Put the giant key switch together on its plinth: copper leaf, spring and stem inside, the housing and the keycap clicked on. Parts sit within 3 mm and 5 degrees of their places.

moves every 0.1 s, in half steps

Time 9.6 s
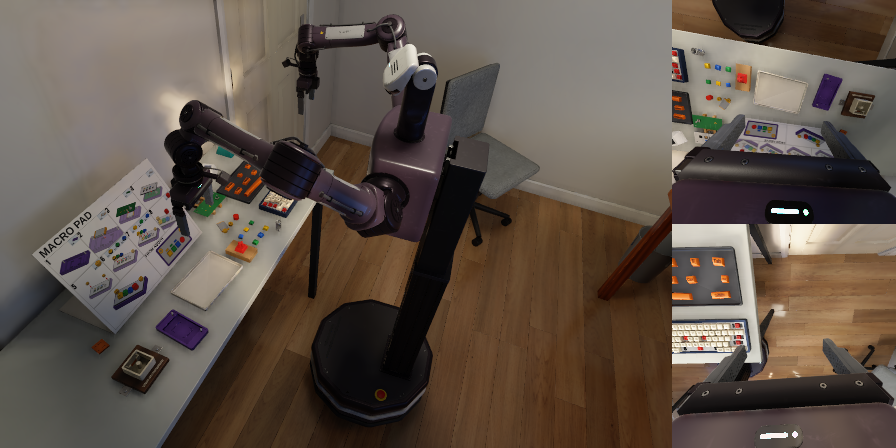C545 R489726630500600500529500596110e558639602 L428703446500600500471500404110e492626405

R502498498 L502500498
B500500495
B501499483
B503498466
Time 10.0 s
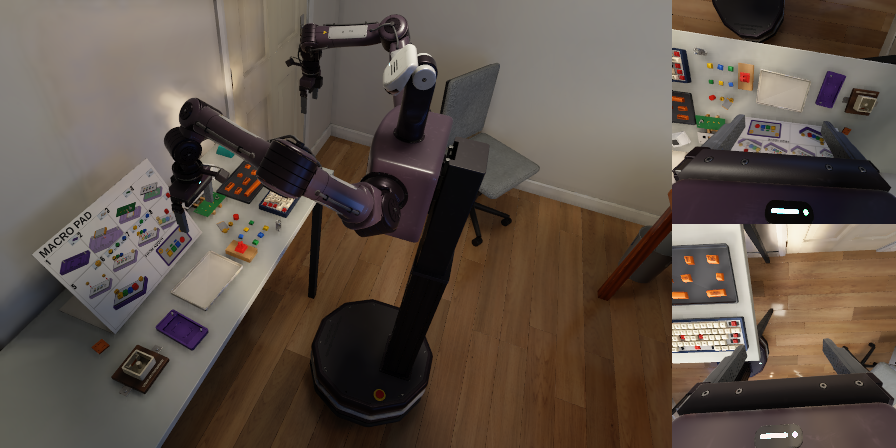C545 R494726632500600500532500595110e561639603 L427704451500600500468500405110e490626407

B504498451
B504497441
B504496435
B504496434
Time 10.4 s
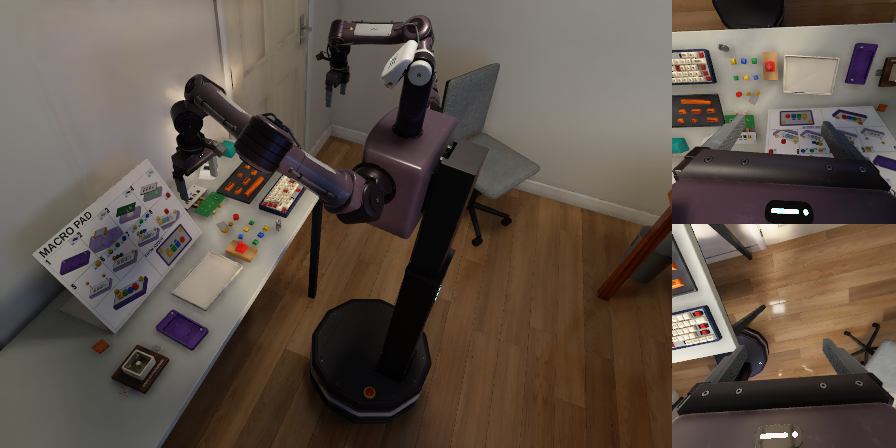C545 R522726647500600500549500587110e581639605 L423704481500600500451500413110e477626424

B504497438
B504498448
B503498461
B501499476
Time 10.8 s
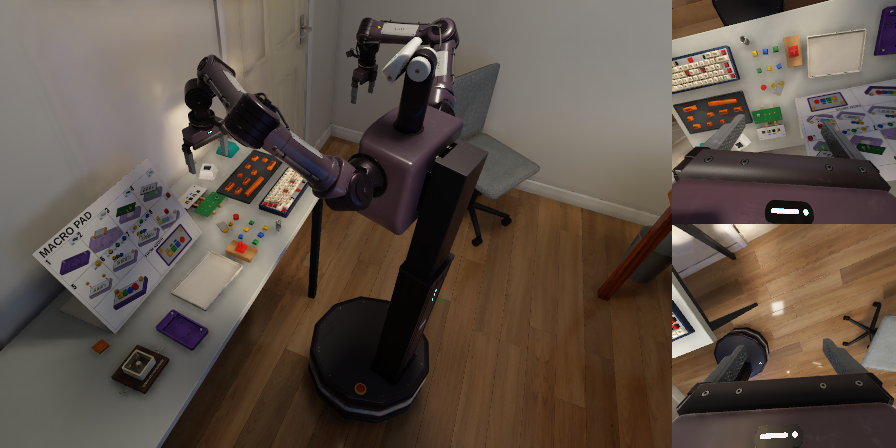C545 R546726654500600500561500579110e600639604 L424703505500600499438500421110e468626442

hold
hold
hold
hold
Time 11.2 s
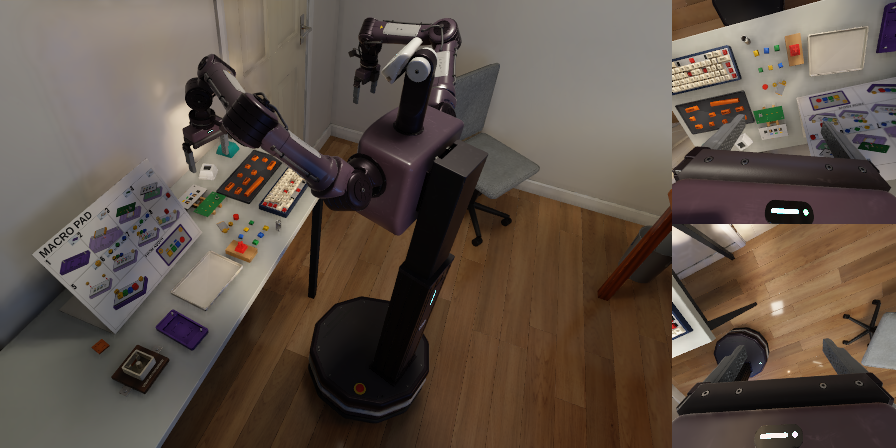C545 R547726654500600500562500579110e602639603 L424703505500600500438500422110e468626443

hold
hold
R502504498 L502504498
R502516496e492518502 L502518496e498520506
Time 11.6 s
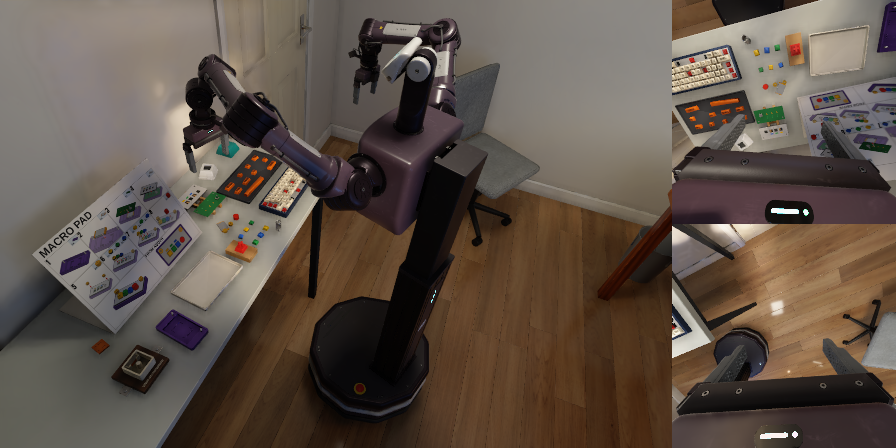C545 R547727654500600500562500579110e601639604 L424704505500600500438500422110e468626443

R500532496e492536502 L502534496e498536508
R500544496e492546502 L500546496e496546506
R500546498e492544502 L500548498e496546506
R502546498e492544502 L502546498e496544506
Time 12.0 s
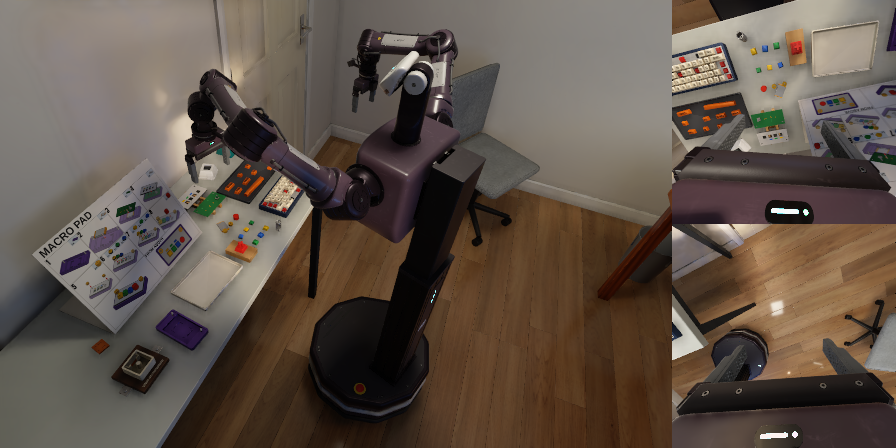C545 R547738654500600500562500578110e601648604 L424715505500600500438500422110e467635443

R502538496e492540502 L502538496e498540508
R502534496e492540500 L502536496e498540508
R500536498e492540500 L502538496e498542508
R500532498e492540500 L500532498e500540510
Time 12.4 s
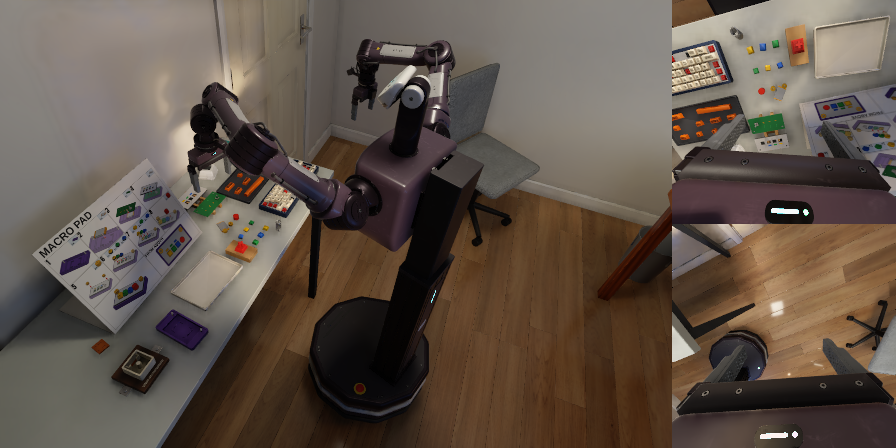C545 R547746654500600500562500578110e601657604 L424724505500600500438500422110e467644443

R500518498e492528498 L500518498e502528510
hold
hold
hold
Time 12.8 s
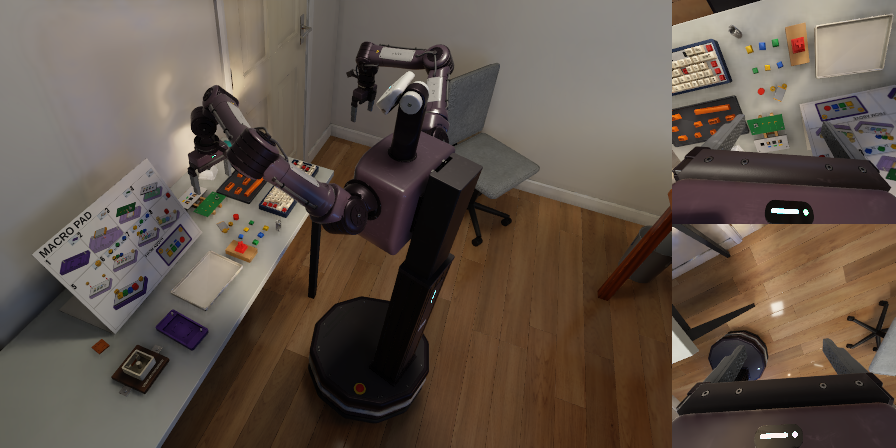C545 R547748654500600500562500579110e601661603 L424725505500600500438500422110e468647443

R502500496
hold
L498504492502500500500
L494508482506500502500
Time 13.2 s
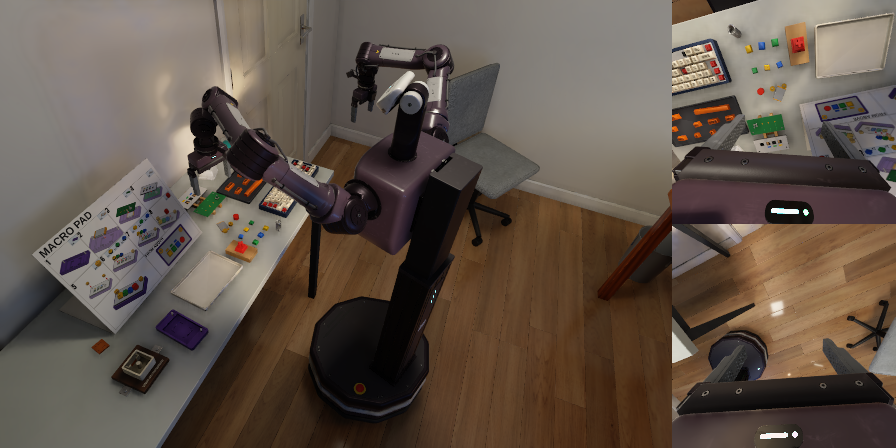C545 R547748654500600500562500579110e601661603 L423725505500600500438500422110e468648443

L486514460510498506460
L474522436514498508460
L463528416516498510460
L453532398516496512460e515536406
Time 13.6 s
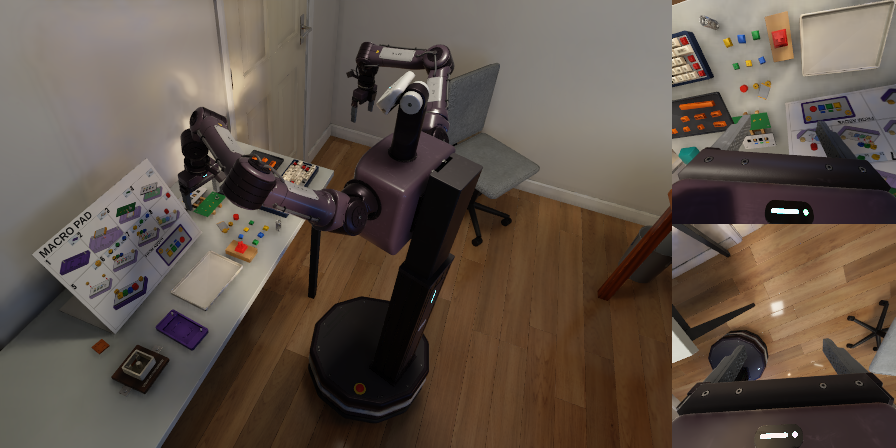C545 R547748654500600500562500579110e601661603 L416731490493599511439505421087e467654425

L447534390512496512460e519538414
L447532386508496510500e515546428
L445532384504496510500
L445530384502496510500e518534452
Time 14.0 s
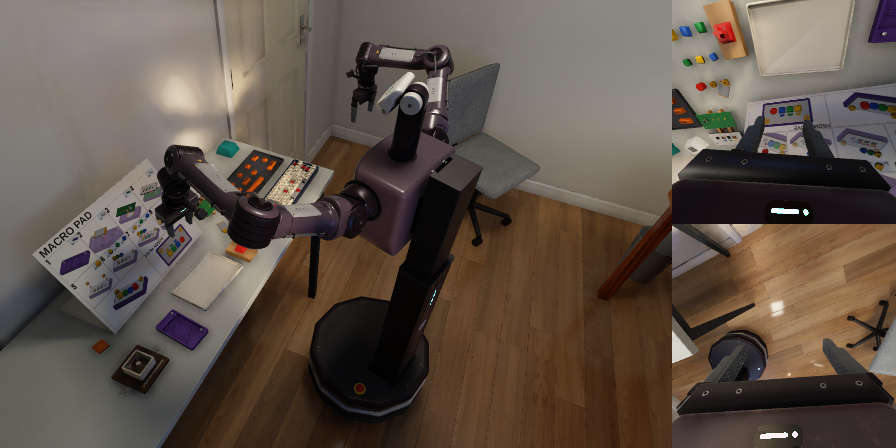C545 R547748654500600500562500578110e601661603 L404738465486597517441506420054e472664407

L445530384502494510500e520528458
L447528382504494512500e518536460
L447528382504494512500
L447528380502494512500
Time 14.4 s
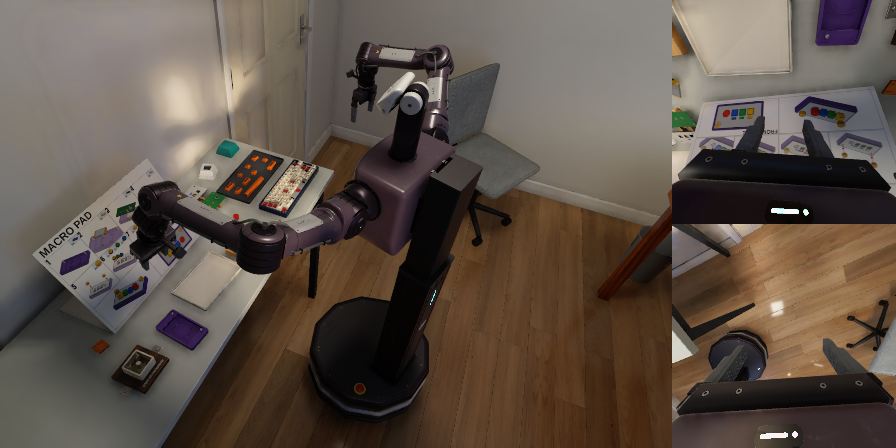C545 R547748654500600500562500579110e601661603 L392745440477595520444504417054e476673397

L447528380502496512500
L449528382504496514500
L451528382506494514500e500520492
L451528382504494514500
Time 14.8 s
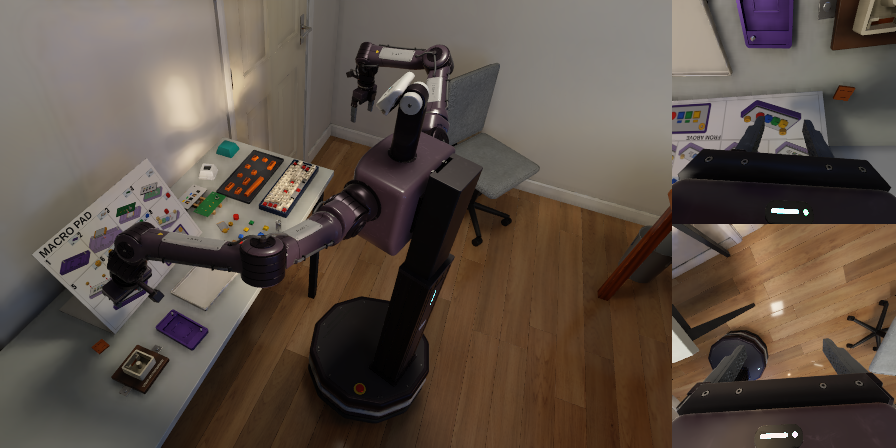C545 R547748654500600500562500579110e601661603 L380752414468592523446502416054e478679394

L453532386504496514500
L457536396506496514500
L467538414504496512500
L478536438502498510500
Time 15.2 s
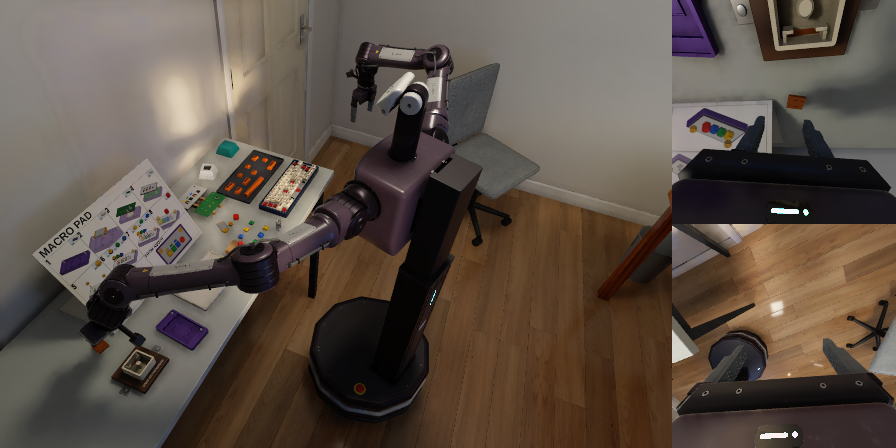C545 R547748654500600500562500579110e601661603 L371761393459588526448501415054e474686395

L488528464502498506500
L496520484
L500510496
L504502500500500502500
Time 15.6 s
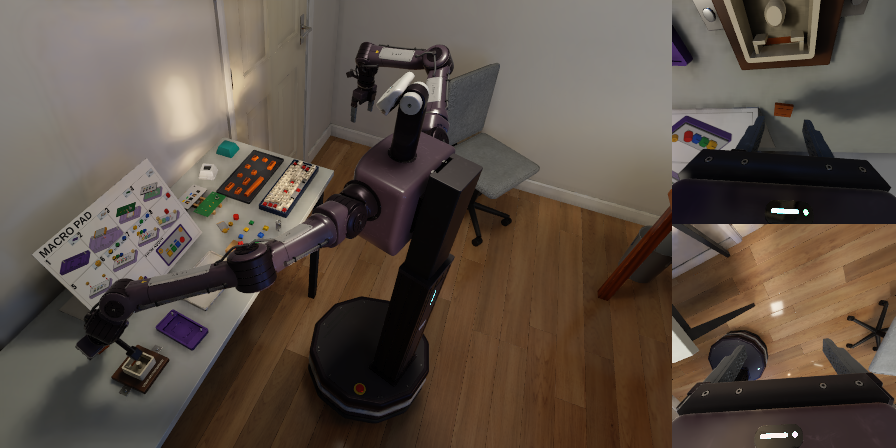C545 R547748654500600500562500579110e601661604 L369765390458587526448501414054e471689397

hold
hold
hold
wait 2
L504504502500502500494
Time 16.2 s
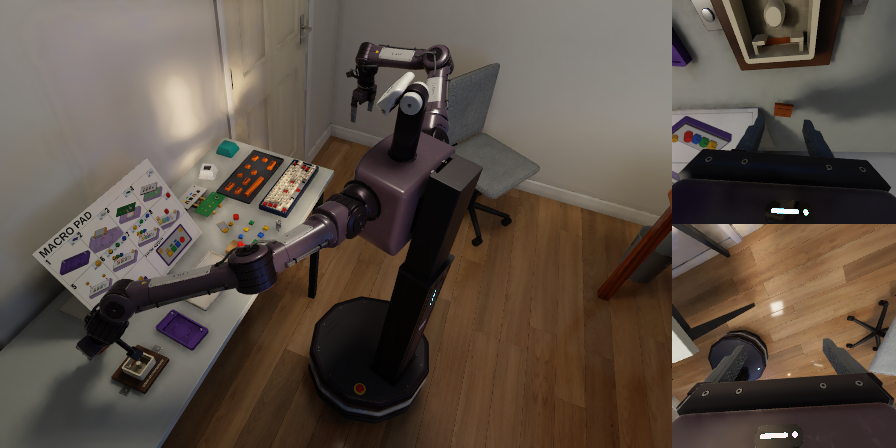C545 R547748654500600500562500579110e601661603 L369765390457587526448500414054e472689396

L504514504500504500500
L500524504498506502500
L498532506498506502500
L498530506
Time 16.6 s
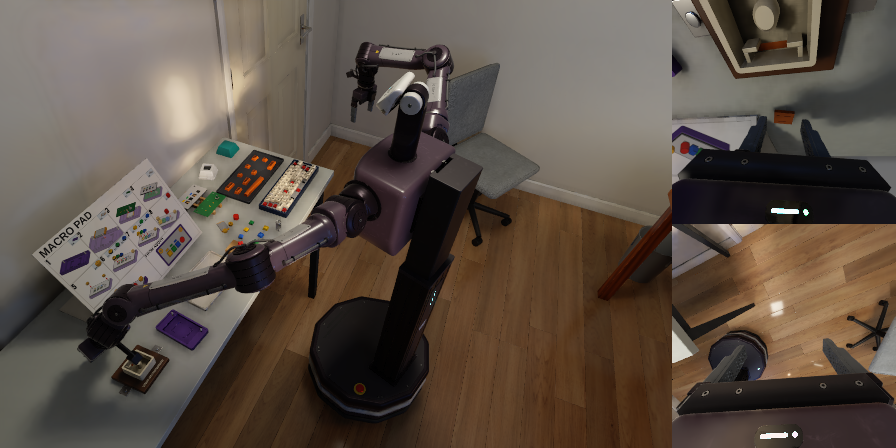C545 R547748654500600500562500579110e601661603 L368771390458587527445500417048e470690398

L500522504
L502512502
L506506500
L506500500
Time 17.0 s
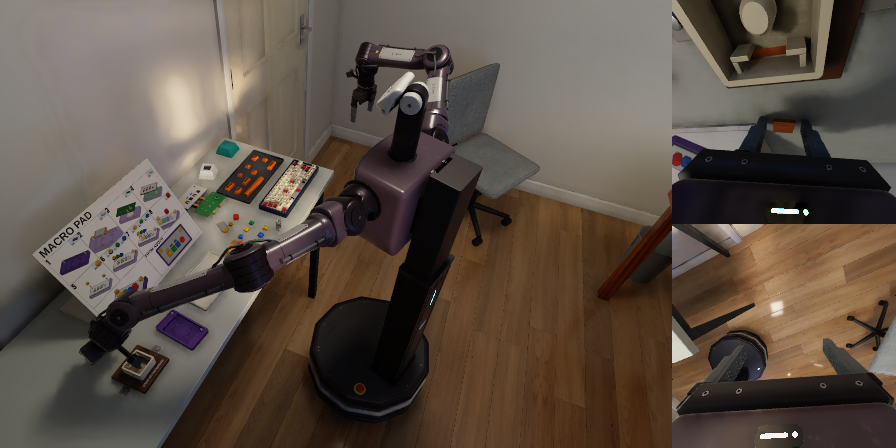C545 R547748654500600500562500579110e601661603 L368775391458586527445499417048e469691399

hold
hold
L506500500500502500473
hold
hold
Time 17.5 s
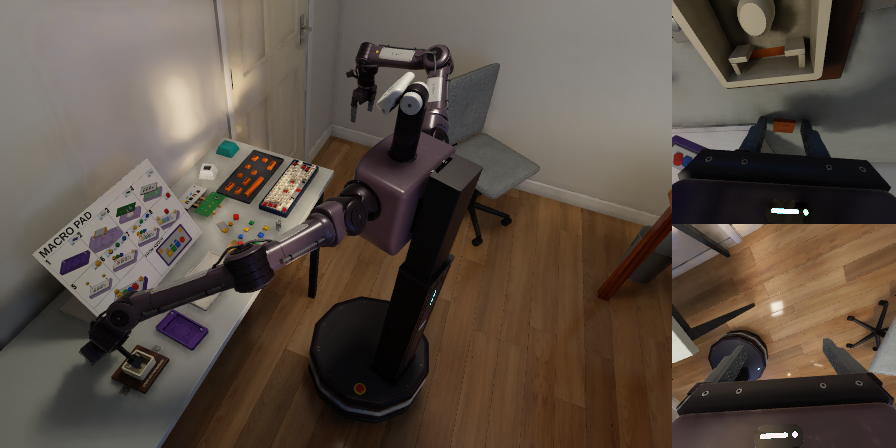C545 R547748654500600500562500579110e601661603 L368775391458586528444500417048e469691399

hold
hold
hold
L502496498
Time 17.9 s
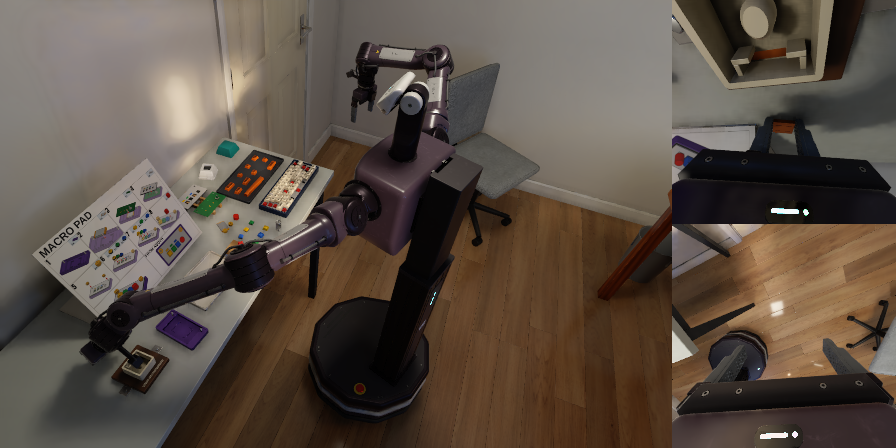C545 R547748654500600500562500579110e601661604 L368775391458586528444500417031e469691399

L504488498
L504470498496504500500
L506452496492512502500
L508438492484522506500
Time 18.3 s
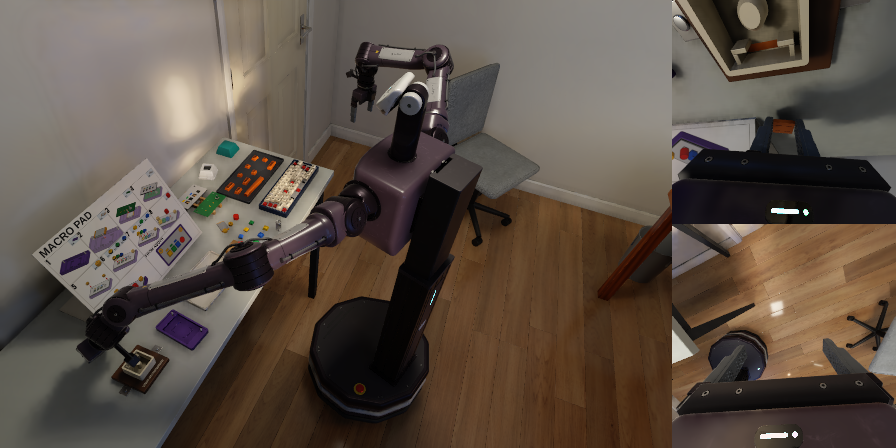C545 R547748654500600500562500579110e601661603 L368770390459587527441497420031e469689399

L508434490478534510500
L510440486472546510500
L512454486466552510500
L512470488464556510500
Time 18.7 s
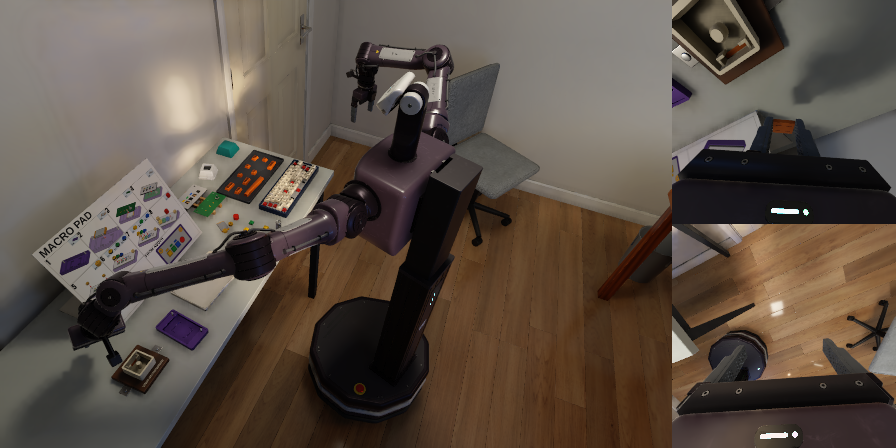C545 R547748654500600500562500578110e601661603 L369758387460589522419477445031e471680399

L512482488464556510500
L512488490464556512500
L512488490462556512500
L516490490462556512500
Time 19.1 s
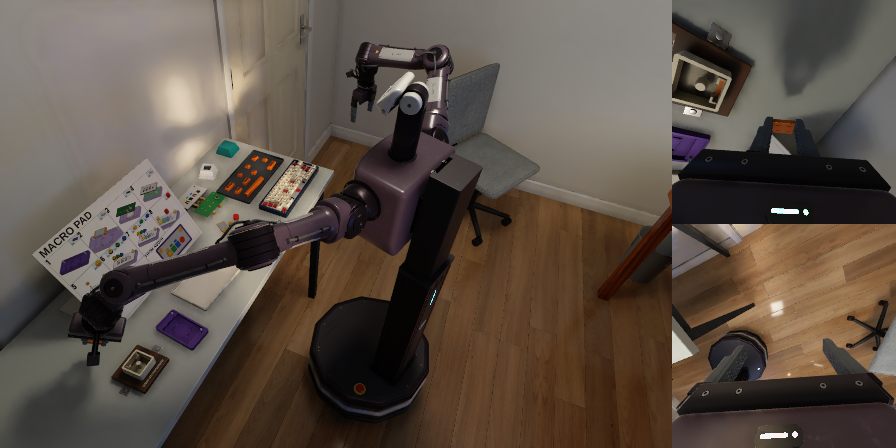C545 R547748654500600500562500579110e601661603 L371755385460591514408461493031e473673400

L516490490462556514500
L514490492466550514500e514464508
L512492492470544510500
L512494494478534508500
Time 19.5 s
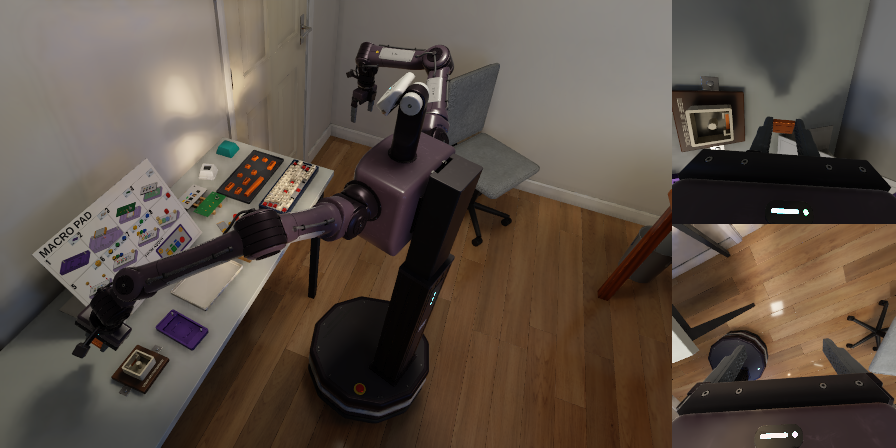C545 R547748654500600500562500579110e601661603 L373753383456589507417456534031e476666402

L508496498486520506500
L504496498492510504500
hold
L504498500
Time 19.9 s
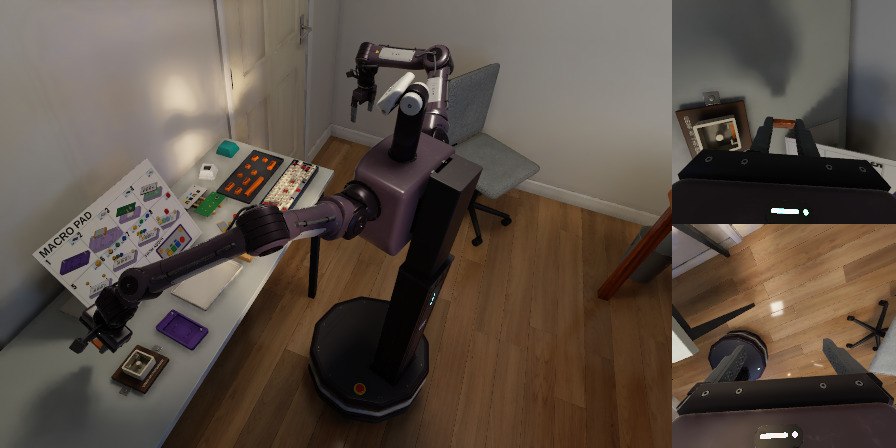C545 R547748654500600500562500579110e601661603 L374753382453588505424457550031e477664402

hold
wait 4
L506496500
hold
hold
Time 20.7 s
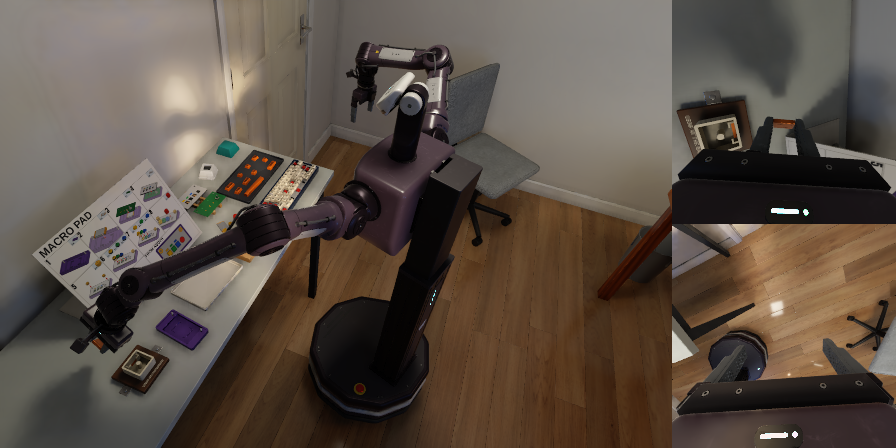C545 R547748654500600500562500579110e601661603 L374753382453588505424457550031e478663402

hold
L506496500496506504500
L510496498492514508500
L516496496488524514500
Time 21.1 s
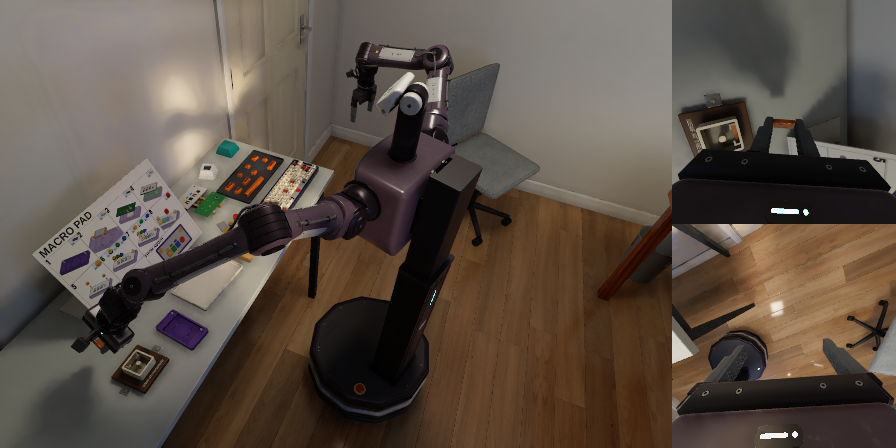C545 R547748654500600500562500579110e601661603 L375753382451587504428457555031e479662401

L522496494482532520500
L526494494476542528500
L530494494472548532500
L534496494472550532500
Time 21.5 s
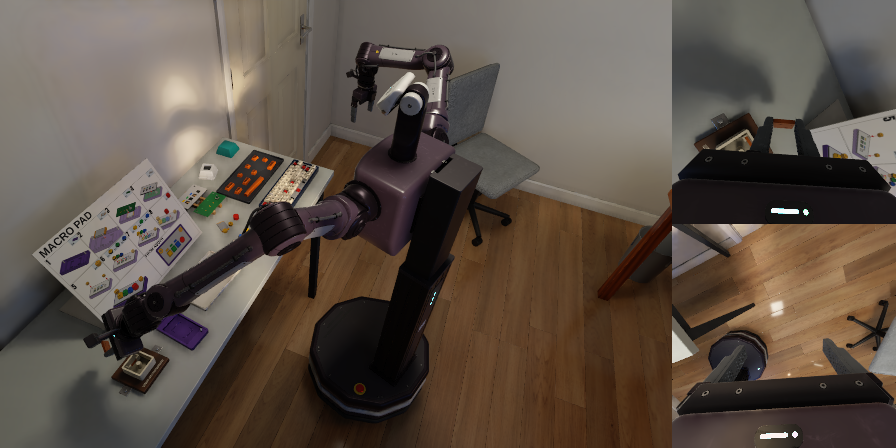C545 R547748654500600500562500579110e601661603 L380752380437577507457458580031e487658398

L534498496472552534500
L534500496472552534500
L534500496472552534500
L532504498474550534500
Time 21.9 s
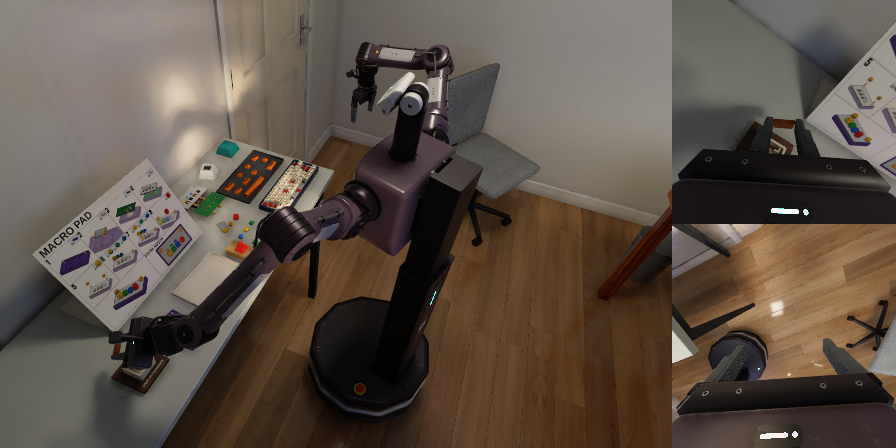C545 R547748654500600500562500579110e601661603 L388752379424562520502472596031e490660395

L530510498476546532500
L524514500480536524500
L518518502486526518500
L510518500492514510500
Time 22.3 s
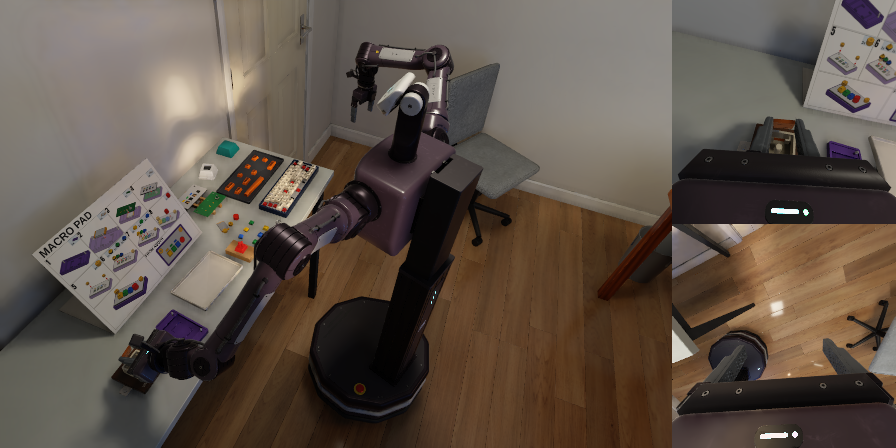C545 R547748654500600500562500579110e601661603 L392755379421552532531488594031e489668391

L506514500498506504500
hold
hold
hold
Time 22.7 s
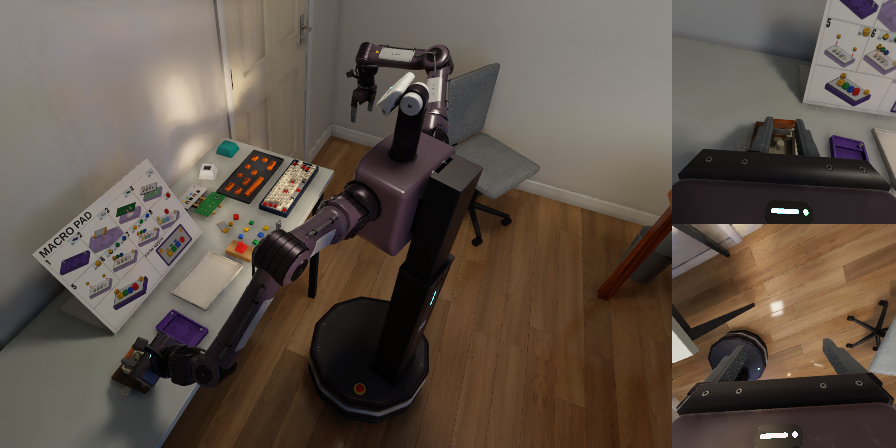C545 R547748654500600500562500579110e601661603 L393758379421550535536491593031e488670390

L502498500
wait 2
L502496500498500494500
L502494500494502486500
L502492500492502478500
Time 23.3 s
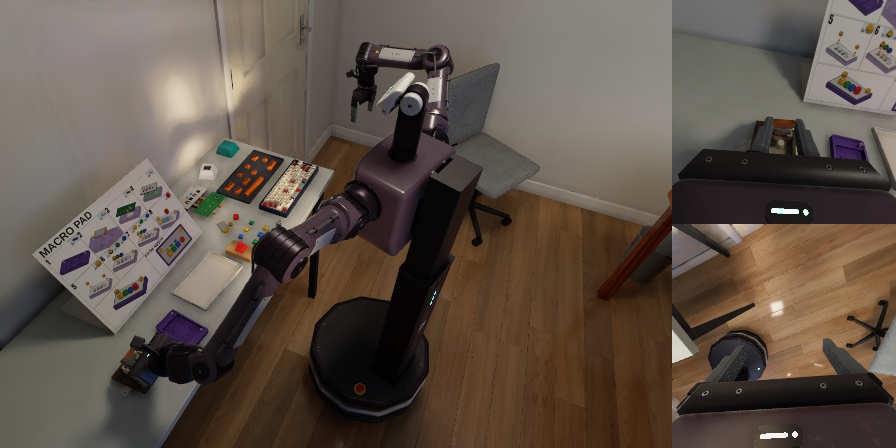C545 R547748654500600500562500579110e601661603 L393758379424555534536491593031e488668391

L502492500490502474500
L504496500490502474500
L504498500492502478500
L502498500494502488500
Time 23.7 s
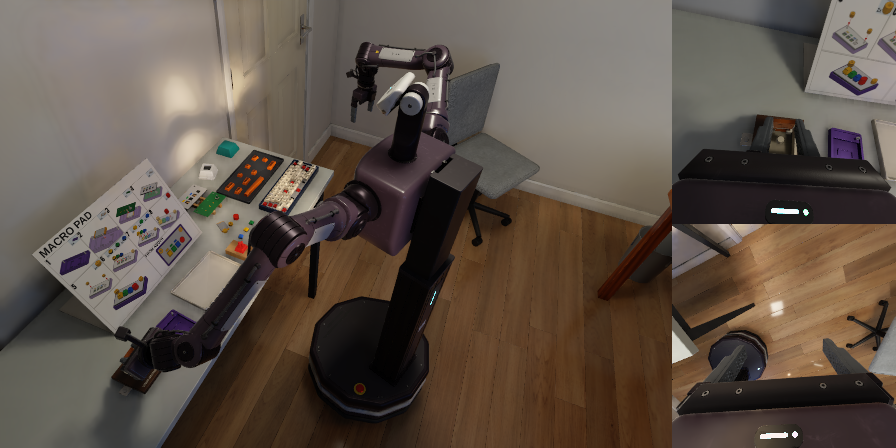C545 R547748654500600500562500579110e601661603 L393757379436570531535491593031e486663396

hold
L502498500500500500500
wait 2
L504498500
L504502500
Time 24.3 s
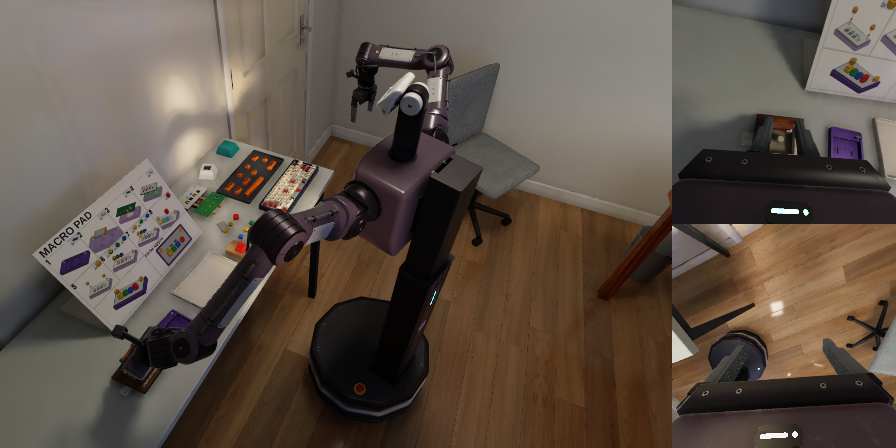C545 R547748654500600500562500579110e601661603 L393757379437572531536491593031e486662396

L504506498
L500508500
L496506502
L498506502
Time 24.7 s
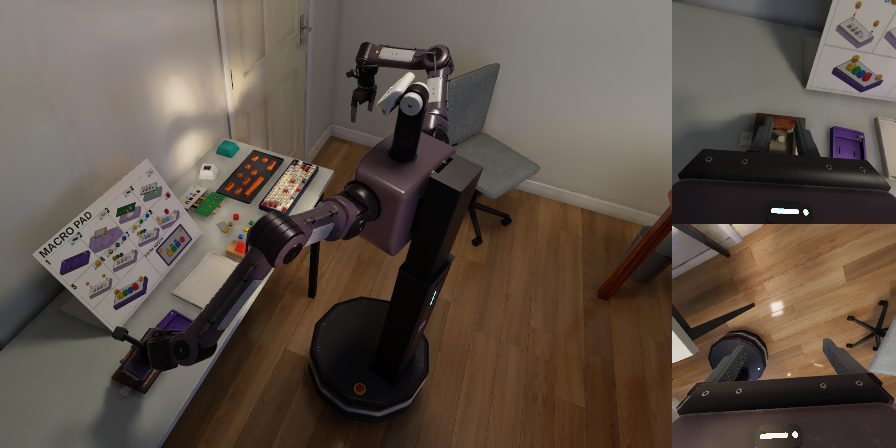C545 R547748654500600500562500579110e601661603 L393759379437571531536491593031e485664396

L502506500
L502502496
L500500494
L502502498496500502500
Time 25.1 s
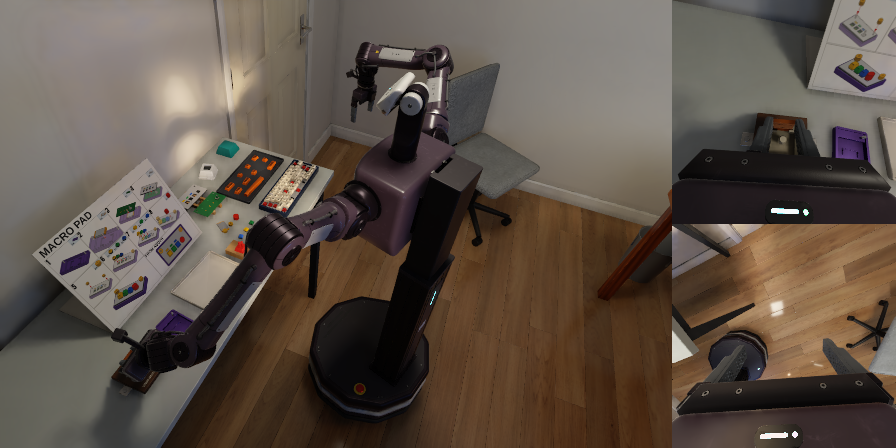C545 R547748654500600500562500579110e601661603 L392760378437571531536491593031e484665395

L504504500490500504500
L504508502490500502500
L504510502490500502500
L504508502
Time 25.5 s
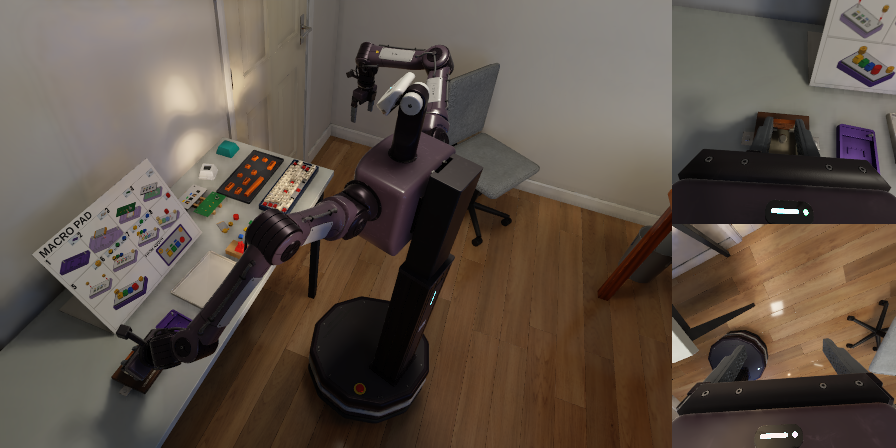C545 R547748654500600500562500578110e601661603 L392762379436572526536499593031e484663397

L504506502498500502500
L504508500
L502506500
L502502500
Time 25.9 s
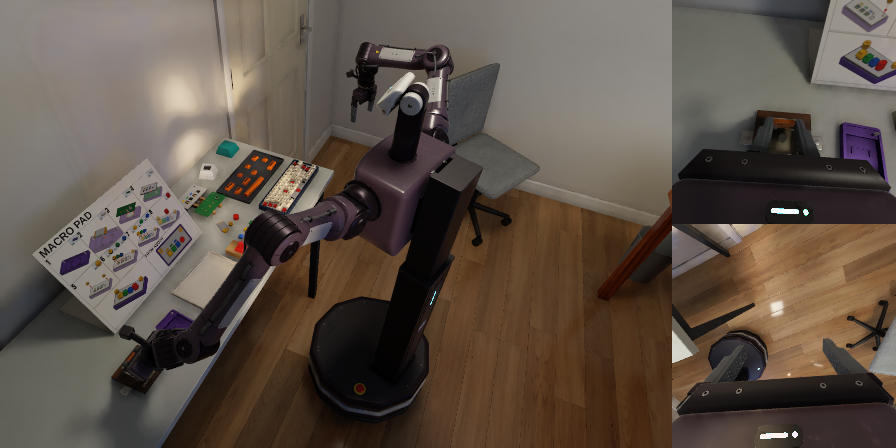C545 R547748654500600500562500579110e601661603 L392764379435572525536500593031e483664397

hold
hold
L504498500500500500510
hold
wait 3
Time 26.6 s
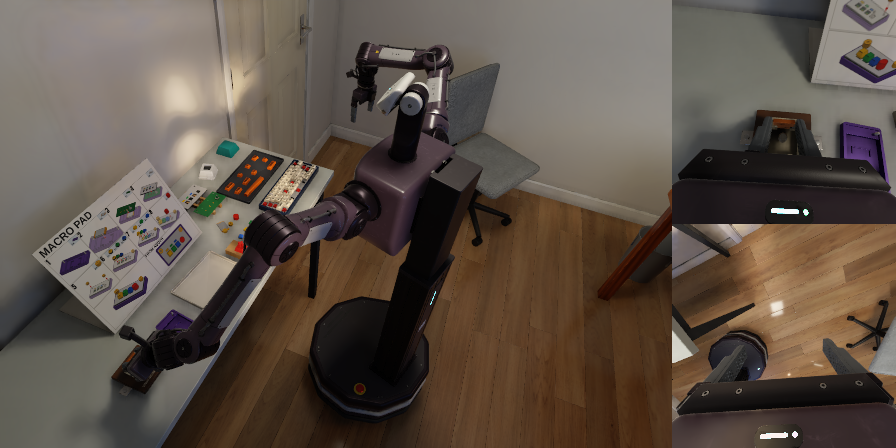C545 R547748654500600500562500579110e601661603 L393764379435572525536500593040e483664397

hold
L502494500
L502486500
L502476504
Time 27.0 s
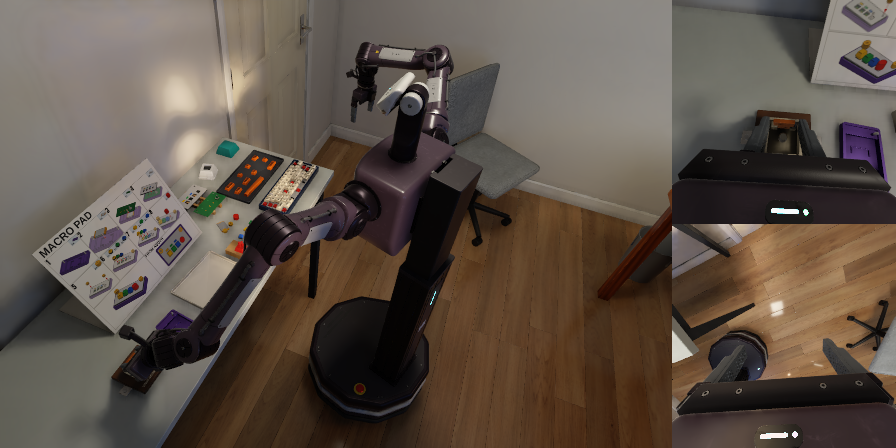C545 R547748654500600500562500579110e601661603 L393764379435572525536500593041e483663397

L504464512500500498500
L510462528500500494503
L514468552498500488500e500450540
L523482578496500482500e494444554
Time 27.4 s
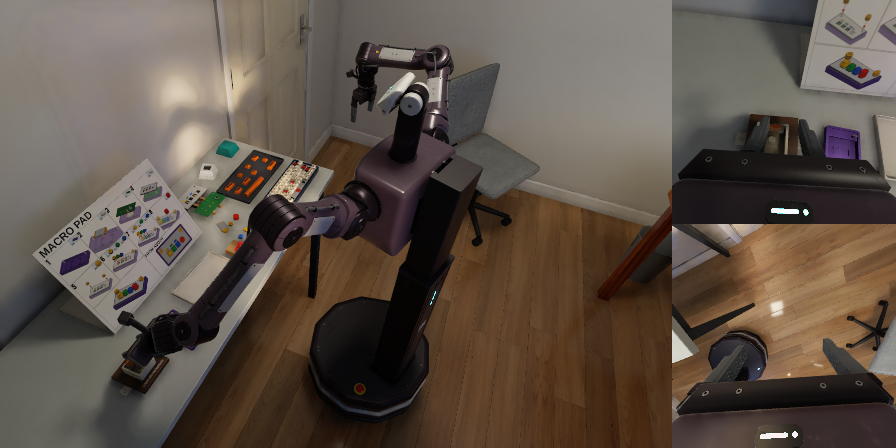C545 R547748654500600500562500579110e601661603 L394756385439575525536499593044e485655402

L531498600496500476500e492446562
L537508612496500474500e492452566
L545510616494500476500e506456554
L551508614492500476500e526466524
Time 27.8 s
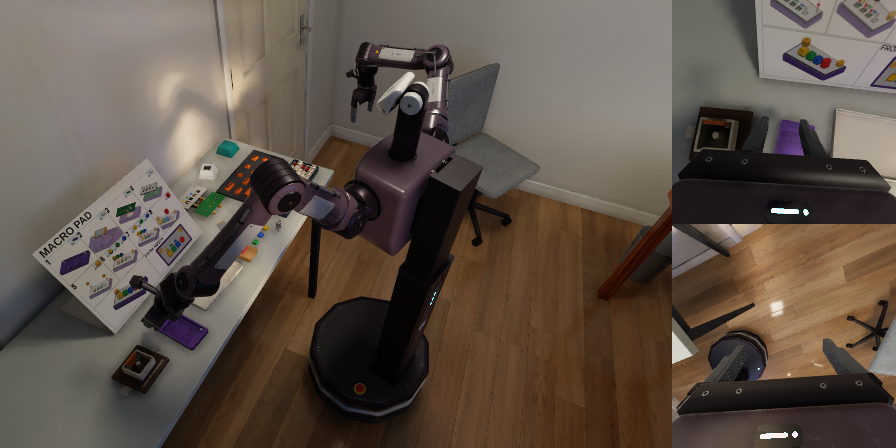C545 R547748654500600500562500579110e601661603 L402758409453586521535496594044e485644416

L557504614490500476500e536478500
L563502612490500478500e532490486
L567500610490500480500e522502478
L569498607490498480500e508516470
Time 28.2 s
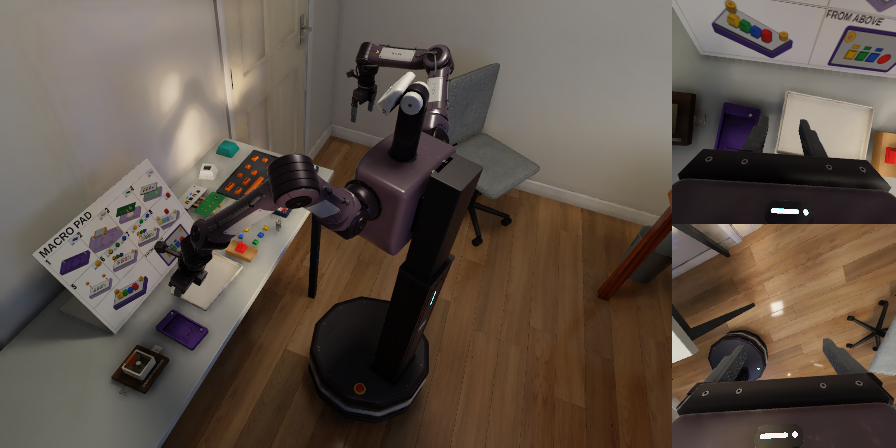C545 R547748654500600500562500579110e601661603 L415758434468594514534498594044e493641413

L571498605490498482500e490532464
L573498605490500482500e470546462
L575496603492502484500e456540486
L575492599494500486500
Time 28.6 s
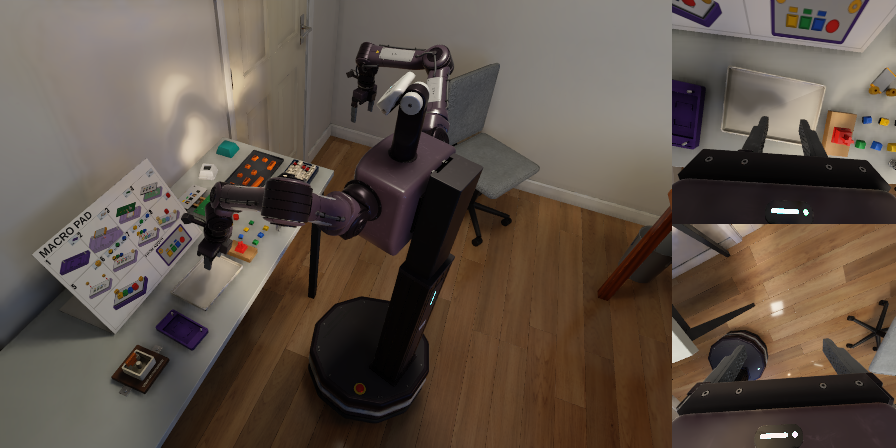C545 R547748654500600500562500578110e601661603 L431758458480598507534500594044e488648407

L579494599494500486500e448506540
L581494601496502486500e442510546
L581494599498502486500e444508552
R502498498 L579494597500502488500e444510560
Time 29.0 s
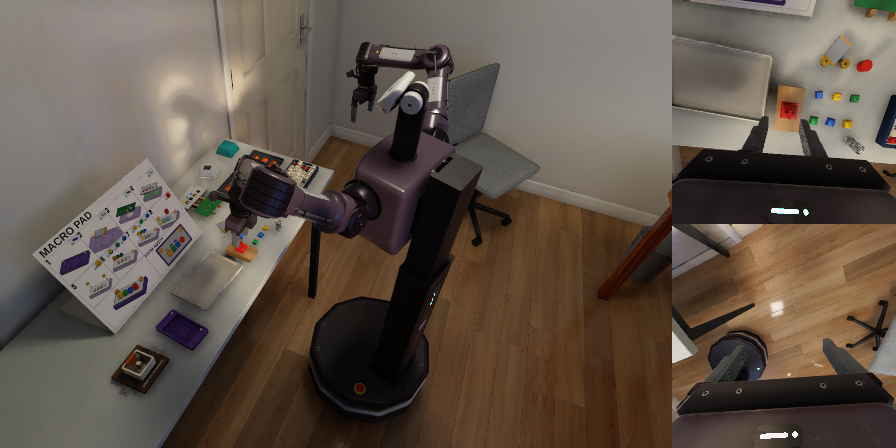C545 R547748654500600500562500579110e601661603 L448757480490599503534501594044e477649416

L581496595500502490500e447512568
L579498591500502490500e449516574
L573504585498502490500e447524580
L561512572498502492500e453528578
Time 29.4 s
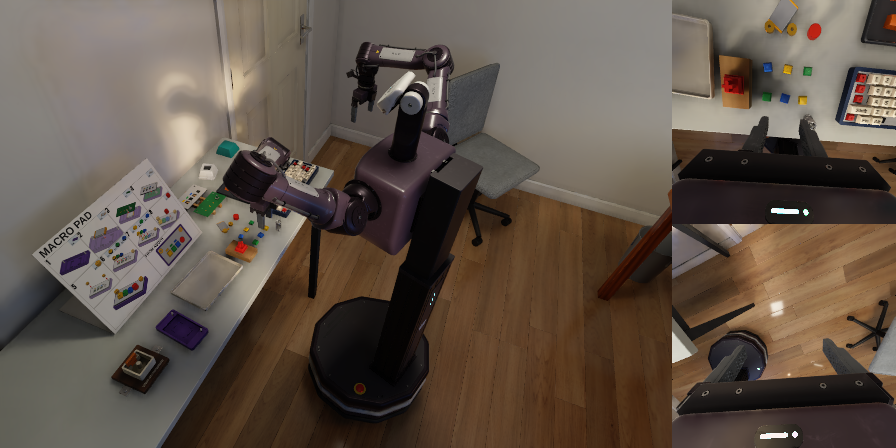C545 R547748654500600500562500579110e601661603 L465757500497600501535500594044e466653432

L546520552e464528566
L528520532500500496500e472526546
L514516514e482522526
L504512502e488516510
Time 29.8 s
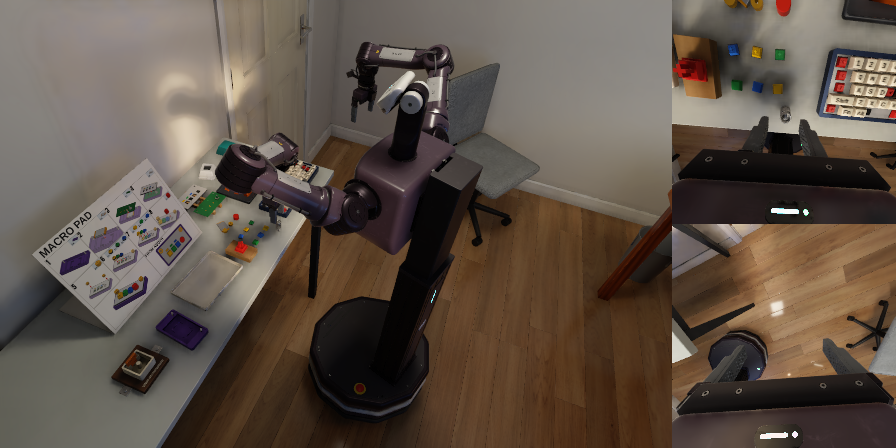C545 R547748654500600500562500579110e601661603 L472761508500600500535500594044e460658442

Le494510504
hold
hold
hold
hold
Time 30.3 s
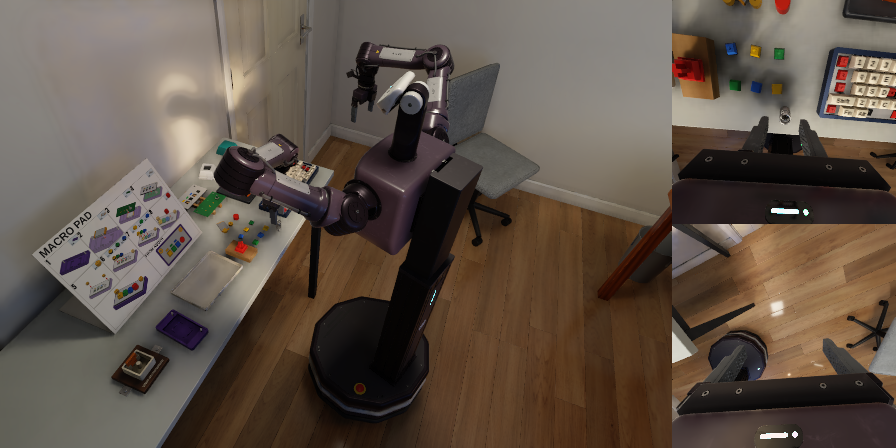C545 R547748654500600500562500579110e601661603 L472762508500600500536500593044e459659442

hold
hold
L500500496
L498502496
L498500496
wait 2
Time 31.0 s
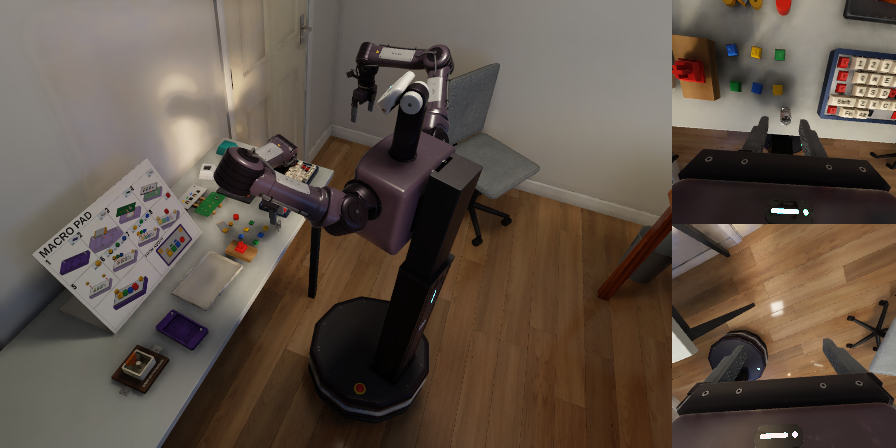C545 R547748654500600500562500579110e601661603 L472762508500600500536500593044e459659442

L502510498500500500494
L504520500
L504528500
L502532498
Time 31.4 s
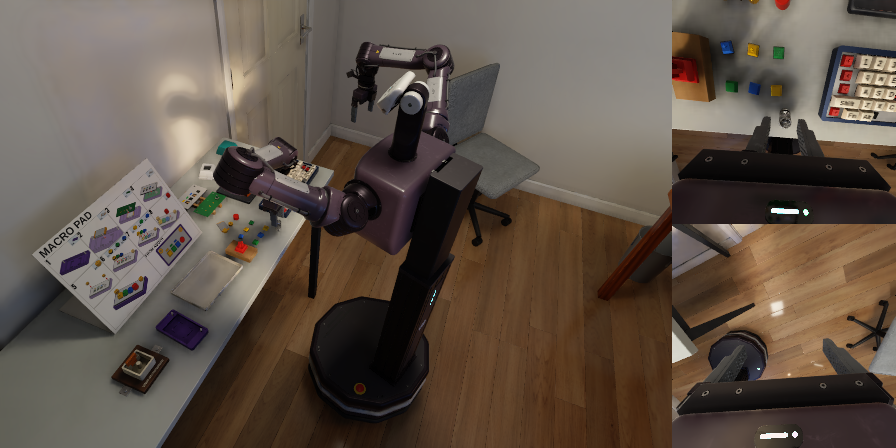C545 R547748654500600500562500579110e601661603 L472766508500600500536500593038e458661444

L502526498500502500500
L500514498
hold
hold
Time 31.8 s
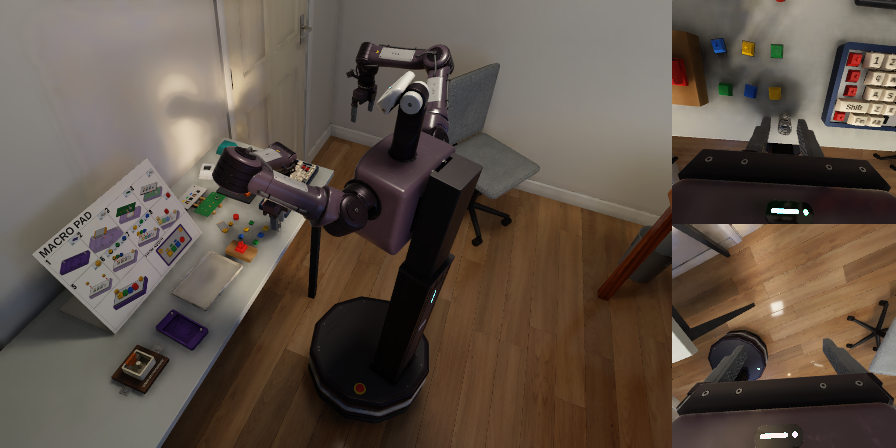C545 R547748654500600500562500579110e601661603 L472770509500600500536500593038e457662446

hold
L500500498500500500473
hold
hold
hold
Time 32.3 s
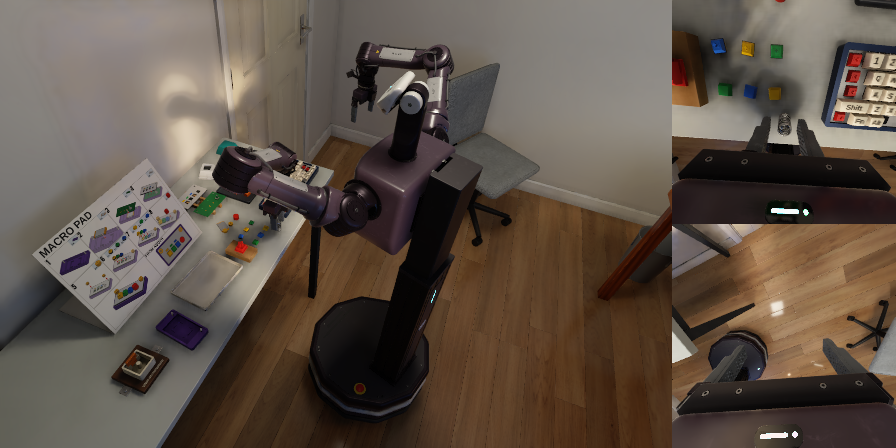C545 R547748654500600500562500579110e601661603 L472770509500600500536500593032e457662446

L502498496
hold
hold
L500500498
L500494498
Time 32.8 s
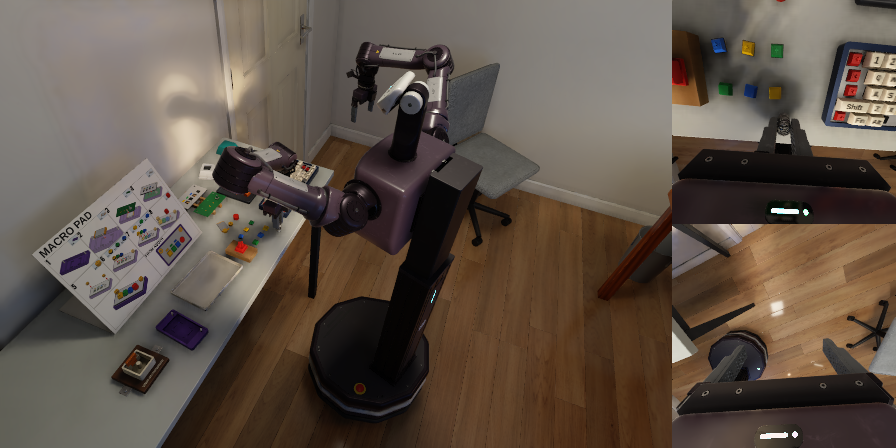C545 R547748654500600500562500579110e601661603 L472770509500600499536500593018e457662446

L500486496
L496472488
L486456474502500500500
L474446452e515498426
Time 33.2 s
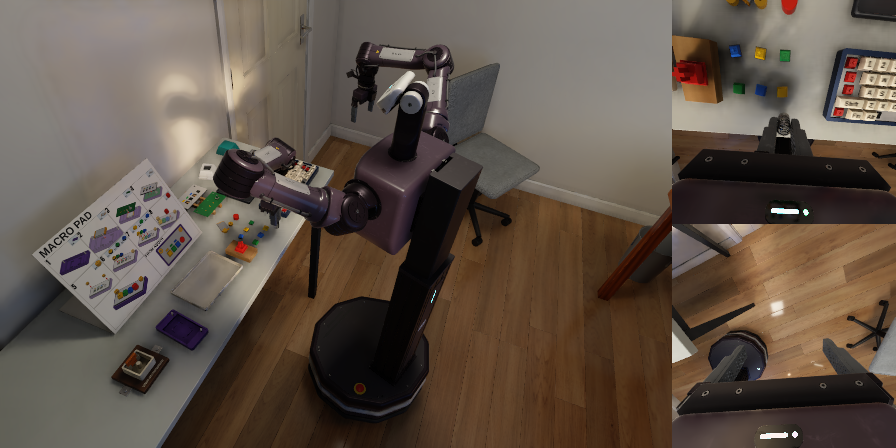C545 R547748654500600500562500579110e601661603 L470762505500600500536499593018e459660440

L459442430e521510404
L447450412e529516396
L441464398498498498500e543506404
L437478392e555494416
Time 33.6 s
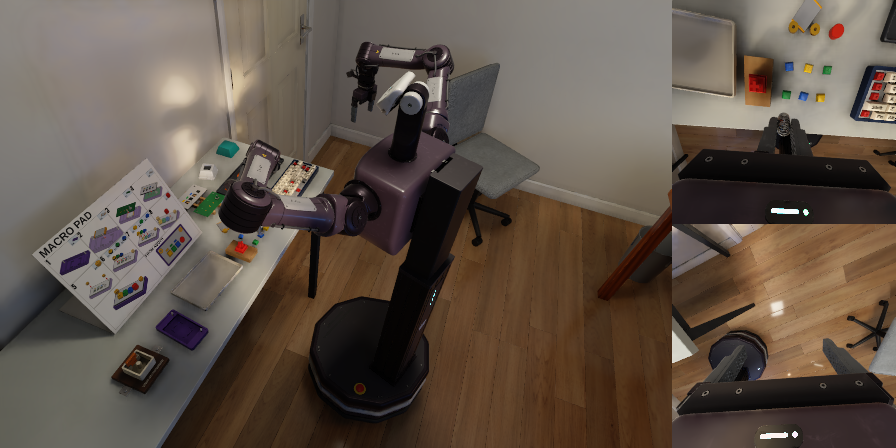C545 R547748654500600500562500579110e601661603 L458753486502600501536499593018e466663417

L437486390e561486430
L437490388496500502500e564472450
L435492386e564464466
L435494384e556476470
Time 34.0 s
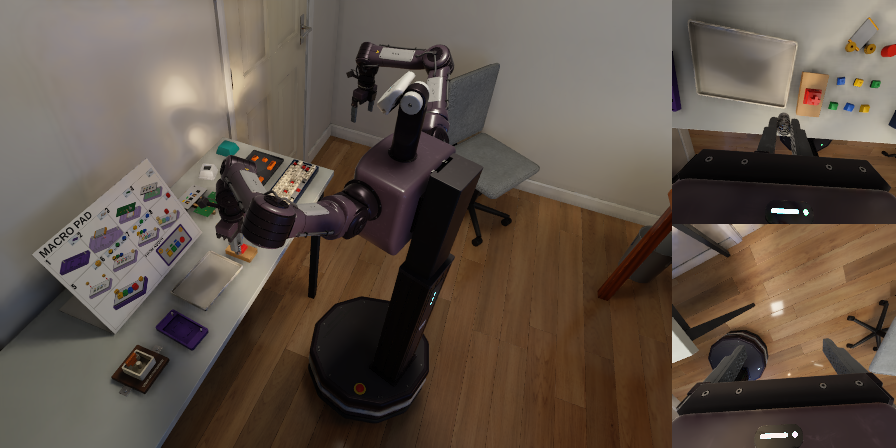C545 R547748654500600500562500578110e601661604 L444751462502600500536500593018e480659403

L435494382e544488476
L435494382e534490484
L435494382e524488494
L435492382e514488500
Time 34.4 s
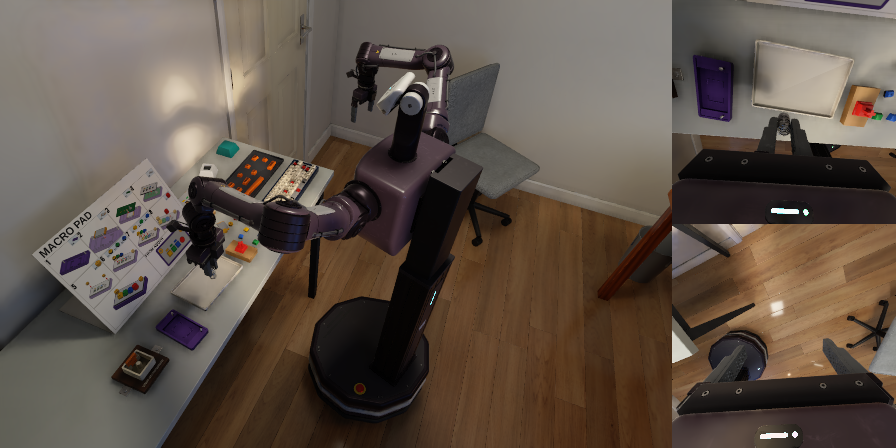C545 R547748654500600500562500579110e601661603 L430750437502600500536500593018e489657398

L435492382e502490506
L437492384e492492510
L439492386500500502500
L439492386
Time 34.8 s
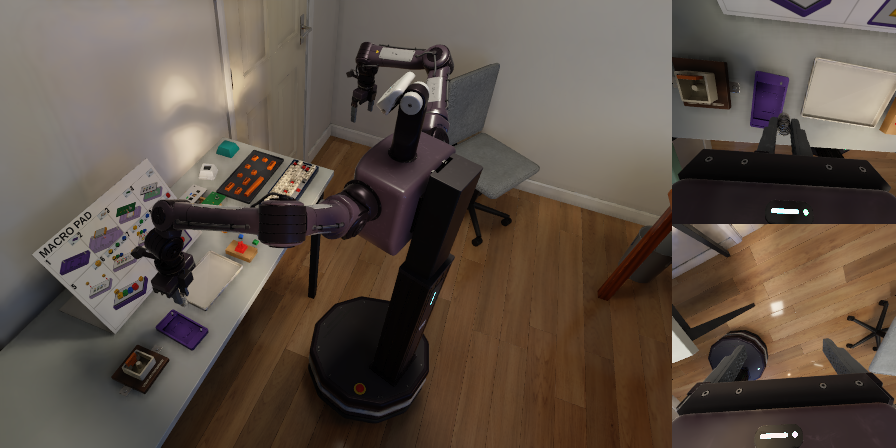C545 R547748654500600500562500579110e601661603 L416749413501600500536499593018e488656400

L441492386
L441494388
L441498390
L447508400
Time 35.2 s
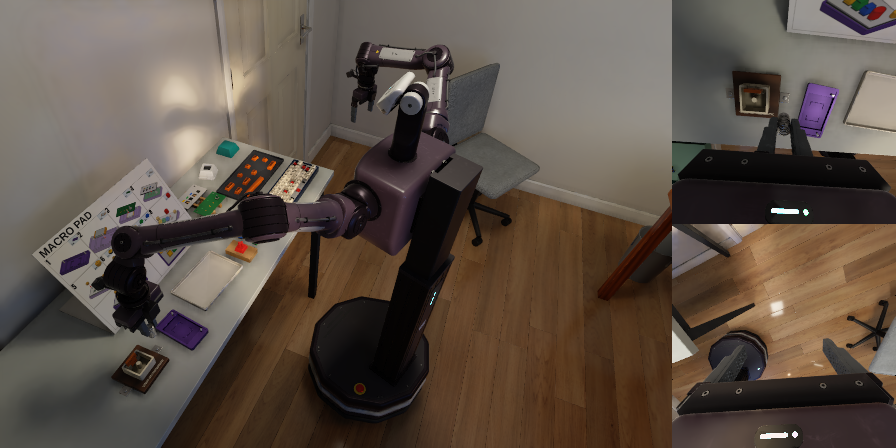C545 R547748654500600500562500579110e601661604 L404748391501600500536499593018e477659405

L457522420
L470532442
L486538466
L496536486
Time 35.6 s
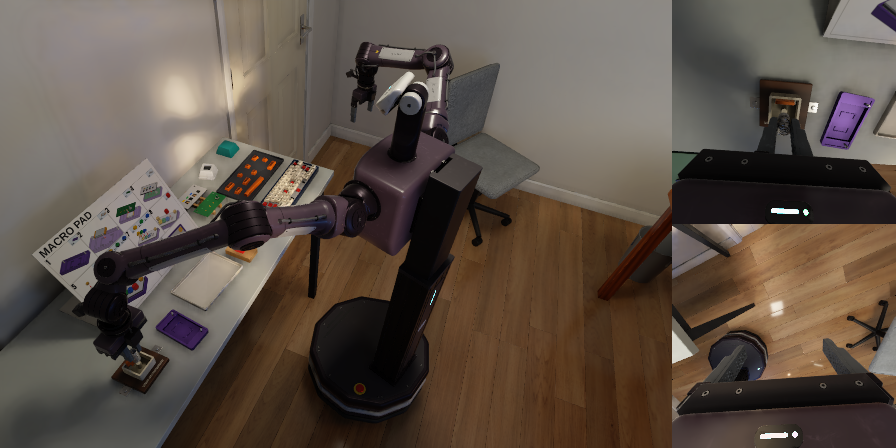C545 R547748654500600500562500579110e601661603 L396756377501600500536500593018e468668409

L500524498
L502512502500500502500
L504504502
hold
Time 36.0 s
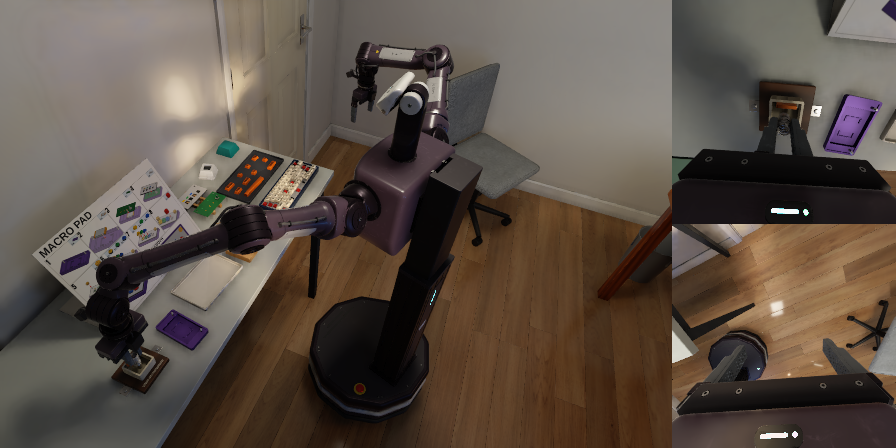C545 R547748654500600500562500579110e601661604 L396759377500600500536500593018e468670408

hold
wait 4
L506496504
hold
hold
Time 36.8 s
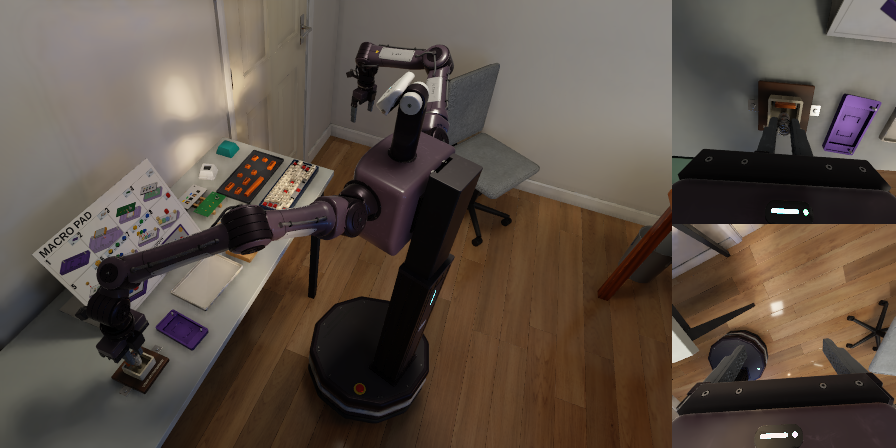C545 R547748654500600500562500579110e601661603 L397759377500600500536500593018e468670408

hold
hold
L502498502
L502500504
L502504504
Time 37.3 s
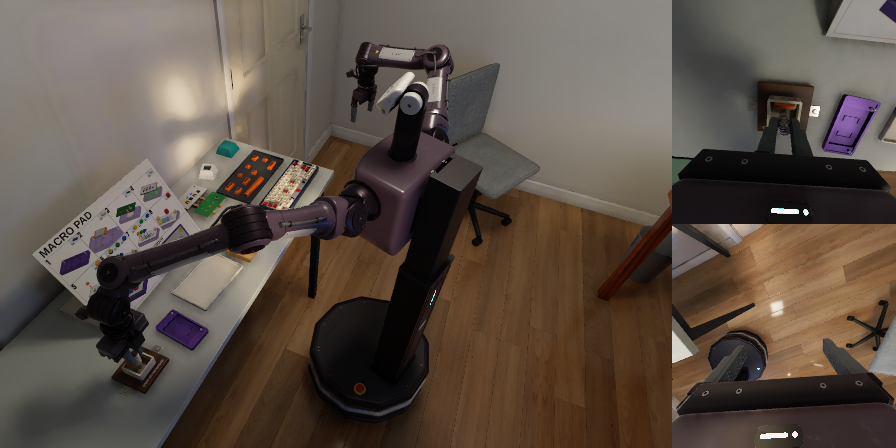C545 R547748654500600500562500579110e601661603 L396759378500600500536500593018e468670408

L504508504
L504508502
L504508500
L504508500
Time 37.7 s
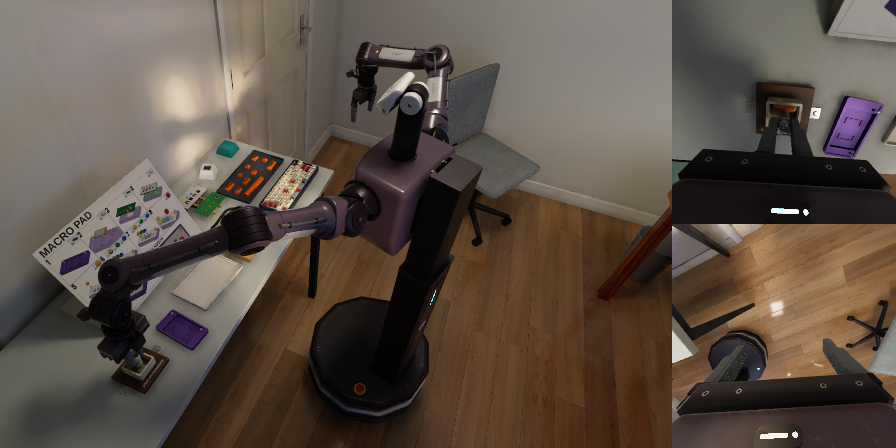C545 R547748654500600500562500579110e601661603 L396762378500600500536500593018e468671407

L504510502
L504510502
L506508502
L506506502
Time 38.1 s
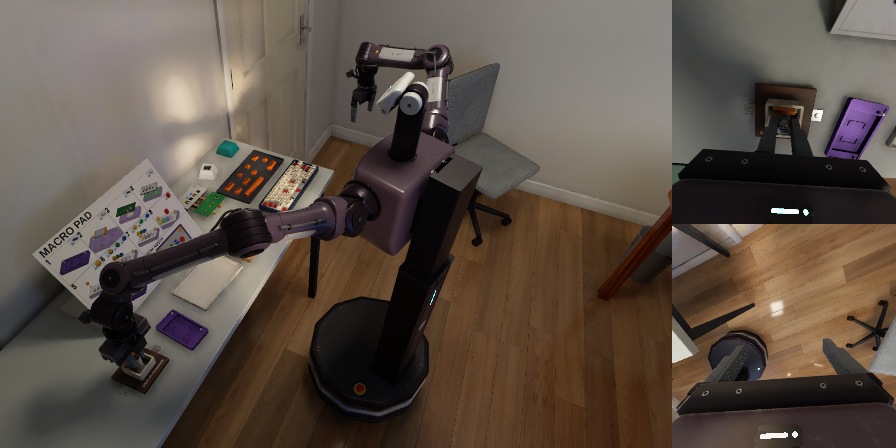C545 R547748654500600500562500579110e601661603 L396764378500600499536501593018e468672407

L504506502
L504504502
hold
hold
L506498502502500500515
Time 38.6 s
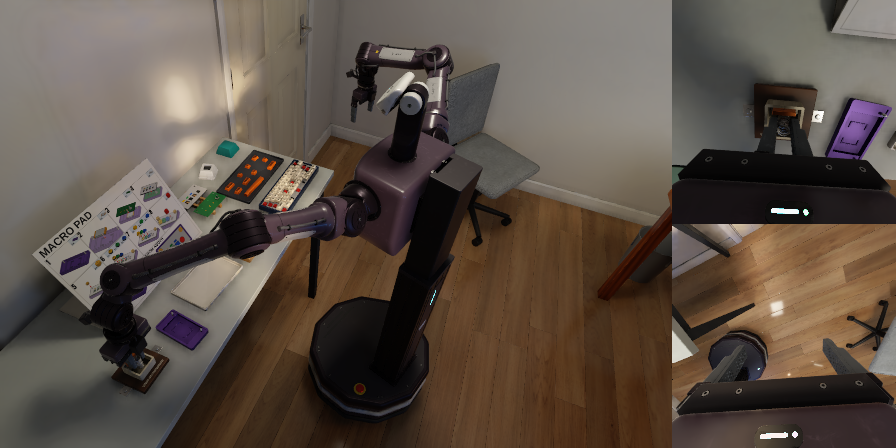C545 R547748654500600500562500579110e601661603 L396765378500600500536500593018e467673407

hold
hold
hold
hold
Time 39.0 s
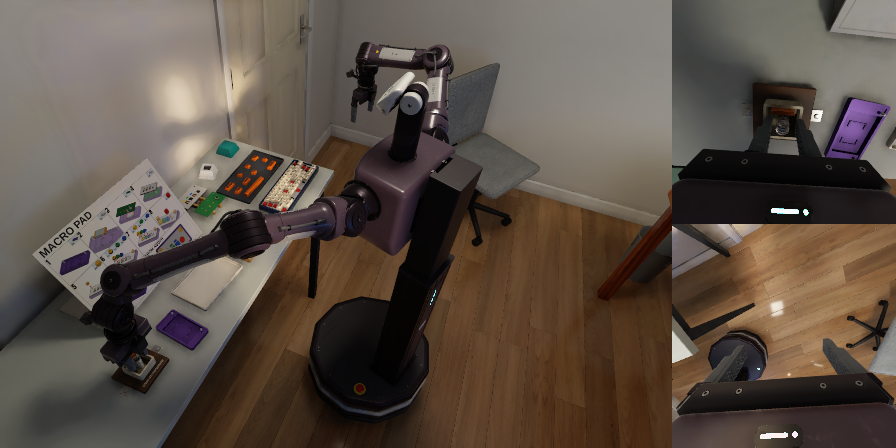C545 R547748654500600500562500579110e601661604 L397765378500600500536500593033e467673407

L502492500
L502482500
L506468504500502500500
L508454510500506500517
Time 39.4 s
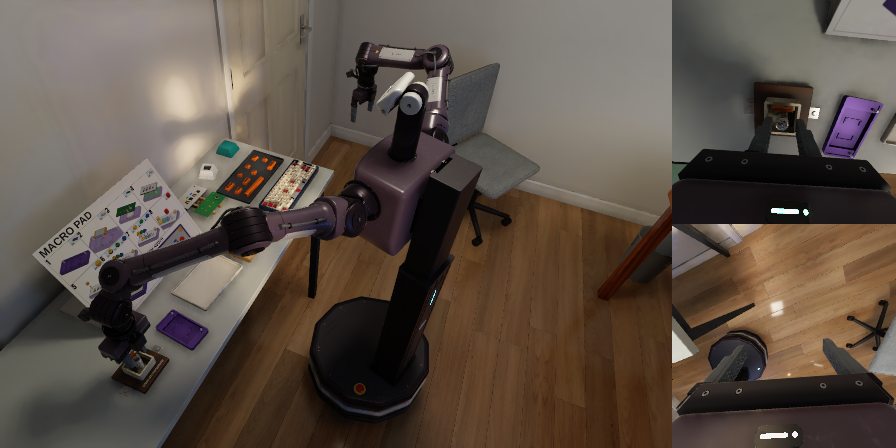C545 R547748654500600500562500579110e601661604 L397761379500600501537499593033e468671407

L516448530498514500500
L526454554500524500500
L541466580500534500500
L551482600500542500500
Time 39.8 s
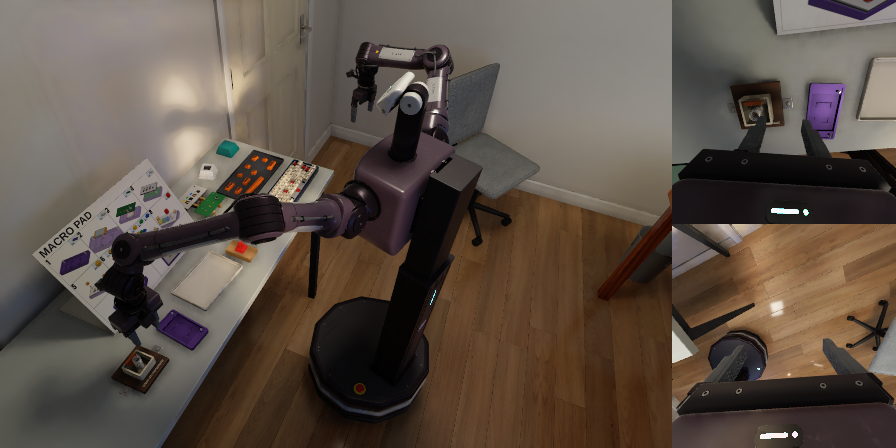C545 R547748654500600500562500579110e601661604 L402753390500600500552500585050e475660406

L555492610500546498500
L557498614500548498500e534472496
L557502616500548500500e528478496
L557502614502546500500
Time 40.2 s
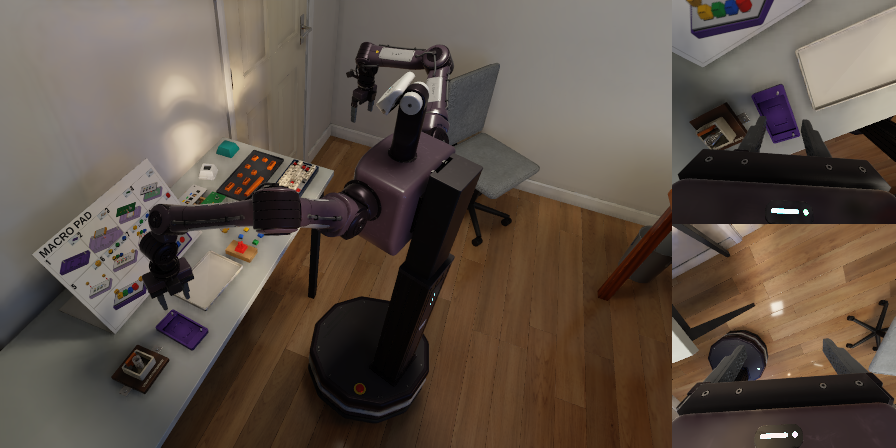C545 R547748654500600500562500579110e601661604 L415752418500600499582501558050e484653405

L557500614502546500500
L559500616502548500500
L559498614500548500500
L557498614500546498500
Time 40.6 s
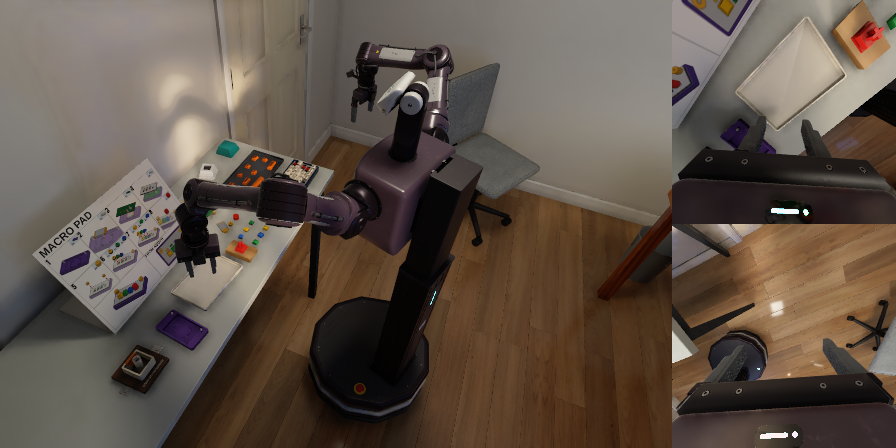C545 R547748654500600500562500579110e601661604 L427752443499600499597501525050e487649407

L557500614502546498500
L559502614502548498500e472506520
L557504608502546500500e462512524
L553510600502544500500
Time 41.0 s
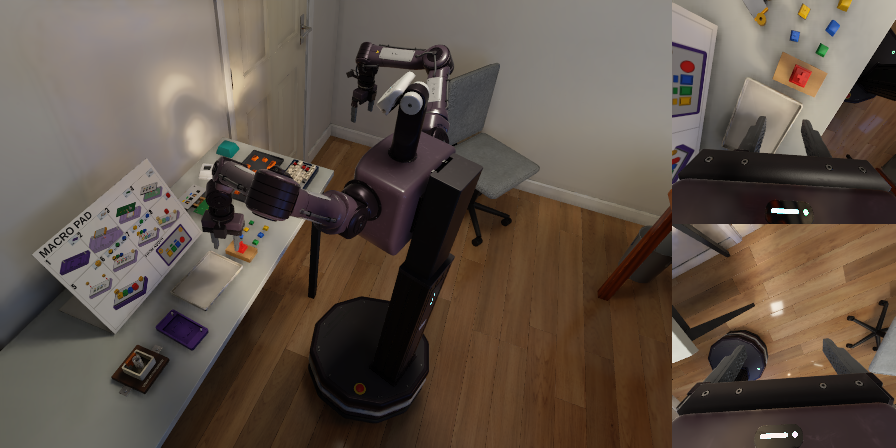C545 R547748654500600500562500579110e601661603 L440753468500600500599500489050e482649412

L545518582502538500500
L532524562502528500500e460514534
L518522536502516498500e464524518
L506518512e478516510
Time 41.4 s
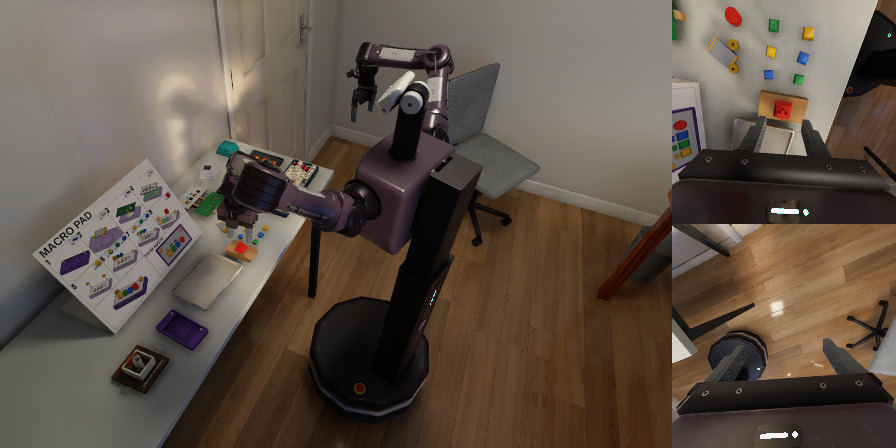C545 R547748654500600500562500579110e601661603 L446758480500600500596500471050e474651419

L502510500500502500500e490506506
Le496502504
hold
hold
hold
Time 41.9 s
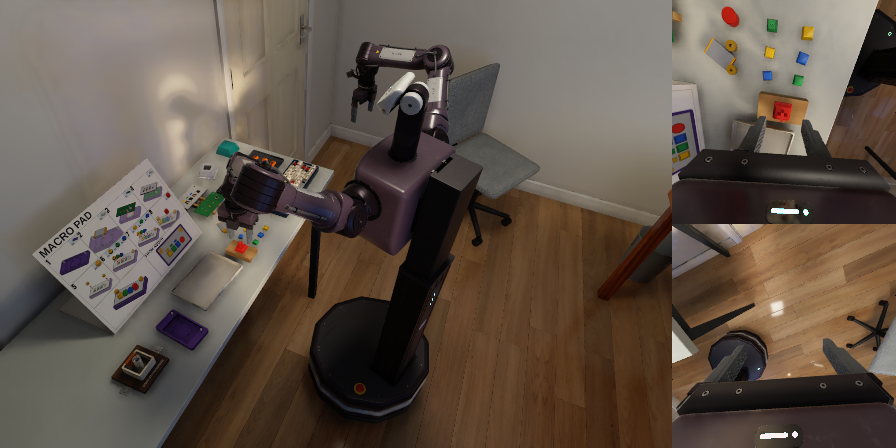C545 R547748654500600500562500579110e601661603 L446759480500600500596500471050e473651419

hold
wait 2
L500500496
L498500496
L498500496
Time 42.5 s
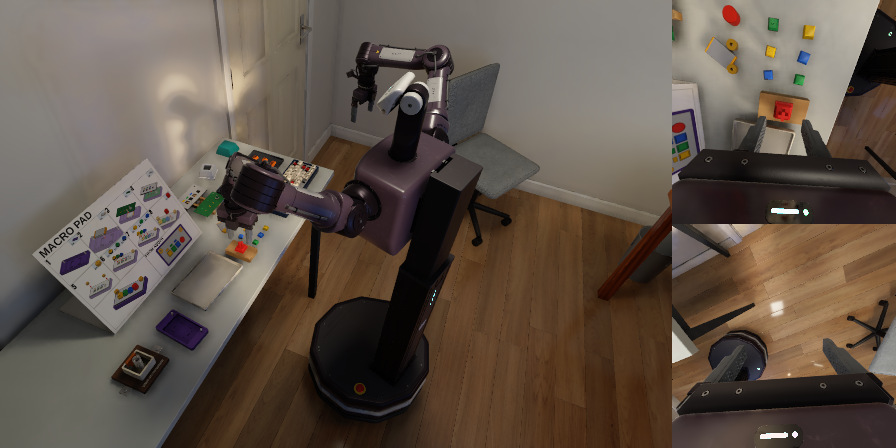C545 R547748654500600500562500579110e601661603 L445759479500600500596500471050e473652419

hold
hold
hold
L500506500502504500494
L500512500502510500500
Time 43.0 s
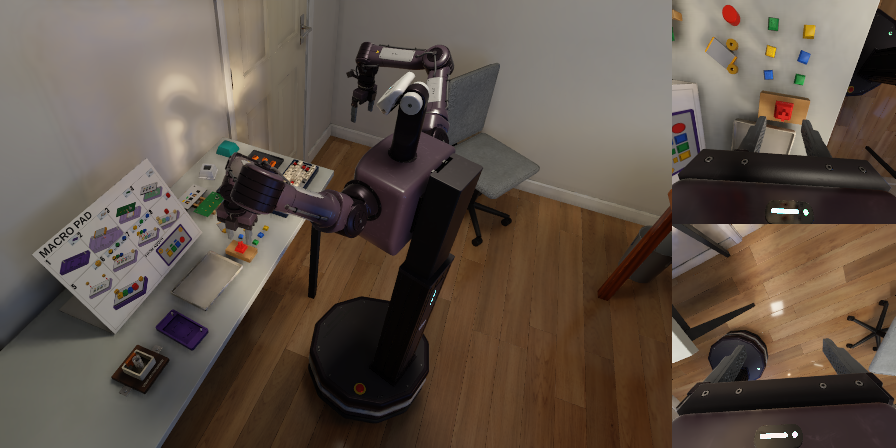C545 R547748654500600500562500579110e601661603 L445760480500600500595500469050e473652419

L500524500500512500500
L500534500500512502500
L500536500
L502530498500502500500
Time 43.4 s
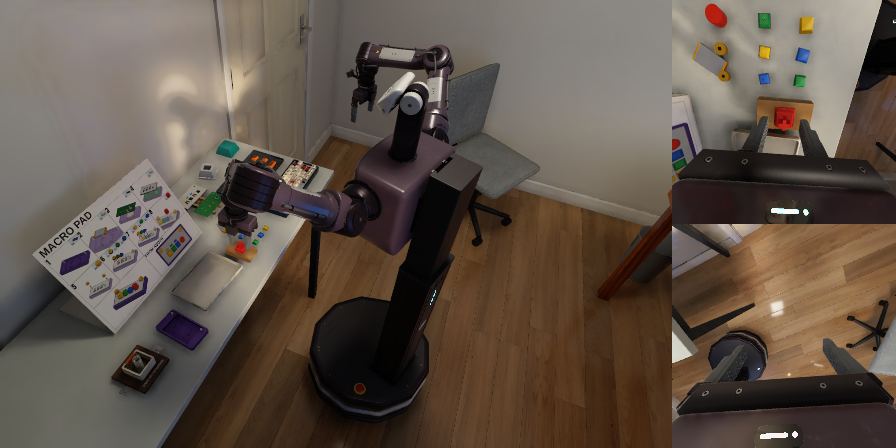C545 R547748654500600500562500579110e601661603 L445766480500600500593500462044e470654422

L502520498
L500510498
hold
hold
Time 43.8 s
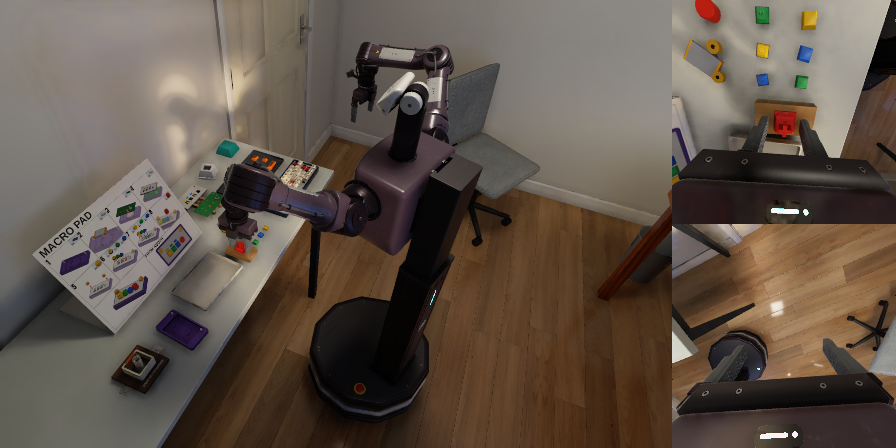C545 R547748654500600500562500579110e601661603 L445769480500600500593500462044e468655423

hold
L502500498500500500471
hold
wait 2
L502498498
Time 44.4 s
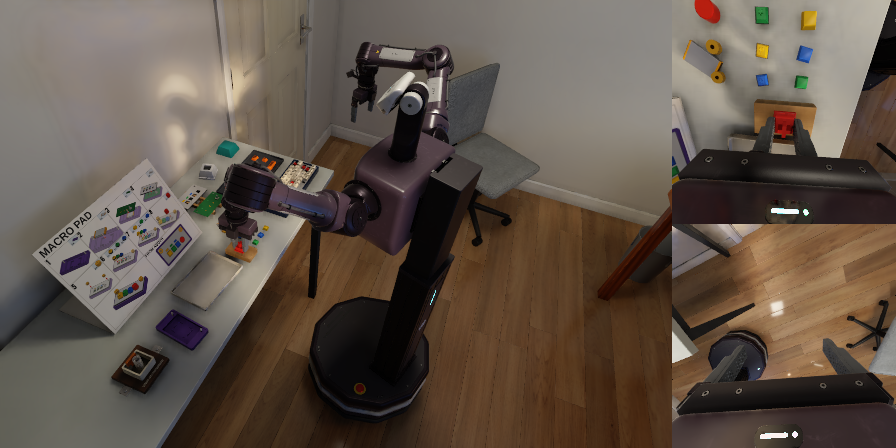C545 R547748654500600500562500579110e601661603 L445769480500600500593500462025e468655423

hold
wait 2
L500496498
L500490498
L500482496
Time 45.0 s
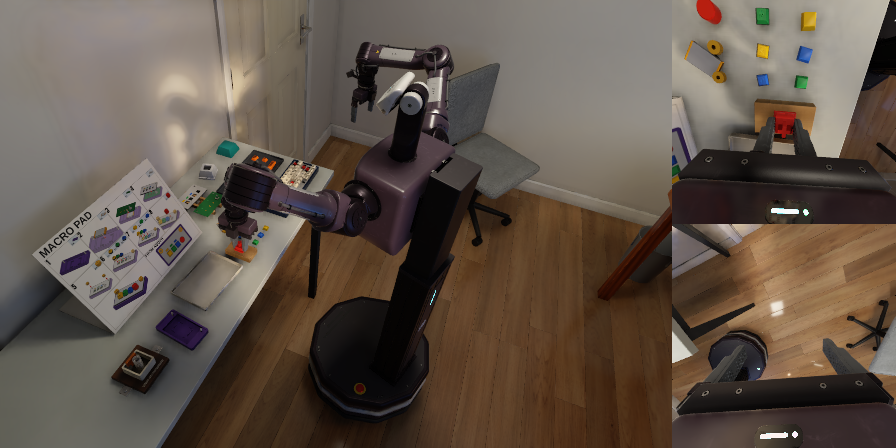C545 R547748654500600500562500579110e601661603 L445768480500600500593500462025e469654423

L500470492500498500500
L494458482500492500500
L486450466500484500500
L474452444500474500500
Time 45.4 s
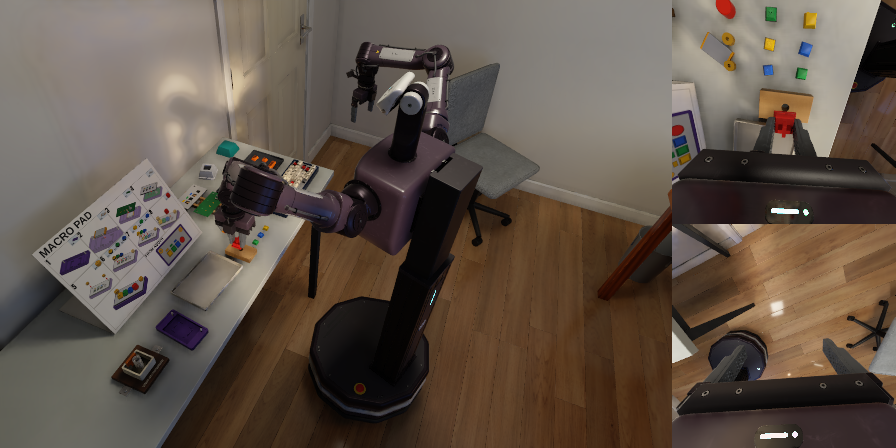C545 R547748654500600500562500579110e601661603 L443760476500600500595500468025e474652417

L463460424500464500500
L457470408500458500500
L451480396498456500500
L451488392498454500500
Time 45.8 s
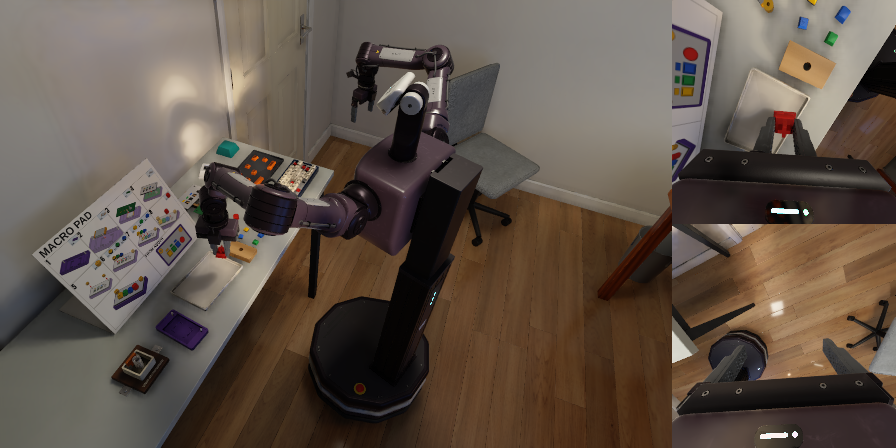C545 R547748654500600500562500579110e601661603 L435754460500600501600500493025e482654406

L451492390498452500500
L451492392498454500500
L449492390498454502500
L451492390498454502500
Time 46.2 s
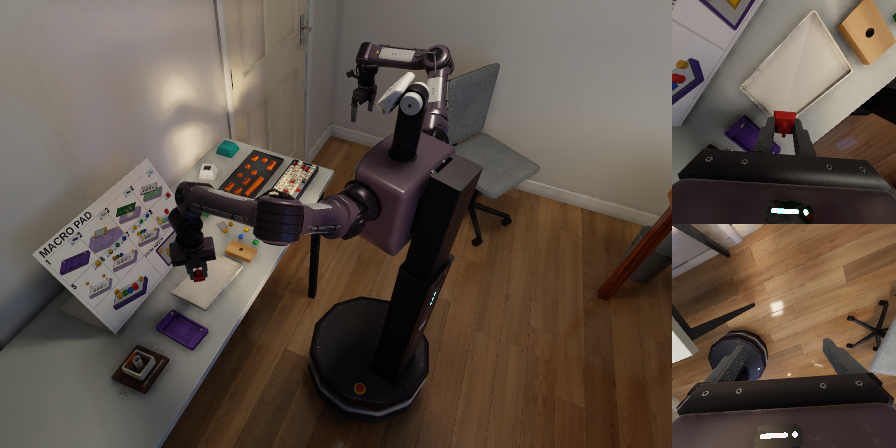C545 R547748654500600500562500579110e601661603 L422752434500600500594500533025e486656401

L451494392498454500500
L451492392498454500500
L451492392500454502500
L453492390500452502500
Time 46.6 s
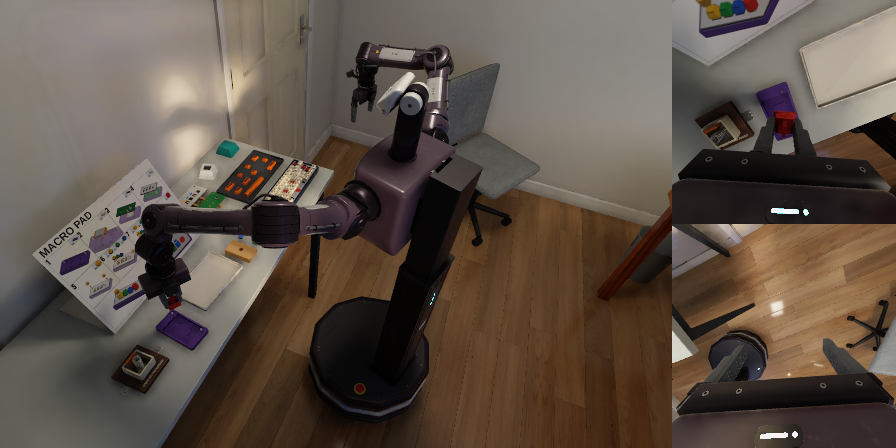C545 R547748654500600500562500579110e601661603 L411750410500600500577500564025e483658401

L453494390498452502500
L455498396498454502500
L457504404500458502500
L465510420500464502500
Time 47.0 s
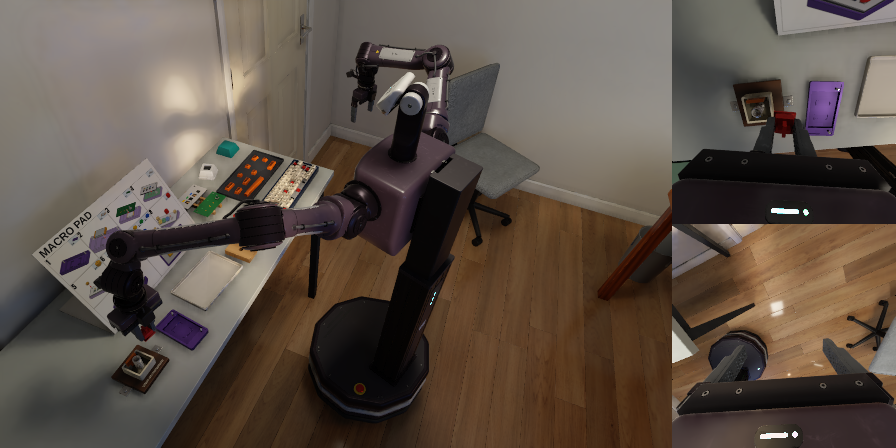C545 R547748654500600500562500579110e601661603 L401750387500600500550500587025e474665405

L476514442498472500500
L486514464498482500500
L494512484500492502500
L500508496
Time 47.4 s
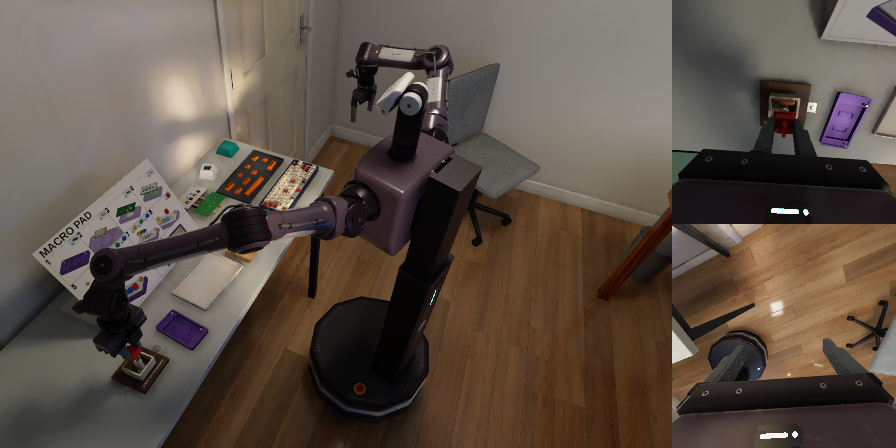C545 R547748654500600500562500579110e601661603 L396754378500600500536500593025e468671408

hold
L504498500
hold
hold
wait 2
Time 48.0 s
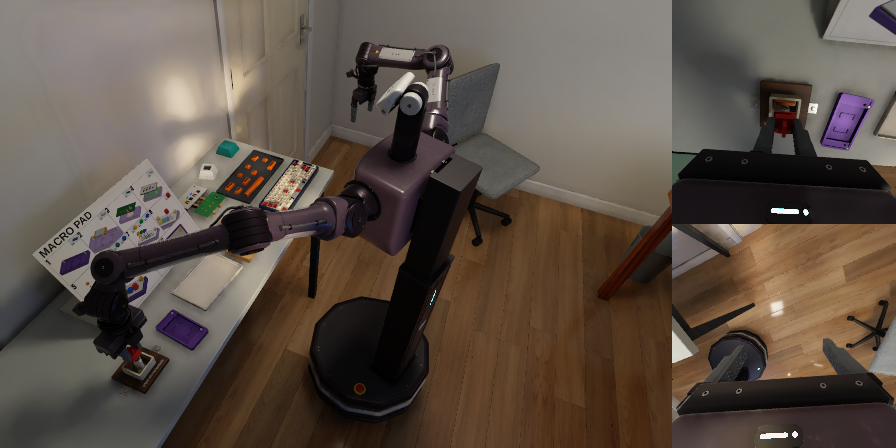C545 R547748654500600500562500579110e601661603 L396755378500600500536500593025e468671407

hold
L506496504
hold
hold
hold
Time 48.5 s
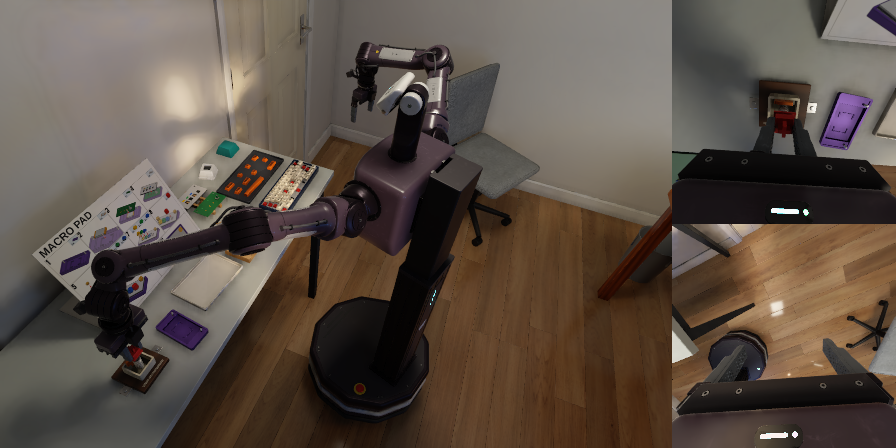C545 R547748654500600500562500579110e601661603 L397754378500600500536500593025e468671407

hold
L506500500500498498500
L508504500
L506506500
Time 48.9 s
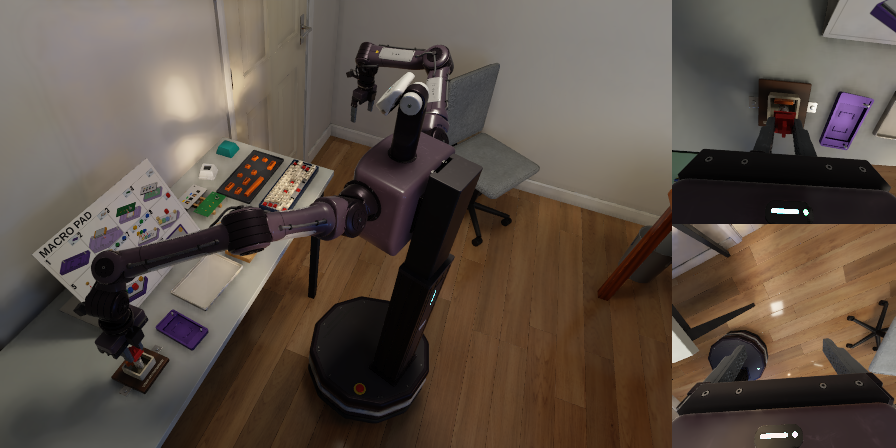C545 R547748654500600500562500579110e601661603 L397755378501600500535500594025e468671407

L506508500
L504508500
L502508500
L502508502
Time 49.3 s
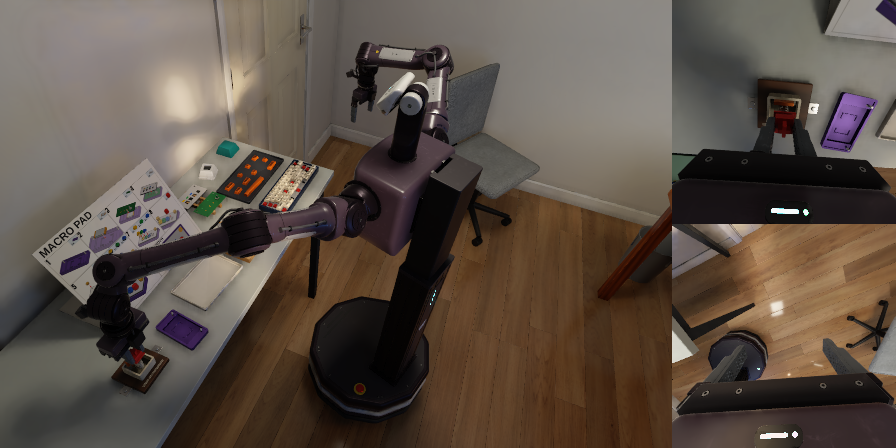C545 R547748654500600500562500579110e601661603 L397758378501600500535500594025e468672407

L504508502
L504508500
L504506500
hold
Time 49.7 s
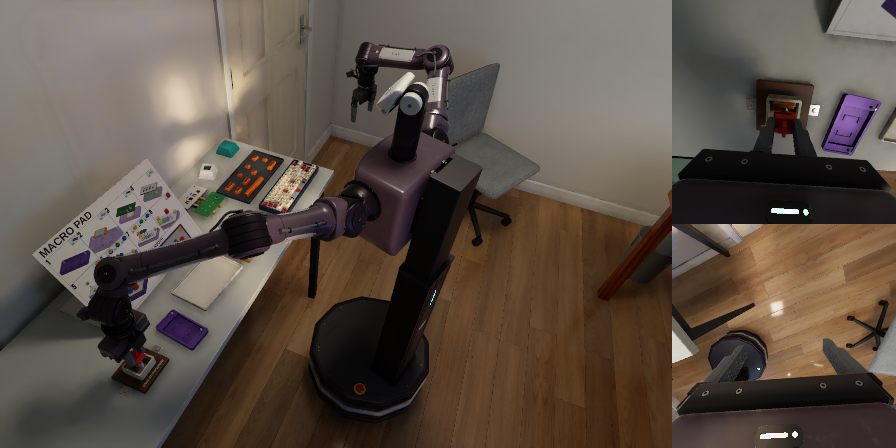C545 R547748654500600500562500579110e601661603 L397760378501600500535500594025e468673406

hold
hold
L504496500500500500515
hold
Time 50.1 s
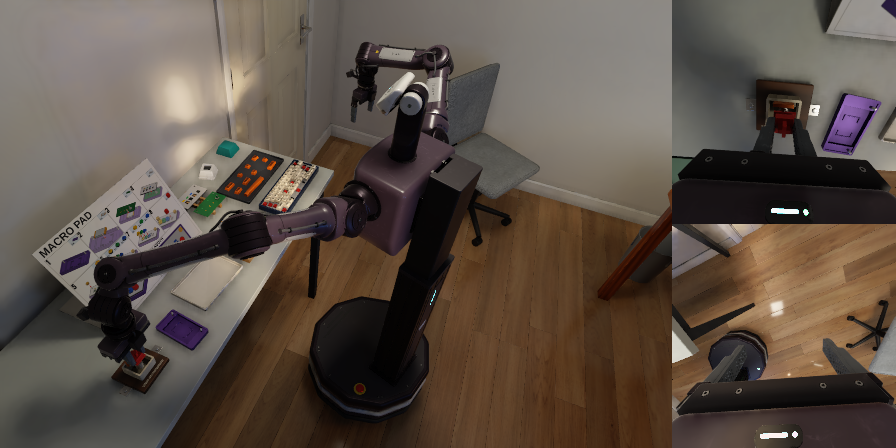C545 R547748654500600500562500579110e601661603 L397760378501600500535500594025e468673406

hold
hold
hold
hold
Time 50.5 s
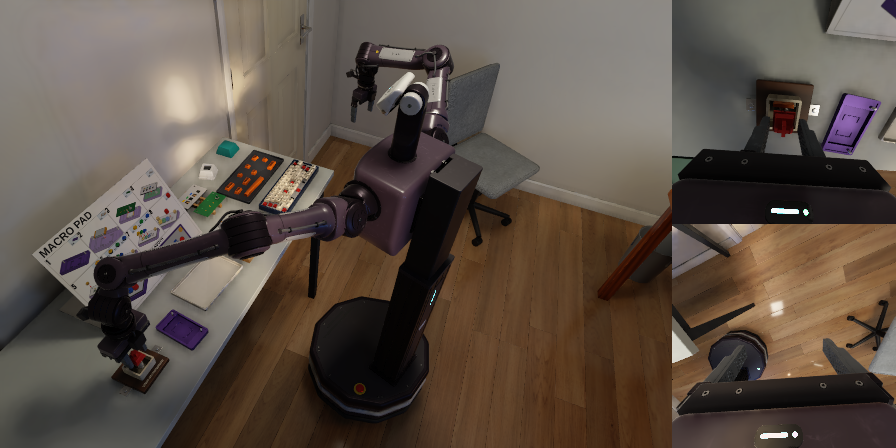C545 R547748654500600500562500579110e601661603 L397760378501600500535500594040e468673406

L504494500
L504486500
L504472504
L504452512500502502500
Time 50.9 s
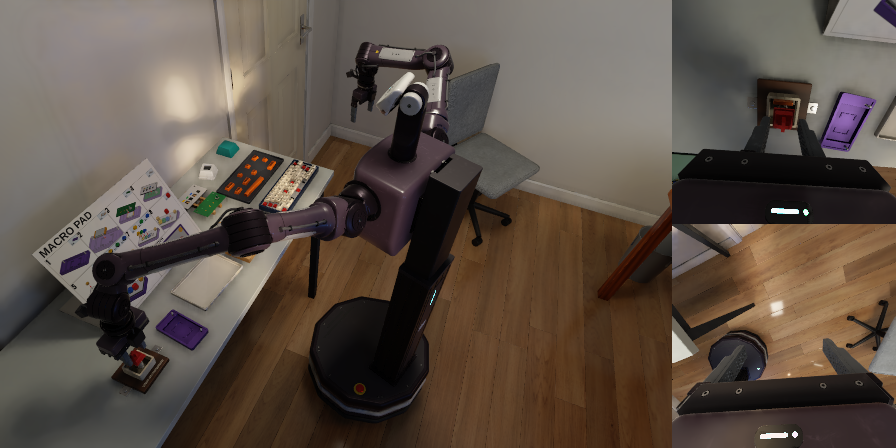C545 R547748654500600500562500579110e601661603 L397756378501600500536500593040e468672407

L504440526502506504540
L506436546504510506540
L506438566504514506540
L507444582506516506540
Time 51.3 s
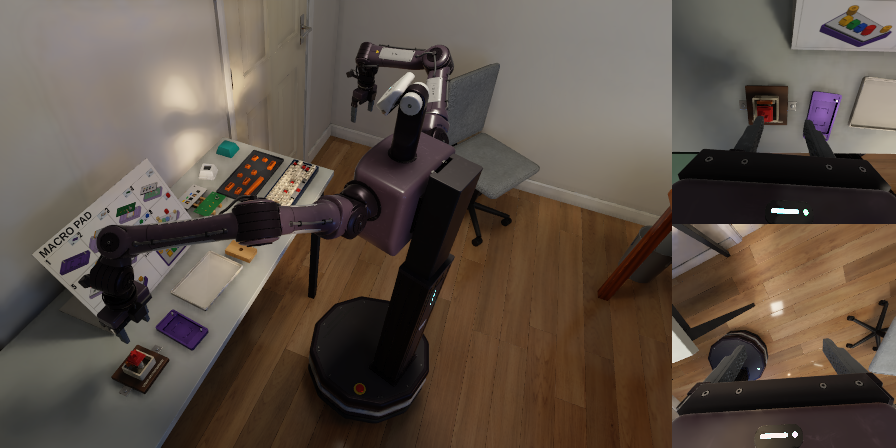C545 R547748654500600500562500578110e601661603 L398742390496600503544499590064e474663406

L509450590508518508527
L509452592508518510500
L509452592508518510500
L509454592508518508500
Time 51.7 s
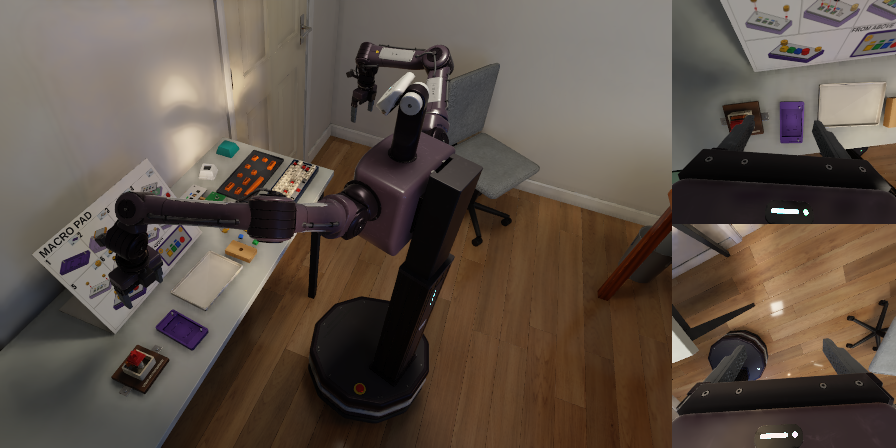C545 R547748654500600500562500579110e601661603 L399732411490599509556498583084e482657404

L509454594508518508500e516474508
L509454594508518508500
L509454592508520508500
L509454592508520508500
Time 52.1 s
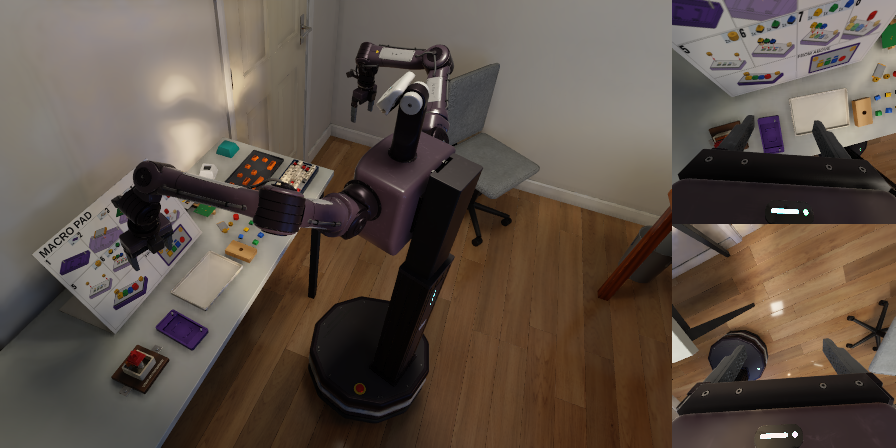C545 R547748654500600500562500579110e601661604 L400722431486598516567497574084e486652405

L509452592508518508500
L509454592510518508500
L509454590510518508500e492498508
L511452590508520508500e490496512
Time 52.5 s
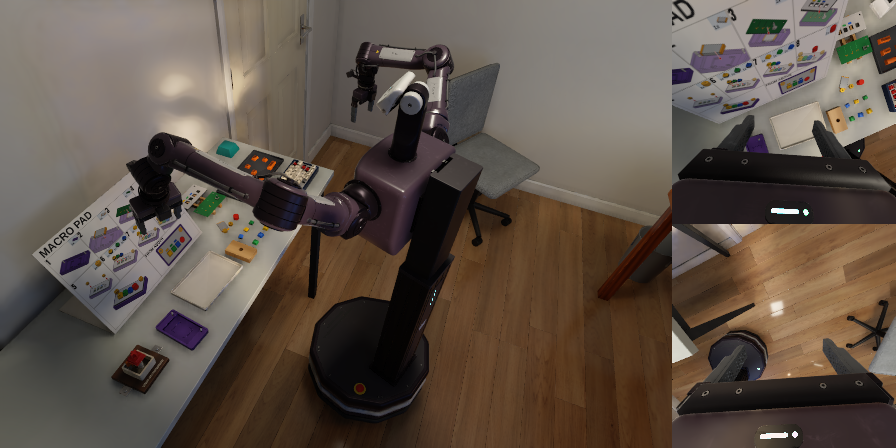C545 R547748654500600500562500579110e601661603 L402712452483595525577497563084e486650406

L511454588506520508500
L511458580506516506500
L508464564506512504500
L506476542504510504500
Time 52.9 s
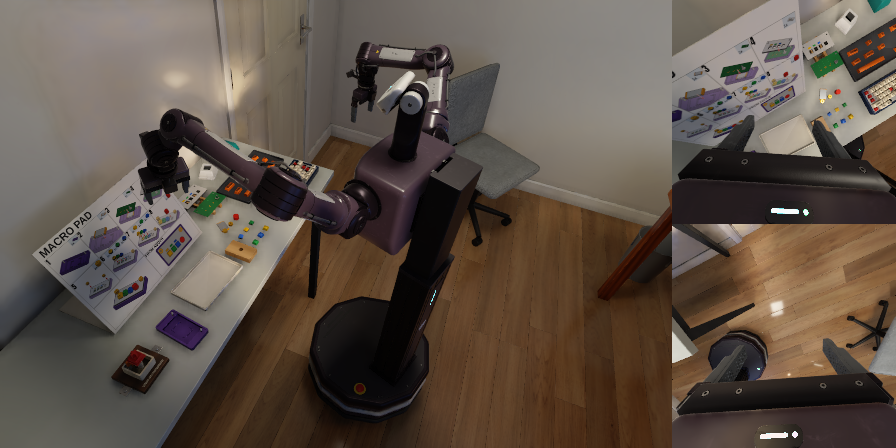C545 R547748654500600500562500579110e601661604 L404704468482594530584499554084e485647411

L504486522
L502494506
hold
hold
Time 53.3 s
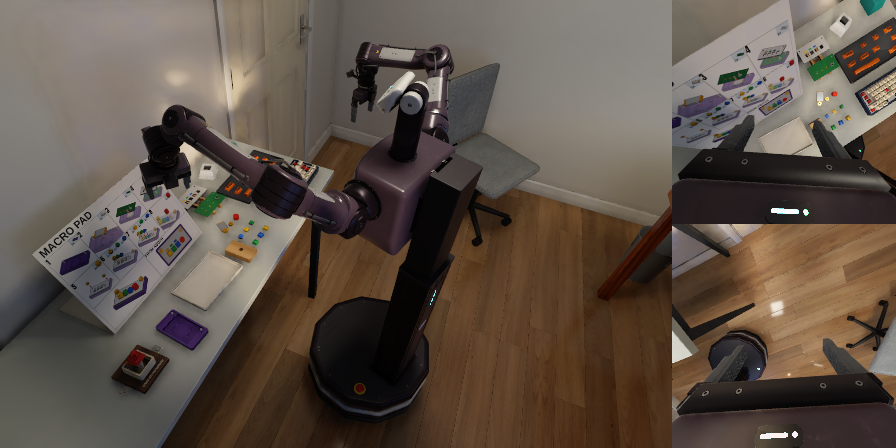C545 R547748654500600500562500579110e601661604 L404703470482593531585499553084e485646412

hold
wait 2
L500500496
hold
hold
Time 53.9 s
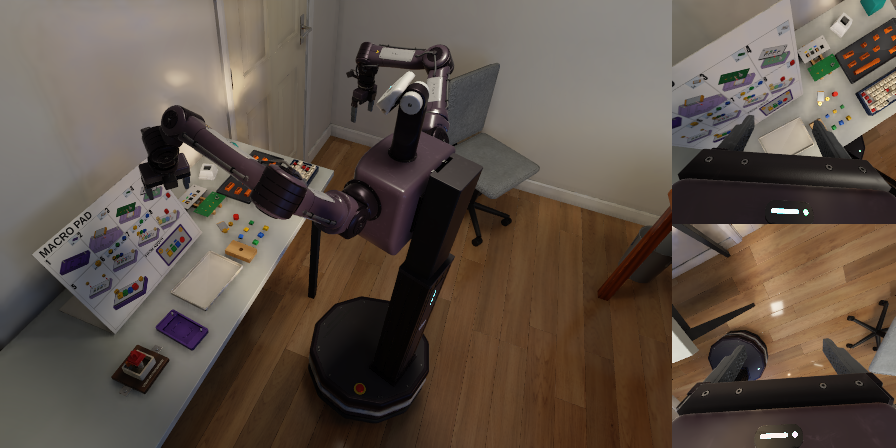C545 R547748654500600500562500579110e601661604 L403703470482593531585499553084e485646412

hold
B500500498
B501501490
B502503477
B503506463
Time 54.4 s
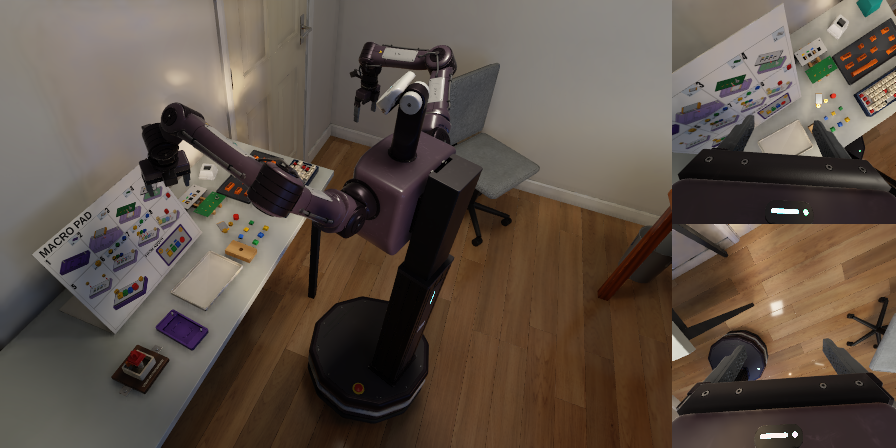C545 R552748654500600500564500576110e604661602 L403703475483593531587499550084e482646414

B504507451
B505508441
B505509434
B505510429
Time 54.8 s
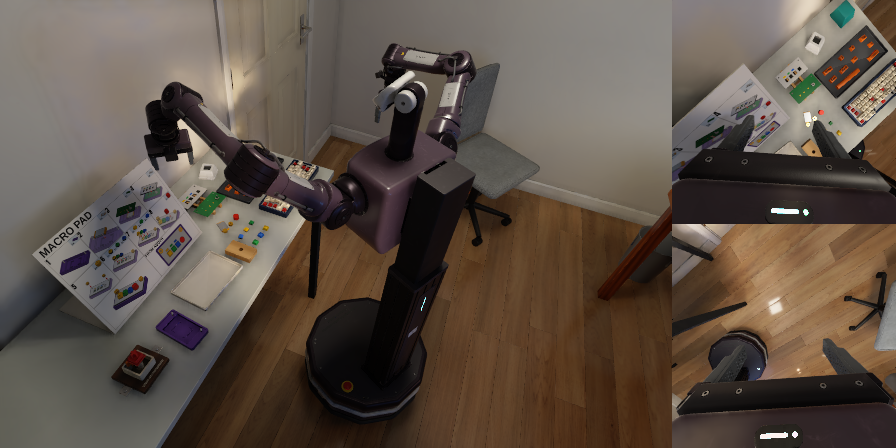C545 R578748654500600500577500564110e621661593 L399703503489593534594499534084e467646430

B506510427
B506510428
B506509431
B505508437
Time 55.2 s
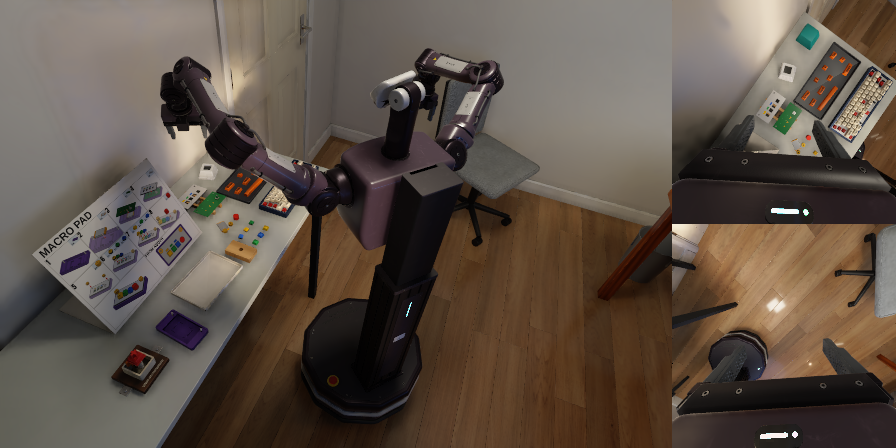C545 R611748646500600500589500546110e639661578 L403703539497593535599499513084e453646452

B505508445
B504506455
B502504467
B501503481
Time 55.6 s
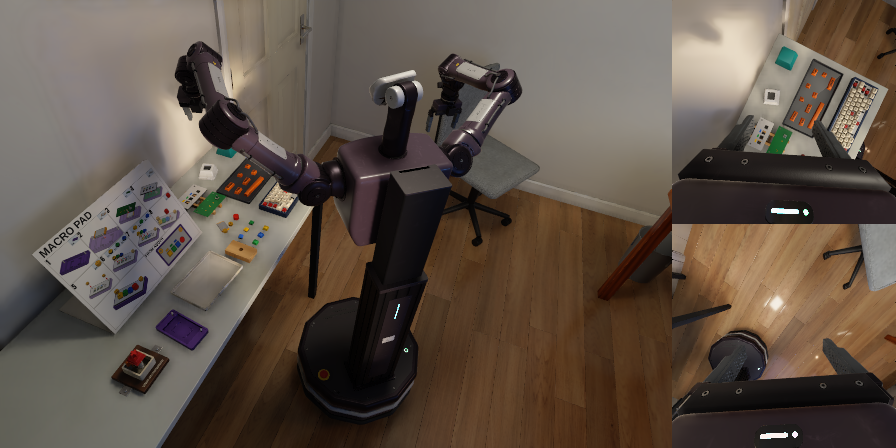C545 R630748638500600500595500532110e649661566 L410703561502594535600499498084e447646469

hold
hold
hold
hold
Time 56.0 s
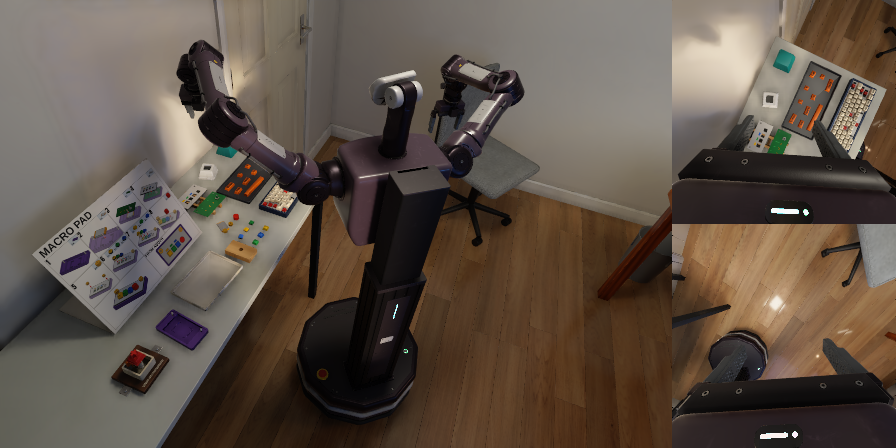C545 R632748637500600500595500531110e649661566 L410703563502593536600499497084e446646470

hold
L500510500498500500500
L496524504496500500500
L490546508494500500500
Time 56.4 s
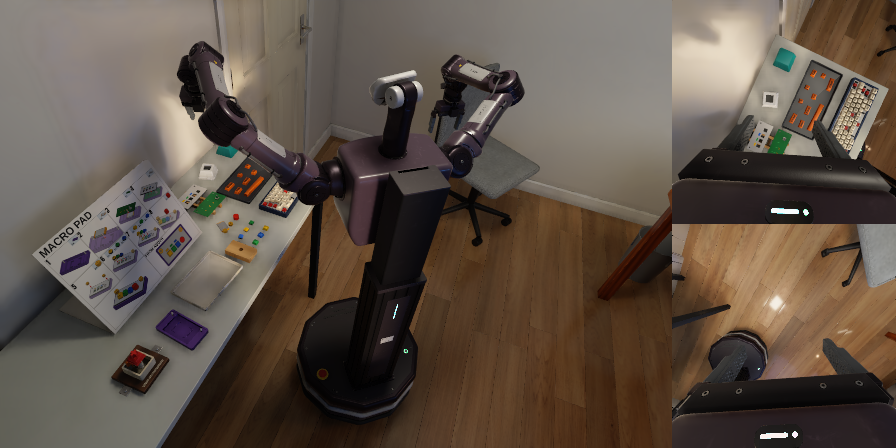C545 R632748637500600500595500531110e649661566 L410705563502594534600499497084e446646471

L486564514490500500500
L482580518486500500500
L480586520486500502500
L482590520486500502500
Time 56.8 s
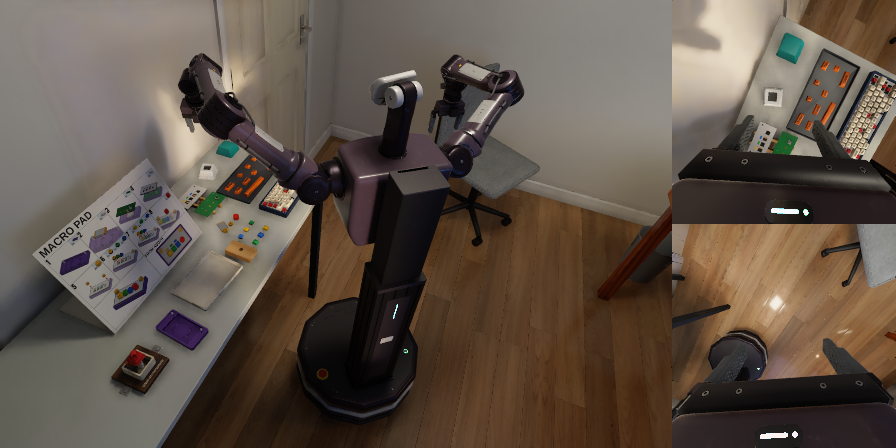C545 R632748637500600500595500531110e649661566 L406720567502597526600499497084e443649482

L482590518486500500500
L482588518484500502500
L482590520484500502500
L482590520484500502500
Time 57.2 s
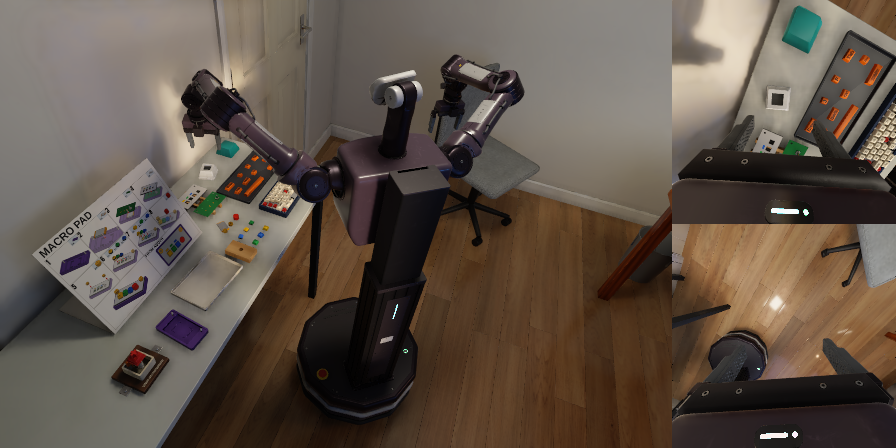C545 R632748637500600500595500531110e649661565 L402743573501599512600499498084e441654498

L484586518484500502500
L488576514486500502500
L492562508488500500500
L496540502
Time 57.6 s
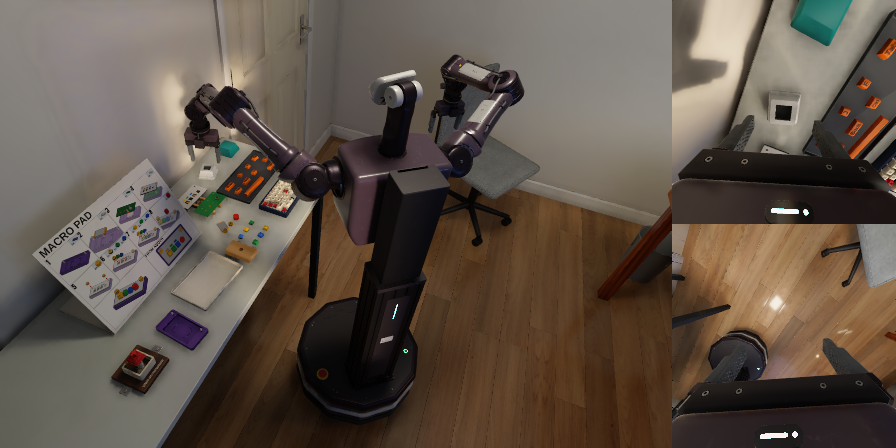C545 R632748638500600500595500531110e649661565 L399760576500600501600500498084e442663514

L500520498
L500506496500500502500
hold
hold
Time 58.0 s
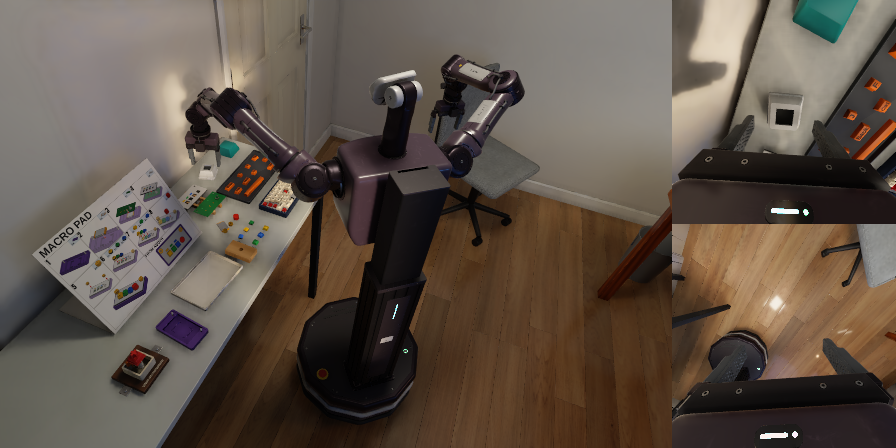C545 R632748637500600500595500531110e649661565 L399763576500600500600500497084e441664515

hold
hold
L502498498
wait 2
L500506500500500500494
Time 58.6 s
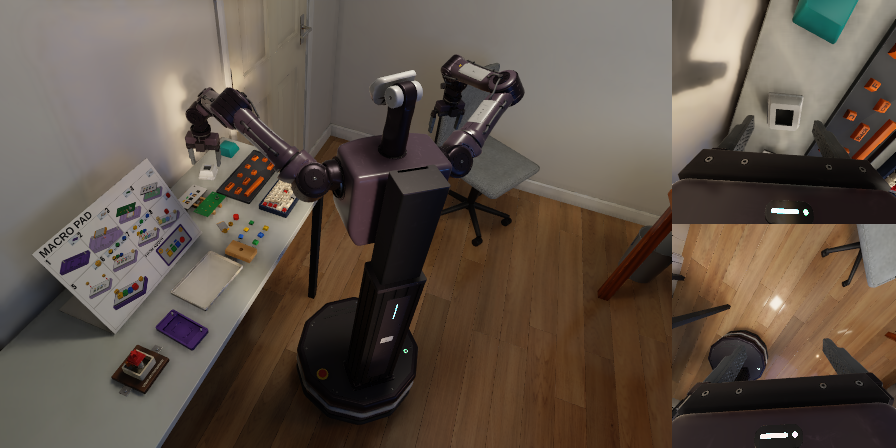C545 R632748637500600500595500531110e649661565 L399763576500600500600500497084e441664515

L502514500
L502526500
L500534500502502498500
L500534498
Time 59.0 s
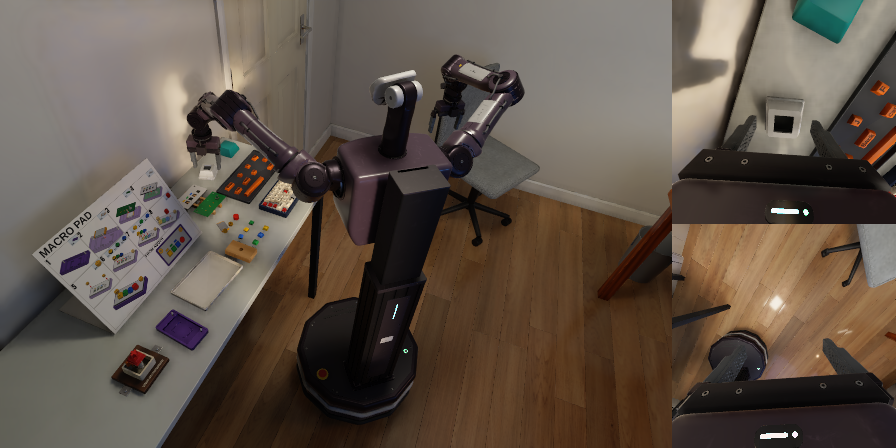C545 R632748637500600500595500531110e649661565 L399769577500600500600500497078e441667517

L500528496500500500500
L502518496
L502508498
hold
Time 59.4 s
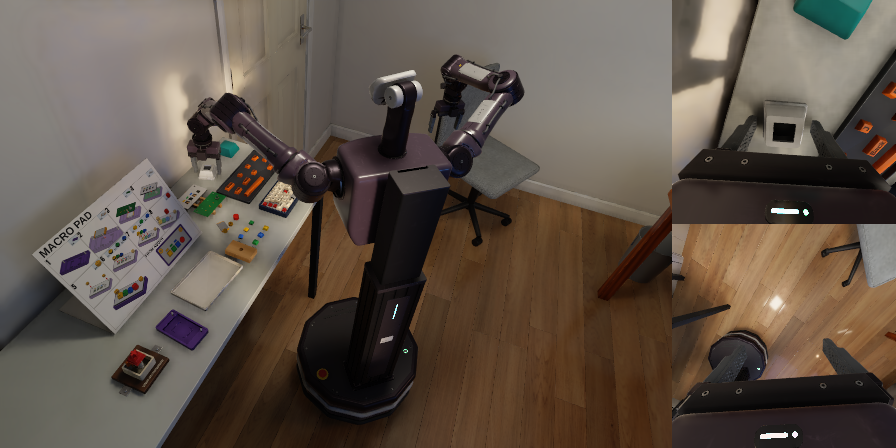C545 R632748637500600500595500531110e649661565 L399773577500600500600500497078e440670517

hold
hold
L500498498500500500464
hold
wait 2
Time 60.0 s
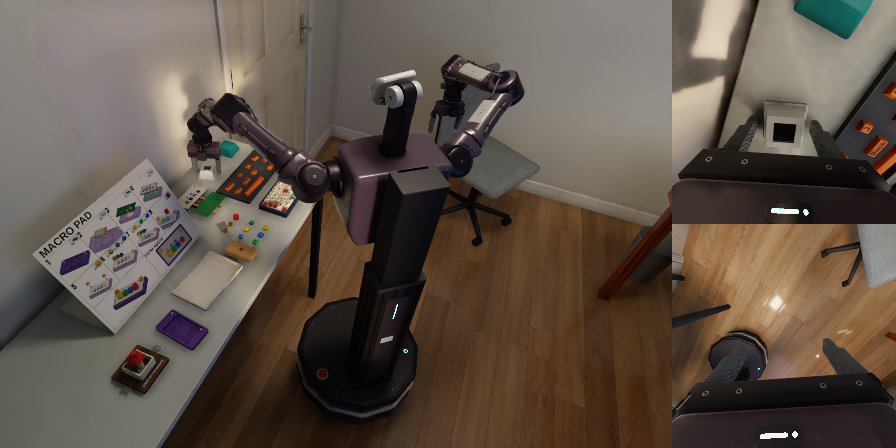C545 R632748637500600500595500531110e649661565 L399773577500600500600500497068e440670517

hold
L502498498
hold
hold
L500494498
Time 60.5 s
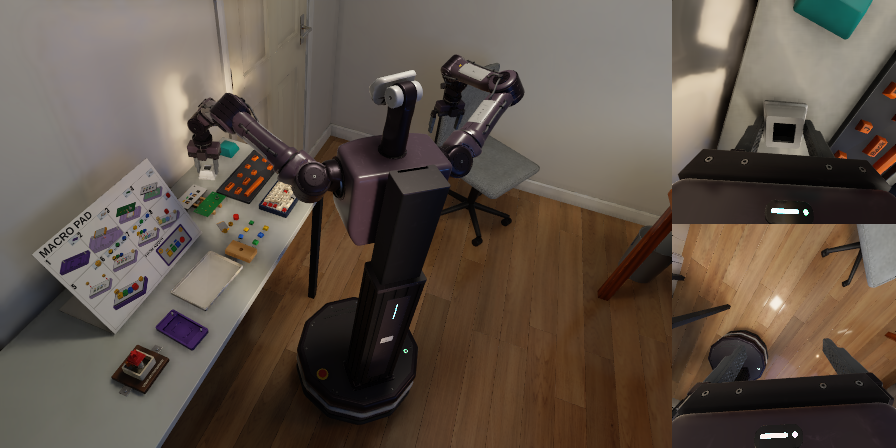C545 R632748637500600500595500531110e649661565 L399773577500600500600500497055e440670517

L500486498
L504470490502498500500e498490488
L508452478502496500500e494478470
L512442458504492498500e492466450
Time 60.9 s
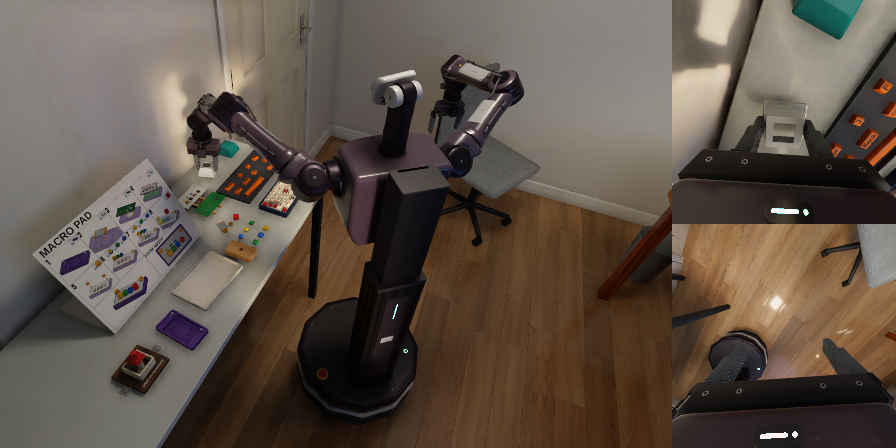C545 R632748638500600500595500531110e649661565 L399769576500600501600500498055e439666513

L518440432504488496500
L523448406502486494500
L529462388502482492500
L533478380500480490500
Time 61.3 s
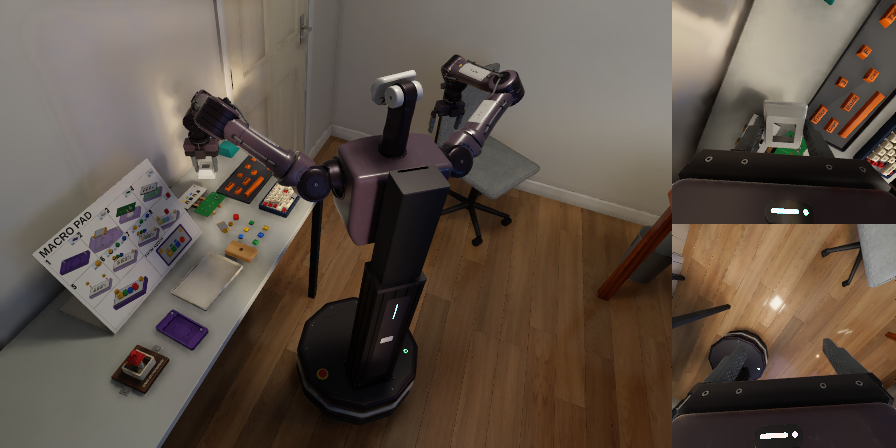C545 R632748637500600500595500531110e649661565 L404756556504600504599496509055e436659490

L533488380498482490500
L531490382496482490500e507504396
L533492382496482488500e519500404
L533492380498484486500e529494408
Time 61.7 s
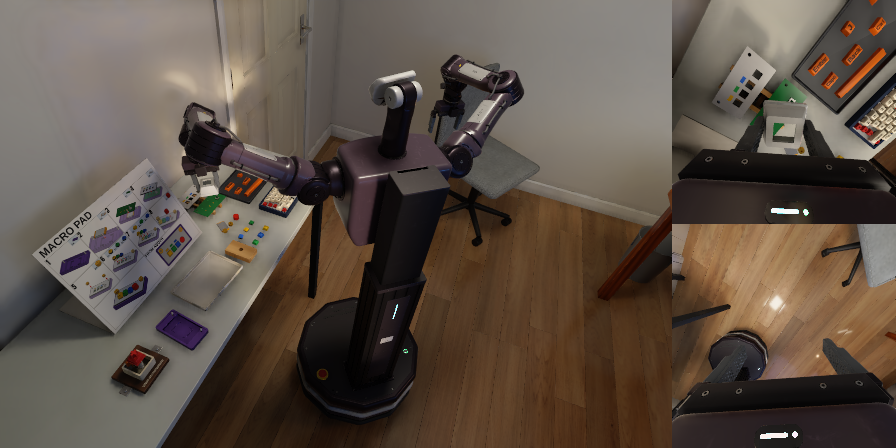C545 R632748637500600500595500531110e649661566 L411754531511599504597488523055e437660464

L531492376498484486500
L525494370496482484500
L517498368496482484500
L507500370498482484500
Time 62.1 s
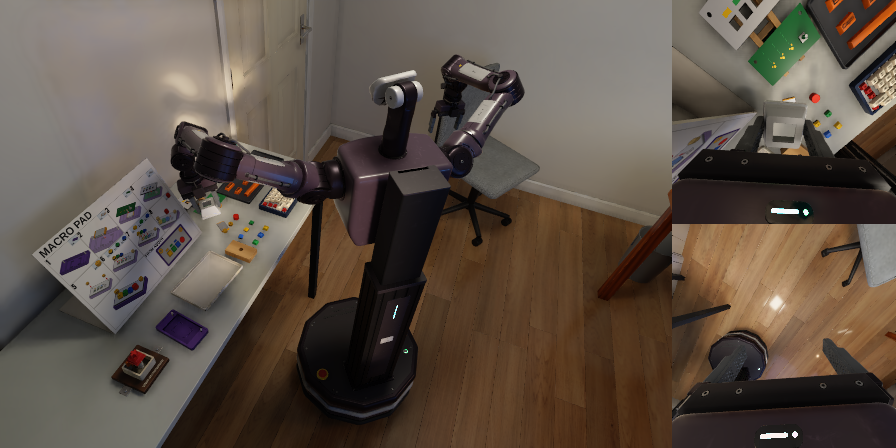C545 R632748637500600500595500531110e649661566 L417754504522597505591478535055e448656446

L495500372498484486500
L485502374498484488500
L477500374496484490500
L473498374496484490500
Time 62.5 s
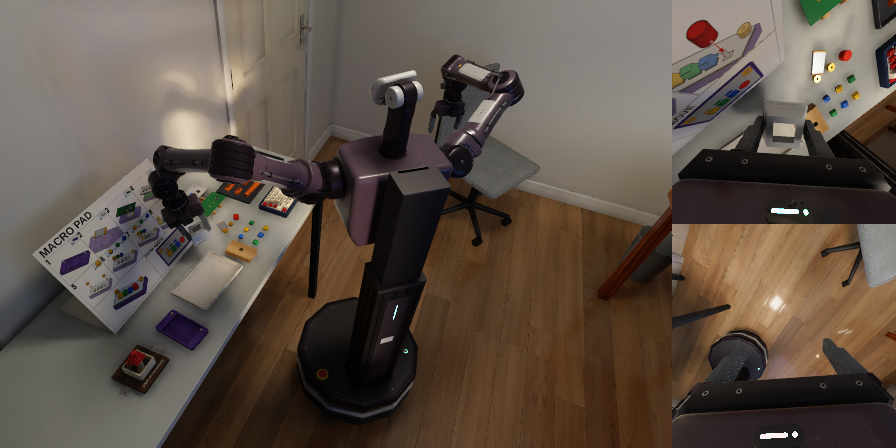C545 R632748637500600500595500531110e649661566 L415754480530595507584470545055e456651442

L473498376496482492500
L471496376494480494500
L469494374490478496500
L469494376490476498500
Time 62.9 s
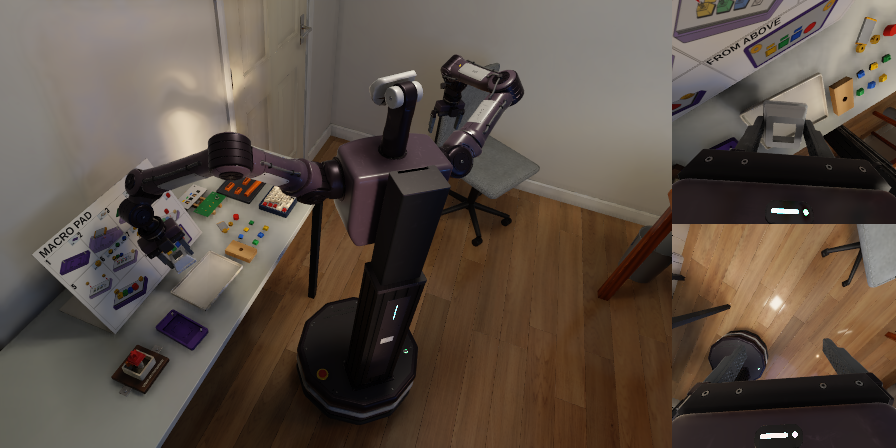C545 R632748637500600500595500531110e649661566 L407753449534594508573468560055e454651445

L471492376490476502500
L473486374488476506500
L475480376488474510500
L481476376488474512500
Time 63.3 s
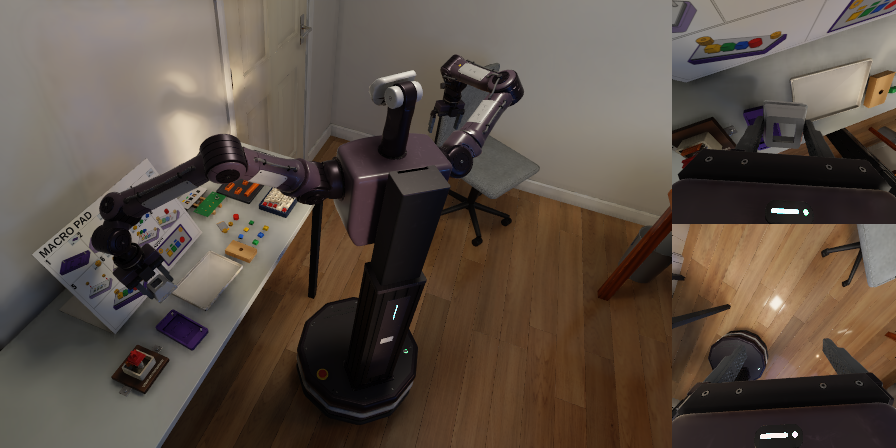C545 R631748637500600500595500531110e649661566 L400750421529595507561475575055e450654445

L485476376488474516500
L489478374488472520500e514524460
L493486376488472524500
L497498384490476526500
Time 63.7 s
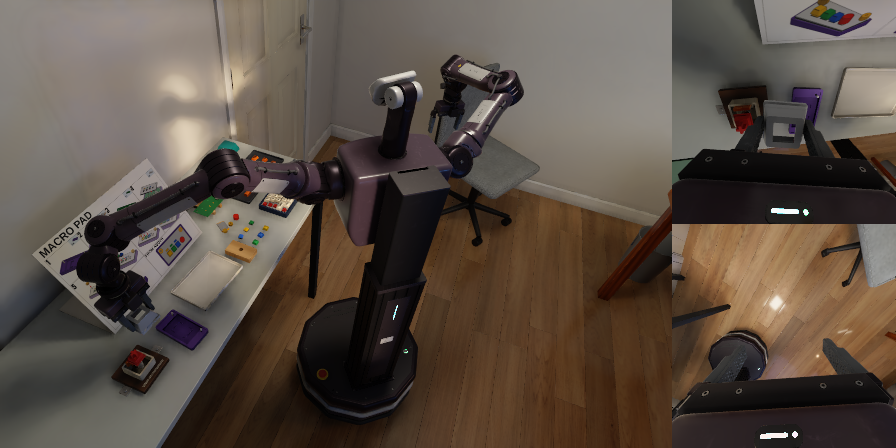C545 R632748637500600500595500531110e649661566 L397746394514599504546490588055e452659437

L499518406492480522500
L500536434494484518500
L500546464496490512500
L500544484
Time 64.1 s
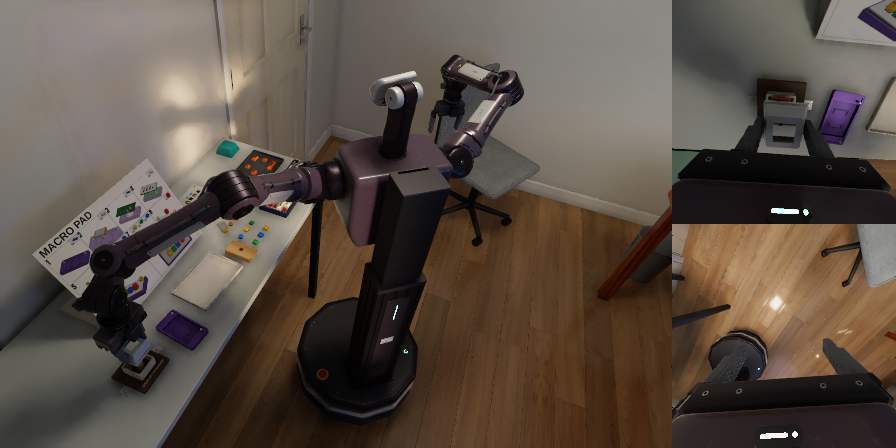C545 R632748637500600500595500531110e648661566 L397753379501600501536499593055e457666428

L502532496498500502500
L502520500
L502508500
hold
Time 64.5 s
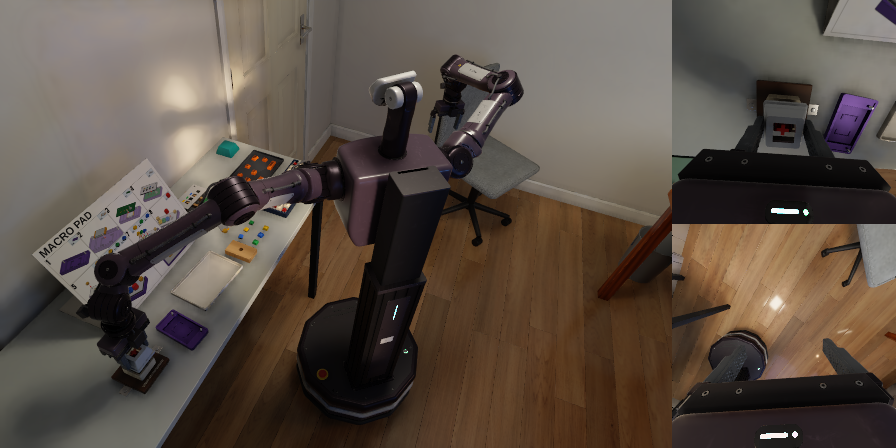C545 R632748637500600500595500531110e648661566 L397758378500600500536500593055e458668427

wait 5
L504498500
hold
hold
hold
L502500498
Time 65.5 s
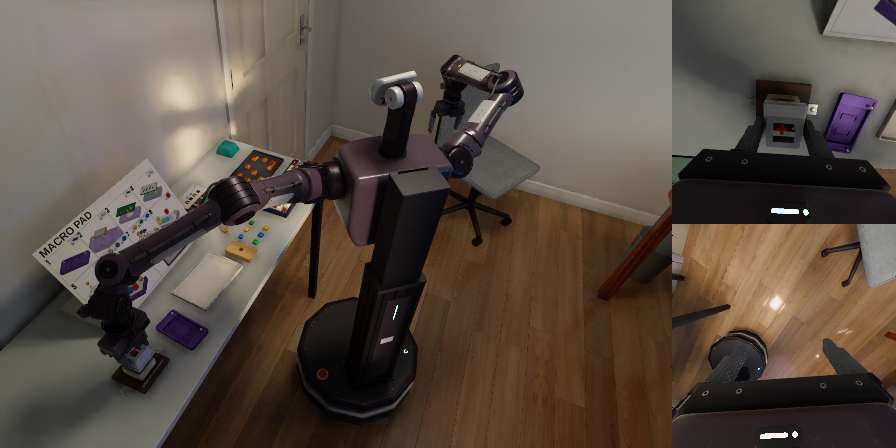C545 R632748637500600500595500531110e648661566 L397758378500600500536500593055e458668427

L500502496
L500506494
L502508496
L502508498
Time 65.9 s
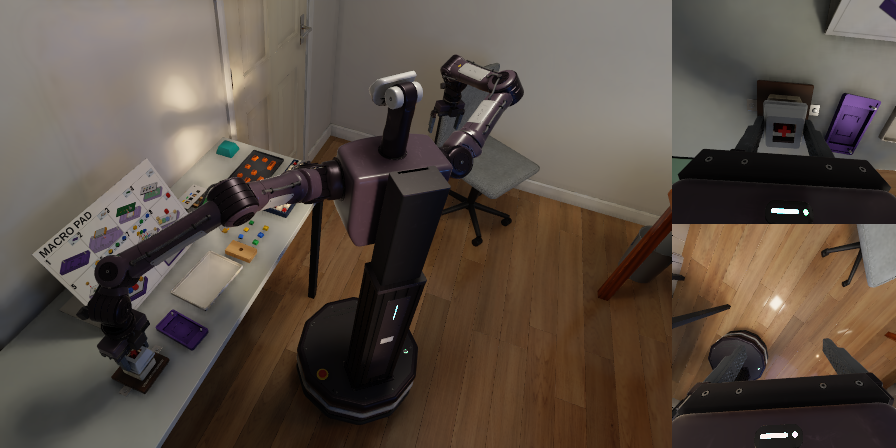C545 R632748637500600500595500531110e648661566 L397759378500600500536500593055e457669426

L502508500
L502510500
L502510498
L502510498
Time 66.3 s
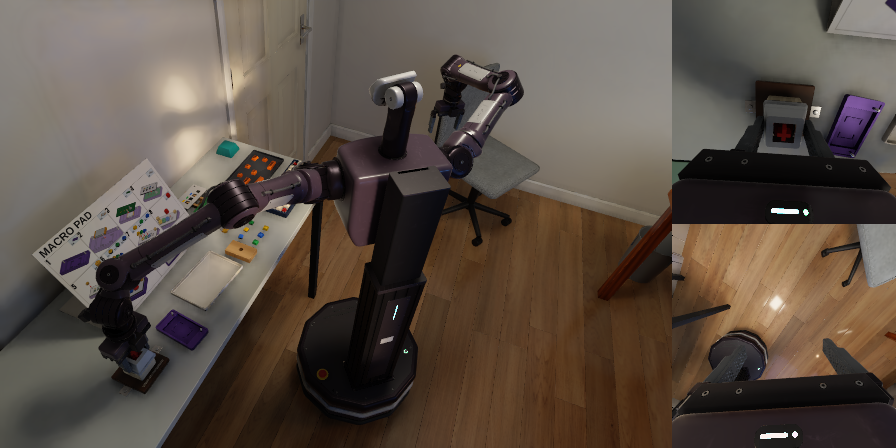C545 R632748637500600500595500531110e648661566 L397762378500600500536500593055e457670426

L502510498
L502510500
L502508500
L502508498
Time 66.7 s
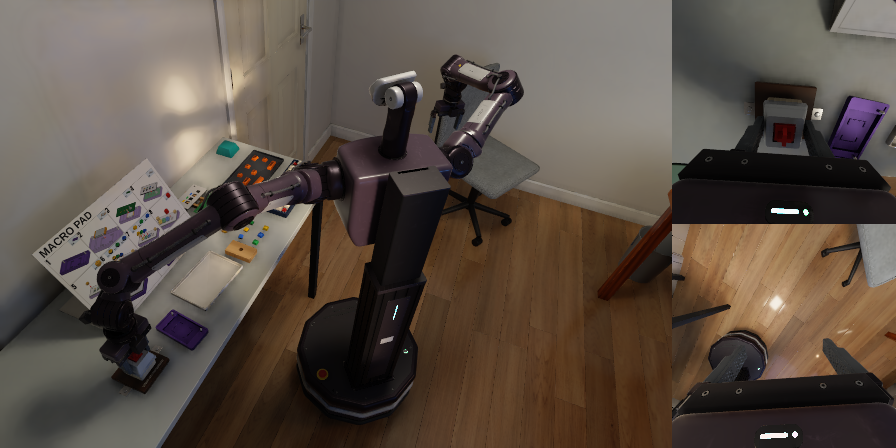C545 R632748637500600500595500531110e648661566 L397764378500600500536500593055e457671425

L502512500
L504512500
L504518500
L504522500
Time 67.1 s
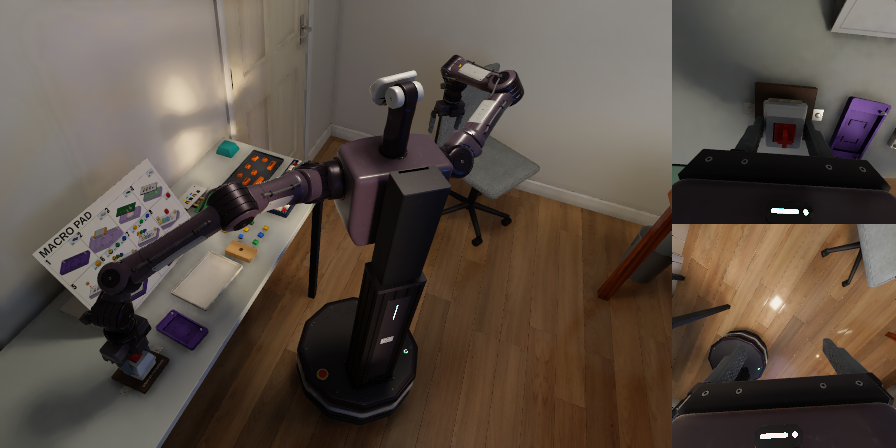C545 R632748638500600500595500531110e649661566 L397764378499600500536500593055e457672425

L504526500
L504530500
L504534500
L504540500
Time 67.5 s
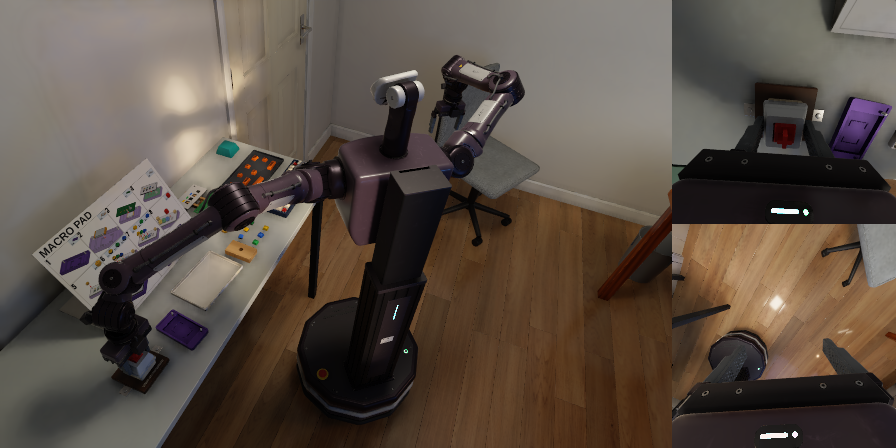C545 R632748638500600500595500531110e649661566 L396765378499600500536501593055e456672425

L504542500
L496504496500500498500
hold
hold
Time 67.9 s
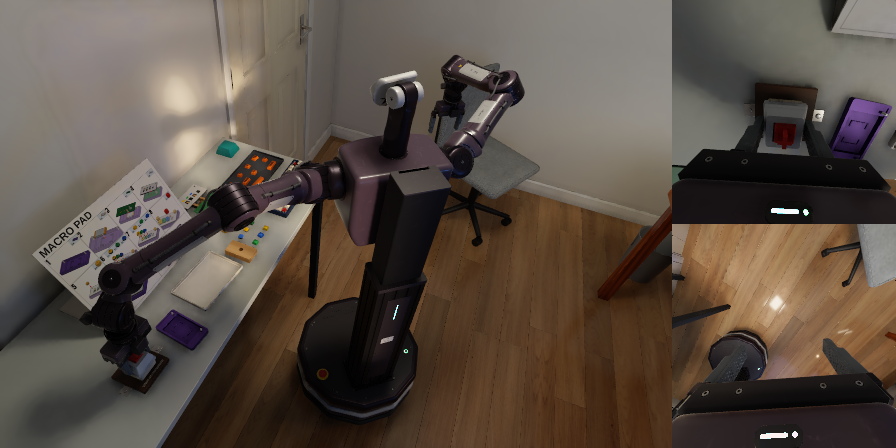C545 R632748637500600500595500531110e649661566 L396765378499600500536500593055e457672425

L498504494500500500500
hold
hold
L498498494
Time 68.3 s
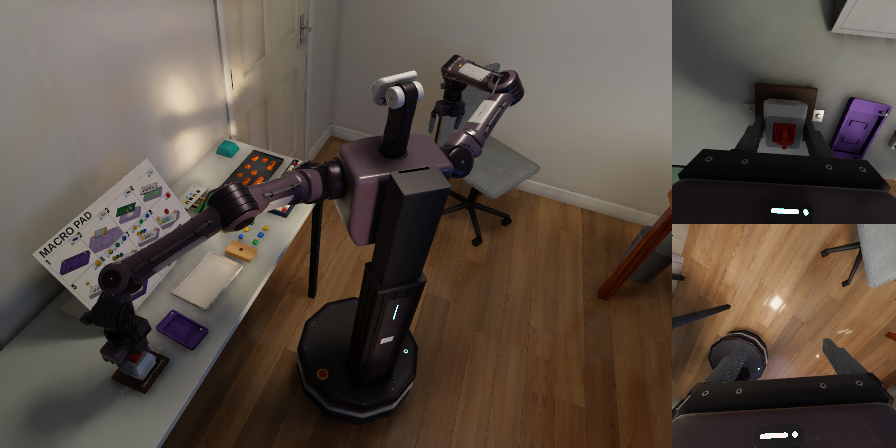C545 R632748638500600500595500531110e649661566 L396765378499600500536500593055e457672425

L498494494
hold
L498492494
hold
hold
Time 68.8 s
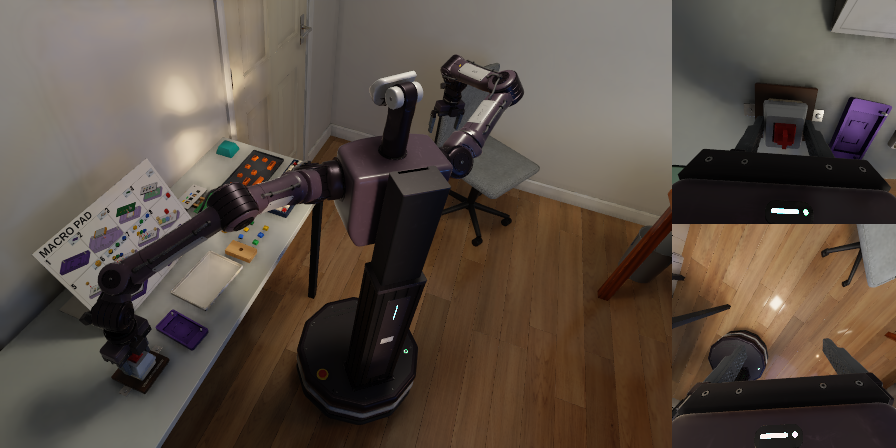C545 R632748637500600500595500531110e649661566 L396765378499600500536500593055e457671425

L498496494
L498498494500500500515
hold
hold
hold
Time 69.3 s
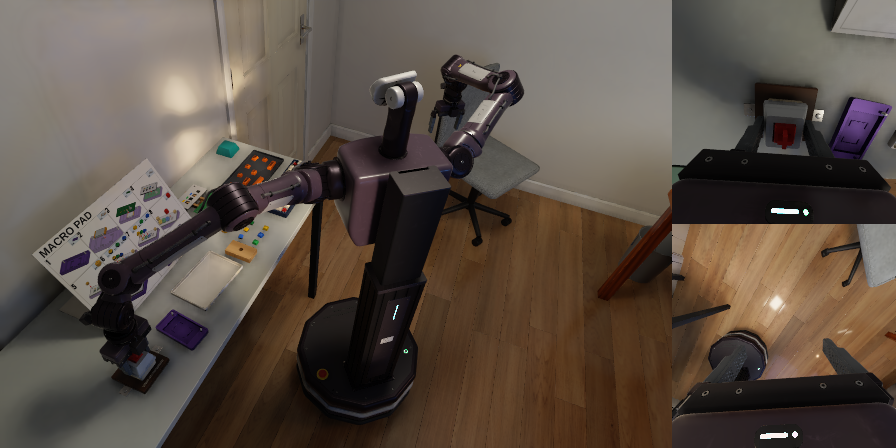C545 R632748637500600500595500531110e649661566 L396765378499600500536500593056e457672425

hold
hold
hold
L504490500
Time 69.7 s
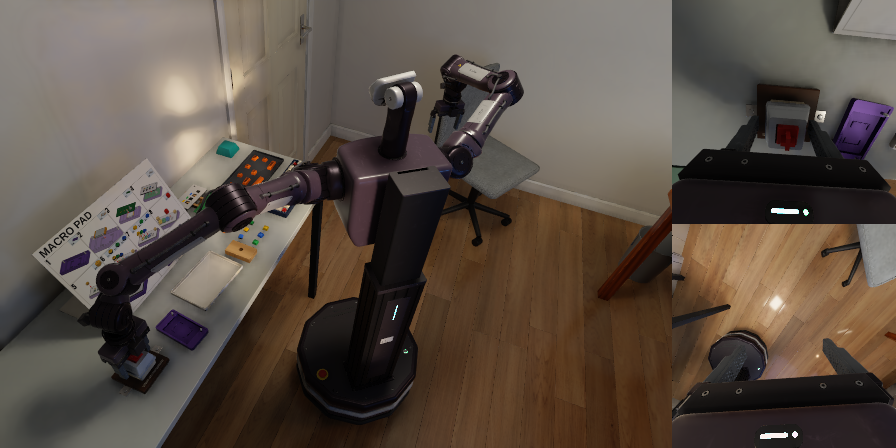C545 R631748637500600500595500531110e648661566 L396764377499600500536500593070e456672425

L504478500
L502462498
L502448500
L502438508502502498500
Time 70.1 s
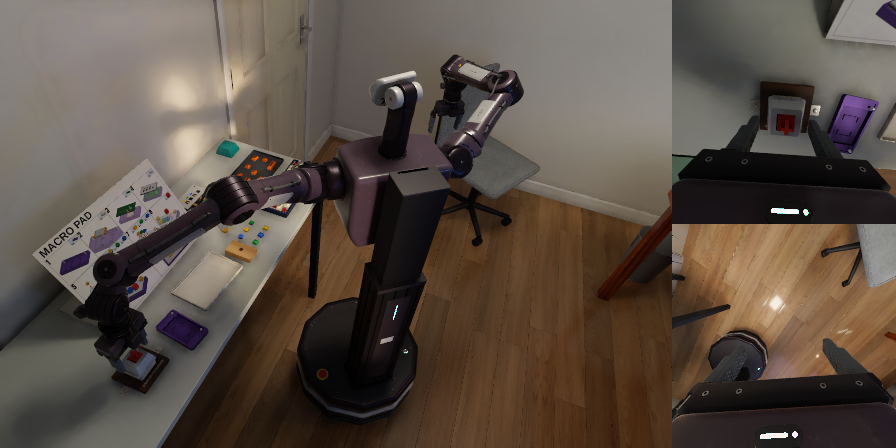C545 R632748637500600500595500531110e648661566 L396755377499600500536500593070e457668427

L502436522504506494524
L502452548508514486500
L505472574510520482500
L505494600512526478500
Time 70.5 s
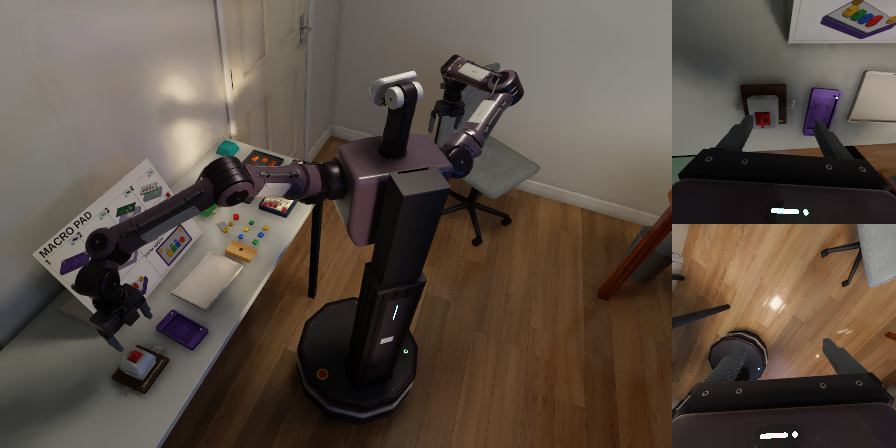C545 R632748637500600500595500531110e648661566 L396746390511599505547491588094e454661435

R502500498 L509508616516532476500
L515518624516534478500
L517520626516532482500e488482532
L521518626516532486500e494484526
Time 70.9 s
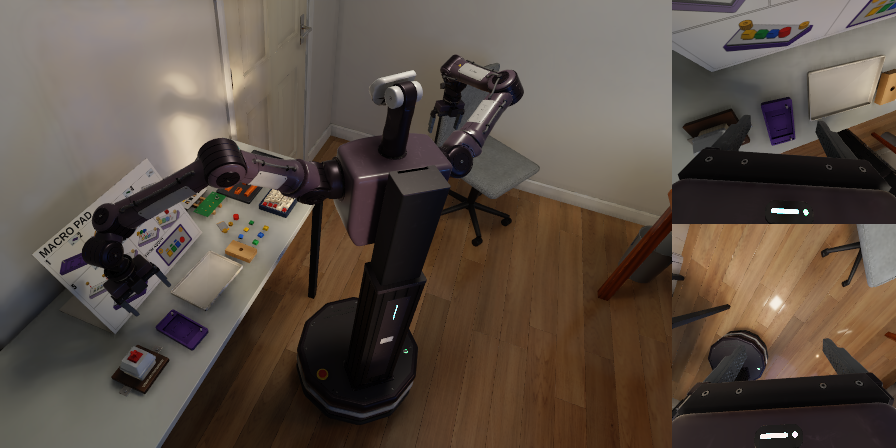C545 R632748637500600500595500531110e649661566 L399750415527596510562475574094e449656444

L523516626518532488500e498484524
L527510626518532490500e502482520
L529506624516532494500e506482512
L531502622514530496500
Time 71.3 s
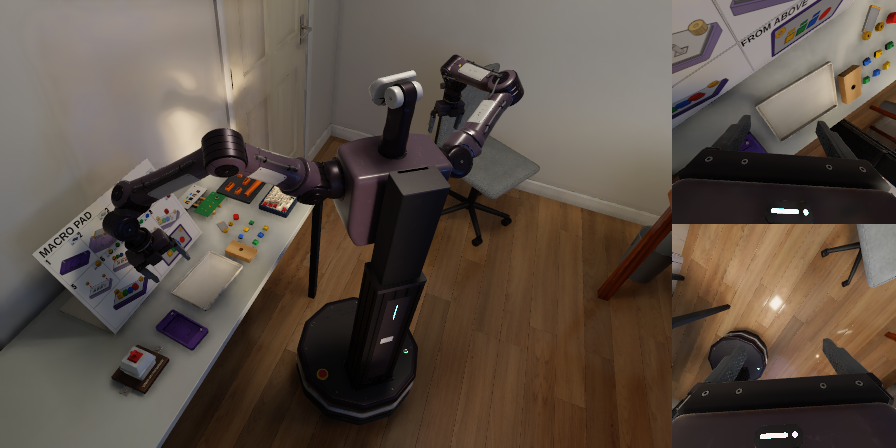C545 R632748637500600500595500531110e649661566 L405753446538592513577461550094e450652448

L531498622514528498500
L531494620512526502500
L531490620510524504500
L531482618510524506500
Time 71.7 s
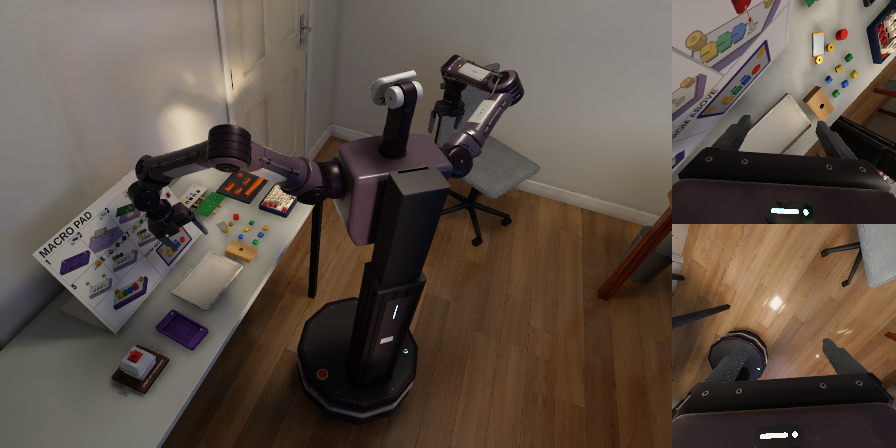C545 R632748637500600500595500531110e649661566 L412752473539591513586459530094e453649449

L529476618508524510500
L523472616508524514500e504500496
L519468616508524516500e492512492
L509464616508526518500e480516502
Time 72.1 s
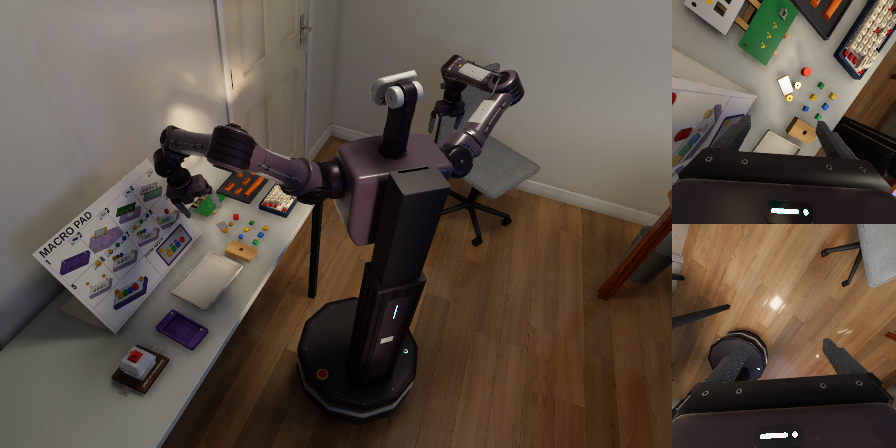C545 R632748637500600500595500531110e649661566 L416745499531595511594468511094e454649448

L499462616508528522500e476508522
L493462618508530522500
L489462618508530524500
L485462620506530524500
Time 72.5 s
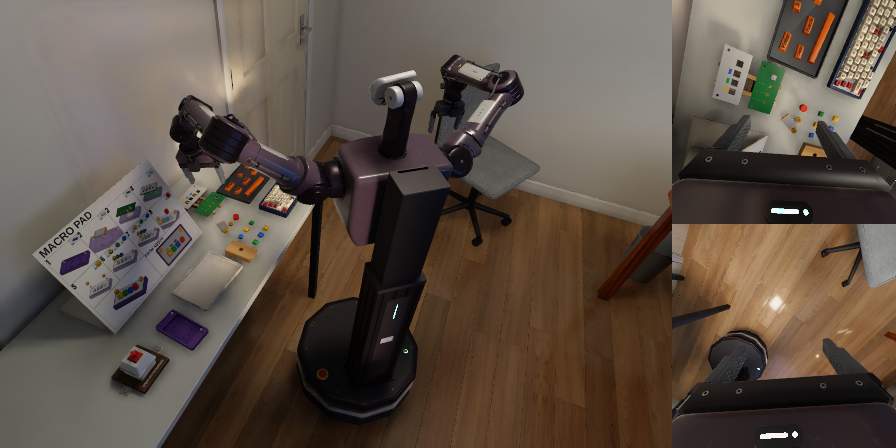C545 R632748637500600500595500531110e649661566 L414737526516598510598485487094e449648456

L483460616506528522500
L485464604506526520500e483494570
L489470586506522516500e486500558
L492480556504516510500e488504542
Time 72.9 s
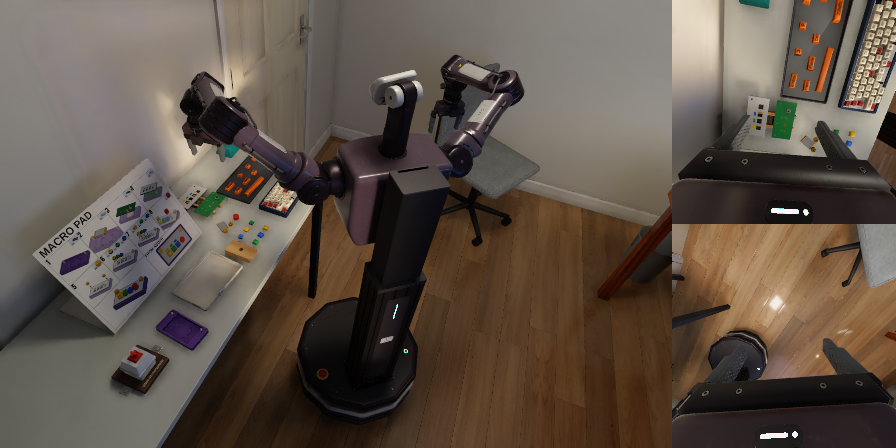C545 R632748638500600500595500531110e649661566 L411730548505599511595499469094e446646471

L494486532502510508500e488508526
L498494512
L500498502
hold
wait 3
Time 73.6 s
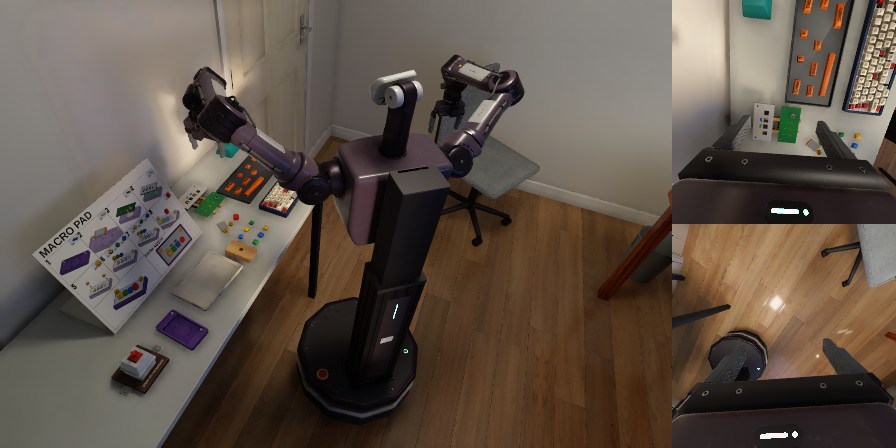C545 R632748637500600500595500531110e649661566 L411729551503599512594501466094e445647474

L498498496
hold
hold
hold
B502498500
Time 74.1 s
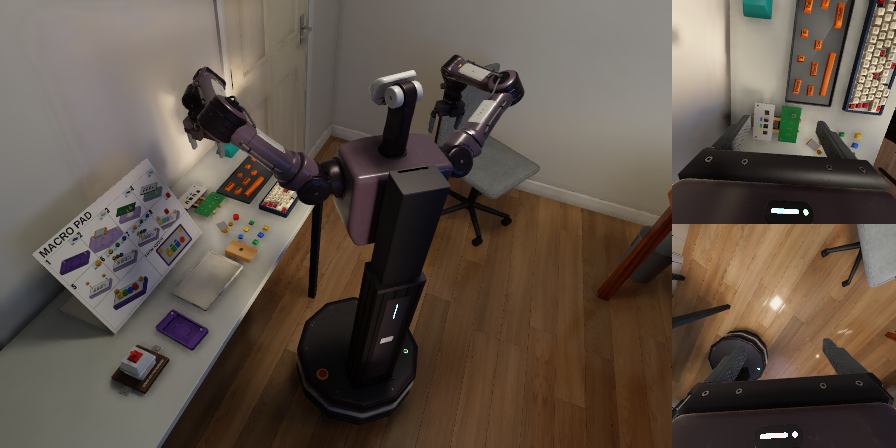C545 R632748637500600500595500531110e649661566 L410729551503599512594501466094e445647474

B509493499
B519487499
L504500506500500500500 B529480498
B537474498
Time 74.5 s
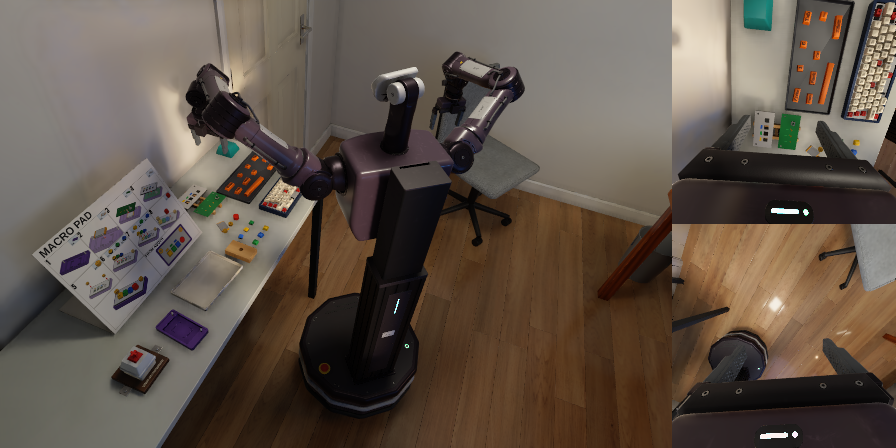C545 R635747645500600500595500531110e652661574 L413729559503599512594501466094e447647484

B543469497
B546467497
B546467497
B544469498
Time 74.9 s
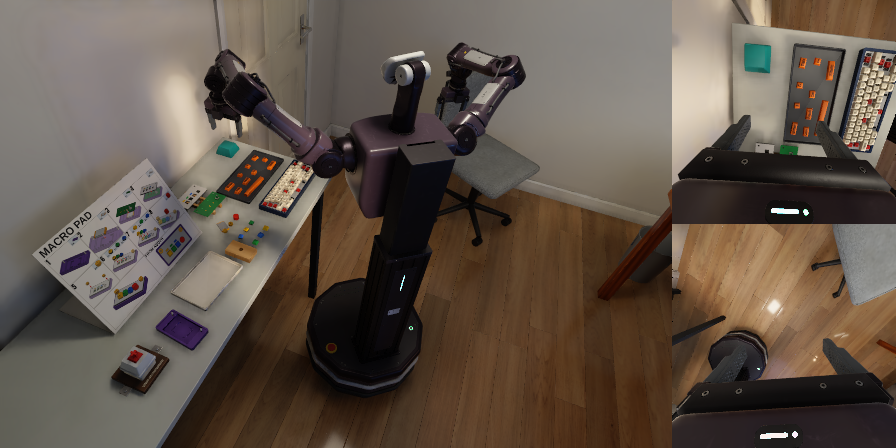C545 R644748669500600500595500530110e660661597 L421729585503599512594501465094e455647508

L500498492 B541471498
B536475498
B528480498
B518487499
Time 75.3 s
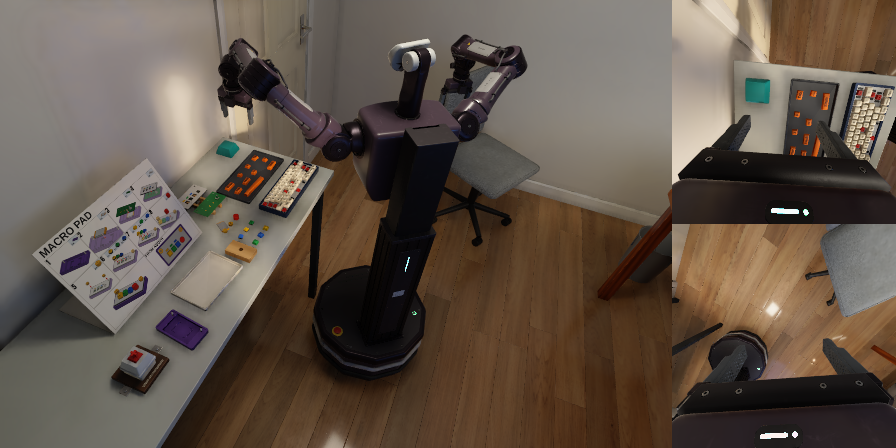C545 R650748686500600500595500530110e667661614 L427729603503599512594501465094e461647527

B509493499
hold
hold
hold
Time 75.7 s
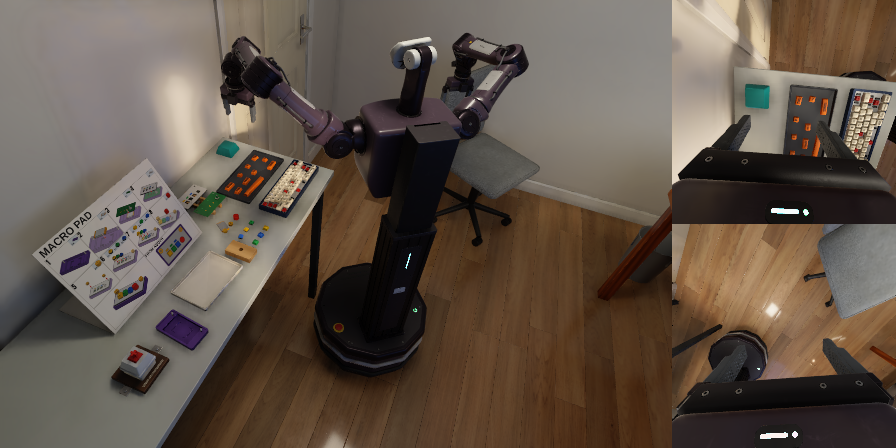C545 R652747689500600500596500529110e668661617 L429729606503599512594501465094e462647529

hold
hold
hold
hold
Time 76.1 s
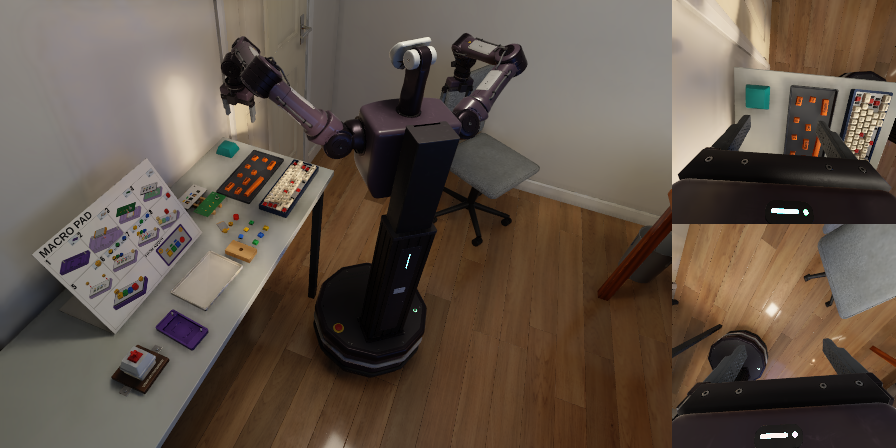C545 R652748689500600500596500529110e668661617 L429729607503599512593501465094e461647530

hold
hold
L494508500
L488520506498500500500
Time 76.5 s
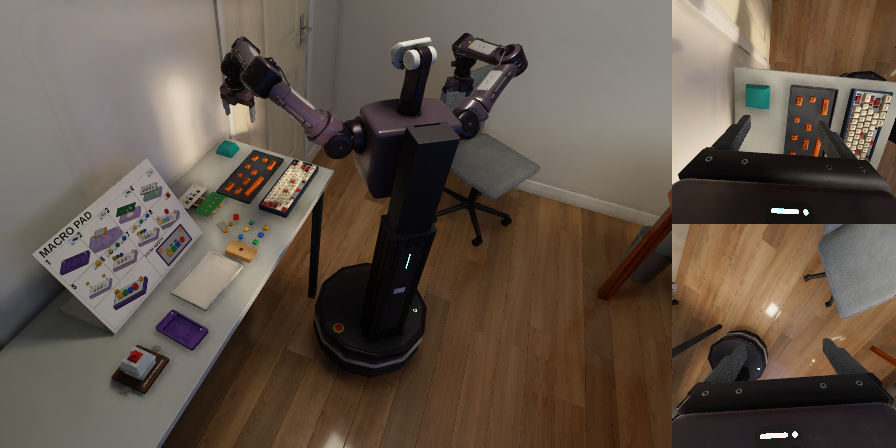C545 R652748689500600500596500529110e668661617 L429729607503599512594501465094e461647530

L478538510496500500500
L466552514494500502500
L456566518492500502500
L454574520492500502500
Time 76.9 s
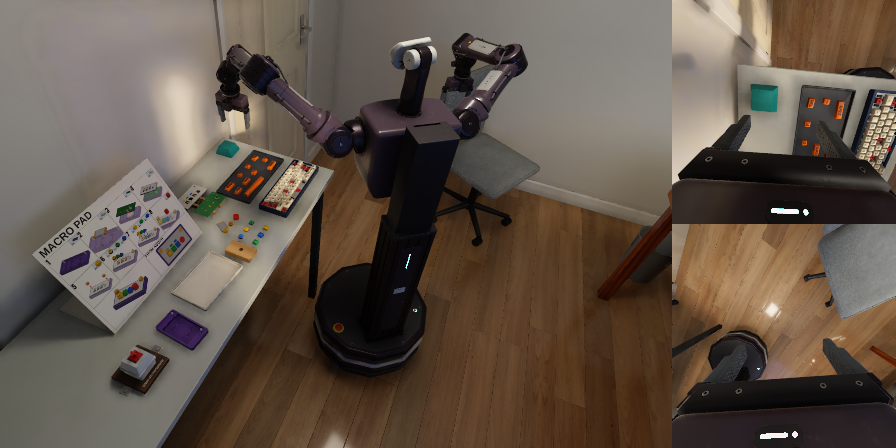C545 R652748689500600500596500529110e668661617 L421741610503600507594500465094e458651541

L454578520492498504500
L458578518494500504500
L468570512494500502500
L480556508496500502500
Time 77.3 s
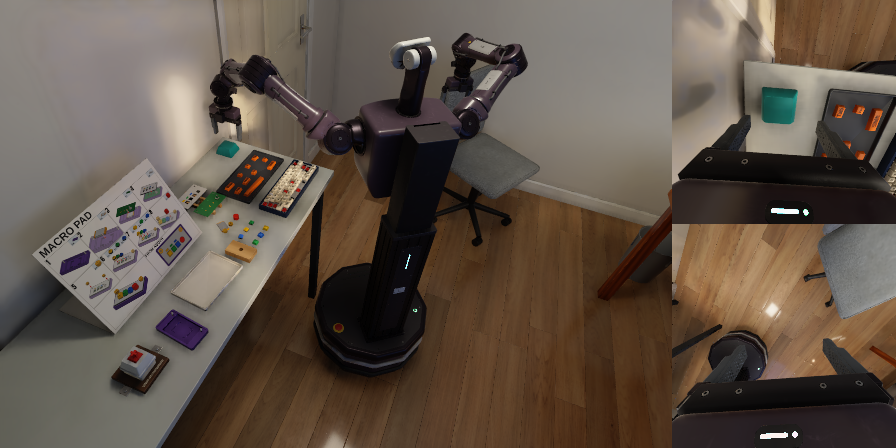C545 R652748689500600500596500530110e668661617 L412758615501600501594499465094e455659555

L490538504
L498520498
L502508498
L502500498
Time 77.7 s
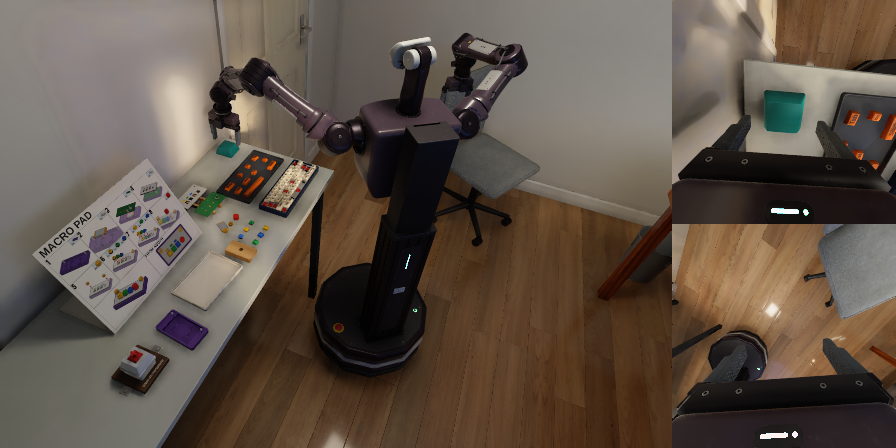C545 R652748689500600500596500530110e668661617 L411764615500600500594500465094e454662558

hold
hold
hold
L500506498500500500494
L500514500
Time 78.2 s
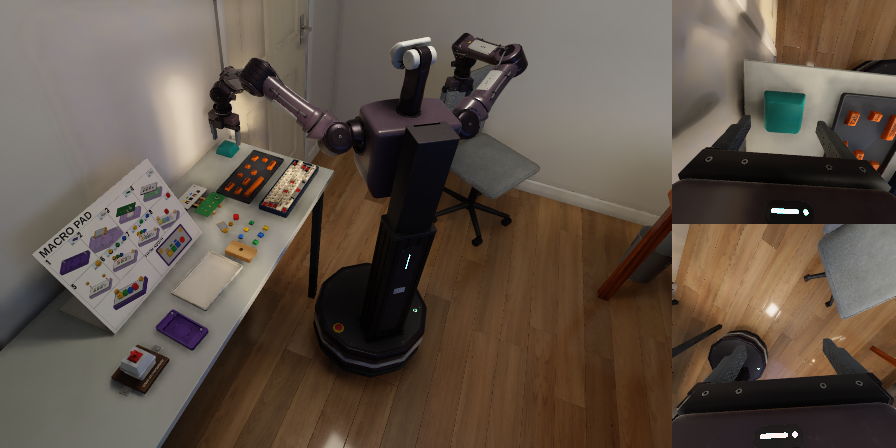C545 R652748689500600500596500529110e668661617 L411765615500600500594500465094e454662558

L502526500
L502534500500498502500
L500534498
L500528498500500500500
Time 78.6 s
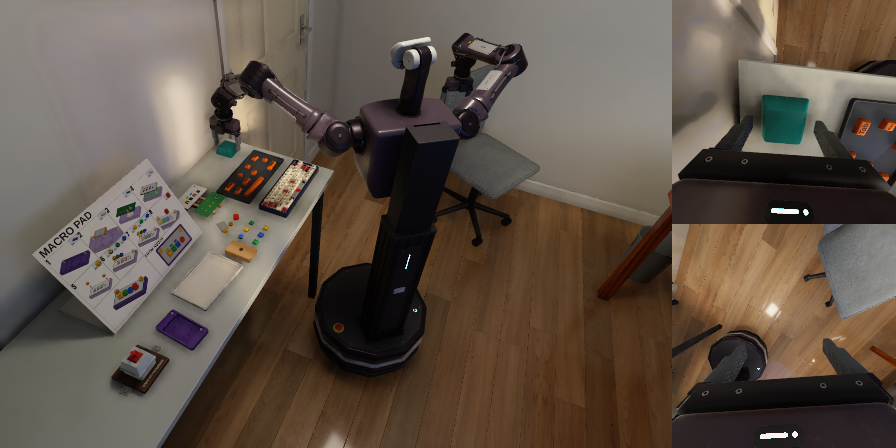C545 R652748689500600500596500529110e668661617 L411772616500600500594500466088e453666559

L502516498
L502506498
hold
L500500498
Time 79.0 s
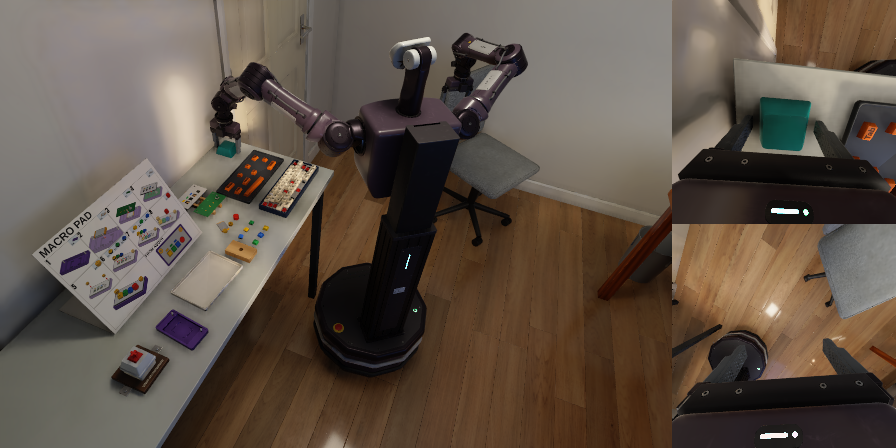C545 R652748689500600500596500529110e668661617 L411774616500600500594500466088e453667560

hold
hold
L502498498500500500466
hold
hold
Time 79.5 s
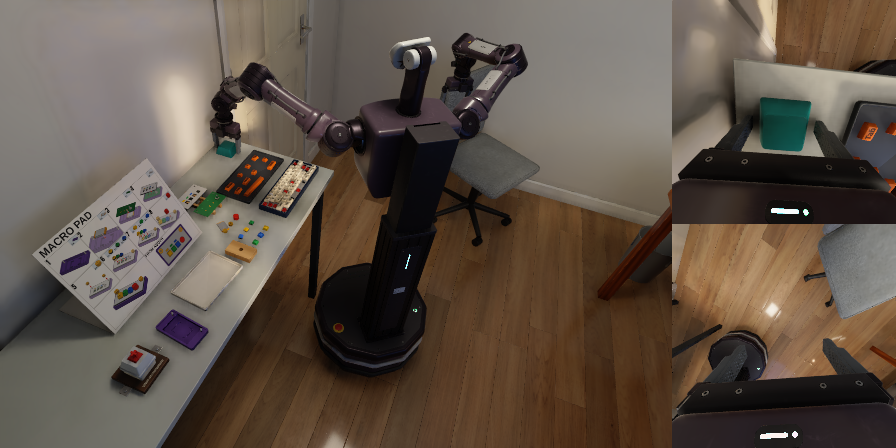C545 R652748689500600500596500529110e668661617 L411774616500600500594500466088e452667560

hold
hold
hold
L500496498
L500490498
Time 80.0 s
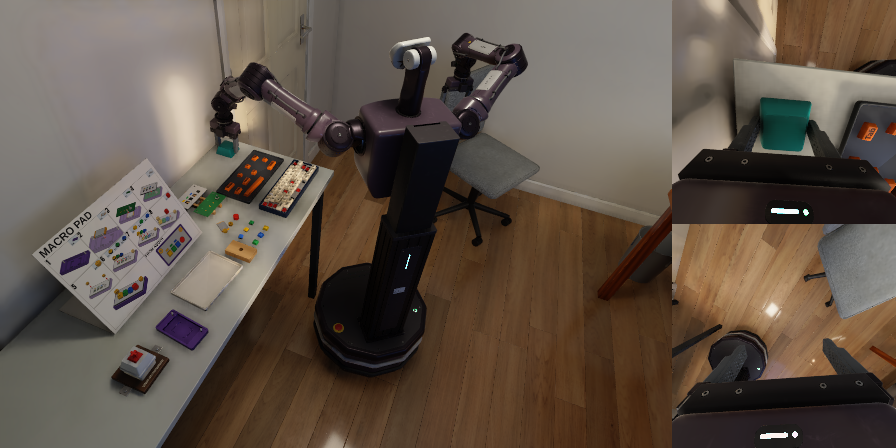C545 R652748689500600500596500529110e668661617 L411774616500600500594500466067e453667560

L502480496
L508466488500498500500
L514452478500494500500
L522444462500492500500e502472454
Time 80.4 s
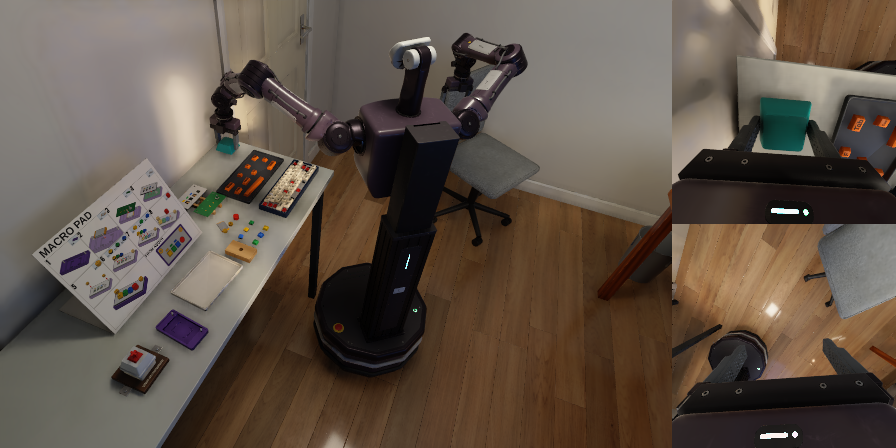C545 R652748689500600500596500530110e668661617 L412768614500600500595500468067e453663556

L530442448500488498500
L538448436500486496500
L541452428498484496500
L545456424498484498500
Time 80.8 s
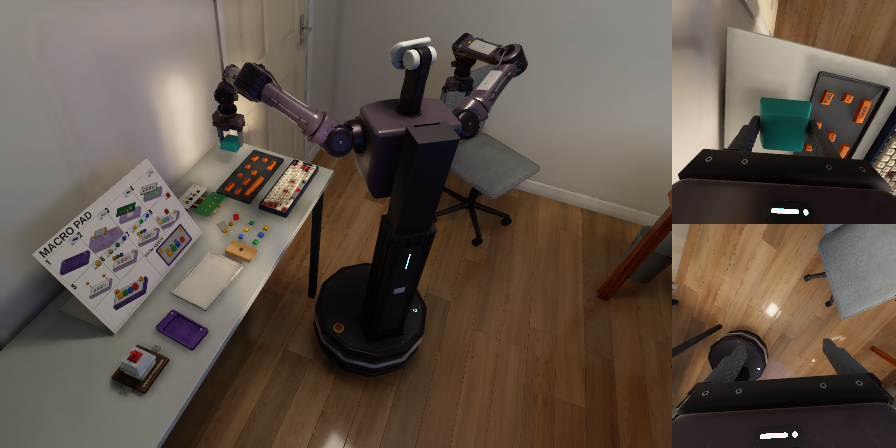C545 R652748689500600500596500529110e668661617 L419756601501600500597499477067e454657538

L545456424498484498500
L547458422498484496500
L545460424498484496500
L541464430498484498500
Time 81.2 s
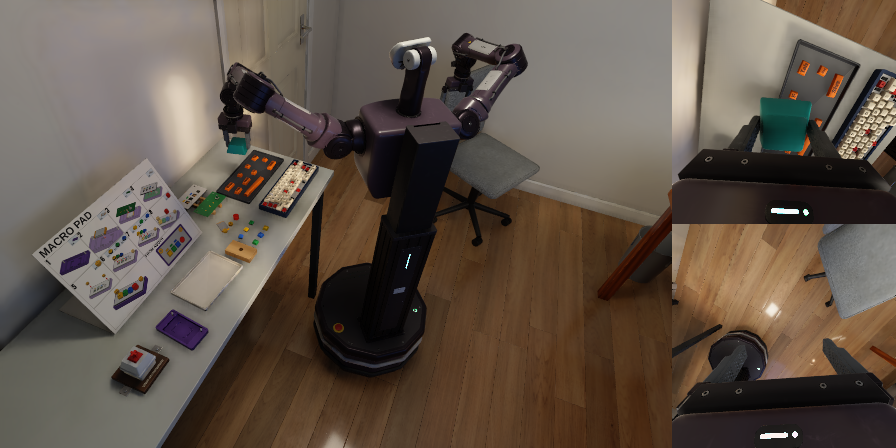C545 R652748689500600500596500529110e668661617 L429747585503600500599497489067e458654519

L534468440498486498500
L524478458500492498500
L514488474500496500500
L508494488
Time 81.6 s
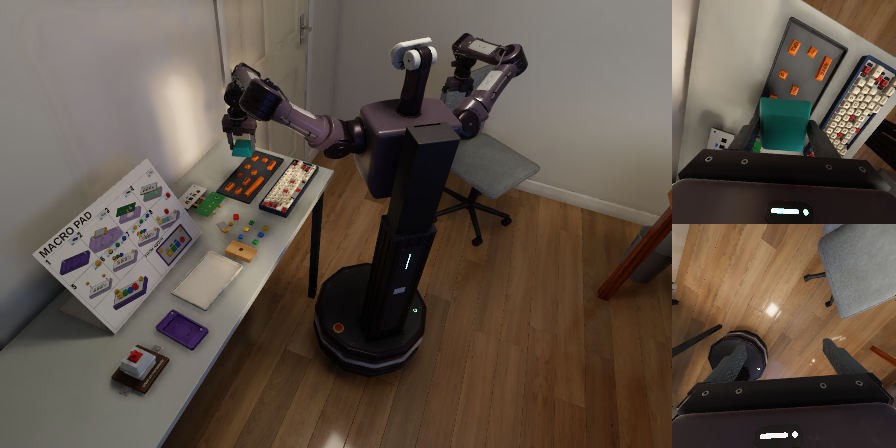C545 R652748689500600500596500529110e668661617 L435742575504600500600496496067e463652509

hold
hold
hold
B499501503
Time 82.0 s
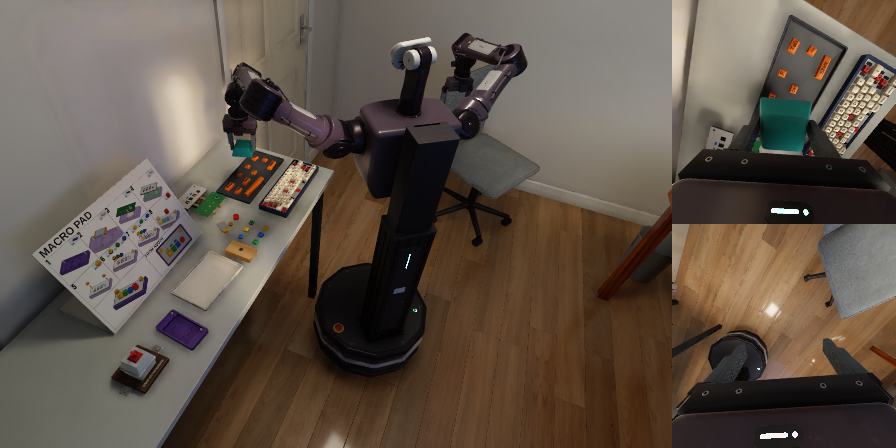C545 R652748689500600500596500530110e668661617 L435742575504600500600496496067e464652508

B496505512
B492510525
B488514538
L494502492 B485518549
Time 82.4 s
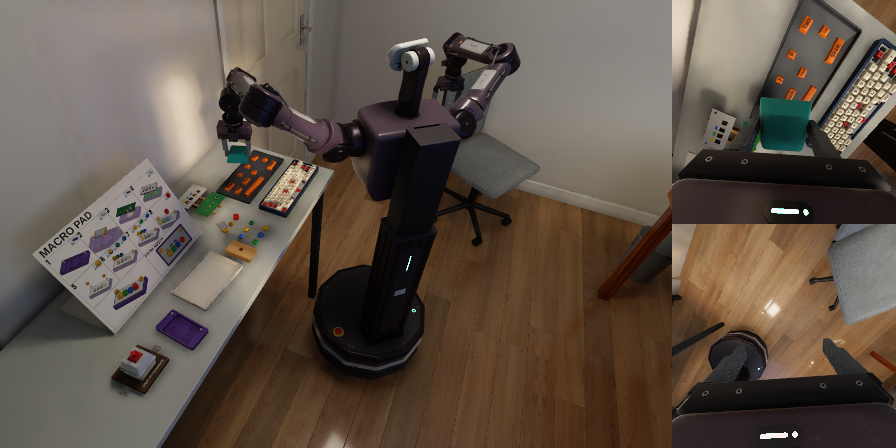C545 R639748691500600500593500536110e659661619 L431742561503600500600497503067e463652496

B482522558
B479525565
B477526571
B476527573
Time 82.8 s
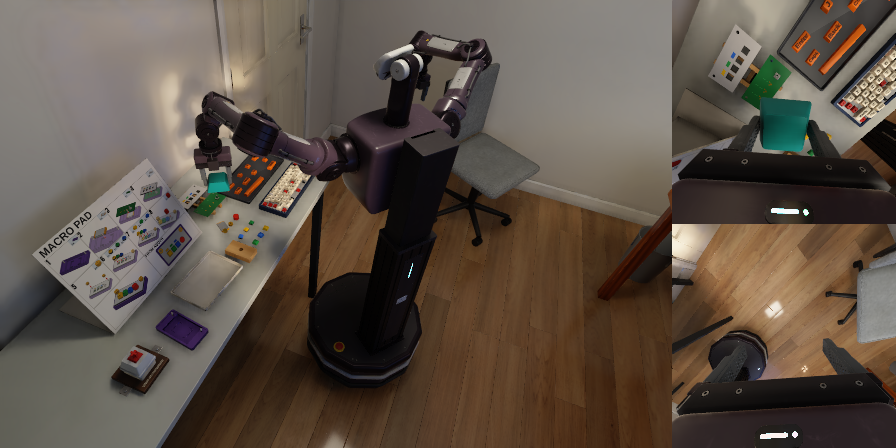C545 R600748688500600500584500554110e634661622 L421742520504600501597496523067e466652463

B476527574
B477526572
B478524568
B481522561
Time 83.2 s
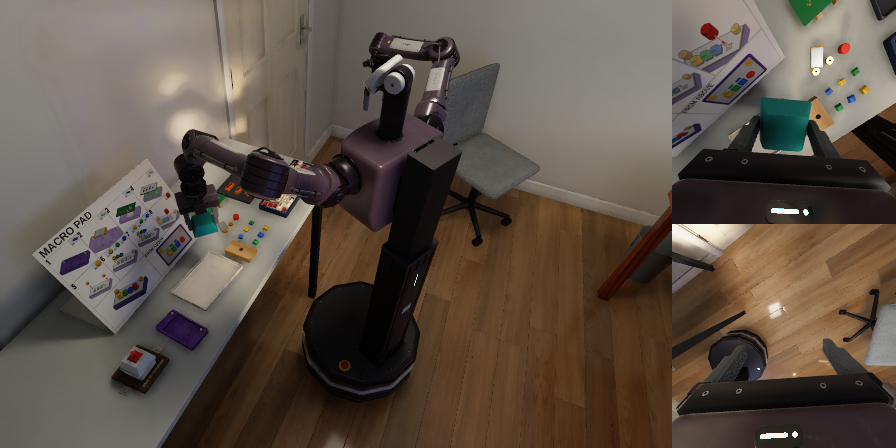C545 R563748677500600500572500569110e606661619 L420742478503600502591496541067e477652427

B484519551
B487516541
B491512530
B495506517
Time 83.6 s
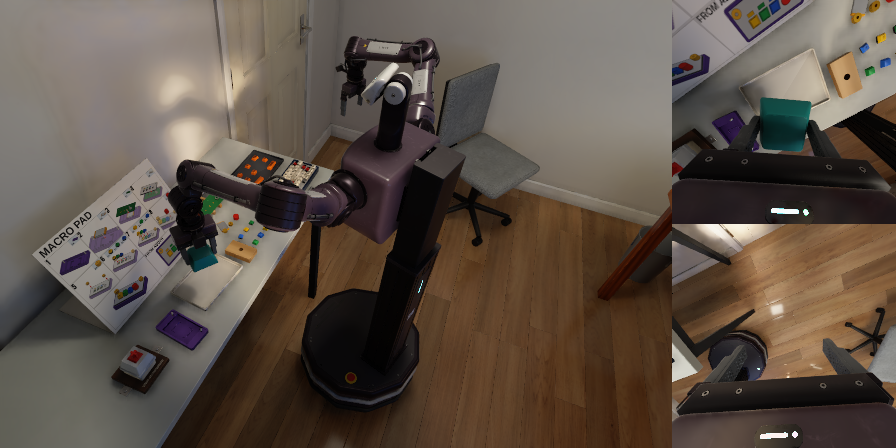C545 R535748664500600500561500580110e589661615 L425742444503600503583496555067e487652407

hold
hold
hold
hold
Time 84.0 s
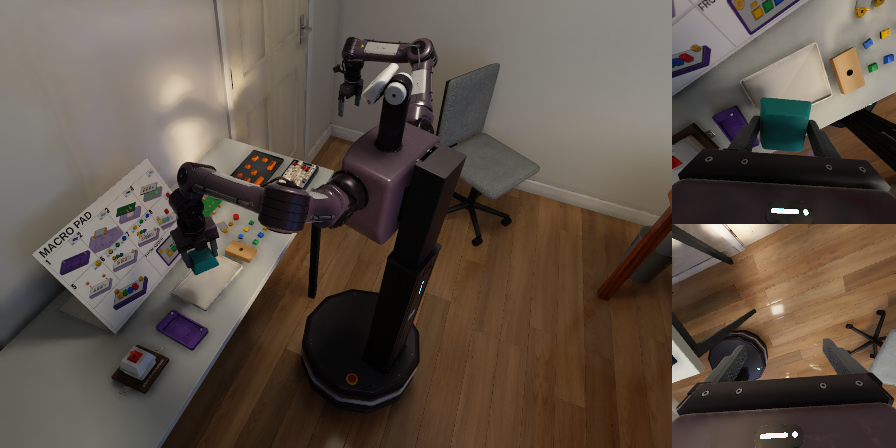C545 R534748664500600500560500580110e589661615 L426742444503600502583496556067e488652407

hold
hold
hold
hold
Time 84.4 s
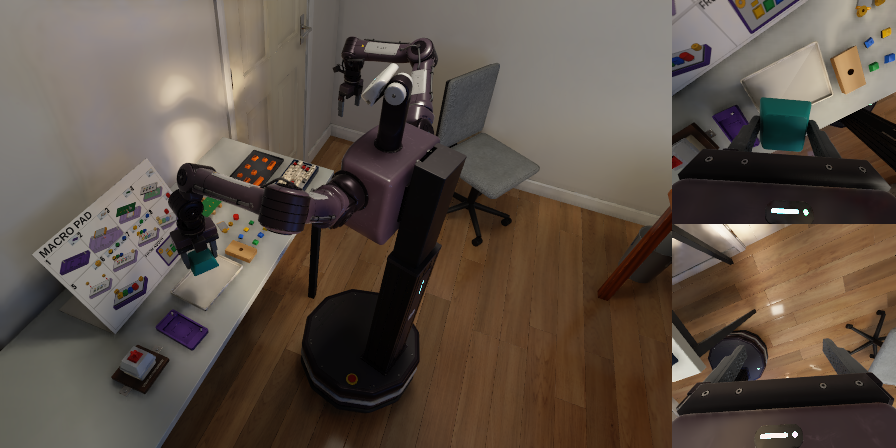C545 R534748663500600500560500580110e589661614 L426742443503600502583496556067e488652406

L498500490500498500500
L490500474500494500500
L480502452500488500500
L472504432500482502500
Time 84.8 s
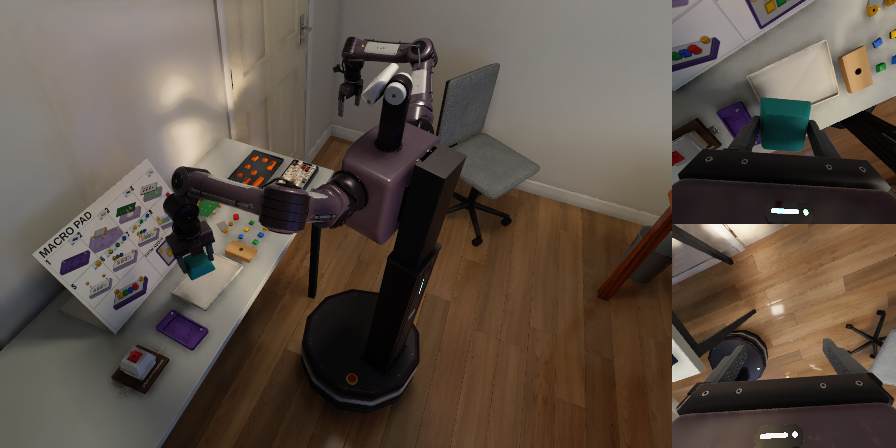C545 R534748663500600500560500580110e589661614 L424742439503600502581496559067e488652406

L465504416498478502500
L461504408498476502500
L461504406498476500500
L461502406498476500500
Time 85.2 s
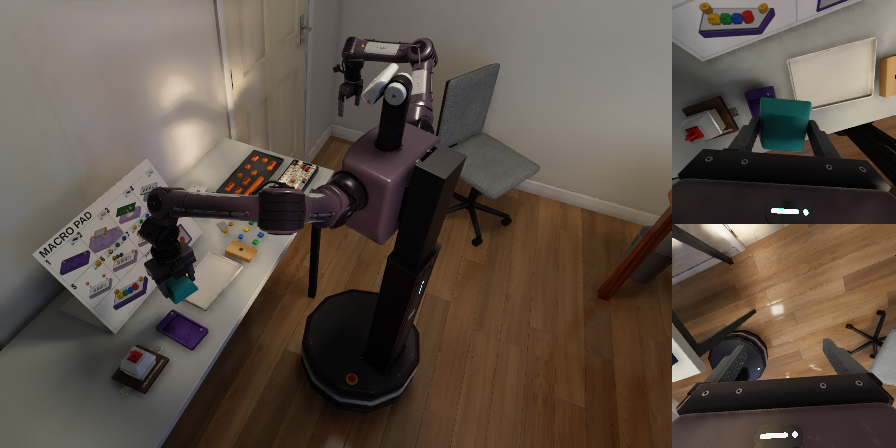C545 R534748663500600500560500580110e589661614 L414744418502600502568497573067e486653406

L461502406498476502500
L461502406498476502500
L463502404496476502500
L463504406496476502500
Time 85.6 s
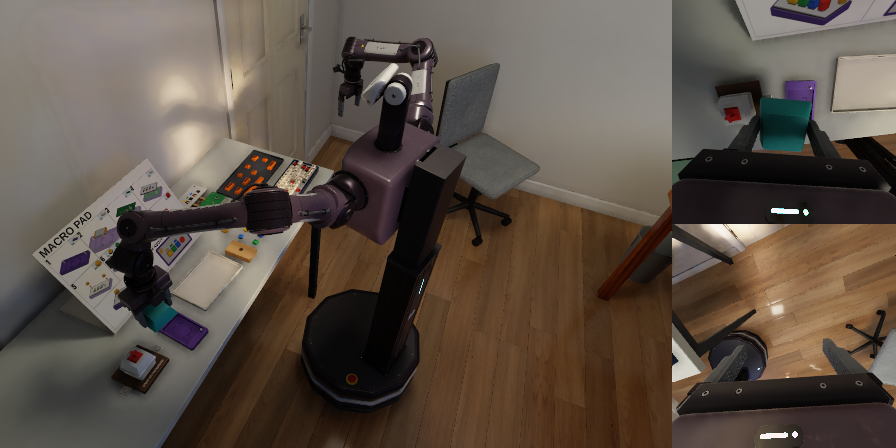C545 R534748663500600500560500580110e589661615 L405745397501600501553498585067e478657408

L465508414498476502500
L469514422498478502500
L478520438498482502500
L486526458498488502500
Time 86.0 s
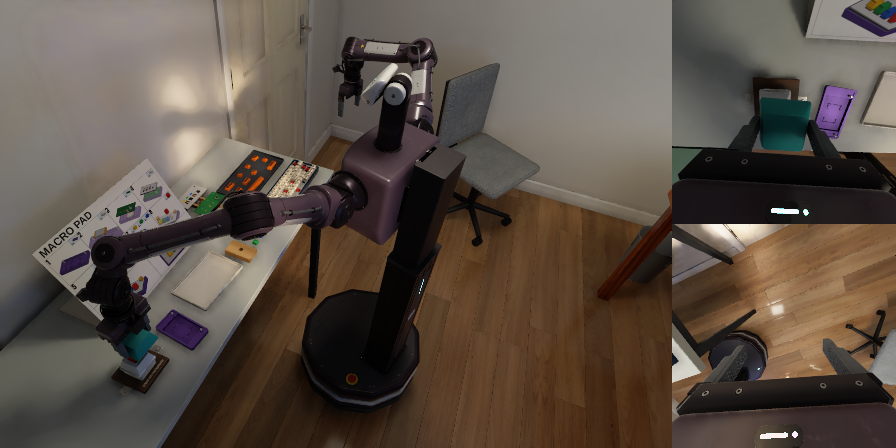C545 R533748663500600500560500580110e589661614 L398748380501600500539499592067e468664411

L494522480498494502500
L500516494
hold
hold
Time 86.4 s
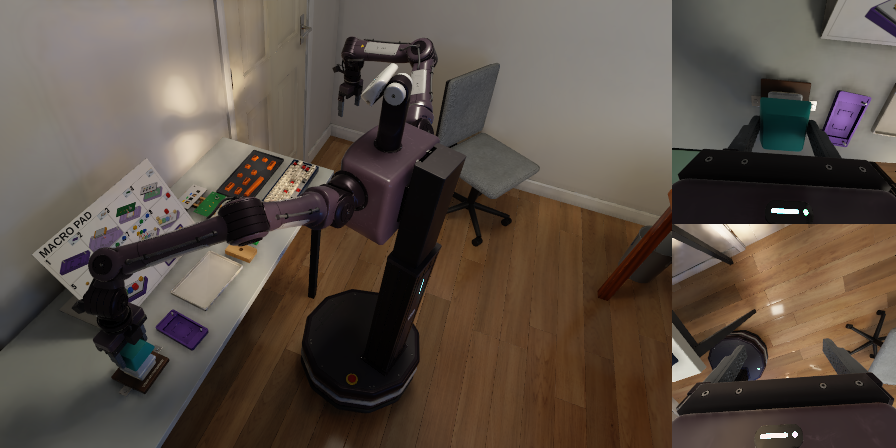C545 R534748663500600500560500580110e589661614 L397752377500600500536500593067e466667411

hold
L504498500
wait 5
L506496502
L506496504
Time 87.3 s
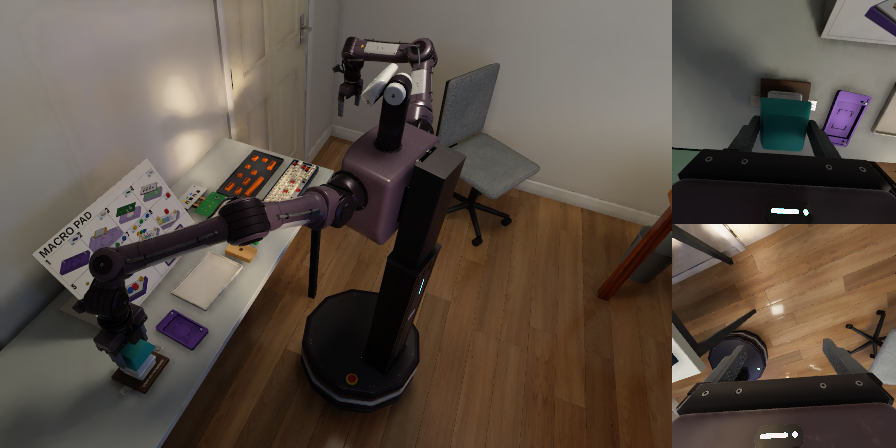C545 R534748663500600500560500580110e589661614 L397752378500600499536501593067e467667411

hold
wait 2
L502498500
L500500500502498500500
L500504500
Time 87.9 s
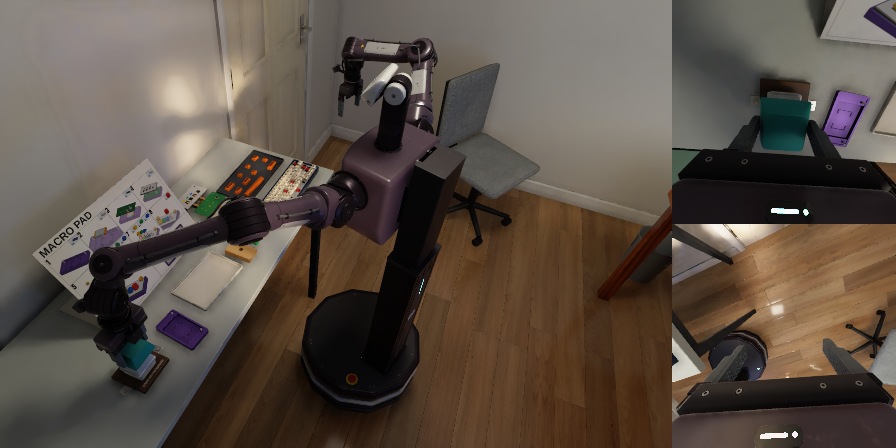C545 R534748663500600500560500580110e589661614 L397752378500600500536500593067e466667411

L500508500
L502508502
L504508500
L504508500
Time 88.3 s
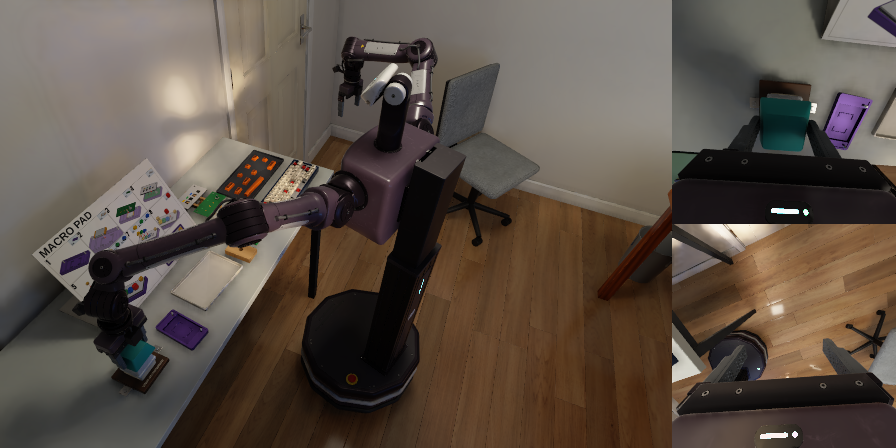C545 R534748663500600500560500580110e589661614 L397755378500600500535500593067e466669411

L504508500
L502508502
L502508502
L504508500
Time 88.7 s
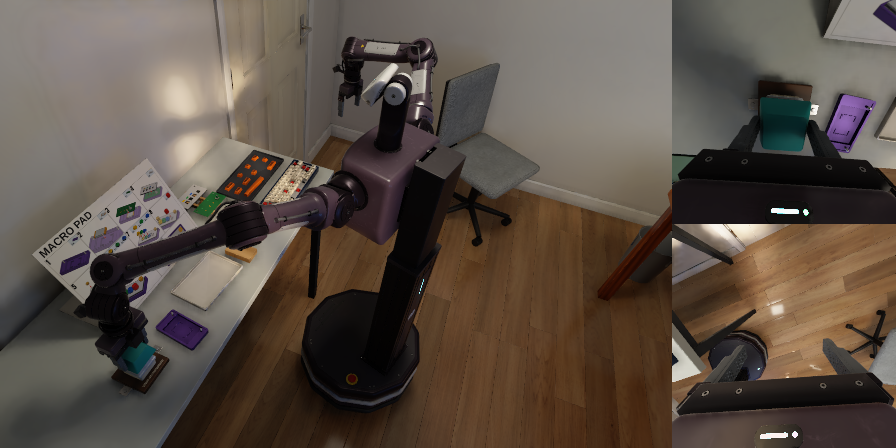C545 R534748663500600500560500580110e589661614 L396757378500600500535500594067e465670410

L504512500
L504516500
L504520500
L504526500
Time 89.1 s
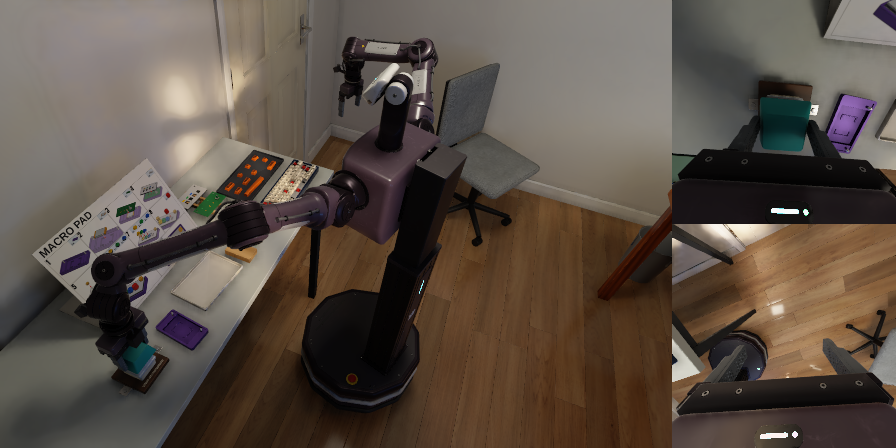C545 R534748664500600500560500580110e589661615 L396757378499600500535500594067e465670410

L504530500
L504534500
L504538500
L504544500
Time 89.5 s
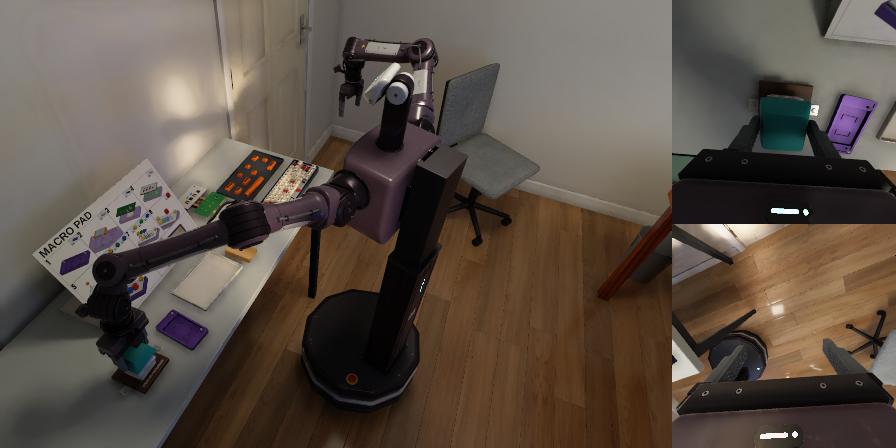C545 R534748664500600500560500580110e589661615 L397757378499600499535501594067e465670410

L504548500
L496506496500500500500
hold
R498496496 L498506496
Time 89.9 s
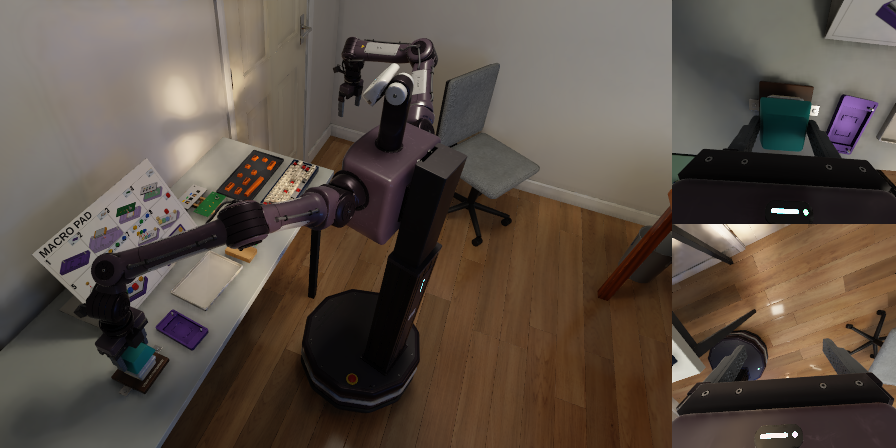C545 R533748663500600500560500580110e588661615 L396757378500600499535501594067e465670411

L500506498500500502500
hold
hold
L498498498
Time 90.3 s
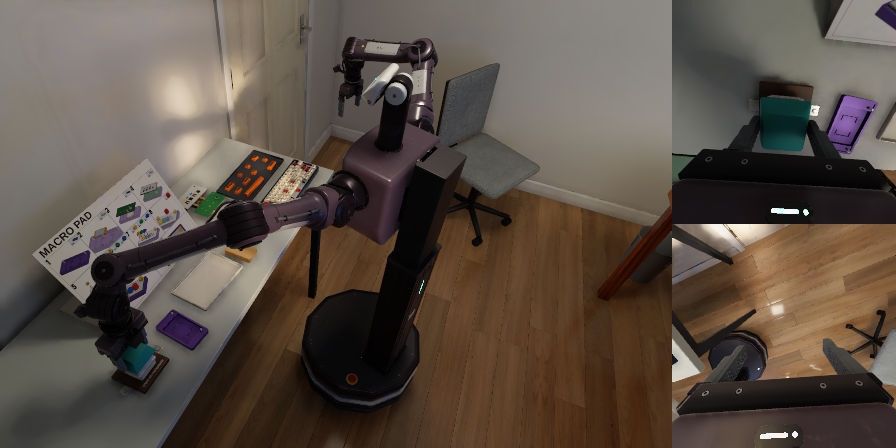C545 R534748663500600500560500580110e589661615 L396757378500600499535501594067e465670411

L498492498
L500490498
hold
hold
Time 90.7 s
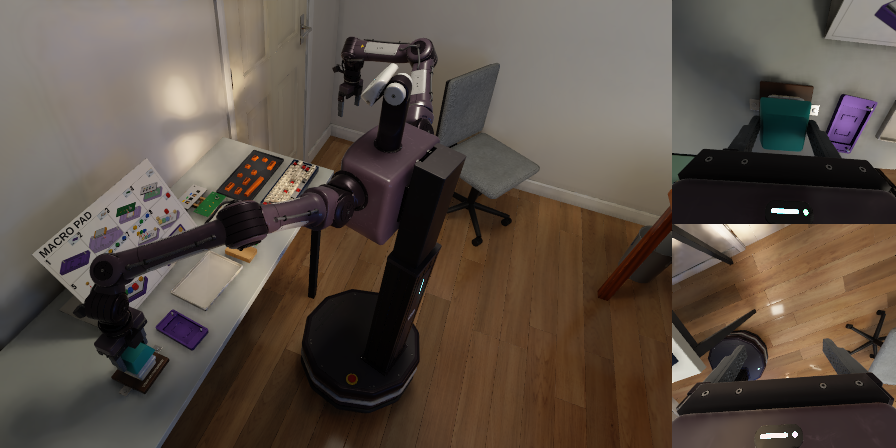C545 R534748663500600500560500580110e589661614 L396757378500600500535500594067e465670411

hold
hold
L500492500
L500490500
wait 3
L500494498
L500498498500500502515
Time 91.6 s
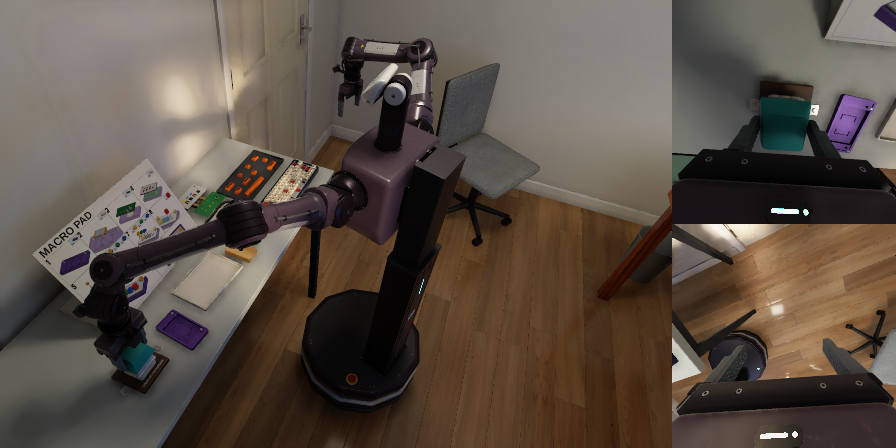C545 R534748663500600500560500580110e589661615 L396756378500600500535500594067e465669411

L500500500
hold
hold
hold
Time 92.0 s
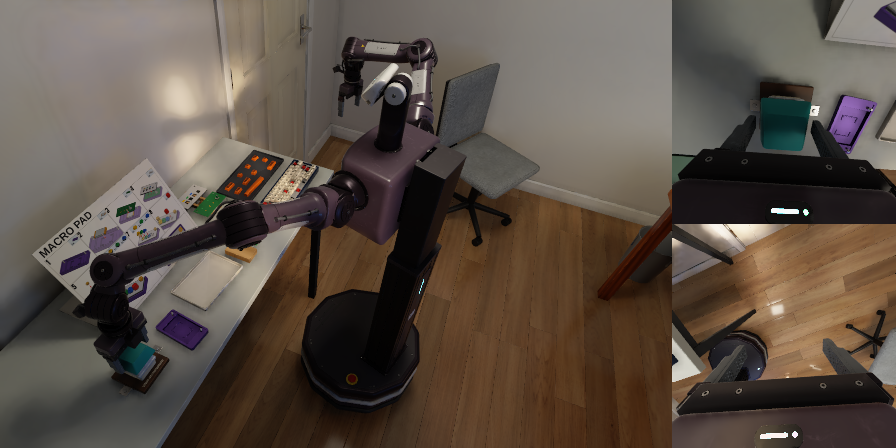C545 R534748663500600500560500580110e589661615 L396757377499600500535500594082e465670411

hold
L504496500
L504488500
L502478500
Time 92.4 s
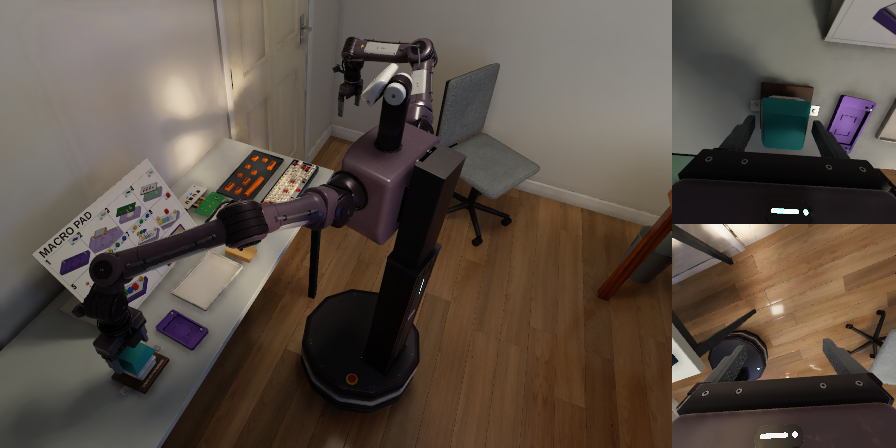C545 R534748663500600500560500580110e589661615 L395755377499600500535500594082e465669411

L502460500
L498444502498500500528
L490430506
L482422510
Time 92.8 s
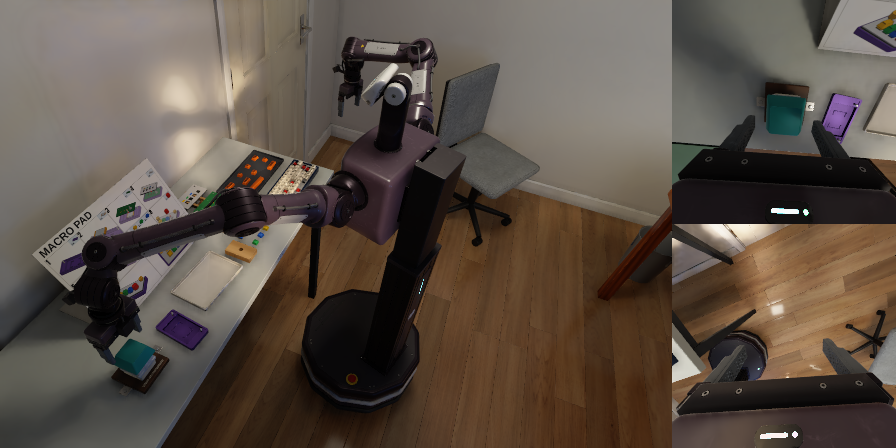C545 R534748663500600500560500580110e589661615 L394745378499600499535501594082e464665415

L476428512
L472438512
L478456508
L488474506
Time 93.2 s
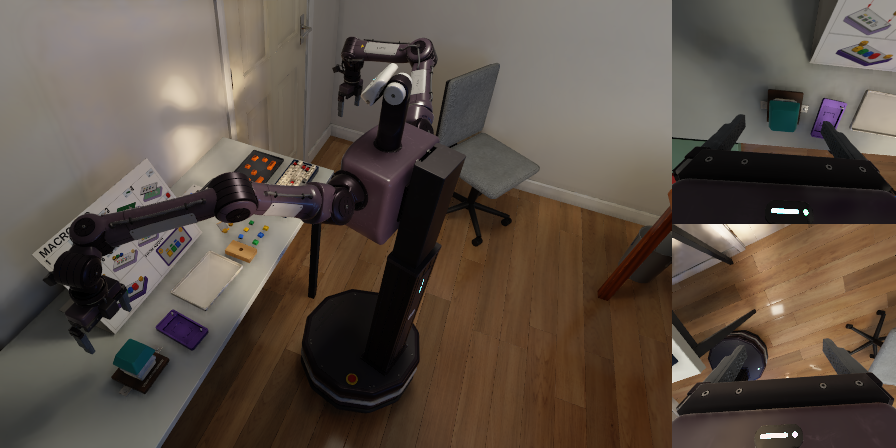C545 R533748663500600500560500580110e589661615 L388731380499600499535501594110e459663424

L498488502
hold
hold
hold
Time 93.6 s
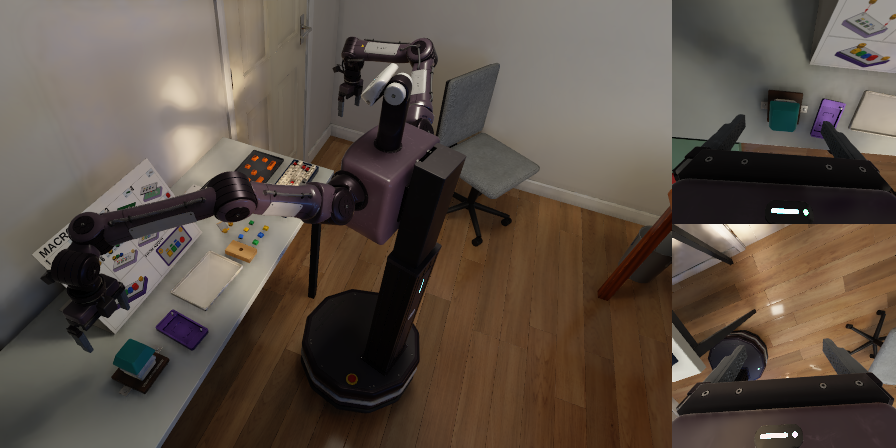C545 R534748663500600500560500580110e589661614 L387730380499600499535501594110e458663425

hold
hold
hold
hold
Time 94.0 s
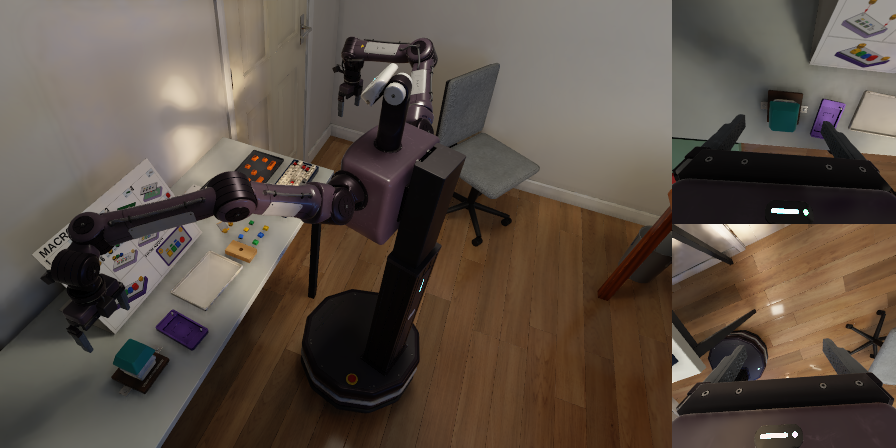C545 R534748663500600500560500580110e589661614 L387730381499600499535501594110e458663425

hold
hold
hold
hold
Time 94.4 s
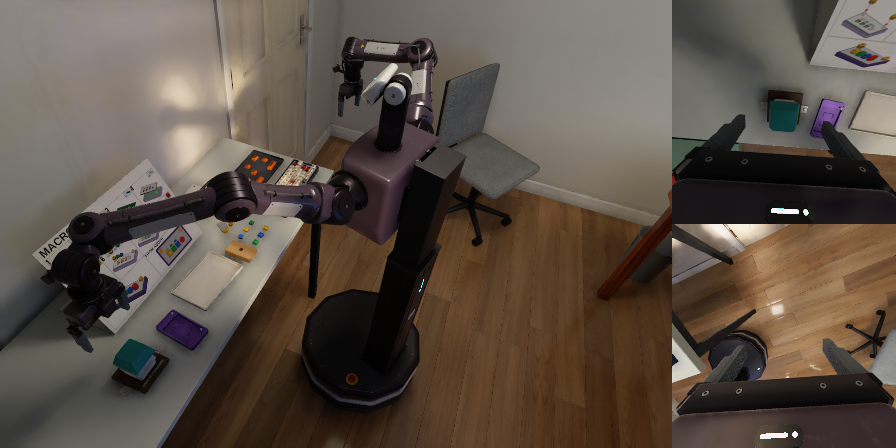C545 R534748663500600500560500580110e589661614 L387730380499600499535501594110e458663425

done
